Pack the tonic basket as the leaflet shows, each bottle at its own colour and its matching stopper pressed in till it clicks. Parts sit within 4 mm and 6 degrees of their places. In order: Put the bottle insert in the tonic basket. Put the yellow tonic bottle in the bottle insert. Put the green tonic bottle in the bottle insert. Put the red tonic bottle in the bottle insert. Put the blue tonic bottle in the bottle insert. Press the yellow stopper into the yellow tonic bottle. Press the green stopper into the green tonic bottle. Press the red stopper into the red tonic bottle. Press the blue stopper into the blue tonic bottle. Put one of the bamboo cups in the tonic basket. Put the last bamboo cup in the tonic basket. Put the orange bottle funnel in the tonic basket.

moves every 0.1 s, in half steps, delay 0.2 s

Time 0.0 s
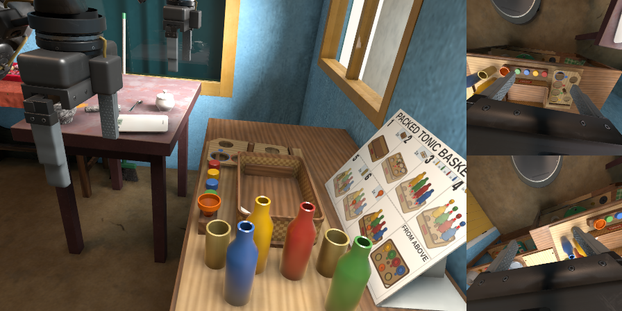C528 R455553337500600500512500599110e399463298 L467550447500600500512500599110e409478472

hold
B505500501
B516500504
B531500508
B544500512
B553501514
B556501515
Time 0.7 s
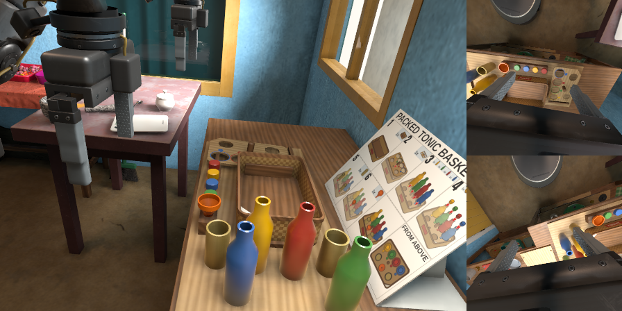C528 R463553338501600500511500599110e407463298 L473549448501600500511500599110e414478472

B553501513
B546501511
B534500509
B519500504
hold
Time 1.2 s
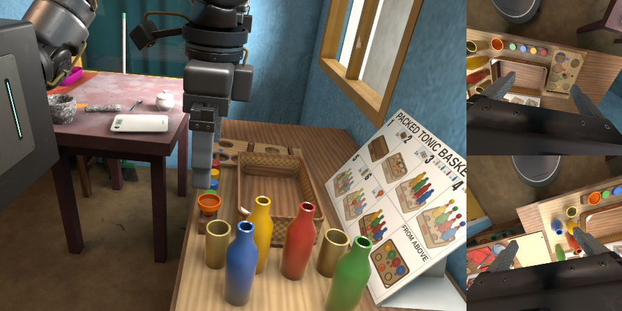C528 R493554342500600500506500600110e438463299 L498550452500600500506500600110e436478473

R491496499
hold
hold
hold
hold
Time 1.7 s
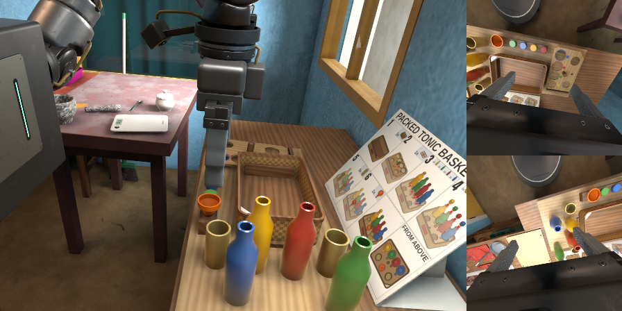C528 R494553342500600500505500600110e443463299 L499549452500600500505500600110e440478473

hold
hold
hold
hold
hold
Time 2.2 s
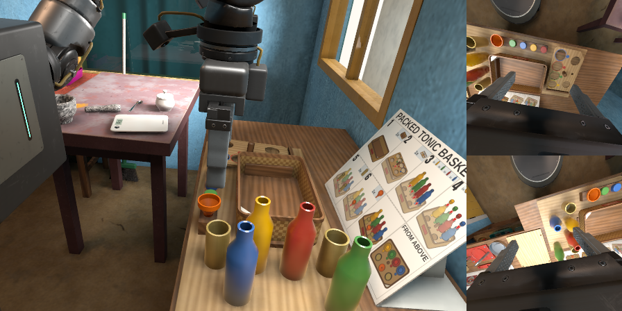C528 R495553342500600500505500600110e443463299 L499549452500600500505500600110e440478473

L499500502
L498496508498498499500
L495494516498494499500
L493492524498492496500
L491492532498490496500e474500517
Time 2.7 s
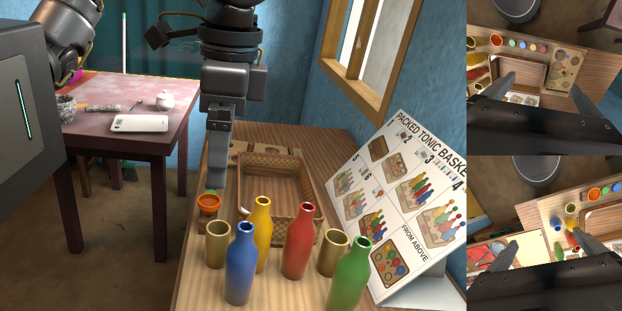C528 R495553342500600500505500600110e443463299 L499549453500600499504501600110e440478474

L487492541496488495500e467500520
L483490548494486494500e461502523
L479490555494482494500e457508530
L476492560491480495500e453512532
L471496564490480494500e448516537
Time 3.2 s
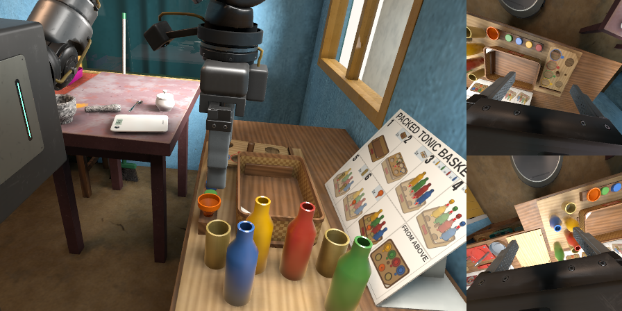C528 R495553342500600500505500600110e443463299 L496547463505600496493505600110e432478479

L468502565490480494500e444520539
L465506567487478495500e443526541
L463512566484476495500e442534542
L460520563482476494500e441542544
L460530560480478495500e441550544
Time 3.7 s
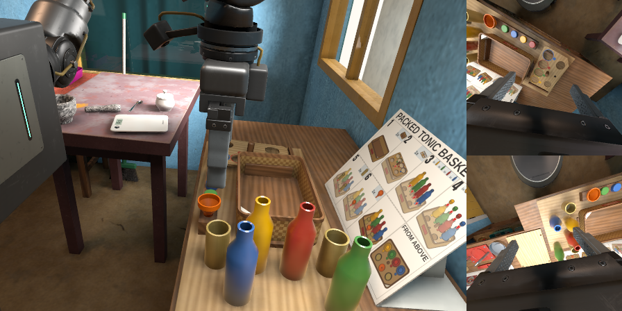C528 R495553342500600500505500600110e443463299 L488547481512598486475516595110e418483489

L460540555477480496500e447556543
L463548550476480497500e452562541
L468556542476482497500e458568540
L474564531473484498500e463576539
L479572520472486500500
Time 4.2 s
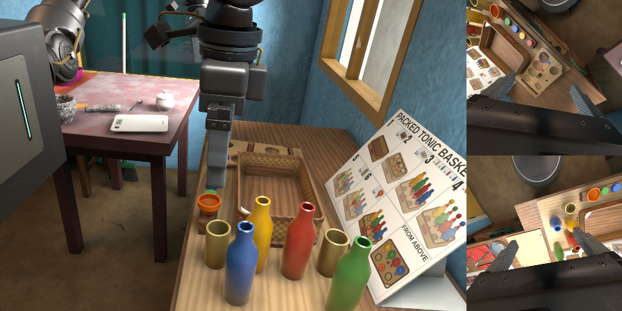C528 R495553342500600500505500600110e443463299 L477557495521593470458537583110e403497500

L488576509474488501500
L497578498474492501500
L505578484473496502500e509584524
L512576472475500504500e518582520
L523574462475502504500e530582516
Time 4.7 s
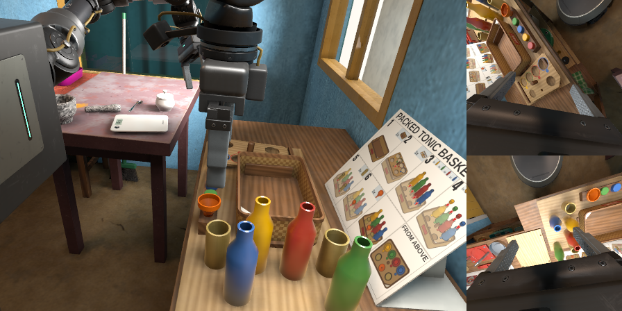C528 R495553342500600500505500600110e443463299 L474577498526582449451556567110e397519509

L529568455477506503500e541572510
L534560446481508505500e552568506
L538550441484510504500e557556502
L541542438486514503500
L543534439491516504500
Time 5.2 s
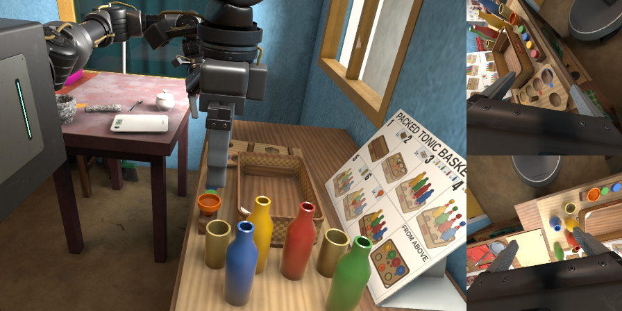C528 R495553342500600500505500600110e443463299 L481595487521571432451568555110e406539513

L543528439494516506500e572522489
L544518442498516503500e569508485
L543508447503516502500e569496483
L539510454509516505500e573492478
L540512464516514505500e572482477
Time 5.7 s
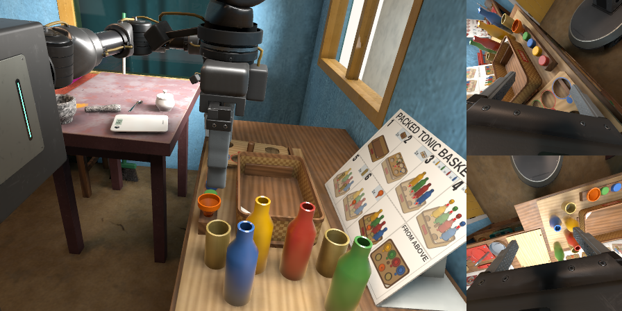C528 R495553342500600500505500600110e443463299 L493602472508566426457570558110e424546511

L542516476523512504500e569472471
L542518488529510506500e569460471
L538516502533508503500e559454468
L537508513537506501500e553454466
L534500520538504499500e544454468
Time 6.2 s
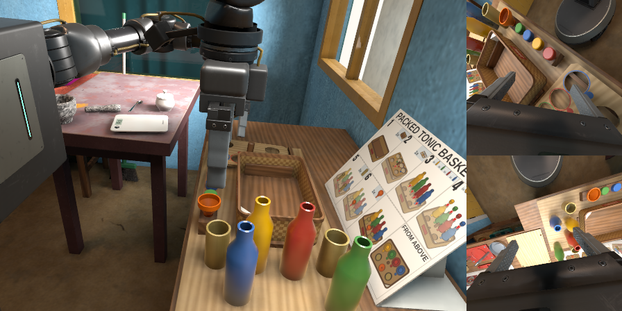C528 R495553342500600500505500600110e443463299 L504606465496579439461555574110e443541504

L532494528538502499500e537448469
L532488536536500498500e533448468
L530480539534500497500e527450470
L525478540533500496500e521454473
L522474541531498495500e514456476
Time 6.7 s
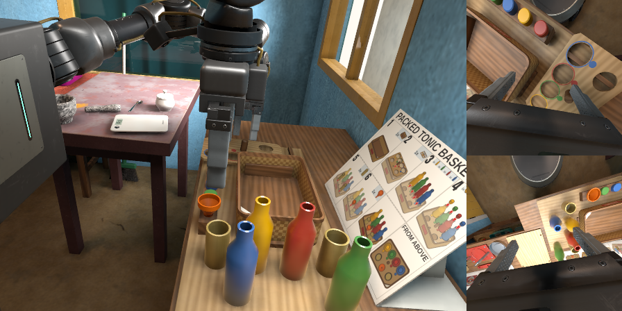C528 R495553342500600500505500600110e443463299 L513605472495595468463528589110e454528496

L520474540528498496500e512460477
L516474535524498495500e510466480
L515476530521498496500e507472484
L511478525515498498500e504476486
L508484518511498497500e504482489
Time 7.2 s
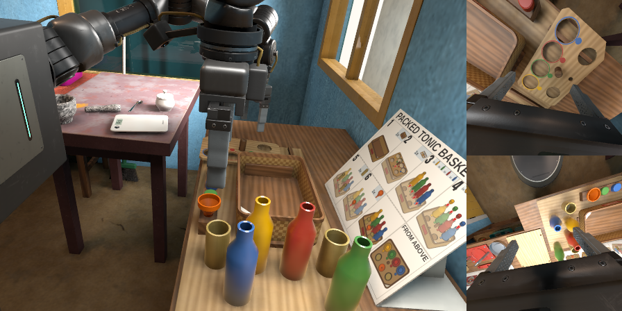C528 R495553342500600500505500600110e443463299 L518598483499600492463507593110e458517489

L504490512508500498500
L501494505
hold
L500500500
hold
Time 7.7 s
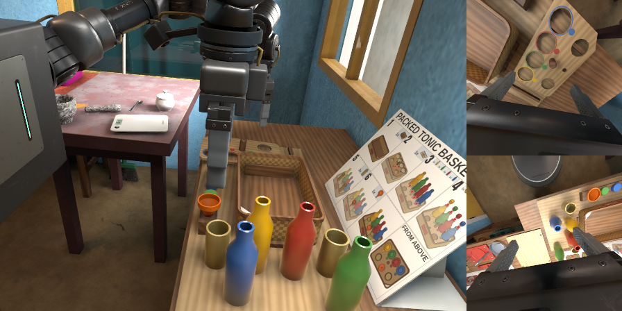C528 R495553342500600500505500600110e443463299 L519595486500600500462500593110e459513487

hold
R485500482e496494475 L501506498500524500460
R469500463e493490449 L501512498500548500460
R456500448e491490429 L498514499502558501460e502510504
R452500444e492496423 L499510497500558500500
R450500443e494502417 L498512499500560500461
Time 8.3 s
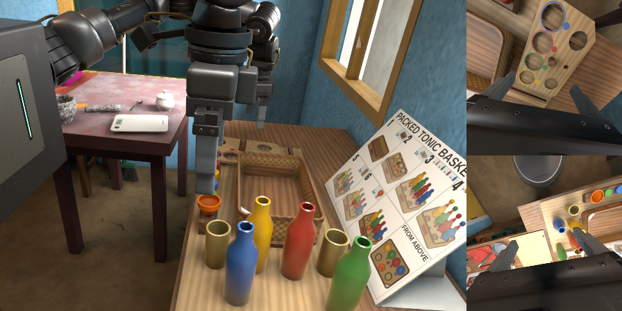C528 R491553337500600500505500600110e442462294 L519597486500600500484500599102e459513487

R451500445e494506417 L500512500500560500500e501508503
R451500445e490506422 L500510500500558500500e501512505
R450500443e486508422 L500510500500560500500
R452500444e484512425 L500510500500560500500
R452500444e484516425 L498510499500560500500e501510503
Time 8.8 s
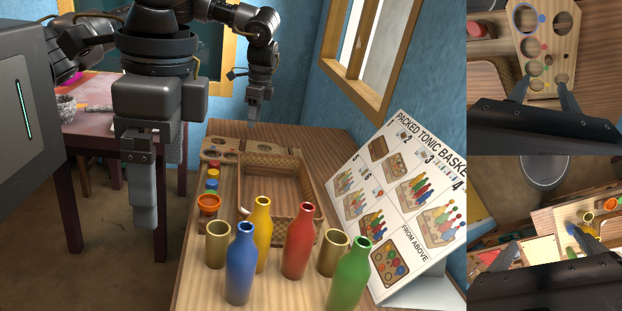C528 R479553322500600500505500600110e440463272 L519600486500600500537500593056e460515488

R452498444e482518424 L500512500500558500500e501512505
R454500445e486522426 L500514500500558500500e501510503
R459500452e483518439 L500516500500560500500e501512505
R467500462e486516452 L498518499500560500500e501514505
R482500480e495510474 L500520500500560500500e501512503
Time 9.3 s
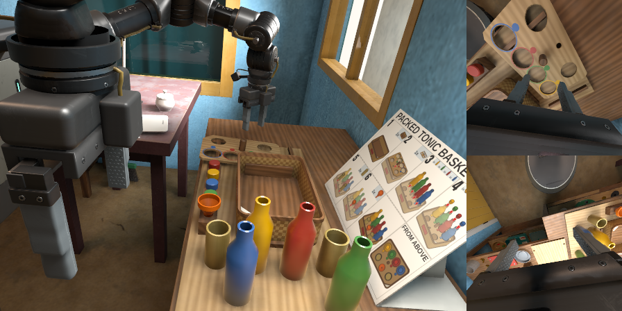C528 R466553307500600500505500600110e436467252 L519603486500600500580500560056e460517488

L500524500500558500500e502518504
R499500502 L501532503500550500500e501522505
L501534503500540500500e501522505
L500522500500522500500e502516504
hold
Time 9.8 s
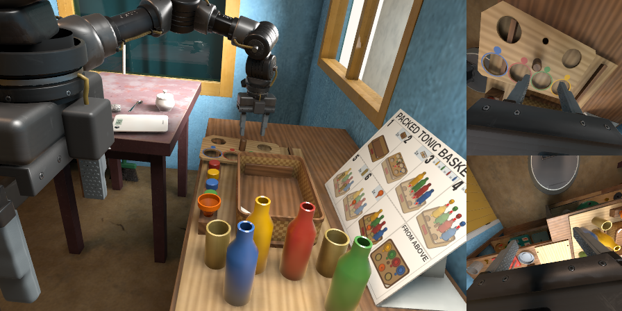C528 R463553304500600500505500600110e434470246 L519610486499600500599500514056e461522489

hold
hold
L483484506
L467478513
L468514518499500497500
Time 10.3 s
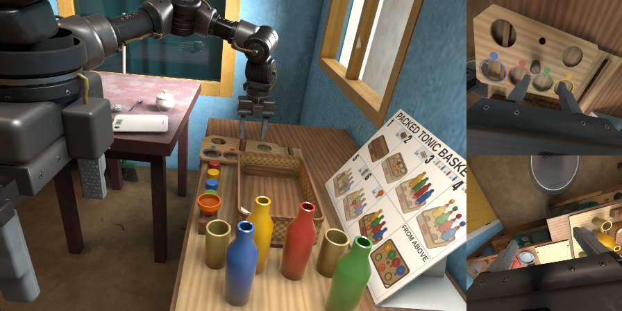C528 R463553304500600500505500600110e435469246 L519612486500600500600500508056e461524490

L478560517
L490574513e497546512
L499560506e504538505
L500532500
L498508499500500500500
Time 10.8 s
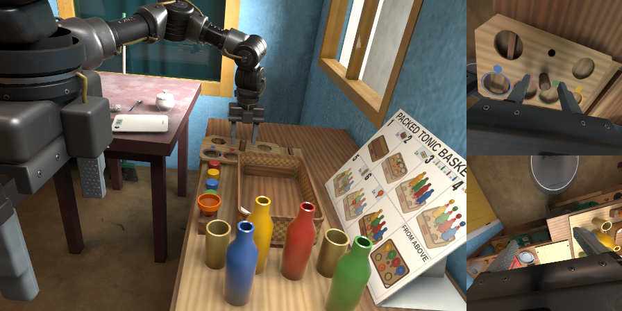C528 R463553304500600500505500600110e434469246 L513621490500600500600500508056e456529495

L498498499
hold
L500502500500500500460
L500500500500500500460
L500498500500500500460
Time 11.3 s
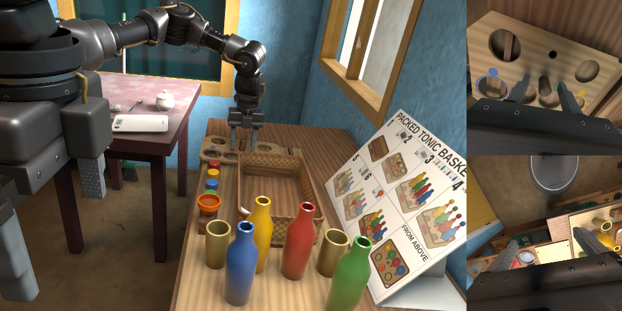C528 R463553304500600500505500600110e434470246 L513623490500600500600500508056e456531495

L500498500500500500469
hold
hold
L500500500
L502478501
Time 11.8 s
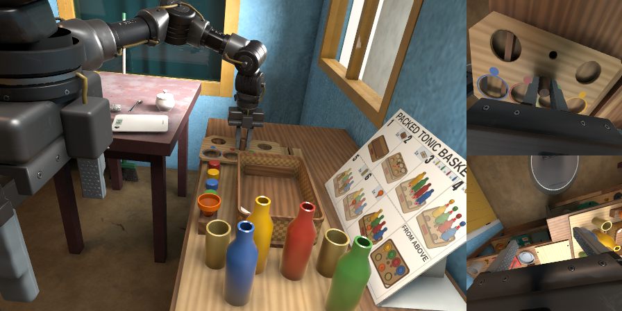C528 R463553303500600500505500600110e434469246 L513623490500600500600500508022e457531495

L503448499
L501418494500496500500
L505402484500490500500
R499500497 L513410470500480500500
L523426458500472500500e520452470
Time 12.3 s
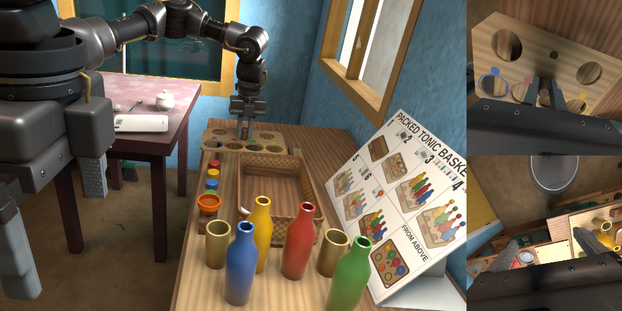C528 R463553304500600500505500600110e434470246 L513611489500600500600500510022e455527495

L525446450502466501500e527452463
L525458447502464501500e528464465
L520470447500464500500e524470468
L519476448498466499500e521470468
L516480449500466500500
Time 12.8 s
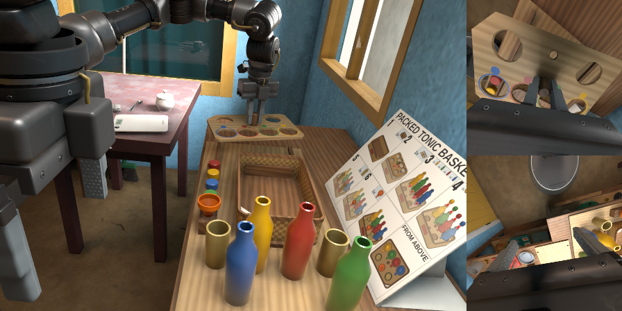C528 R463553304500600500505500600110e434469246 L519595478500600501593500537022e459516488

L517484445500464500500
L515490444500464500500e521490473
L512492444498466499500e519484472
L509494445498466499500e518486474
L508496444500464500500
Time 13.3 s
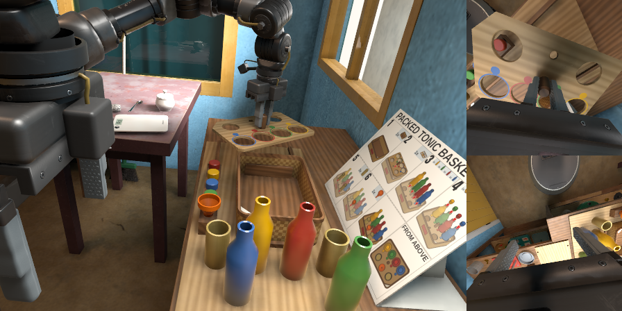C528 R463553304500600500505500600110e434470246 L524591464500600501576500565022e465511481

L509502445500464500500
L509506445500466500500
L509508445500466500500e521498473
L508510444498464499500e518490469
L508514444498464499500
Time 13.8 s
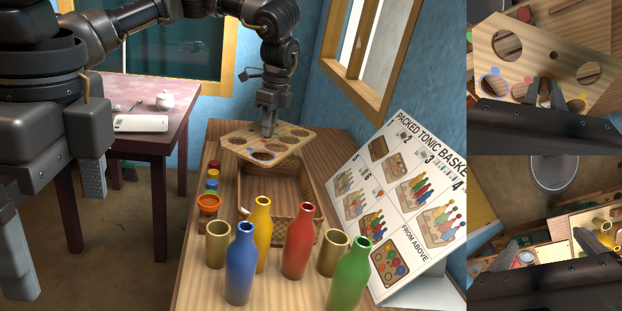C528 R463553304500600500505500600110e434469246 L526592449500600501551499586022e471510474

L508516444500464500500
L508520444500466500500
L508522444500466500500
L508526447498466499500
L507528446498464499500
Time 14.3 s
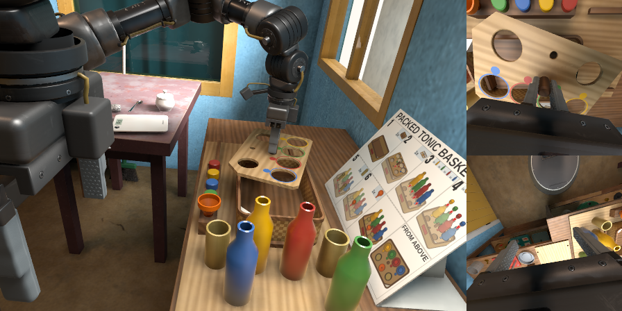C528 R463553304500600500505500600110e434469246 L529596435500600501521499598022e477511466

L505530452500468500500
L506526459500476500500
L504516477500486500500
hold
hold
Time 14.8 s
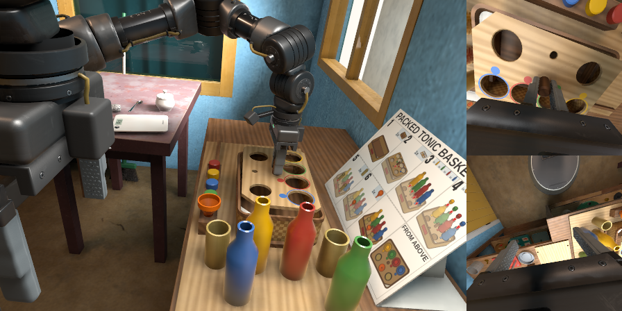C528 R463553304500600500505500600110e434469246 L531604422500600500494500600022e484517458

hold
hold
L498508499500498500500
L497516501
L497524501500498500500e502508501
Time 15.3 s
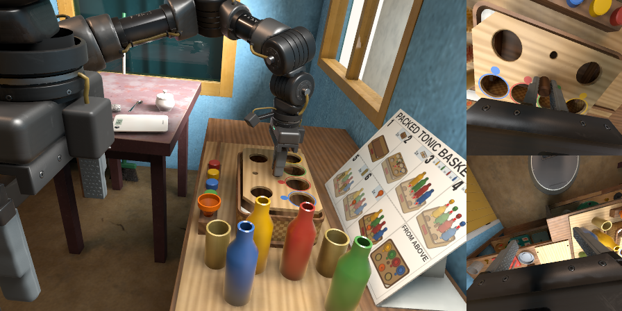C528 R463553304500600500505500600110e434469246 L531604422500600500493500600022e484518458

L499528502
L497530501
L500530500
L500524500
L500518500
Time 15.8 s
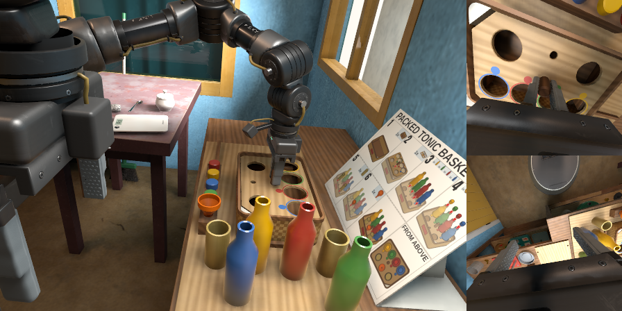C528 R463553304500600500505500600110e434470246 L530611422500600500492500600022e485521458

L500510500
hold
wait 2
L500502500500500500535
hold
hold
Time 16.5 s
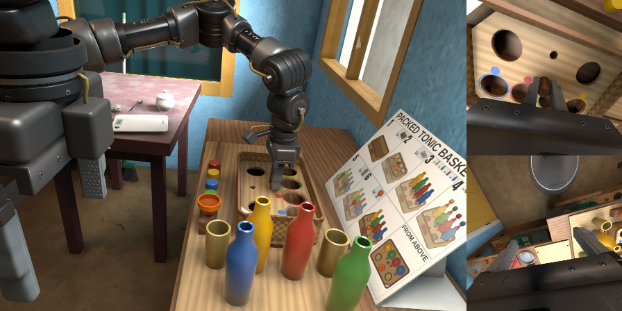C528 R463553304500600500505500600110e434470246 L531614422500600500492500600022e486524458

hold
hold
hold
L500486500
L500460500
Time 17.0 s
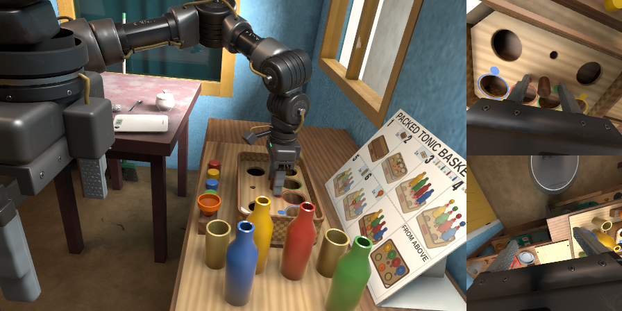C528 R463553304500600500505500600110e434470246 L531615422500600500492500600057e486524458

L498432496
L494410490500502500500e484444495
L491406476499508497500e482434487
L485412454500518496500e480426474
L477430433500524493500e484436467
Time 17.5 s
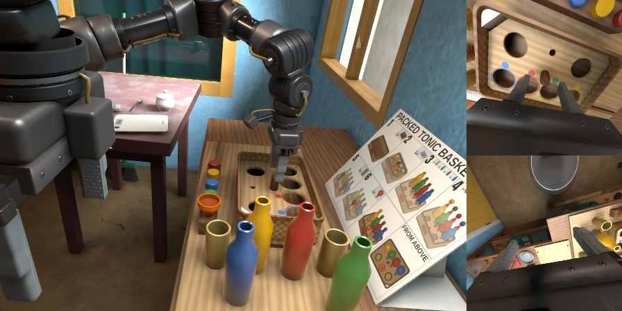C528 R463553304500600500505500600110e434469246 L530602422500600500492500600057e484516458

L474446415501530491500e491450464
L469456407499532490500e497464461
L471460404498534492500e498468460
L474464403496534491500e499472455
L474472403496532491500
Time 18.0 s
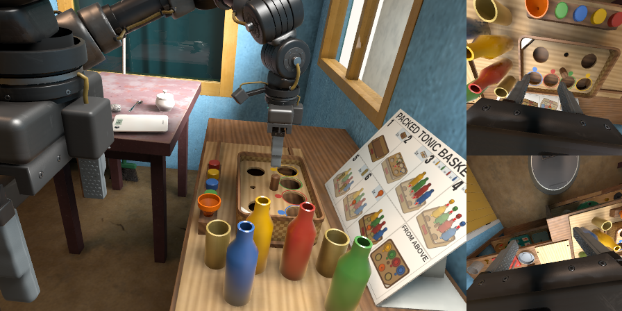C528 R463553304500600500505500600110e434469246 L525585403508600499514500599057e481501450

L474486403496532491500
L477506405496532491500
L481522419495528492500
L487530443496520495500
L493526468497510498500
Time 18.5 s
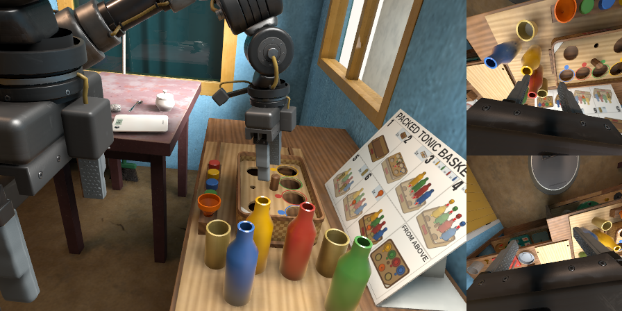C528 R463553304500600500505500600110e434470246 L518580378515599493543499590057e482497437

L497512489498504499500
L498502499
hold
hold
L500522500
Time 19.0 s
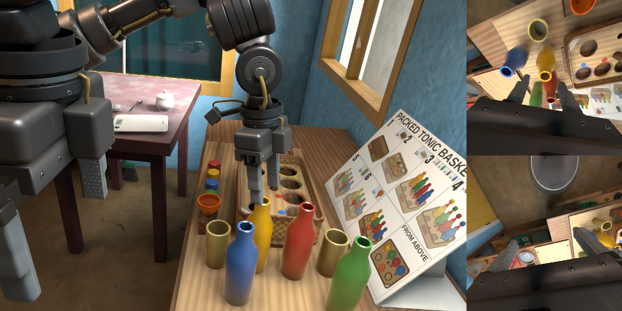C528 R463553304500600500505500600110e434470246 L517584370517598490552500586057e485500433

L500542500
L501550503
L499542502
L500524500
hold
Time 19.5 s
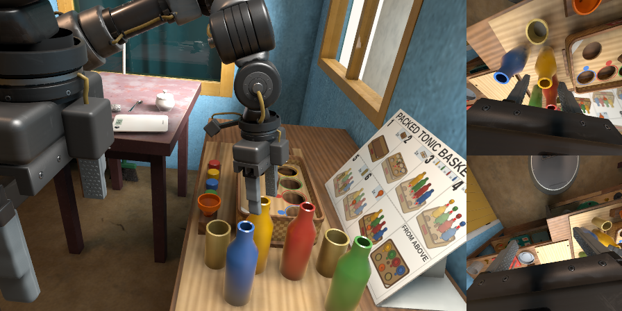C528 R463553304500600500505500600110e434470246 L517591370517598490552500586057e487505432

hold
L498500499
L500500500500500500460
L500500500
hold
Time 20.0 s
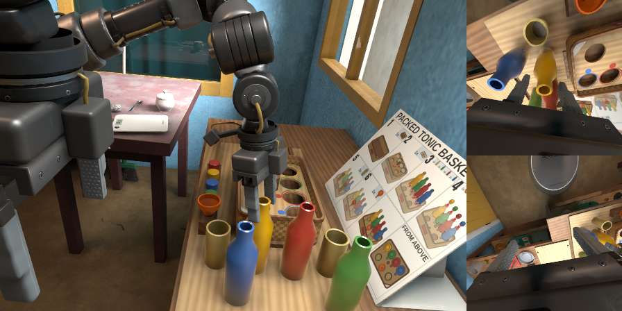C528 R463553304500600500505500600110e434470246 L517594370517598490552500586057e488507432

hold
hold
hold
L500496500
L500472500
L501442503
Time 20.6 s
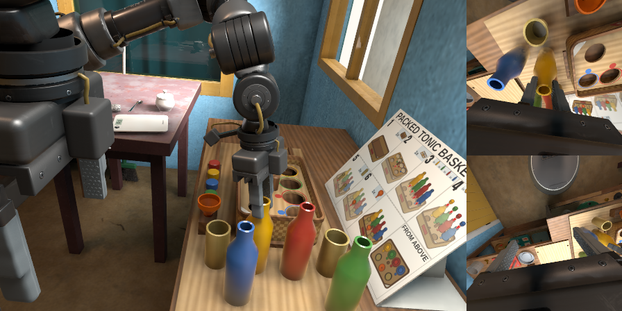C528 R463553304500600500505500600110e434470246 L517594370517598490552500586028e488507432

L507414511
L514398523
L523398539e462444529
L529408557e460450536
L532426575e463462543
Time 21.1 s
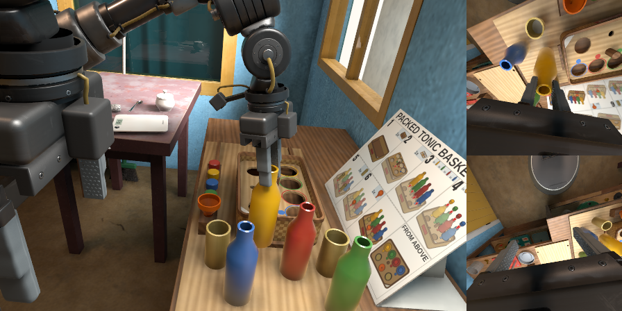C528 R463553303500600500505500600110e434470246 L519576373516598490552500586028e483498435

L535440586e459462545
L533460597e463472550
L533476601e472492555
L534494607e480506558
L533508608e484514554
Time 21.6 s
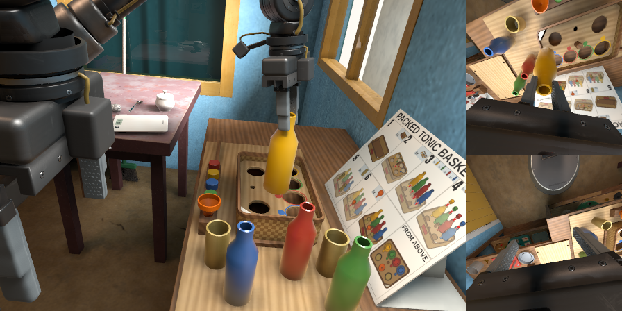C528 R463553304500600500505500600110e435469246 L527560395517598490552500586028e473488446

L533520606e488520551
L532528603e495532551
L533538601e500538547
L533544597e502536540
L534550592e503536534
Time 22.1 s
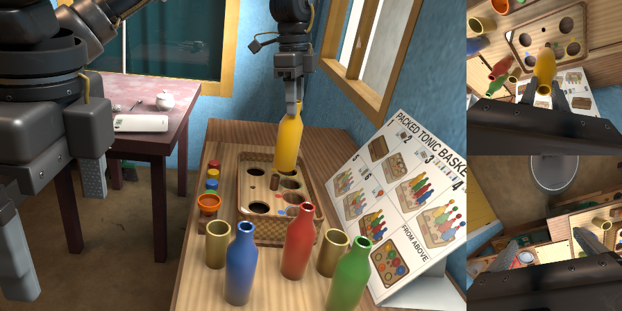C528 R463553304500600500505500600110e434470246 L535564423517598489552500586028e470492460

L530548583e504534528
L524544565e505532519
L517534545e505528515
L508518521
L501504505
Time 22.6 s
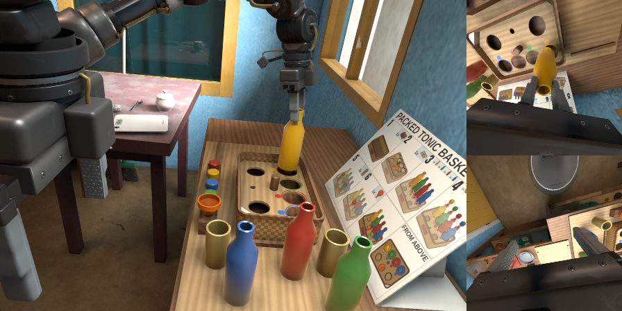C528 R463553304500600500505500600110e435469246 L543577444517598490552500586028e471502468

hold
hold
hold
hold
L500506500
L500516500
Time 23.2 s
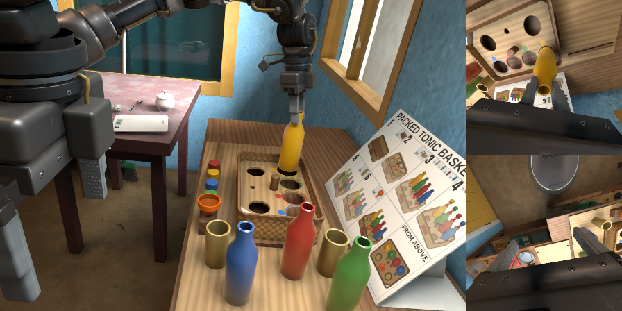C528 R463553304500600500505500600110e435469246 L544579446517598490552500586028e472504469

L500524500498500499500
L500528500
L497530501e506530513
L498530499
L498530499
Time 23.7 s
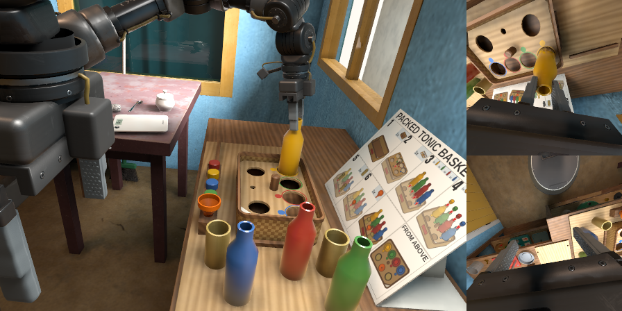C528 R463553304500600500505500600110e435469246 L544584446517598489552500586028e472507470

L500528500
L498522499
L498518499
hold
L500502500
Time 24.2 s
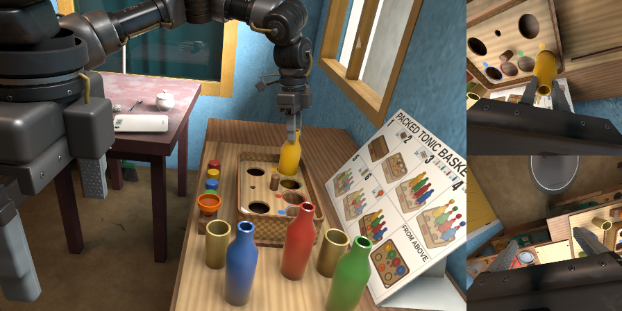C528 R463553304500600500505500600110e434470246 L544592446517598489552500586028e473513472

hold
hold
L500498500
hold
hold
hold
L500500500500500500528
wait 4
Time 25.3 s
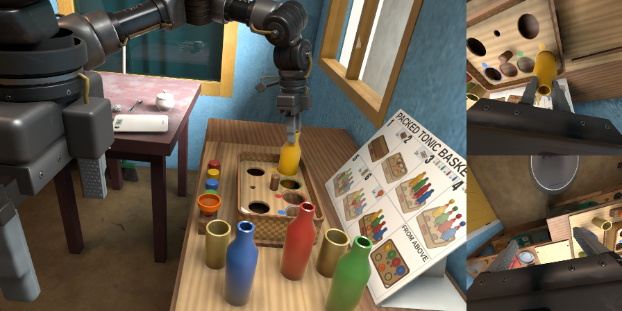C528 R463553304500600500505500600110e434470246 L544592446517598489552501586028e474514472

hold
hold
hold
hold
hold
L500498500
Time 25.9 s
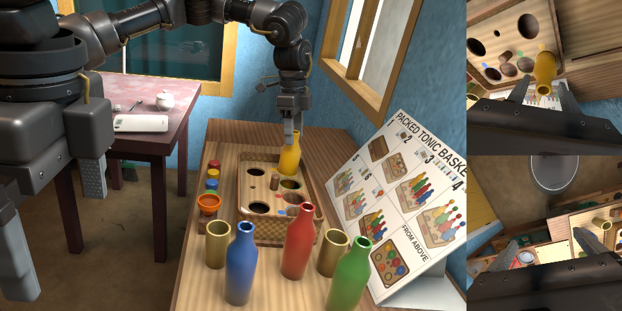C528 R463553304500600500505500600110e434470246 L544592446517598489552501586056e474514472

L500478500
L501452498
L509430482501500498500
L517420464501500498500
L527436435499500497500
L533460410498500496500
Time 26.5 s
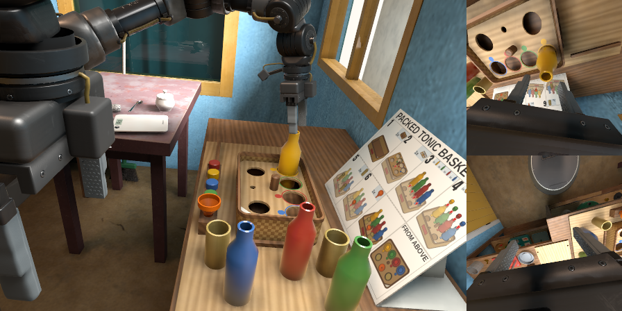C528 R463553304500600500505500600110e434470246 L545582444518598489552500586056e473509470

L529482396496500495500e527486439
L520490393496500495500
L509490391497500493500
L504490388497500493500
L501492389497500493500
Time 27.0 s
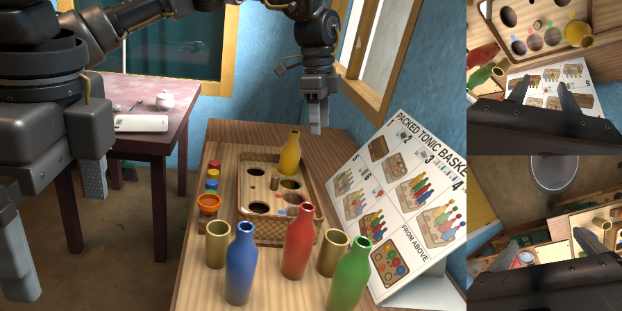C528 R463553304500600500505500600110e434469246 L552573419521597487552500586056e479504455

L498494390496500495500
L497496389496500495500e514494441
L497498391496500495500e514496438
L497502391497502493500e513502435
L497508391497502493500e515508432
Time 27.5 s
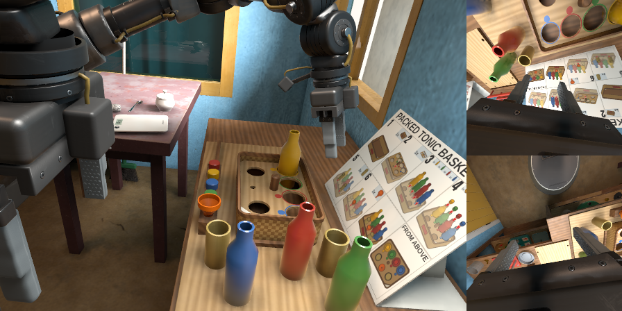C528 R463553304500600500505500600110e434469246 L552572390526595485551500586056e485503440

L502516392496500495500e514516429
L504522391496500495500e514520422
L507534395496500495500e512526421
L511538404496500495500
L510540425496500495500
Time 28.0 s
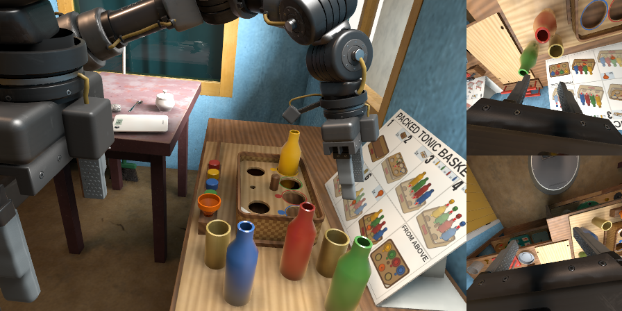C528 R463553304500600500505500600110e434469246 L553576361531593482552500586056e489506421

L510534448
L506520474499500497500
L502508492
hold
hold
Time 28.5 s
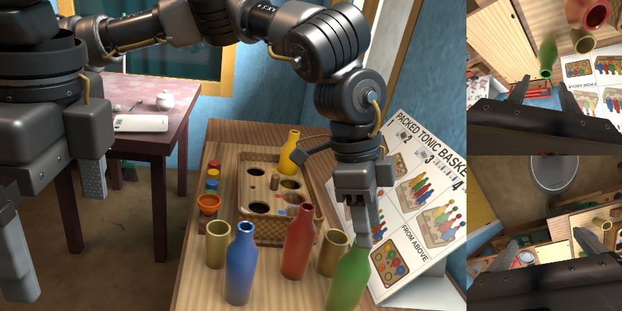C528 R463553303500600500505500600110e435469246 L555584346533592480551500586056e491513406

L501520503
L502540501
L500550500
L500542500
L499526502
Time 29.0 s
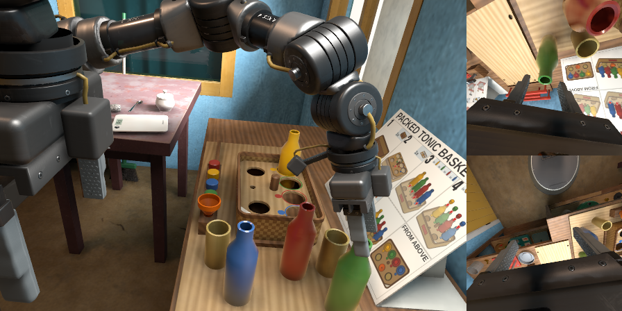C528 R463553304500600500505500600110e435469246 L556589346533592480551500586056e492516406

hold
hold
hold
L500500500500500500460
hold
hold
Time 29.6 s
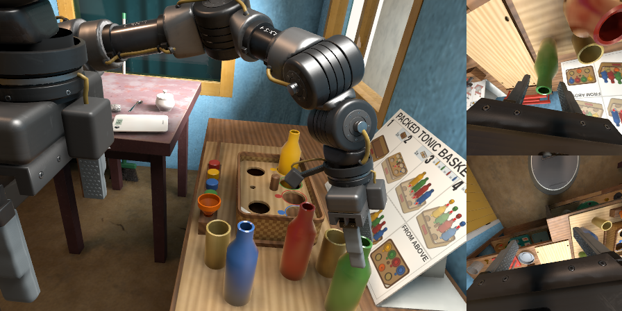C528 R463553304500600500505500600110e435469246 L555594347533592480552500586056e493519407

hold
hold
hold
L500494500
L500472500
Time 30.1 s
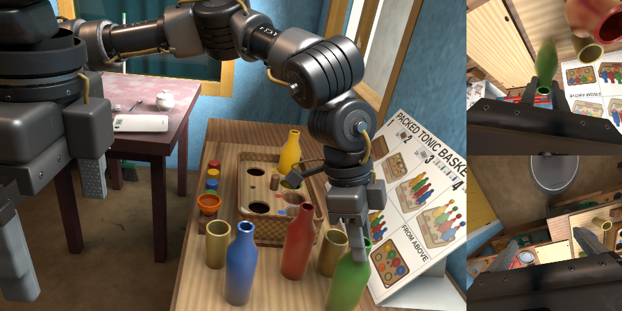C528 R463553304500600500505500600110e435469246 L556594347533592480552500586027e493519407

L499442502e487462499
L499414506e480446502
L498398515e478442506
L499392532e476438516
L498402550e477442535
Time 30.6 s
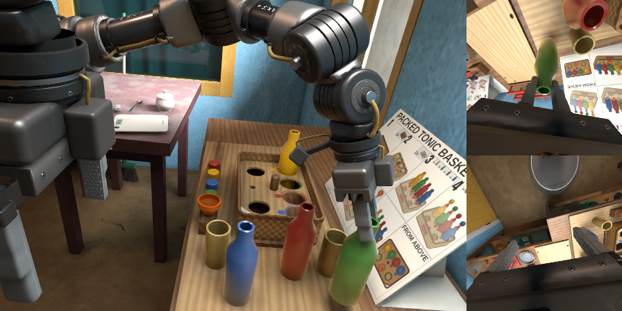C528 R463553304500600500505500600110e434470246 L555581347533592480552500586027e491513407

L498418573e480450558
L494436587e482460573
L493454601e482468589
L489470605e482478596
L486484610e481488603
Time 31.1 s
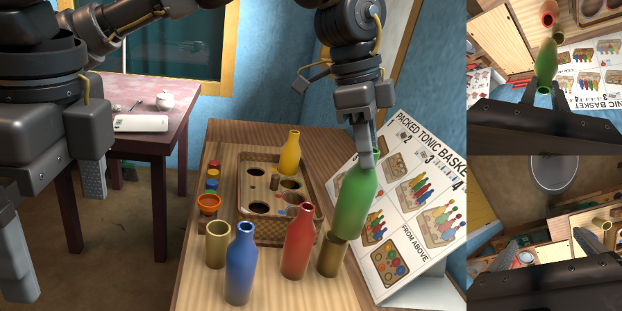C528 R463553304500600500505500600110e434470246 L554559364534592480552500586027e485499418

L484492609e477496601
L484502609e477504598
L482508608e473508596
L480516607e472514595
L481524605e470520589
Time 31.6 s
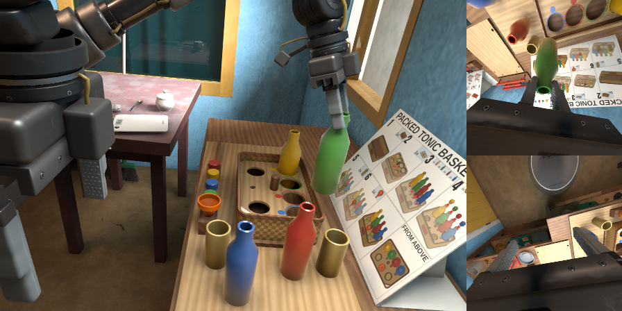C528 R463553304500600500505500600110e434470246 L550557393534592480551500586027e480496444

L483532604e469526584
L483542599e469530579
L485552591e473536572
L487562576e478540561
L490562552e486538543
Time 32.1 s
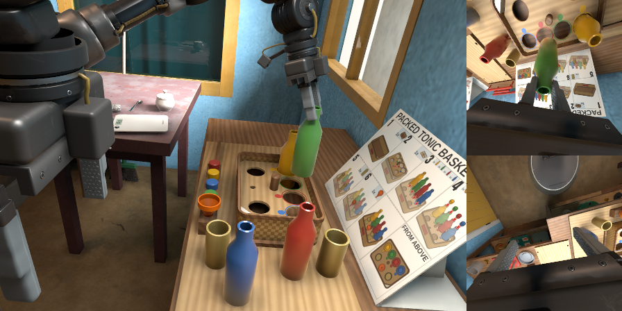C528 R463553304500600500505500600110e434470246 L545566420534592480552500586027e472502467

L496548526e495528525
L498526508
hold
L498498499
hold
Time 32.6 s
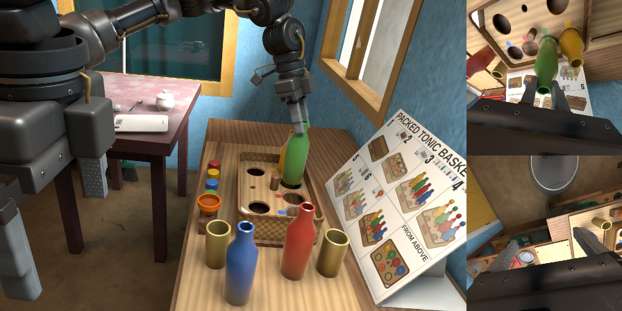C528 R463553304500600500505500600110e434469246 L544578430533592480552500586027e469510477

L500500500
L500508500
L498516499
L498522499
L500526500
L500530500
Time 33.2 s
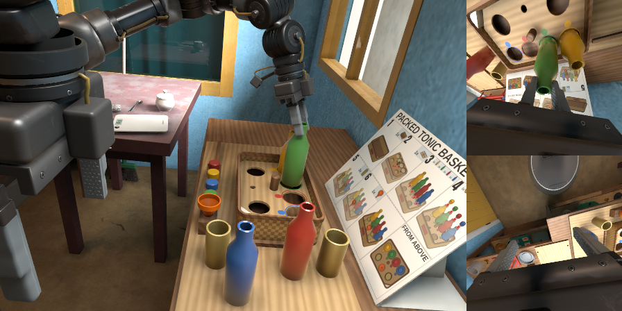C528 R463553304500600500505500600110e434470246 L544580430533592480551500586027e469512477

L498532499
L498528499
L500526500
L500522500
L499518502
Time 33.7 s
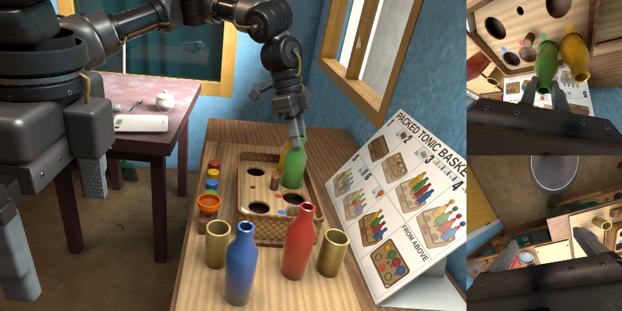C528 R463553304500600500505500600110e434470246 L544588430533592480552500586027e470516478

L497510501
hold
hold
hold
L500502500499500502529
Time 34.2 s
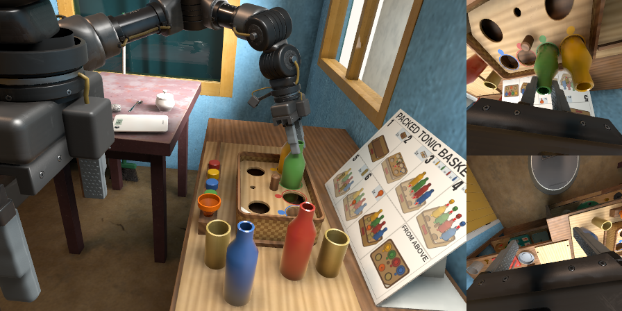C528 R463553304500600500505500600110e434469246 L544592430534592480551500586027e471518478

hold
hold
hold
hold
hold
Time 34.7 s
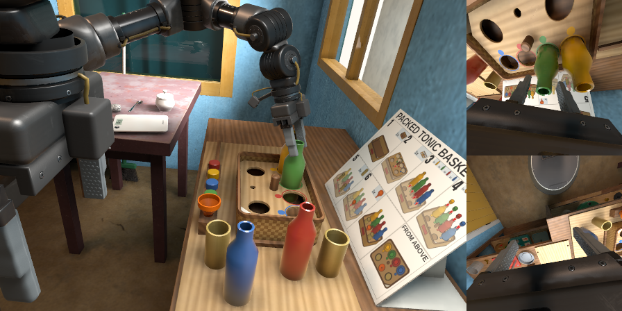C528 R463553304500600500505500600110e434470246 L544592430533592480551500586056e471519478

L498494499
L500472500
L499446497e492468493
L500424484e496450479
L501416463502500501500
L500432433504500505500
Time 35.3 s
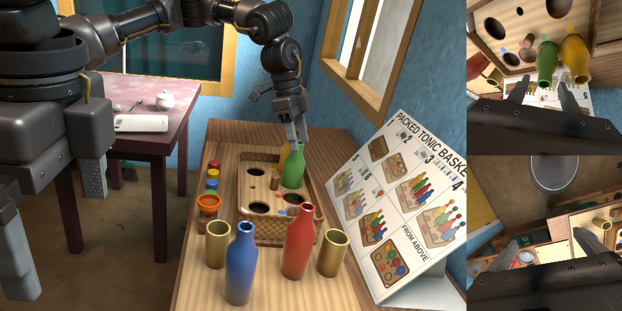C528 R463553304500600500505500600110e434470246 L544587430533592480551500586056e470515478

L500460407505500508500
L498480394506500510500
L492490393506500510500e535474409
L485496393505500508500e531478409
L482502394505500508500e530486411
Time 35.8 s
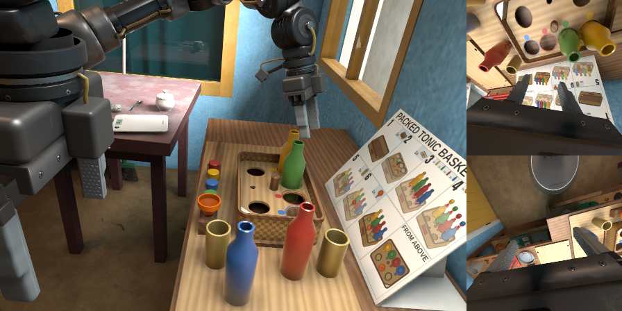C528 R463553304500600500505500600110e435469246 L544572411529594482551500586056e476505462

L481514395505500508500e531496409
L480526397505500508500e528504410
L479538402505502508500
L480544412505502508500
L483544434503500507500
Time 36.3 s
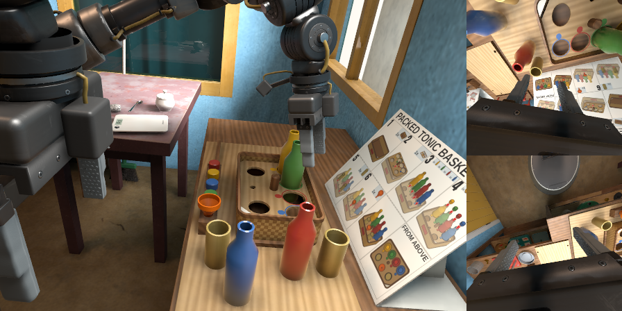C528 R463553304500600500505500600110e434470246 L540575383522597487551500586056e484502438

L489536456
L493520480
L499508495
hold
hold
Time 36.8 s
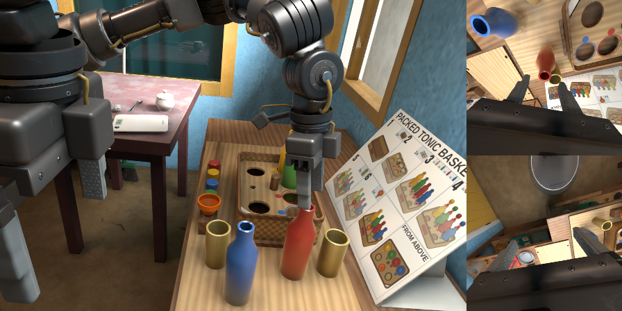C528 R463553303500600500505500600110e434470246 L537584368517598490552500586056e489507424

L500520500
L500540500
L499548502
L501542503
L500526500
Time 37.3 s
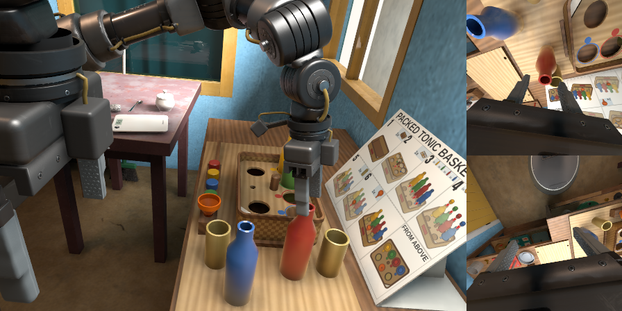C528 R463553303500600500505500600110e434470246 L537588367517598489552500586056e490510425

hold
hold
hold
L499498502500500500460
hold
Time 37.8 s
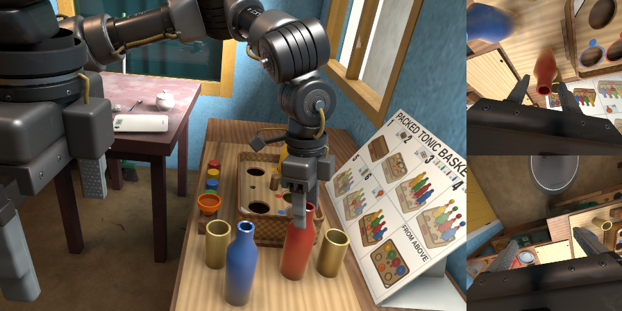C528 R463553304500600500505500600110e434470246 L537594367517598489552500586056e492514425

L500500500
Le498494496
hold
hold
L500496500
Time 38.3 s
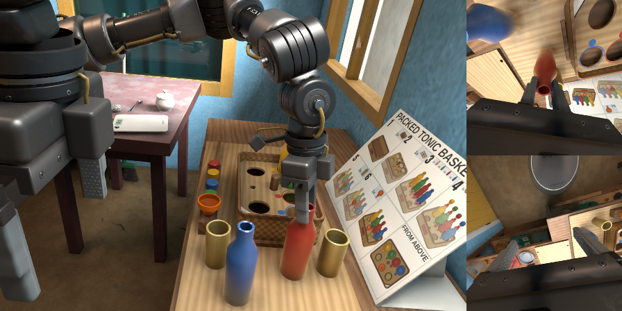C528 R463553304500600500505500600110e434470246 L537594368517598489552500586028e491513425

L500472500
L501444503
L498416511
L497402524e471438513
L502406552e462428529
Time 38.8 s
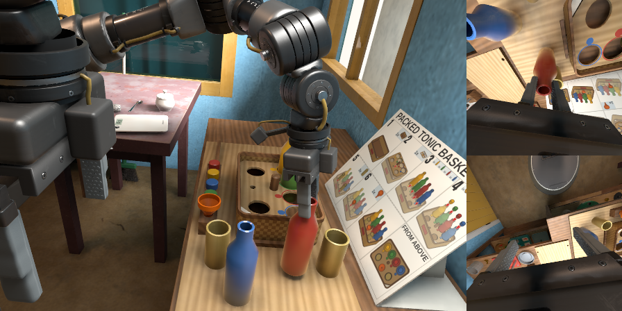C528 R463553304500600500505500600110e434470246 L537589368517598489552500586028e490510425

L510422578e463440543
L516444594e470462554
L522462599
L523488602
L522512604
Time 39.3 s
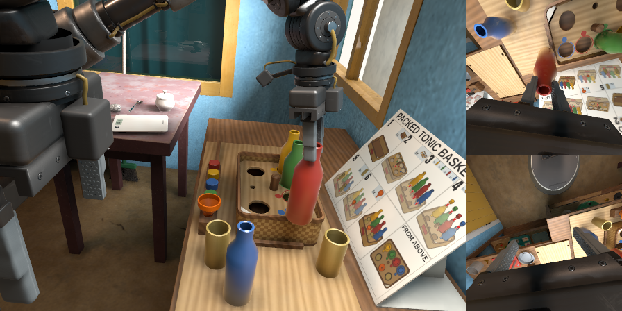C528 R463553303500600500505500600110e434470246 L538568383517598489552500586028e482495434

L518536599
L513548584
L507550562
L502540540
L500522519
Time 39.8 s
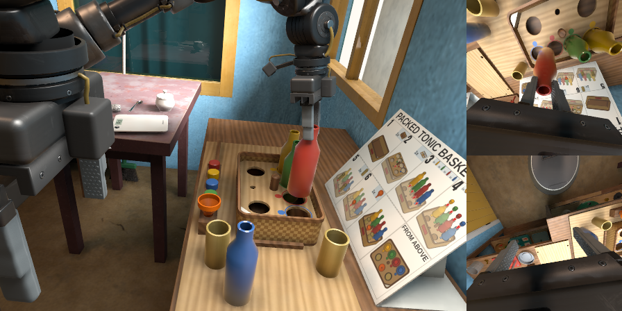C528 R463553304500600500505500600110e434470246 L543573408517598489552500586028e479500450

L500506504
hold
hold
L500506500
L500516500
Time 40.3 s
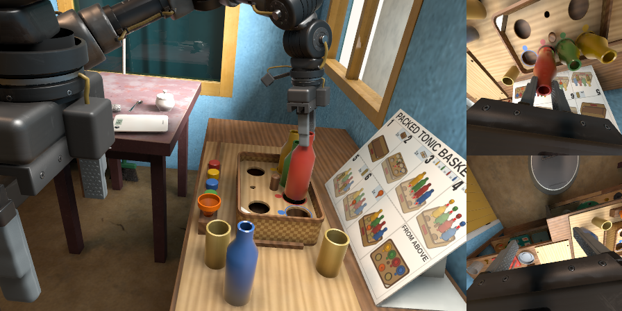C528 R463553304500600500505500600110e434470246 L543578414517598489552500586028e479503455

L499524502
L498528499
L498530499
L500530500
L499528502
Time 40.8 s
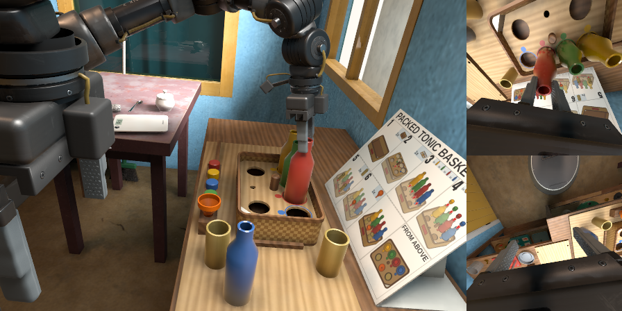C528 R463553304500600500505500600110e434470246 L543583414517598489552500586028e480506456

L498526499
L498522499
L498518499
L500508500
hold
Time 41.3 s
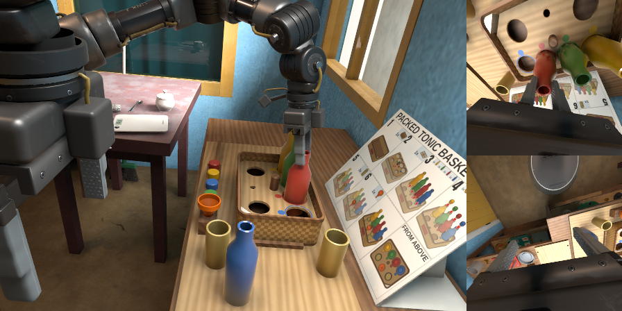C528 R463553304500600500505500600110e434470246 L543591414517598489552500586028e482511457

hold
L500502500500500500528
hold
hold
hold
hold
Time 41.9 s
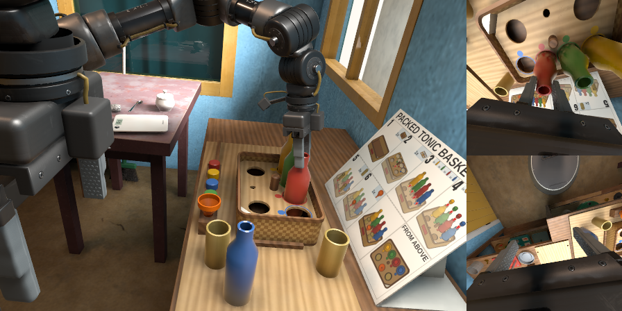C528 R463553304500600500505500600110e434470246 L543592414517598489552500586038e482512457

hold
L498486499
L498462499
L496434495502500501500
L489414484e484444476
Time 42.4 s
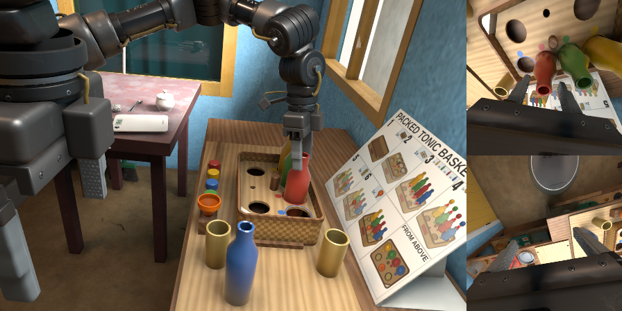C528 R463553304500600500505500600110e434470246 L543592414517598489552500586056e482511457

L473420463502502504500
L456442437503502507500
L446468419505502508500
L446482412505504508500e497462442
L444490411505504508500e496462437
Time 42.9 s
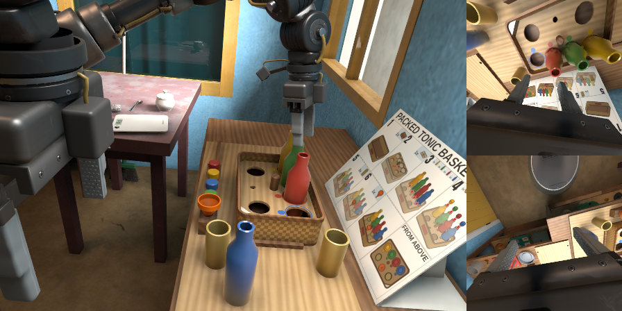C528 R463553304500600500505500600110e434469246 L538574406515598491552500585056e479500451

L441496407505504508500e502476434
L443502408505502508500e508490435
L448508408505502508500e510496432
L448516408504504509500e511502427
L449522409504504509500e512508426
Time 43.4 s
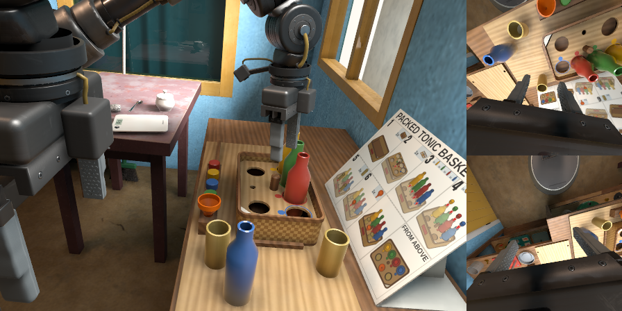C528 R463553303500600500505500600110e434470246 L524571382509600495555499584056e480493434

L452530413503502507500e512514426
L456540418503502507500
L464546432503502507500
L476542451502502504500
L486530473
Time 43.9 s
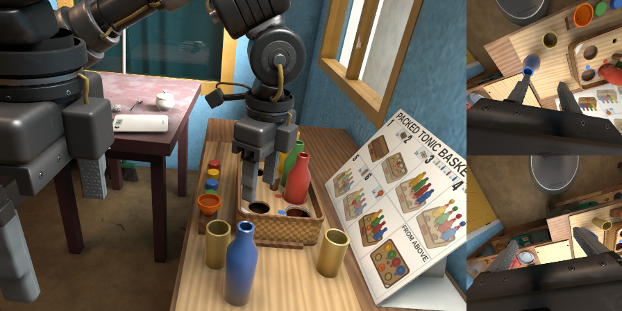C528 R463553303500600500505500600110e434470246 L511578359502600499557500582056e483495415

L494514490
L498502499
hold
hold
L500520500
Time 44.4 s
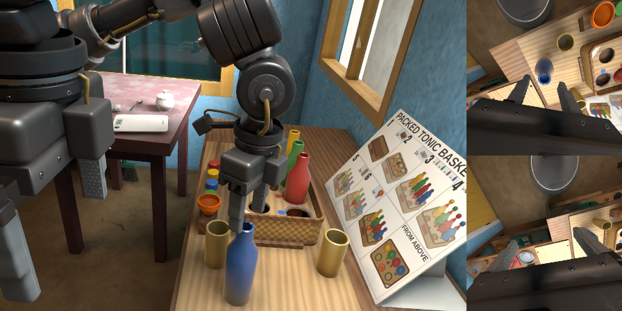C528 R463553304500600500505500600110e434470246 L507585352500600500557500582056e485500408

L500540500
L501550503
L502544501
L499526502
hold
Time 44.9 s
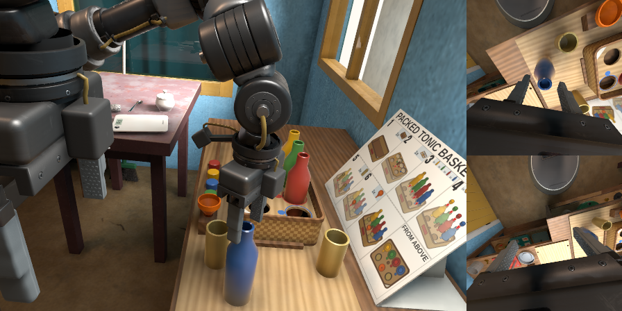C528 R463553304500600500505500600110e434470246 L508591352500600500557500582056e487504408

hold
hold
L500500500500500500460
hold
hold
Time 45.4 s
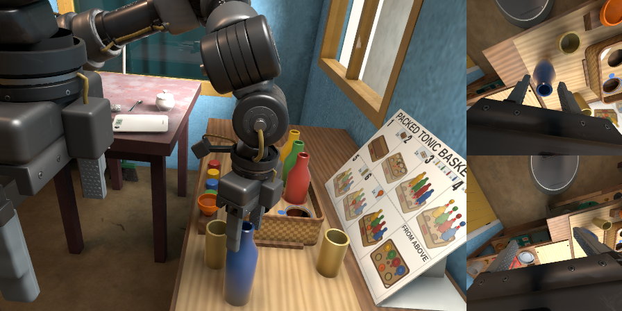C528 R463553304500600500505500600110e434470246 L507594352500600500557500582056e488506408

hold
hold
hold
L500494500
L502472501e488476500
L505446508
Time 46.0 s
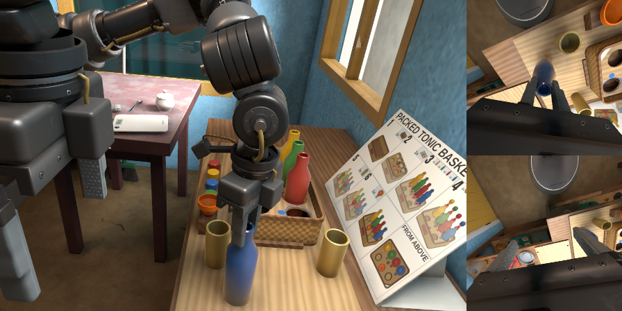C528 R463553304500600500505500600110e434470246 L507595352500600500557500582028e488506408

L519424527
L531416549
L541424568e472446544
L545436580e468446546
L548446587e473458545
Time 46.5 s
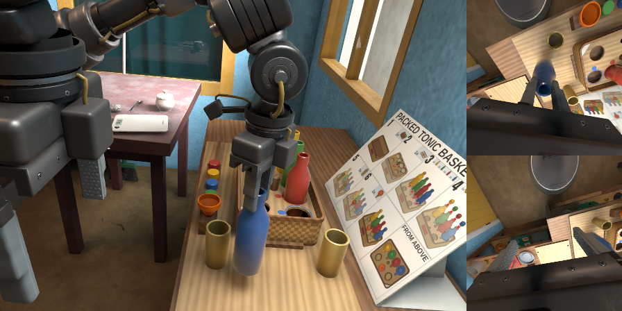C528 R463553303500600500505500600110e434470246 L512579359500600500557500582028e484497412

L550452588e480472542
L553462590e486484536
L559470589e492490525
L567480587e500500512
L574496579
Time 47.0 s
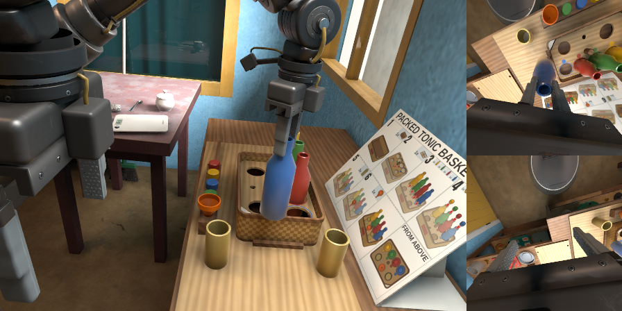C528 R463553304500600500505500600110e434470246 L525566382499600500557501582028e478488423

L569530560
L556558535
L536566517
L516556505
L501532498
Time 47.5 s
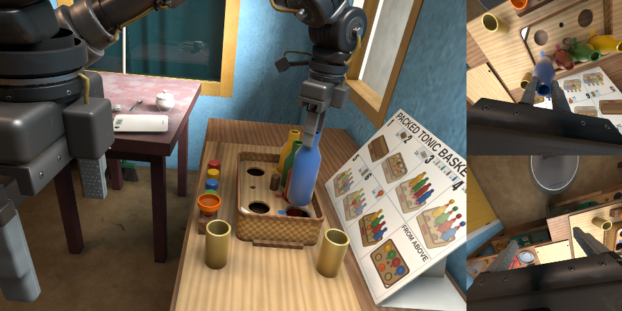C528 R463553304500600500505500600110e434470246 L541573398500600500557500582028e482494424

hold
hold
hold
L500508500
L500516500
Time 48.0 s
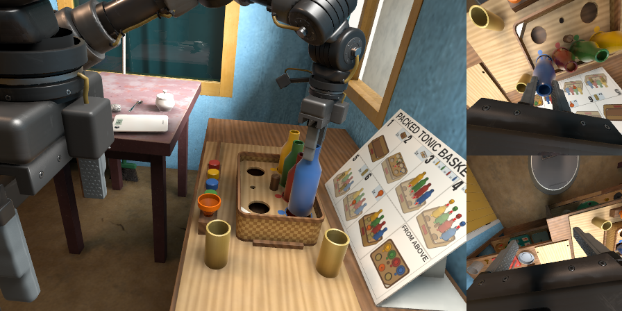C528 R463553304500600500505500600110e434470246 L542578398500600500557500582028e485499425

L500524500
L500526500
L500530500
L500532500
L498530499
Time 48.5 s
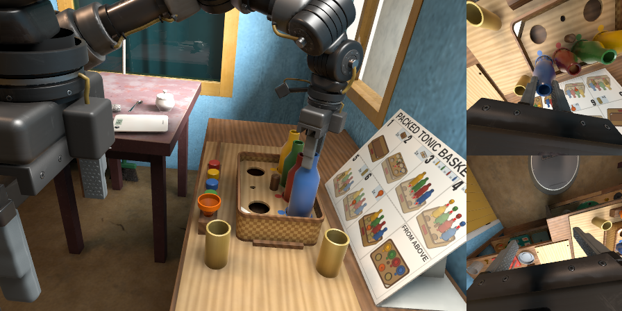C528 R463553304500600500505500600110e434470246 L543584398500600500557500582028e486501426

L498528499
L497524501e510524511
L499518502
hold
hold
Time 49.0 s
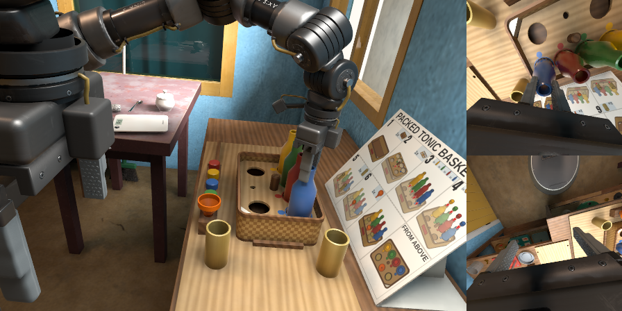C528 R463553304500600500505500600110e434470246 L542592398500600500557500582028e489507428

hold
L498500499500500500528
hold
L500500500
hold
L500496500
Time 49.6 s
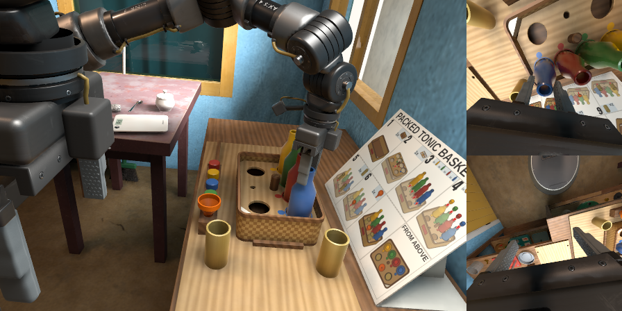C528 R463553304500600500505500600110e434470246 L542593398500600500557500582046e489508429

L500474500
L497448501
L481424505500502500500
L462420512
L438448530500504500500
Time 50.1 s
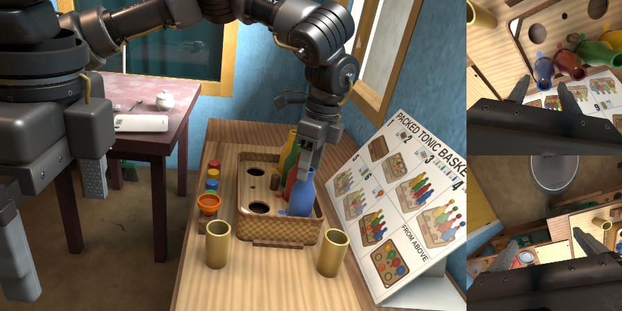C528 R463553304500600500505500600110e434470246 L542587398500600500557500582056e488505428

L420488548500506500500
L417518562500506500500e464492607
L420534569499506502500e465504602
L427544568499506502500e467516594
L430550567499506502500
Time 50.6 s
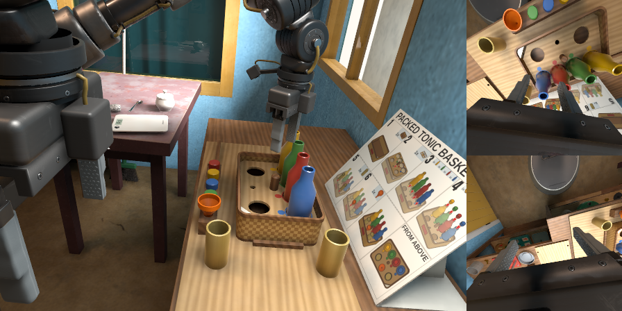C528 R463553304500600500505500600110e434470246 L526578407501600500561499580056e479496446

L432554567502506501500
L435558566502506501500
L438564561499506502500
L438568556499504502500
L441570549500504500500e474540555
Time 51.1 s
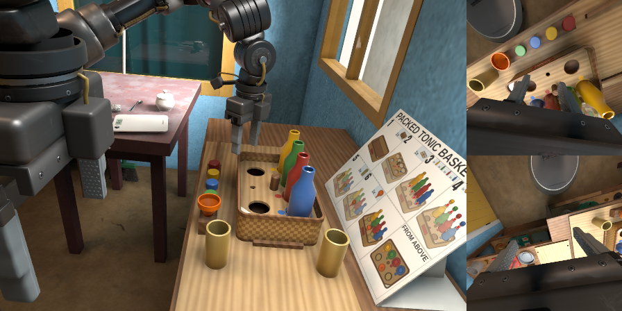C528 R463553304500600500505500600110e434470246 L508591425501600500565499576056e470503470

L445570542500504500500
L456560532
L472544520500502500500
L485524510e497522512
Le500516507
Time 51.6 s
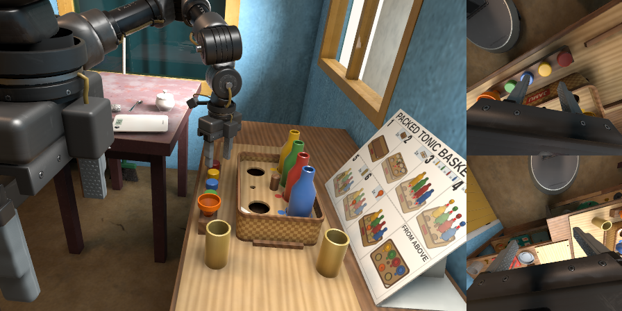C528 R463553304500600500505500600110e434470246 L493609436500600500568500574056e464514484

hold
L501500498
L500504500
L500516500
L500530500
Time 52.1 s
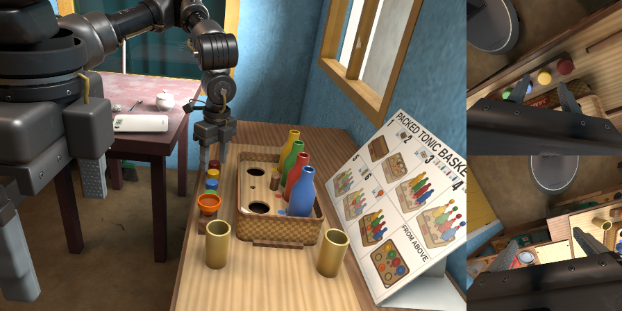C528 R463553304500600500505500600110e435469246 L491612438500600500568500573056e463518486

L500536500
L500532500
L500518500
hold
L500500500500500500500
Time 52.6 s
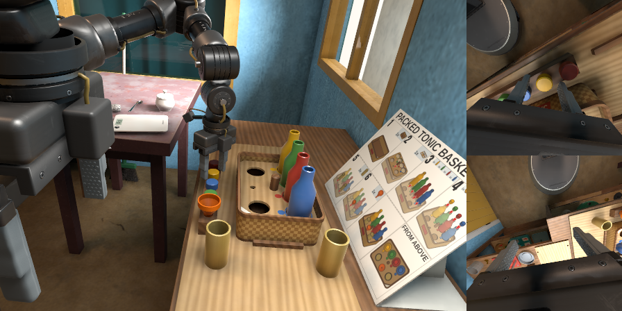C528 R463553304500600500505500600110e434469246 L491619438500600500568500573056e465522486

hold
L500500500500500500463
hold
hold
hold
hold
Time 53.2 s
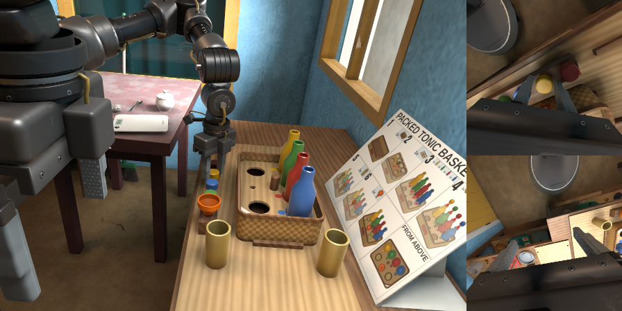C528 R463553304500600500505500600110e435469246 L491620438500600500568500573035e466523485

hold
L500494500
L500474500
L503448499
L517424503
L533414503
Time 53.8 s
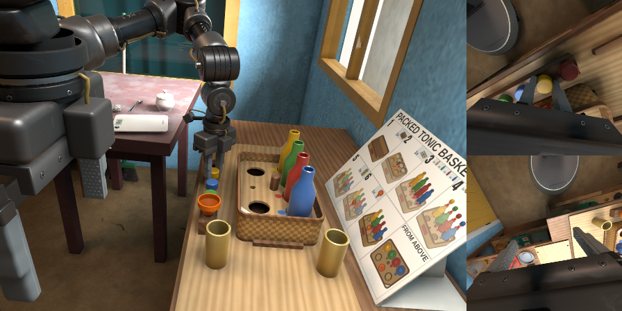C528 R463553304500600500505500600110e435469246 L491618438500600500568500573031e465522486

L552412506
L566418507
L574424509502500501500e511452462
L577426508e512440449
L578428509e515444444
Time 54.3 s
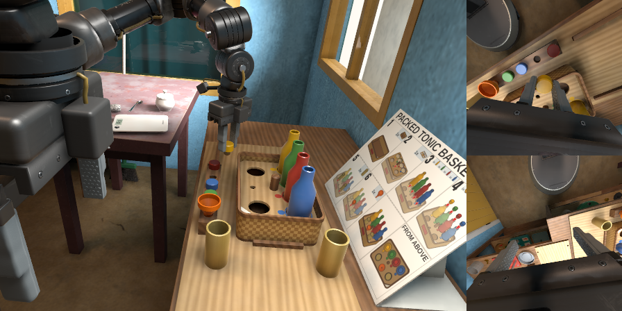C528 R463553304500600500505500600110e435469246 L501597439500600499568500573031e462511483

L580430510e520456442
L586438512e532468435
L592454513
L596478515
L591500515
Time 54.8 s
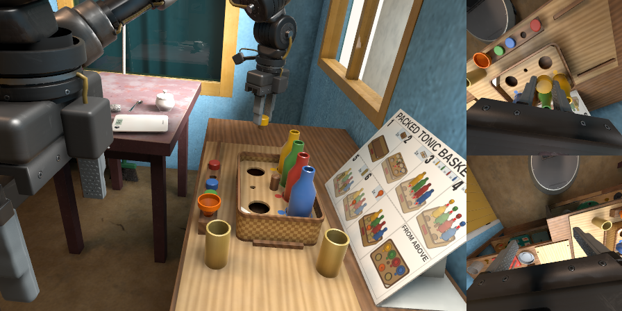C528 R463553304500600500505500600110e434470246 L522578442500600500568500573031e468498469

L571520514
L547528512
L521522508
L505510503
hold
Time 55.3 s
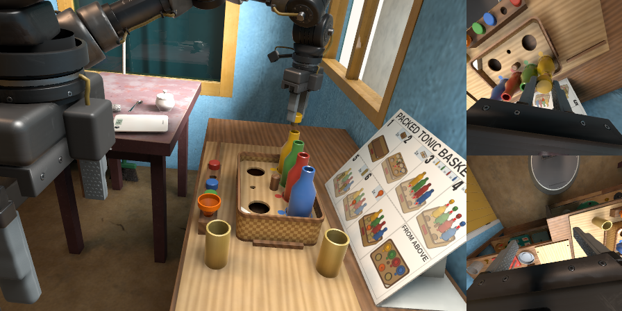C528 R463554303500600500505500600110e434470246 L542578446500600500568500573031e480503452

hold
L501506498
L500514500
L500520500
L499520502
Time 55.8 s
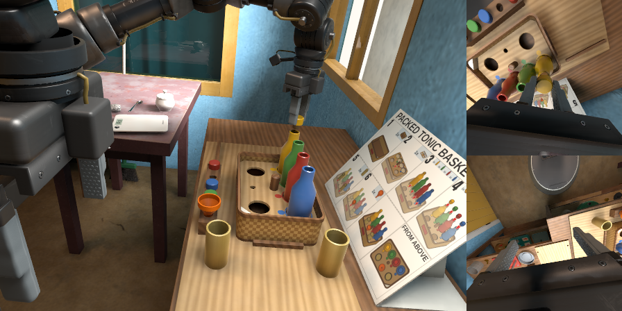C528 R463553304500600500505500600110e434470246 L543580446500600500568500573031e481504452

L500520500
L500520500
L500520500
L500516500
L500516500
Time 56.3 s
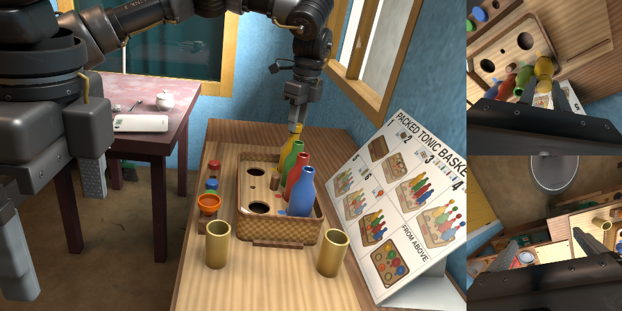C528 R463553304500600500505500600110e434470246 L543585446500600500568500573031e482507454

hold
L502508501
L502502501
hold
L500500500
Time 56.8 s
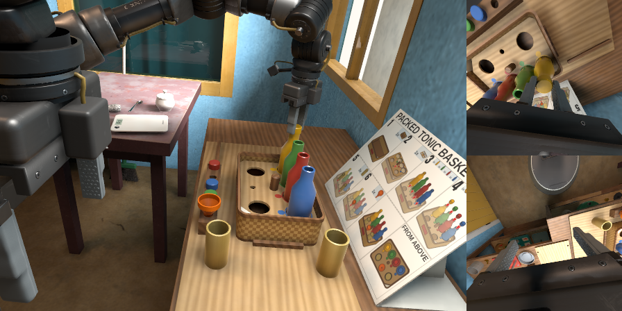C528 R463553303500600500505500600110e434470246 L543586446500600500568499573031e482507454

hold
hold
L500500500500500500525
hold
hold
hold
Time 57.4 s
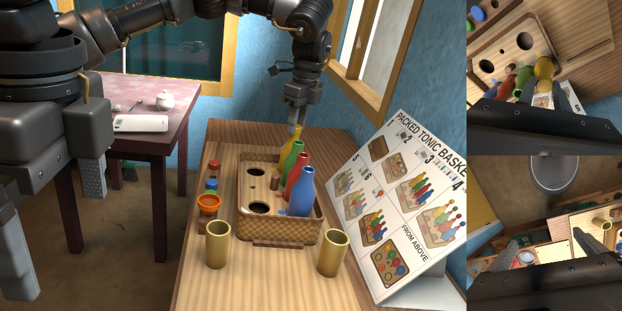C528 R463553304500600500505500600110e434470246 L543586446500600500568500573040e482507454

hold
hold
L499486502
L499462502
L484444500e480460498
L454438498500502500500e460450525
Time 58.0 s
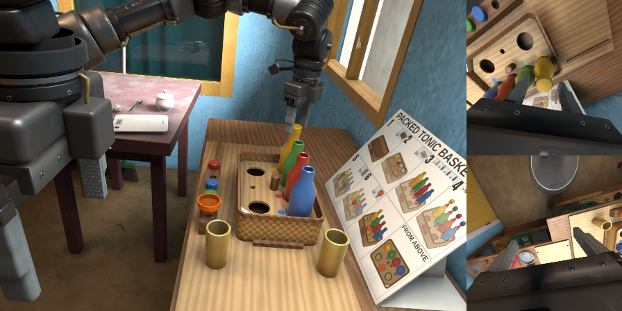C528 R463553304500600500505500600110e434470246 L543584446500600500568500573056e481507454

L425456493e447456554
L409488481499504502500
L407518468
L413536458500504500500
L419548449
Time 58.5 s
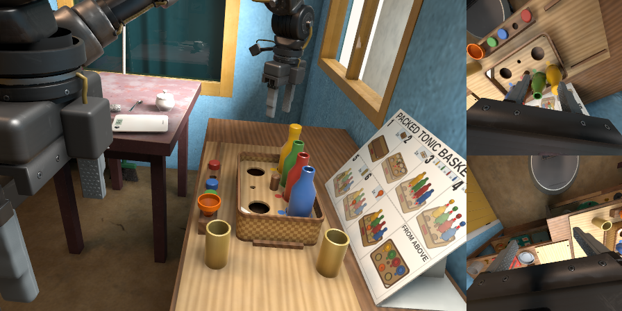C528 R463553304500600500505500600110e434470246 L527574443500600500570500572056e471497463

L423552445499502502500e491518527
L426556444499502502500
L429562444499504502500
L434566442
L440568444499502502500
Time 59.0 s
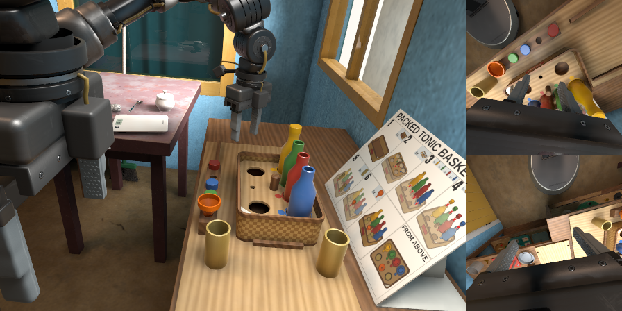C528 R463553304500600500505500600110e434470246 L507587430501600501571499570056e466501473

L445570444
L452572448497502501500e538532471
L463568457e536532470
L476558474499502502500
L488540488
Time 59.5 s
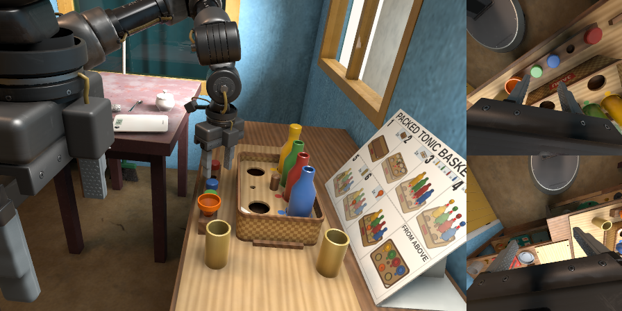C528 R463553304500600500505500600110e434469246 L493606415500600500573500569056e474509468

hold
L498502499
hold
hold
L500516500
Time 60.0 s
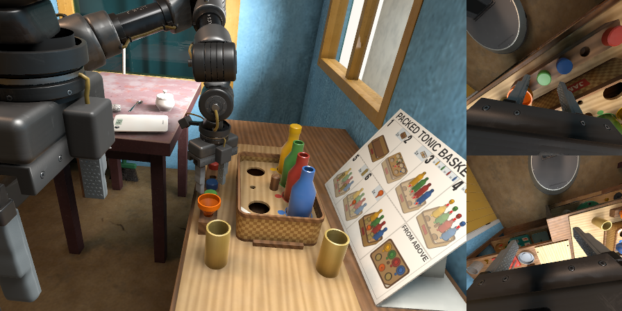C528 R463553304500600500505500600110e434469246 L491612413499600500573500568056e479514465

L500532500
L500538500
L500532500
L500518500
hold
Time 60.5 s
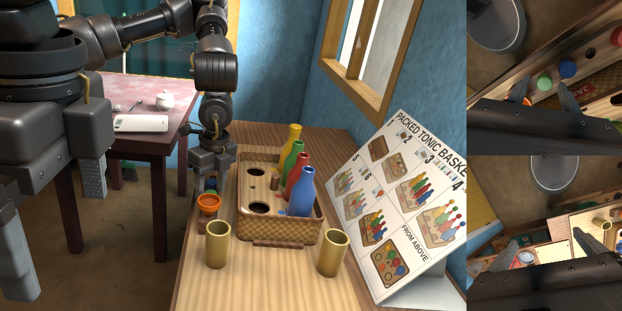C528 R463553304500600500505500600110e434469246 L491618413499600500573500568056e481518465

hold
L500500500499500497463
hold
L500500500500500500500
hold
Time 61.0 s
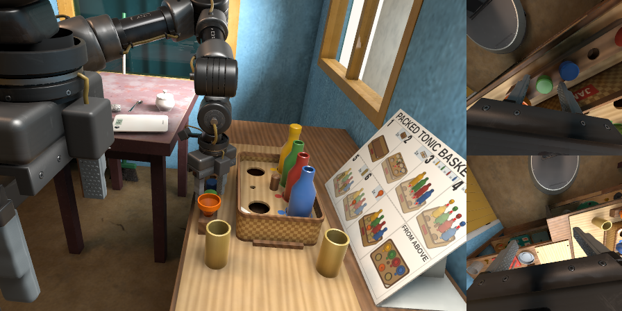C528 R463553304500600500505500600110e434469246 L491620413500600500573500568056e481520465

hold
hold
L500494500
L500472500
L503446502
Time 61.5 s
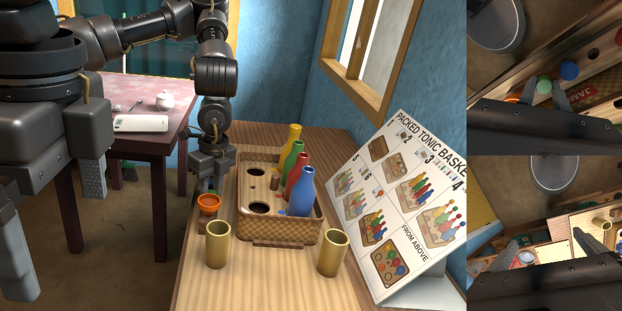C528 R463553304500600500505500600110e434469246 L491620413500600500573500568031e481520465

L520426510e472446511
L539416516e468442511
L556412524e467444508
L564416526e474456505
L569418525e481460493
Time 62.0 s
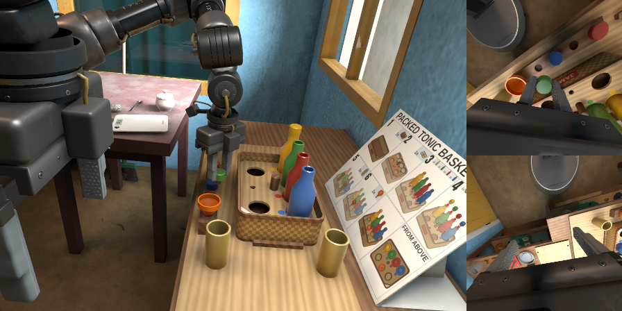C528 R463553304500600500505500600110e434470246 L496603415500600500573500568031e476510467

L570422523
L573426525
L578430525
L587440526
L592456525
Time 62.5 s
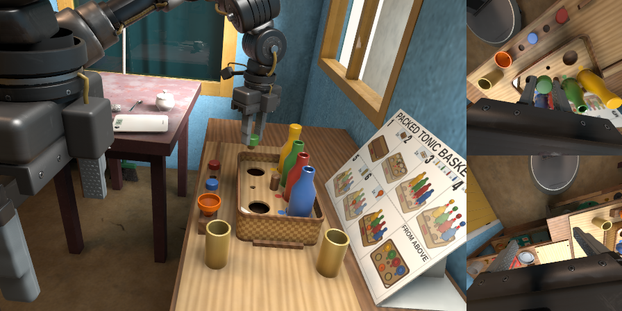C528 R463553304500600500505500600110e434470246 L515582422500600499573501568031e471500465

L597480525e533496433
L594504526
L574522521
L548532513
L524522507
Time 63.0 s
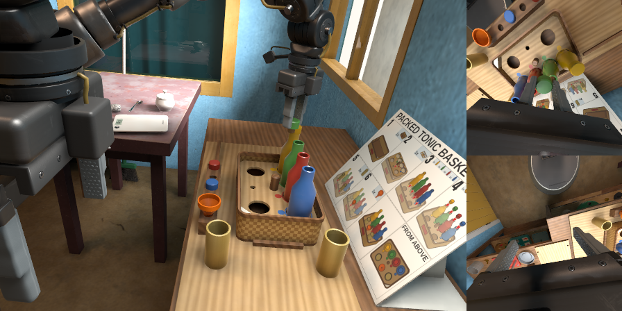C528 R463553303500600500505500600110e434469246 L538575429499600499573501568031e478497450

hold
hold
L498502499
hold
hold
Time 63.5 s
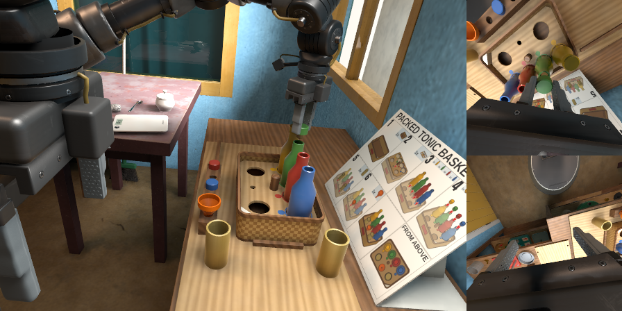C528 R463553304500600500505500600110e434469246 L543579430500600500573500568031e482501446

hold
L500502500
hold
hold
hold
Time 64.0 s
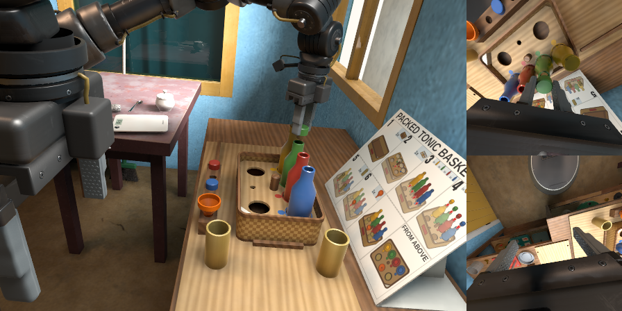C528 R463553304500600500505500600110e434469246 L543579430500600500573500568031e482502446

L498506499
L497514501
L499518502
L500520500
L501520498
L500520500
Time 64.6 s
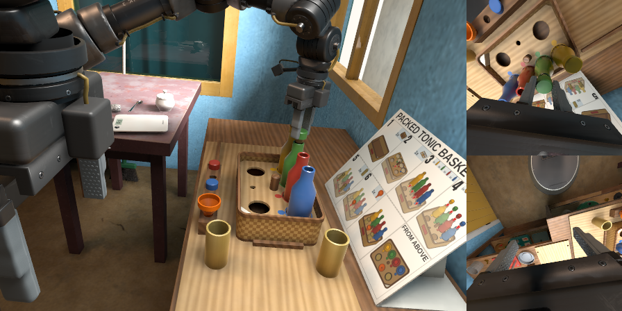C528 R463553304500600500505500600110e434469246 L543582430500600500573500568031e483503447

L500518500
L500516500
L500514500
L500514500
L500510500
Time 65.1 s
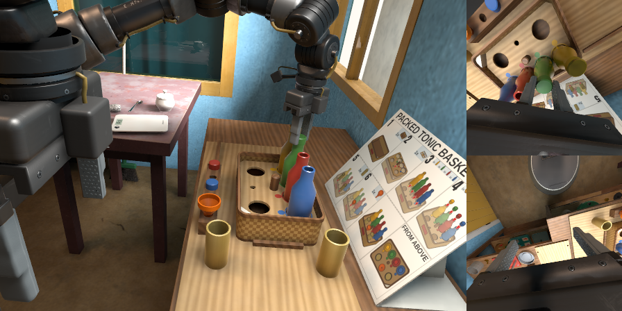C528 R463553304500600500505500600110e435469246 L543586430500600500573500568031e483505448

L502504501
L502502501
hold
hold
L500500500
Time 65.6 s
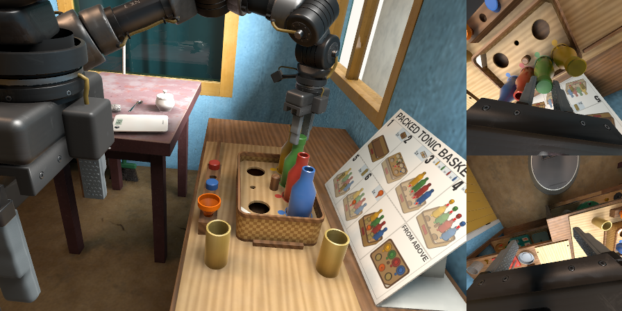C528 R463553304500600500505500600110e435470246 L543586430500600500573500568031e483505448

hold
hold
hold
L500500500500500500525
hold
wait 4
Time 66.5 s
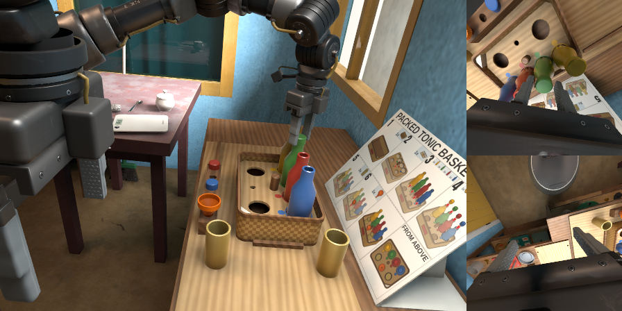C528 R463553304500600500505500600110e434469246 L543586430500600500573500568049e483505448

L500498500
L498478499
L496452500
L475440511
L448442525
L424472538
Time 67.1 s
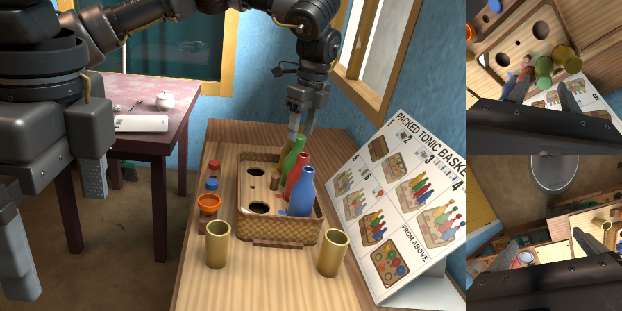C528 R463553304500600500505500600110e434469246 L543581430500600500573500568056e482503447

L412508546e443492596
L410538546e445510600
L412552543e449524593
L416562536e455534583
L418568533
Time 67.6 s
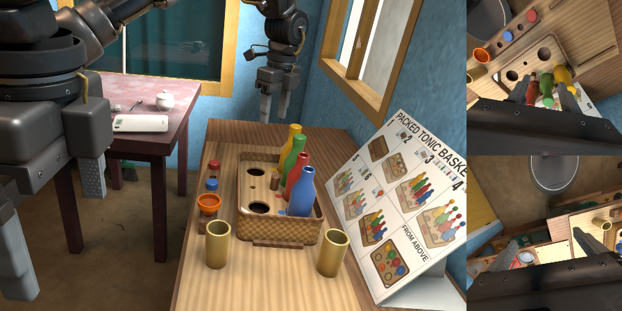C528 R463553304500600500505500600110e434470246 L524578439501600500573499568056e469498467

L424572529
L427578524
L432582520
L440582515e480546537
L451574513e486538527
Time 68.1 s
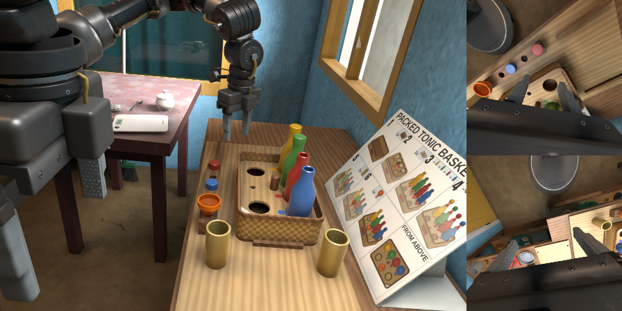C528 R463553304500600500505500600110e434470246 L503596448500600500573500568056e458509486

L465556507
L482530503
hold
hold
hold
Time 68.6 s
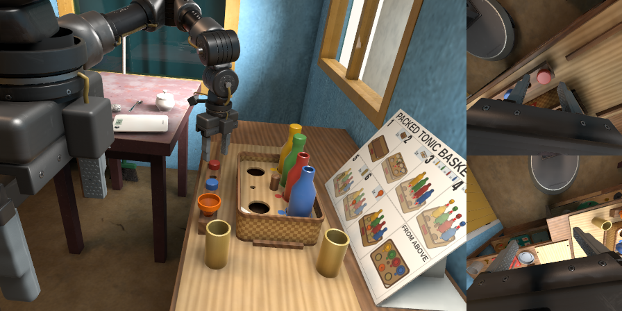C528 R463553304500600500505500600110e434470246 L492612450500600500573500568056e455519493

L500500500
hold
L500500500
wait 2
L500514500e501514505
L500530500e509534505
L500538500
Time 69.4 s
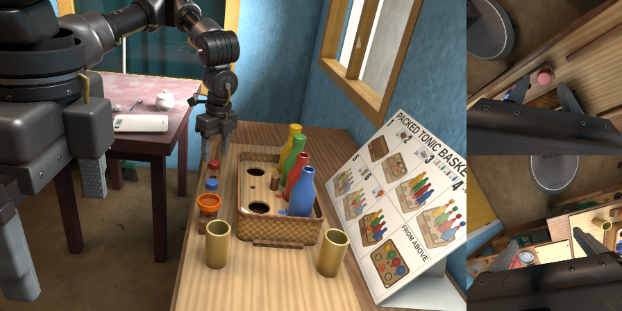C528 R463553304500600500505500600110e434470246 L491612450500600500573500568056e455519493

L500532500
L500518500
hold
hold
hold
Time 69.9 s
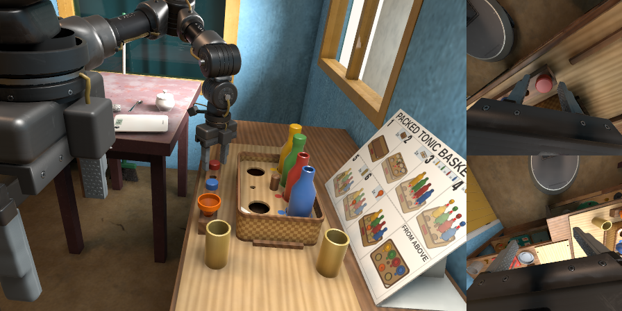C528 R463553304500600500505500600110e435469246 L492620450500600500573500568056e457525493

L499500502500500500463
hold
hold
hold
hold
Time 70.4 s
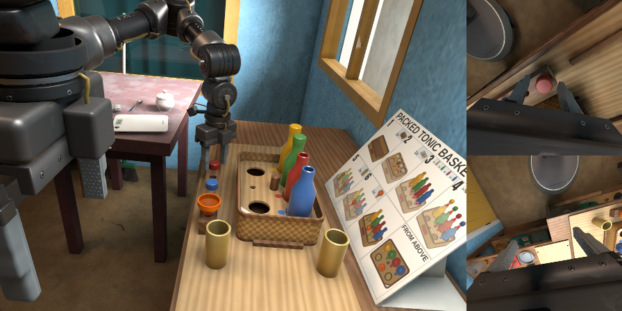C528 R463553304500600500505500600110e435469246 L491620450500600500573500568046e457525493

hold
L500496500
L501476498
L502450497
L514428488
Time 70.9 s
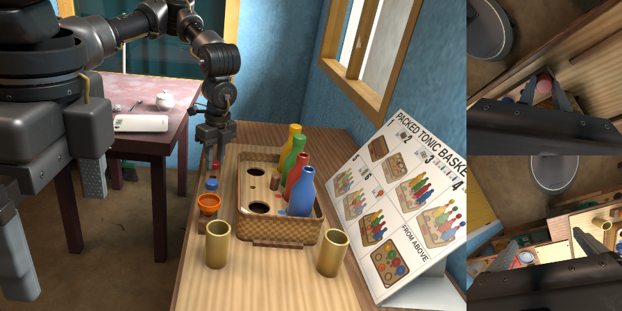C528 R463553304500600500505500600110e435469246 L491619450500600500573500568031e457525493

L532416477
L549418464e526442457
L557424455
L560426454
L558426453e531440437
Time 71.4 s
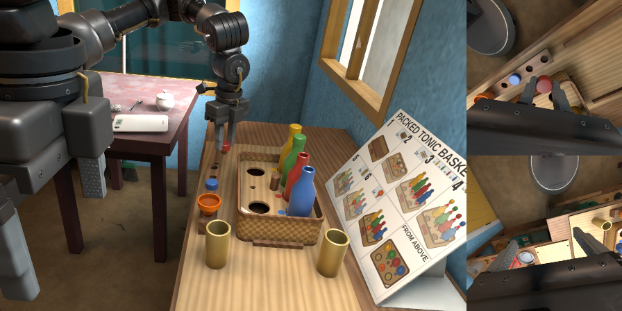C528 R463553304500600500505500600110e435469246 L499600445500600500573500568031e458515489

L558426453e526434429
L561428452e525442427
L565436450
L571442447
L576460443
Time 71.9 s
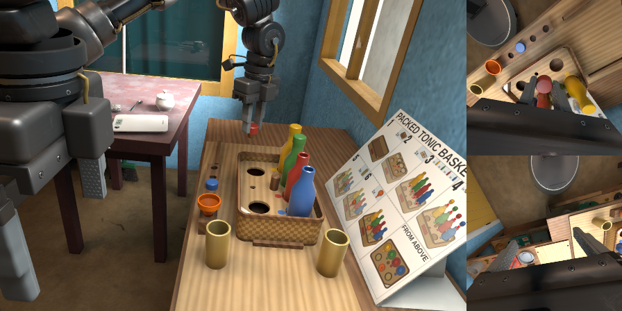C528 R463553304500600500505500600110e434469246 L515581433500600500573500568031e466500472

L579476442
L579500445
L576518450
L559530463
L539532477
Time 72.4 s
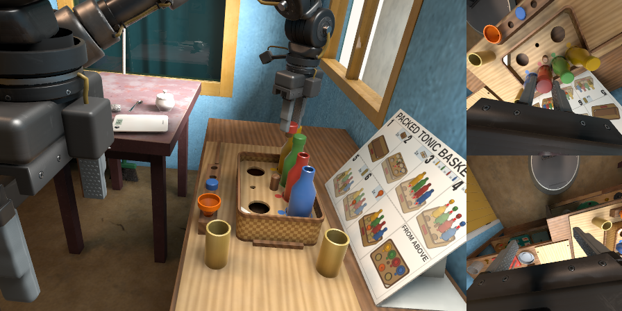C528 R463553303500600500505500600110e434469246 L535574418499600500573501568031e478496447

L520520491
L505506499
hold
hold
hold
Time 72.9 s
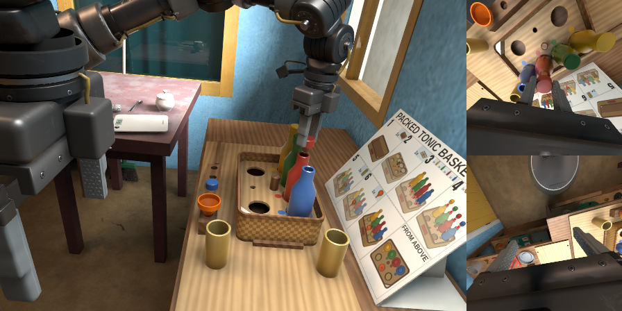C528 R463553304500600500505500600110e434469246 L543579414500600500573500568031e485502437

hold
L500508500
L499514502e501502503
L499520502
L500520500
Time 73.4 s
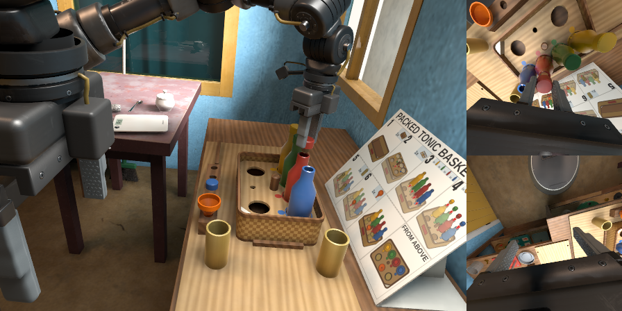C528 R463553304500600500505500600110e434469246 L543580414500600500573500568031e485502437

L500520500
L500518500
L500518500
L500518500
L500516500
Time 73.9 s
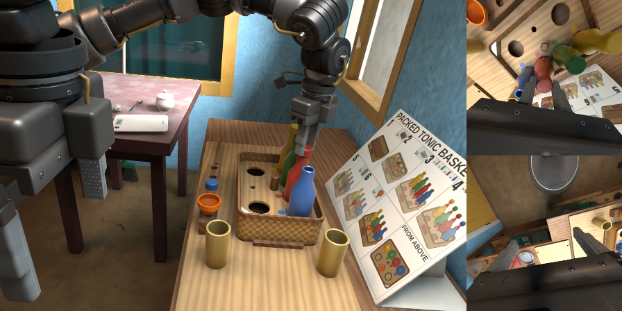C528 R463553304500600500505500600110e434469246 L543585414500600500573500568031e486504438

hold
L500508500
L500502500
hold
L500500500
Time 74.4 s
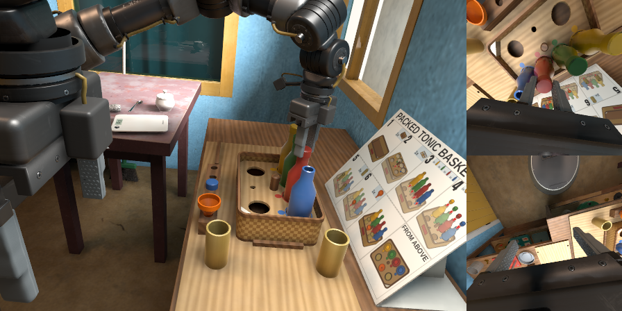C528 R463553304500600500505500600110e435469246 L543585414500600500573500568031e486505439

hold
hold
L500500500500500500525
hold
hold
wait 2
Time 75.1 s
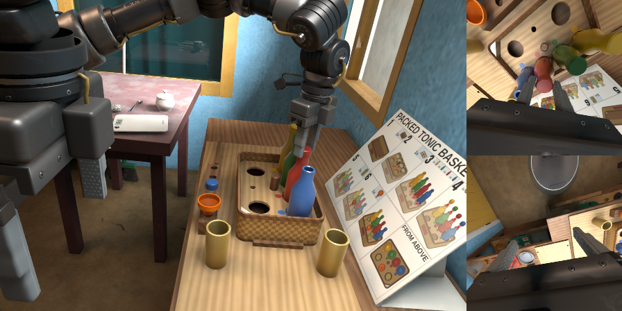C528 R463553304500600500505500600110e434469246 L543585414500600500573500568043e486505439

hold
L500496500
L500474500
L493450503
L470440512
L440450522
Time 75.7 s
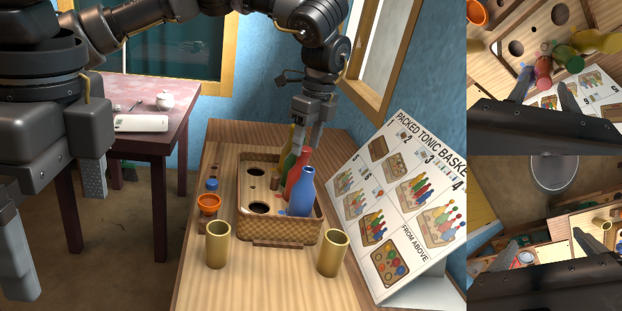C528 R463553304500600500505500600110e434469246 L543582414500600500573500568056e486504438

L418482528e454470582
L406516525e458490589
L405542518e468512586
L412556511e477524575
L416568508e484532562
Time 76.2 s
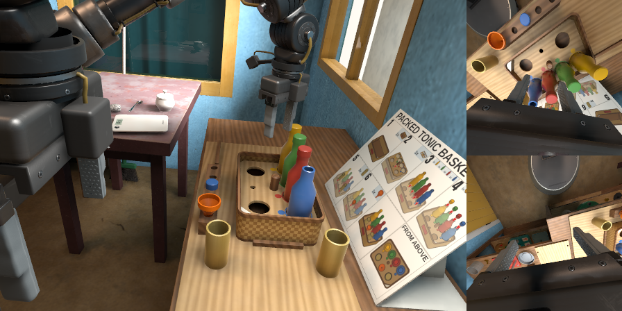C528 R463553304500600500505500600110e434470246 L524577419501600500573499568056e476496453

L420572509e489536554
L425576513e493540547
L428578515
L432580516
L442576515
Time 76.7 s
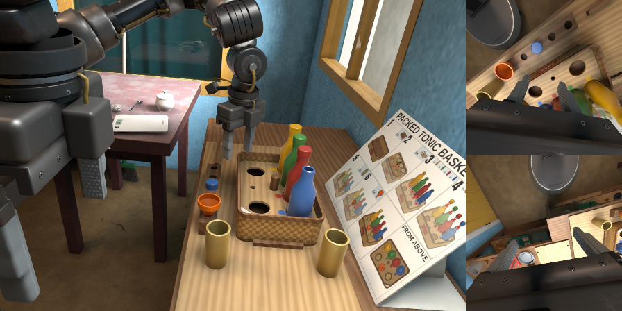C528 R463553304500600500505500600110e434469246 L503595422501600500573499568056e471504469

L455564513
L469546509
L484524504
L495508501
hold
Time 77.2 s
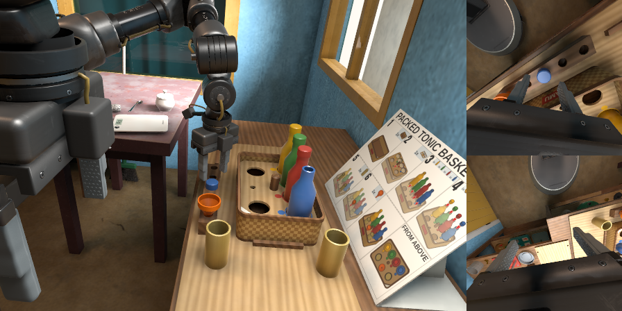C528 R463553304500600500505500600110e435469246 L491612425500600500573500568056e472516476

hold
hold
L500516500
L500532500e509516496
L500538500e511516493
L502530501e508518498
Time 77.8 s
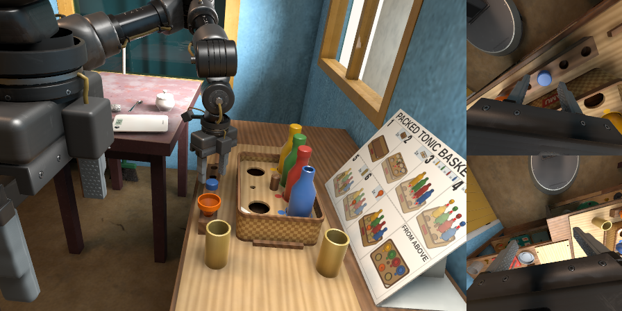C528 R463553304500600500505500600110e435469246 L491614425500600500573500568056e472517476

L500518500e505512499
Le502506501
hold
hold
hold
hold
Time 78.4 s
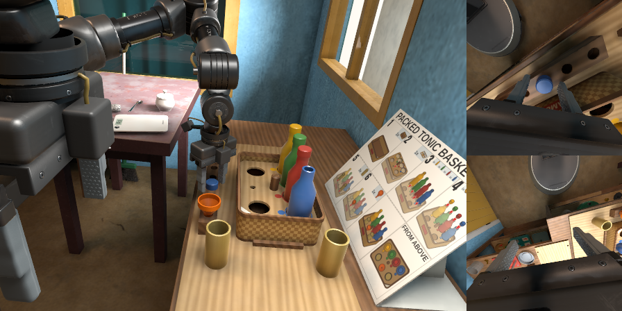C528 R463553304500600500505500600110e434470246 L491620425500600500573500568056e474521476

L500500500500500500463
hold
hold
hold
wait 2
L500484500
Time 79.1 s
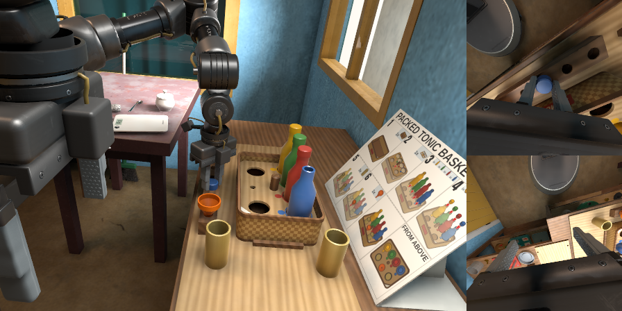C528 R463553304500600500505500600110e434470246 L491620425500600500573500568031e474521476

L500458500
L511432493
L530418481
L549412469
L562416462e507442453
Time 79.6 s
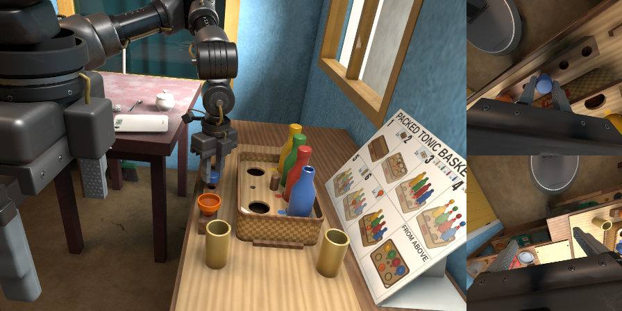C528 R463553304500600500505500600110e434470246 L492612425500600500573500568031e472516476

L567422461e509446445
L570424460e511454442
L572426461e514460438
L576428462e516462430
L580436459e519468421
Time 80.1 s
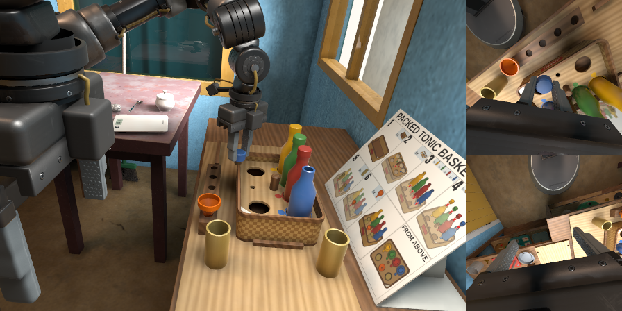C528 R463554303500600500505500600110e434470246 L508591416500600500573500568031e474503464

L587444456
L588466454
L589490453
L580510459
L560526470
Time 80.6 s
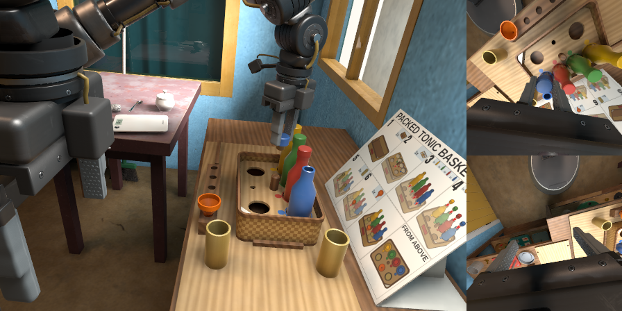C528 R463553304500600500505500600110e434469246 L529575405499600500573501568031e480496442

L533528484
L512516496
hold
hold
hold
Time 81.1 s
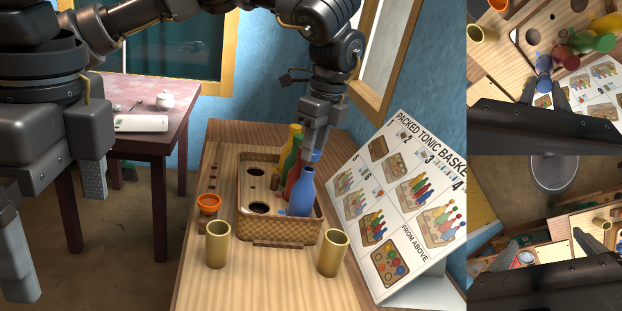C528 R463553303500600500505500600110e434470246 L543579398500600500573500568031e486502426

L500508500
L500516500
L500520500
L500520500
L500520500
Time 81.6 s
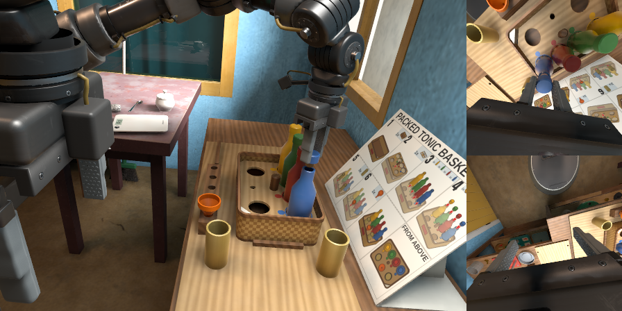C528 R463553303500600500505500600110e434470246 L542581398500600500573500568031e487503427

L500520500
L500518500
L499516502
L499516502
hold
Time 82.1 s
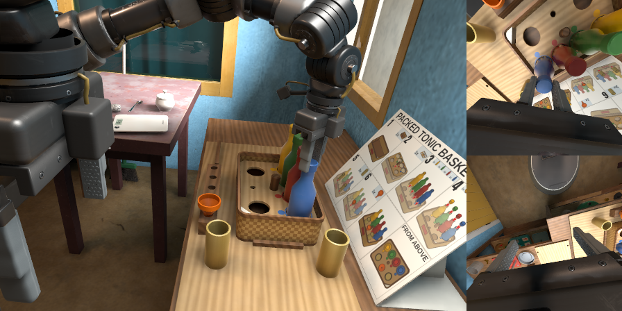C528 R463553304500600500505500600110e434470246 L543585398500600500573500568031e488505428

L500508500
L500502500
L500500500
hold
hold
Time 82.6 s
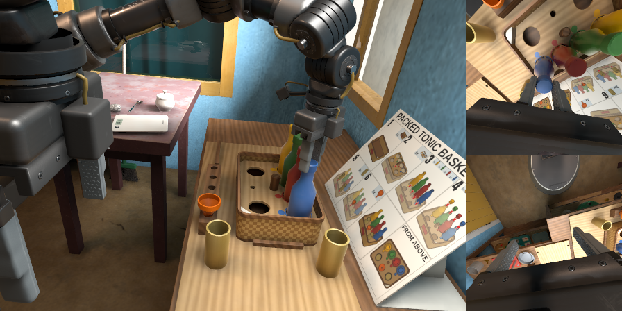C528 R463553304500600500505500600110e434470246 L542586398500600500573500568031e488506428

L498500499500500500539
hold
L500500500
Le498494496
hold
hold
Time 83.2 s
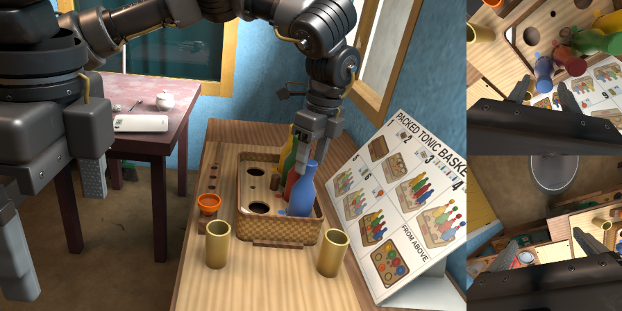C528 R463553304500600500505500600110e434470246 L543586398500600500573500568063e488506428

L500486500
L500464500
L509452482497500498500
L523454453492500493500
L533480429489500491500
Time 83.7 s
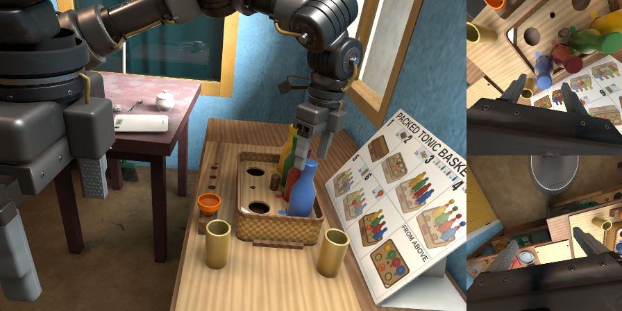C528 R463553304500600500505500600110e434470246 L543581398500600500573500568070e487503427

L536520419490500489500
L534554423490500489500
L529570431489500491500
L522576443489500491500
L518580450491500492500
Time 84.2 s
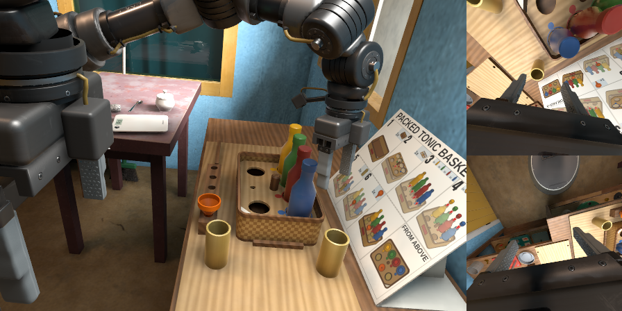C528 R463553303500600500505500600110e434470246 L551584380508599491573500568070e489507417

L513574463494500494500e514546492
L509560477496500495500
L503538490
L499518497
hold
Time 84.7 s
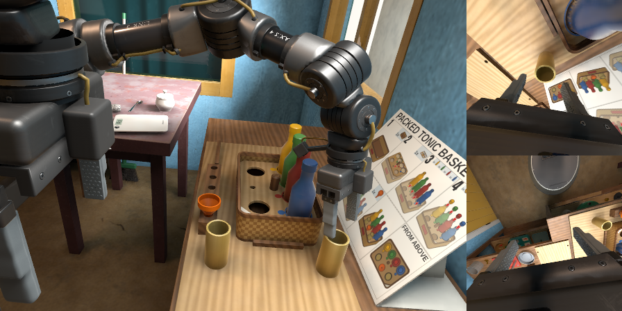C528 R463553303500600500505500600110e434470246 L555602370513598486573500568070e494520414

hold
hold
hold
L502516501
L501534503
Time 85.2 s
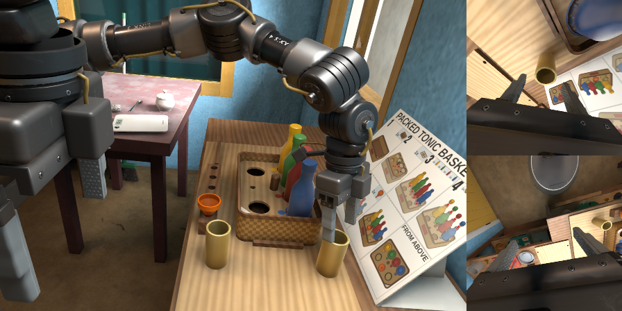C528 R463553304500600500505500600110e434470246 L555603370514598485573500568070e494521414

L499542502
L500536500
L500520500
hold
hold
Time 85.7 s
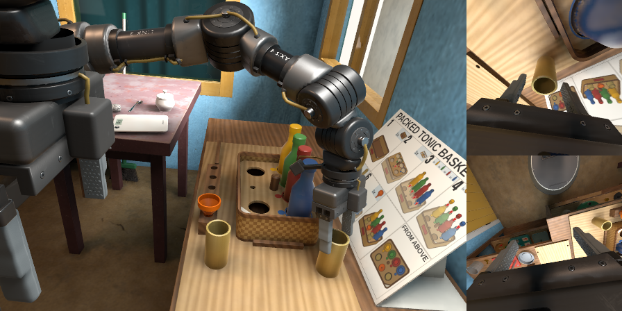C528 R463553304500600500505500600110e434470246 L555611370514598485573500568070e495526415

hold
L500500500
L500500500500500500466
hold
hold
hold
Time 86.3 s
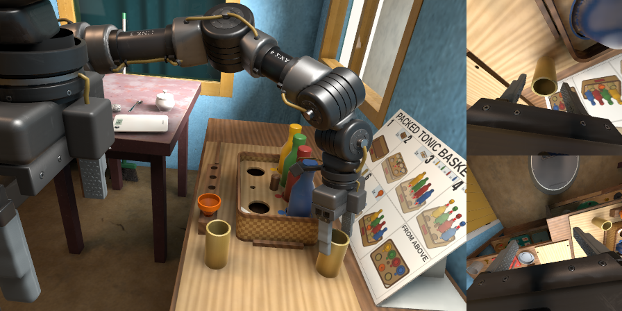C528 R463553304500600500505500600110e434470246 L555611370514598485573500568065e495527415

hold
hold
L500484500
L497458501
L482432503
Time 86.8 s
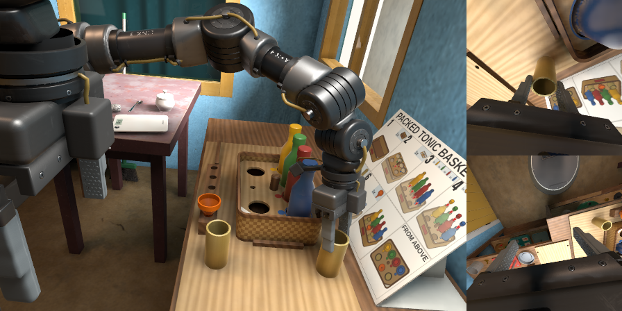C528 R463553304500600500505500600110e434470246 L555611370514598485573500568047e495527415

L457418509e483432541
L436416522
L423426536
L416440550
L418450563
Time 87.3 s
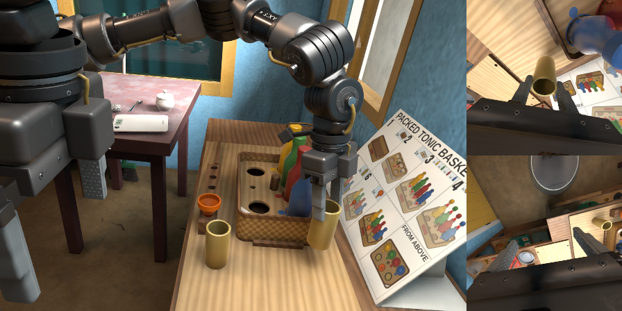C528 R463553303500600500505500600110e434469246 L546593373515598485573499568047e492513423

L427458575e461464598
L438464589e456470597
L448474599e453482598
L459484608e452494597
L473498612e453506591
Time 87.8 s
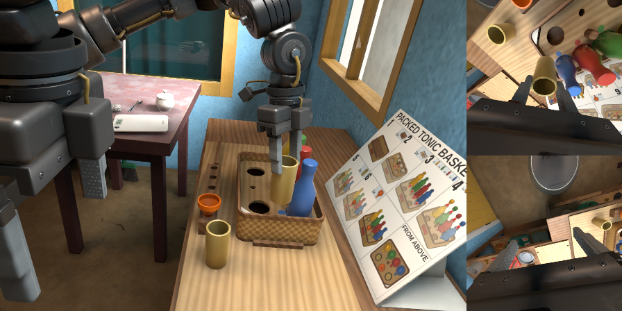C528 R463553303500600500505500600110e435469246 L527581391515598485573499568047e482503448

L484508614e455514587
L491518613e457522579
L497528610e461528570
L500540605e465534563
L500548598
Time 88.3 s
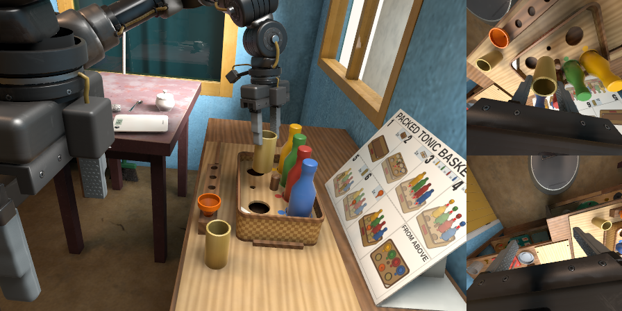C528 R463553304500600500505500600110e434469246 L521582420514598485573500568047e469505472

L500552582
L501546557
L501532533
L499516513
hold
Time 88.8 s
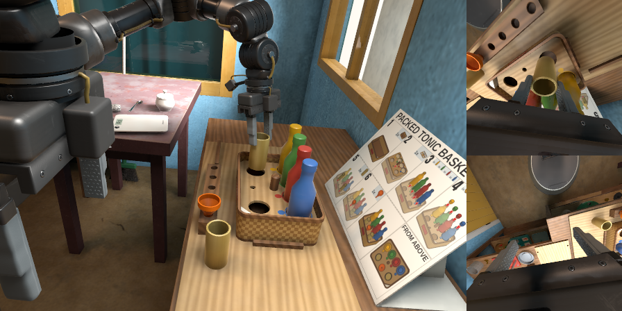C528 R463553304500600500505500600110e434469246 L521594441513598485573500568047e462514485

hold
hold
hold
L501498498
hold
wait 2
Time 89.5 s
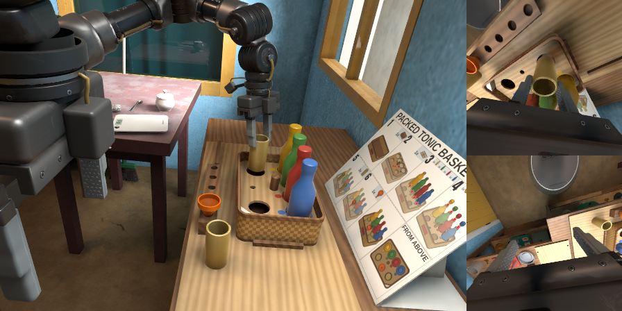C528 R463553304500600500505500600110e435469246 L521595442514598485573500568047e461516486

L500506500
L500516500
L499526502
L499530502
L500532500
L498532499
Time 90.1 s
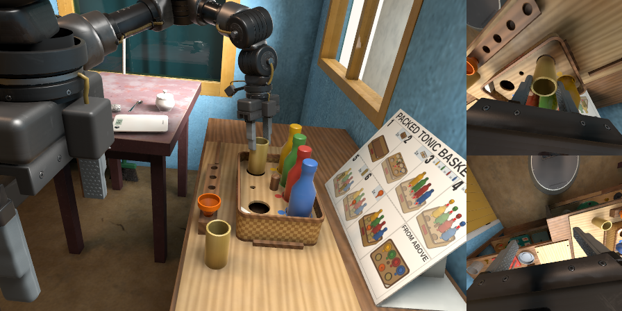C528 R463553304500600500505500600110e434469246 L521598442514598485573500568047e462517487

L500530500
L500530500e507510497
L500524500
L498518499
L498510499
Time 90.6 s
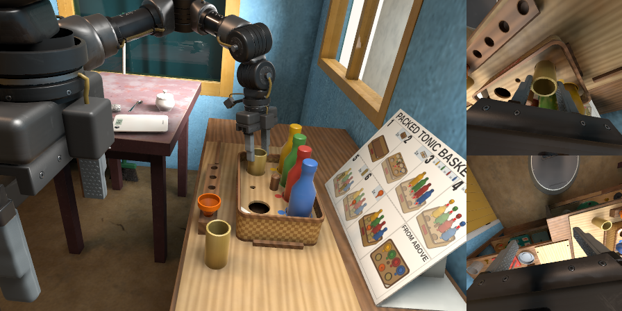C528 R463553304500600500505500600110e434469246 L521607442514598485573500568047e464521487

hold
hold
L500500500500500500523
hold
hold
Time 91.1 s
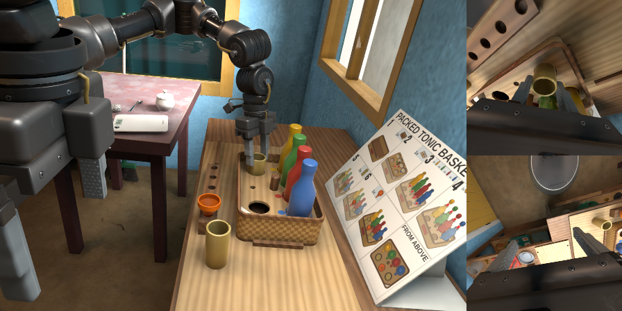C528 R463553304500600500505500600110e434470246 L521609442514598485573500568047e464522487

hold
L500494500
L500472500
L500446496
L495428476502500501500
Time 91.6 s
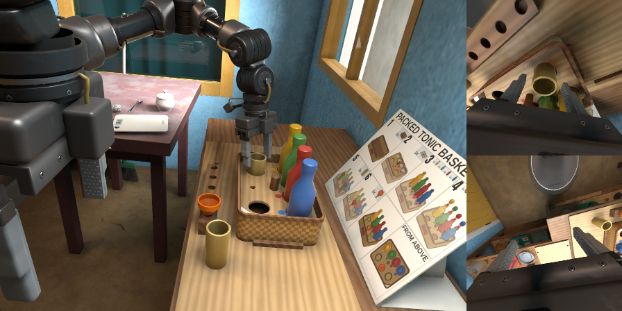C528 R463553304500600500505500600110e434470246 L521608442514598485573500568070e464522487

L491420453502500504500
L483432427504500505500e520444454
L472454411506500506500
L465470402508500507500
L460482399508500507500
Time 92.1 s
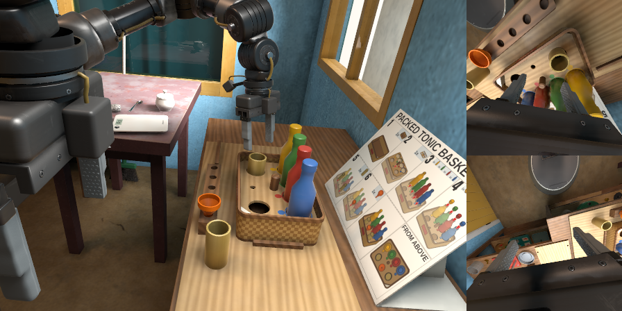C528 R463553304500600500505500600110e434469246 L518591431512599487573500568070e465512482

L459494401506500506500
L458502398506500506500e539478423
L459508401506500506500e537482418
L460514399506502506500e539488411
L461524402503500507500e540500410
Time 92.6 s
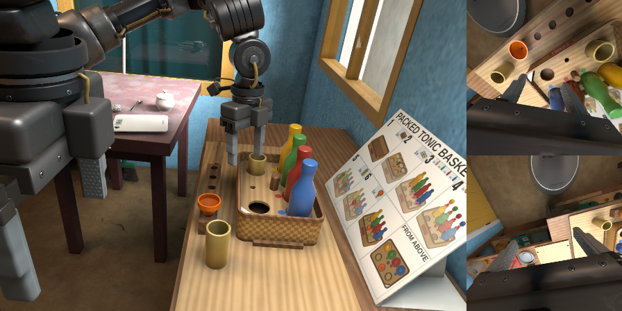C528 R463553304500600500505500600110e435469246 L508588404507600494573499568070e475504464

L462534403503500507500e539508407
L466544408504500505500
L471548415504500505500
L478546436502500504500
L488538458502500501500
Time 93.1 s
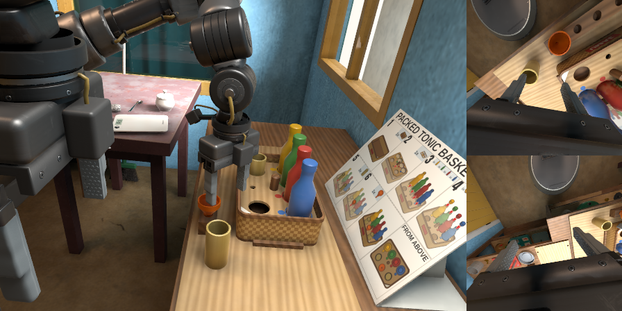C528 R463553304500600500505500600110e435469246 L499597379502600499573500568070e486505439

L495522481
L498508496
hold
hold
L500516500
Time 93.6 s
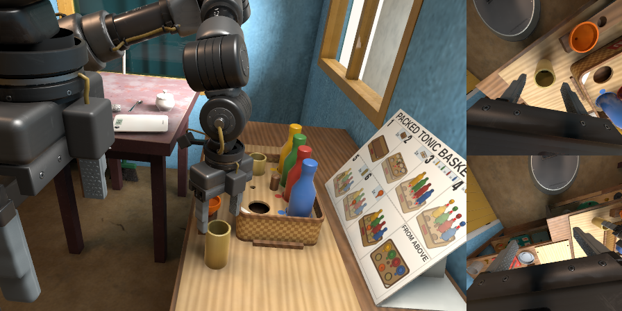C528 R463553304500600500505500600110e434469246 L497603371500600500573500568070e490510427

L500534500
L502542501501500503500
L502534501
L500520500500500500500
hold
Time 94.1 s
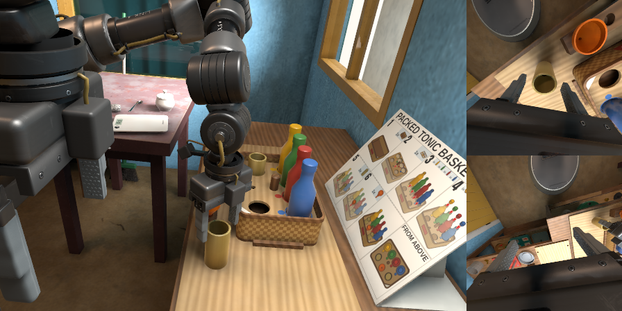C528 R463553304500600500505500600110e434469246 L497610371499600500573500568070e492514427

hold
hold
L500500500500500500466
hold
hold
hold
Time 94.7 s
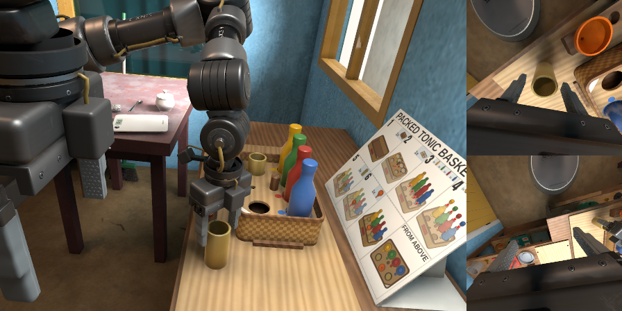C528 R463553304500600500505500600110e434469246 L497611371500600500573500568070e493516427

hold
hold
L500496500
L500476500e492476502
L502450501
L508426507
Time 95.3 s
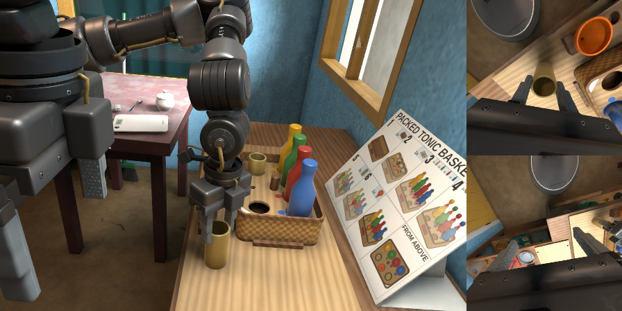C528 R463553304500600500505500600110e434469246 L497611371500600500573500568047e492516427

L516412516
L529410529
L543420542
L553438552e471458536
L558454563e468454530
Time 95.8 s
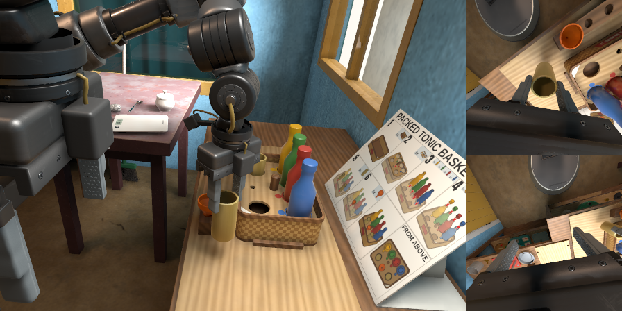C528 R463553303500600500505500600110e434469246 L500593375500600500573500568047e487503432

L558482571e478474533
L554510577e491502539
L545538573e505530543
L537554564e513544540
L525554545
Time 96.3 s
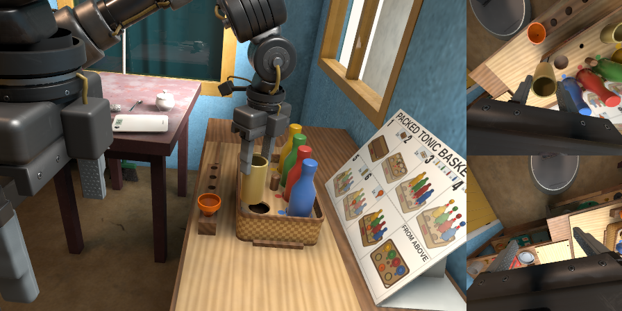C528 R463553303500600500505500600110e435469246 L514584392499600500573500568047e481497441

L514542527
L504522512
L501506503
L498500499
hold
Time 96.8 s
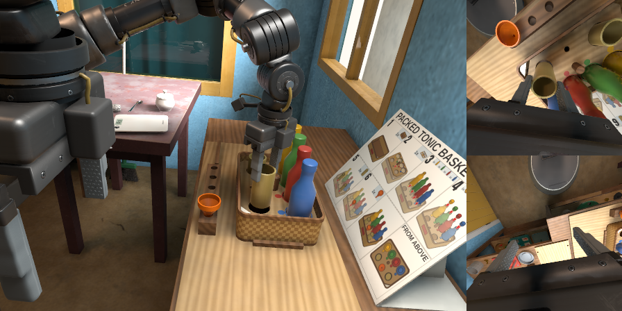C528 R463553304500600500505500600110e435469246 L520595402500600500573500568047e483505448

hold
L498508499
L498516499
L500524500
L502528501
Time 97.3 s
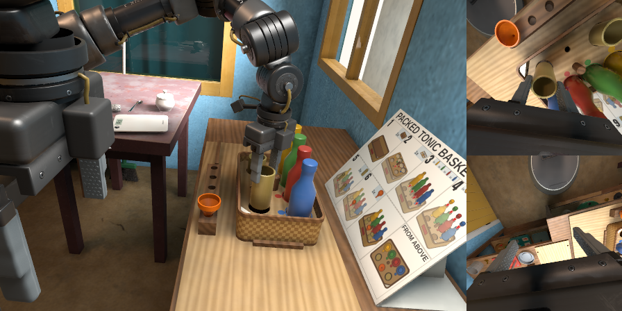C528 R463553304500600500505500600110e435469246 L520597402500600500573500568047e484506448

L499532502
L500532500
L500532500
L498530499
L500524500
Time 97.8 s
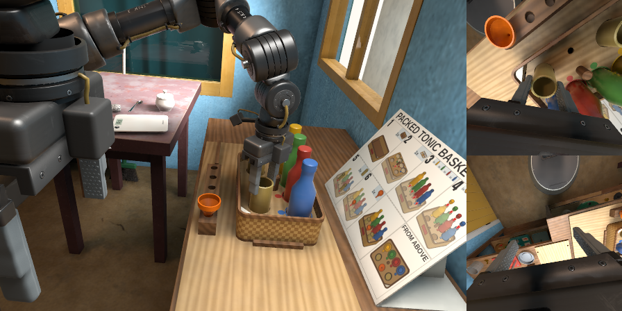C528 R463553304500600500505500600110e435469246 L520605402500600500573500568047e486511448

L500518500
L500510500
hold
hold
L500500500500500500523
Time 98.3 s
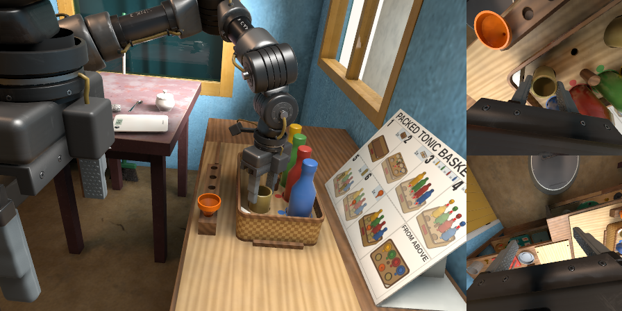C528 R463553304500600500505500600110e435469246 L520609402500600500573500568047e487515448

hold
hold
hold
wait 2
L497486501
L497460501e487470502
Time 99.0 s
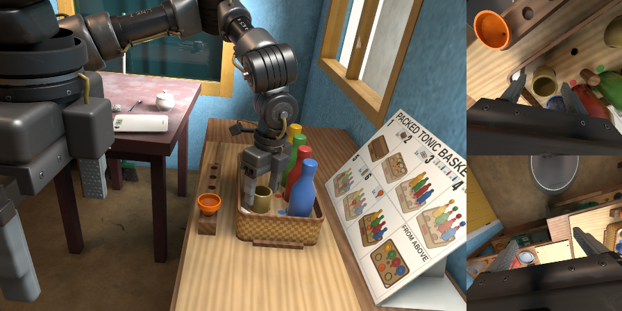C528 R463553304500600500505500600110e435469246 L520610402500600500573500568070e487515448

L484438504e477454512
L455432508e469454528
L427448505e468460534
L406476493
L404508482
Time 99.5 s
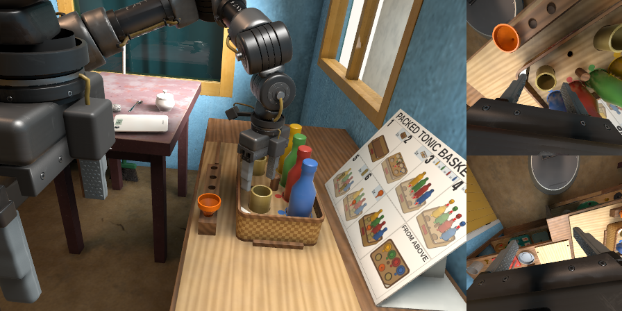C528 R463553303500600500505500600110e434470246 L516599403500600500573500568070e483507451

L410536475
L433552476
L455552485
L476538493e512520491
L490518497e505506496
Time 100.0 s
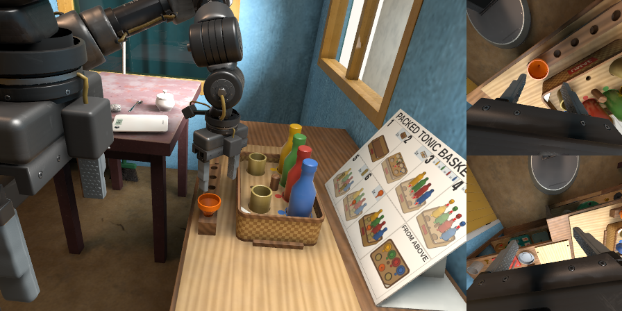C528 R463553304500600500505500600110e434470246 L494602399500600500573499568070e482507453

hold
hold
L500500500
L502508501
L502522501
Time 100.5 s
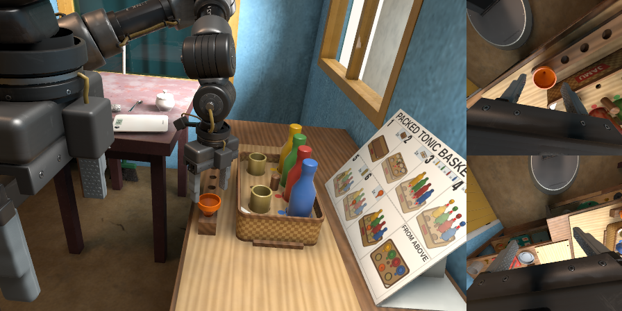C528 R463553304500600500505500600110e434470246 L491607398500600500573500568070e484509452

L500532500
L498532499
L500524500
hold
hold
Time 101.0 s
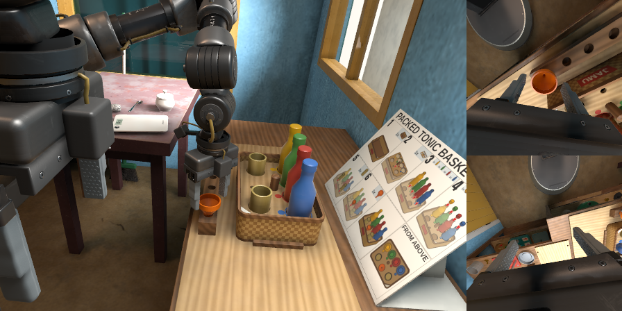C528 R463553304500600500505500600110e434470246 L491612398500600500573500568070e486514451

hold
hold
L500500500498500499468
hold
hold
hold
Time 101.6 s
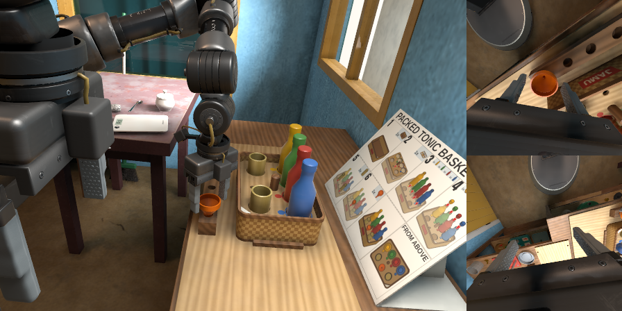C528 R463553304500600500505500600110e434470246 L491614398500600500573500568070e486515451

hold
hold
L500496500
L500472500
L502444501
L514420508e470440512
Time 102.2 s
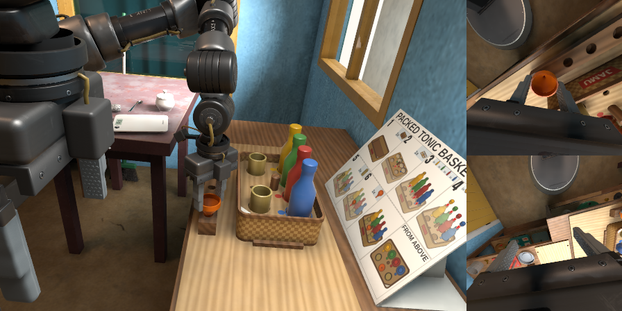C528 R463553304500600500505500600110e434470246 L491614398500600499573500568050e486515452

L532410517
L553412529
L567426540
L577454555
L578484565
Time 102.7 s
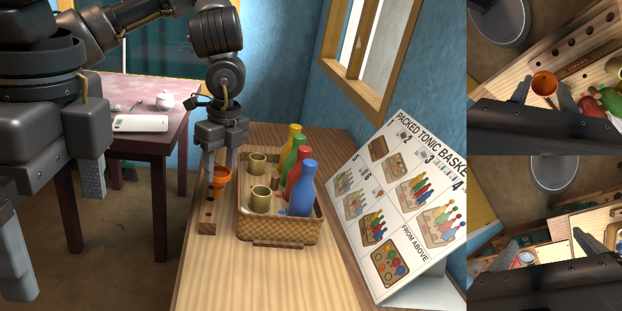C528 R463553303500600500505500600110e435469246 L497594401500600499573500568050e478502456

L567522570
L551550567e504530521
L533556554
L521548536
L509528517
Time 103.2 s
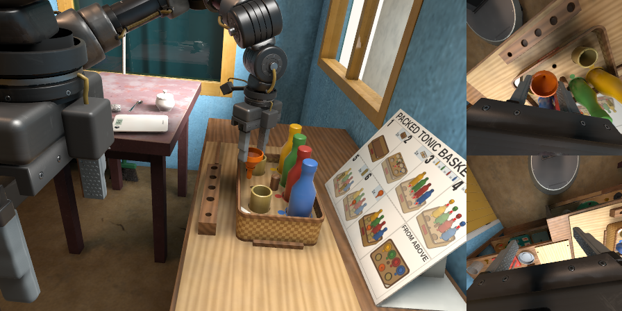C528 R463553304500600500505500600110e434469246 L514593418499600499573501568050e476504462

L502510504501500498500
hold
hold
L500506500
L500514500
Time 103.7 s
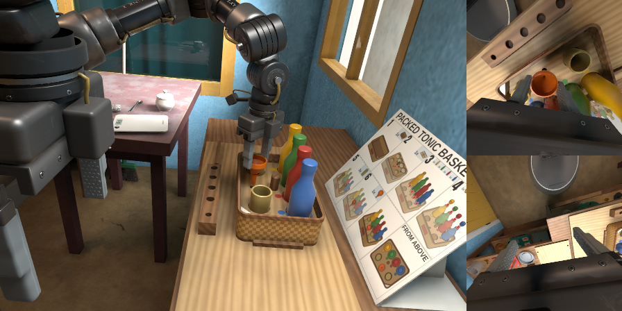C528 R463553304500600500505500600110e434470246 L517599422500600500573500568050e477508464

L500520500
L500522500
L500522500
L500520500
L500520500
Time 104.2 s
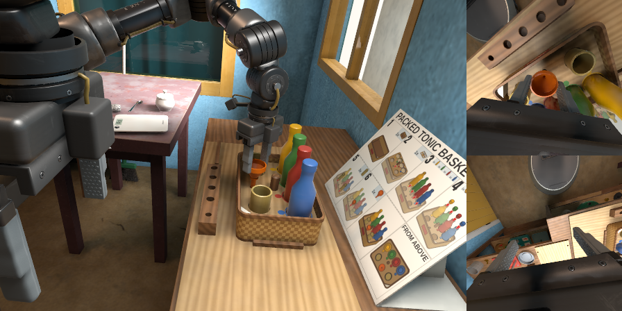C528 R463553304500600500505500600110e434470246 L517603422500600500573500568050e478511464

L500522500
L500520500
L500516500
hold
hold
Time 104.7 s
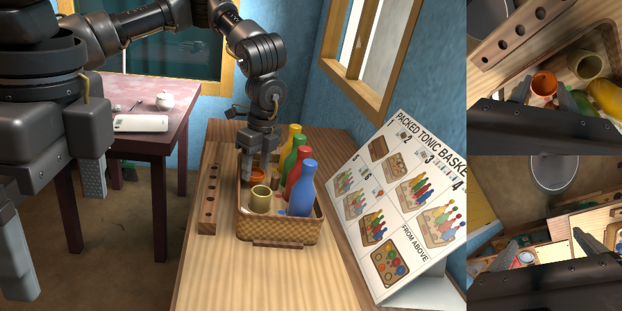C528 R463553304500600500505500600110e434470246 L517609422500600500573500568050e479514464

hold
hold
L499502502
L499504502
hold
hold
L500500500500500500500
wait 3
L500500500500500500514
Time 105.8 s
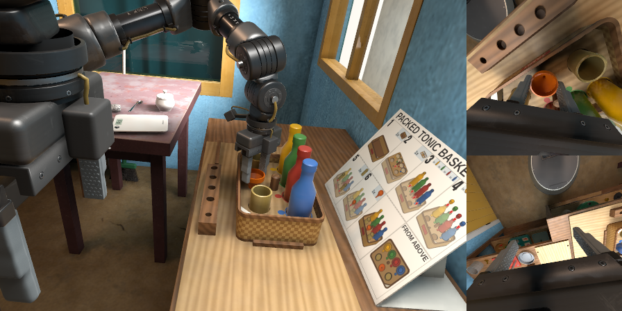C528 R463553304500600500505500600110e434470246 L517609422501600499573500568050e479515465

hold
hold
hold
L500490500
L498466499502500501500
L496436500
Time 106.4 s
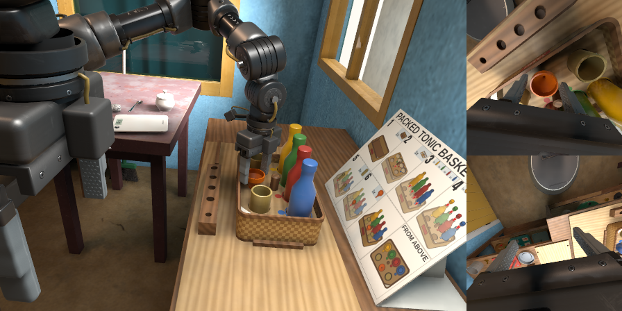C528 R463553304500600500505500600110e434470246 L517609422500600499573500568064e479515465

L491410499
L478398501e464438506
L460398502e455436513
L441410502e450444521
L425424502e441440525
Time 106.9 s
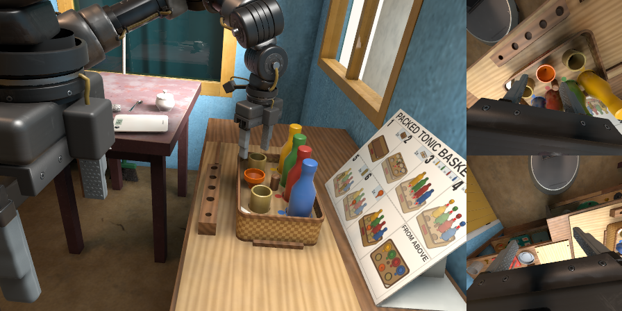C528 R463553304500600500505500600110e434470246 L514589423500600500573500568064e474505465

L422442502e442448524
L431458503e453466521
L451476501e469484517
L477492500
hold
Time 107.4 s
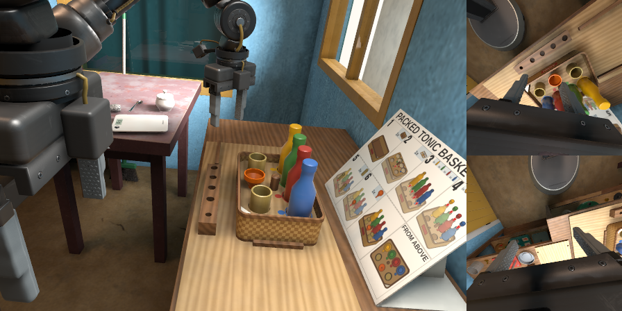C528 R463553304500600500505500600110e434470246 L496573423501600500573499568064e460491471

hold
L500500500
hold
hold
L498498499
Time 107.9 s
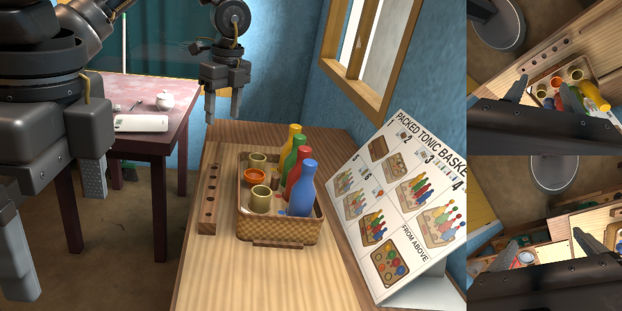C528 R463553304500600500505500600110e434470246 L495572423500600500573500568064e458490472

hold
hold
hold
hold
hold
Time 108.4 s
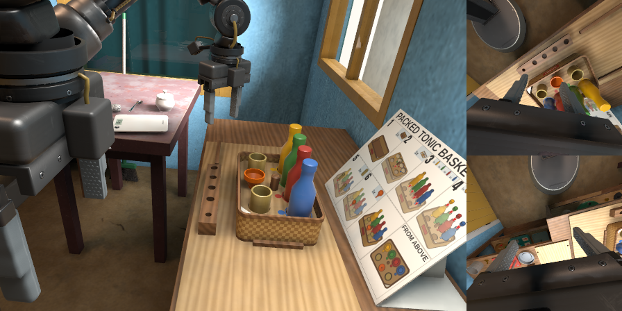C528 R463553304500600500505500600110e434470246 L494572423500600500573500568064e458490472

hold
hold
hold
hold
hold
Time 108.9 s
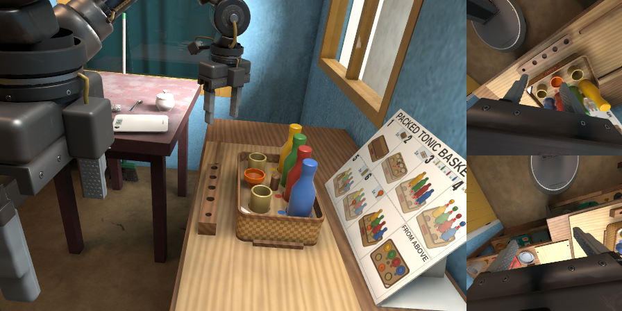C528 R463553304500600500505500600110e434470246 L494572423500600500573500568064e458490472

done
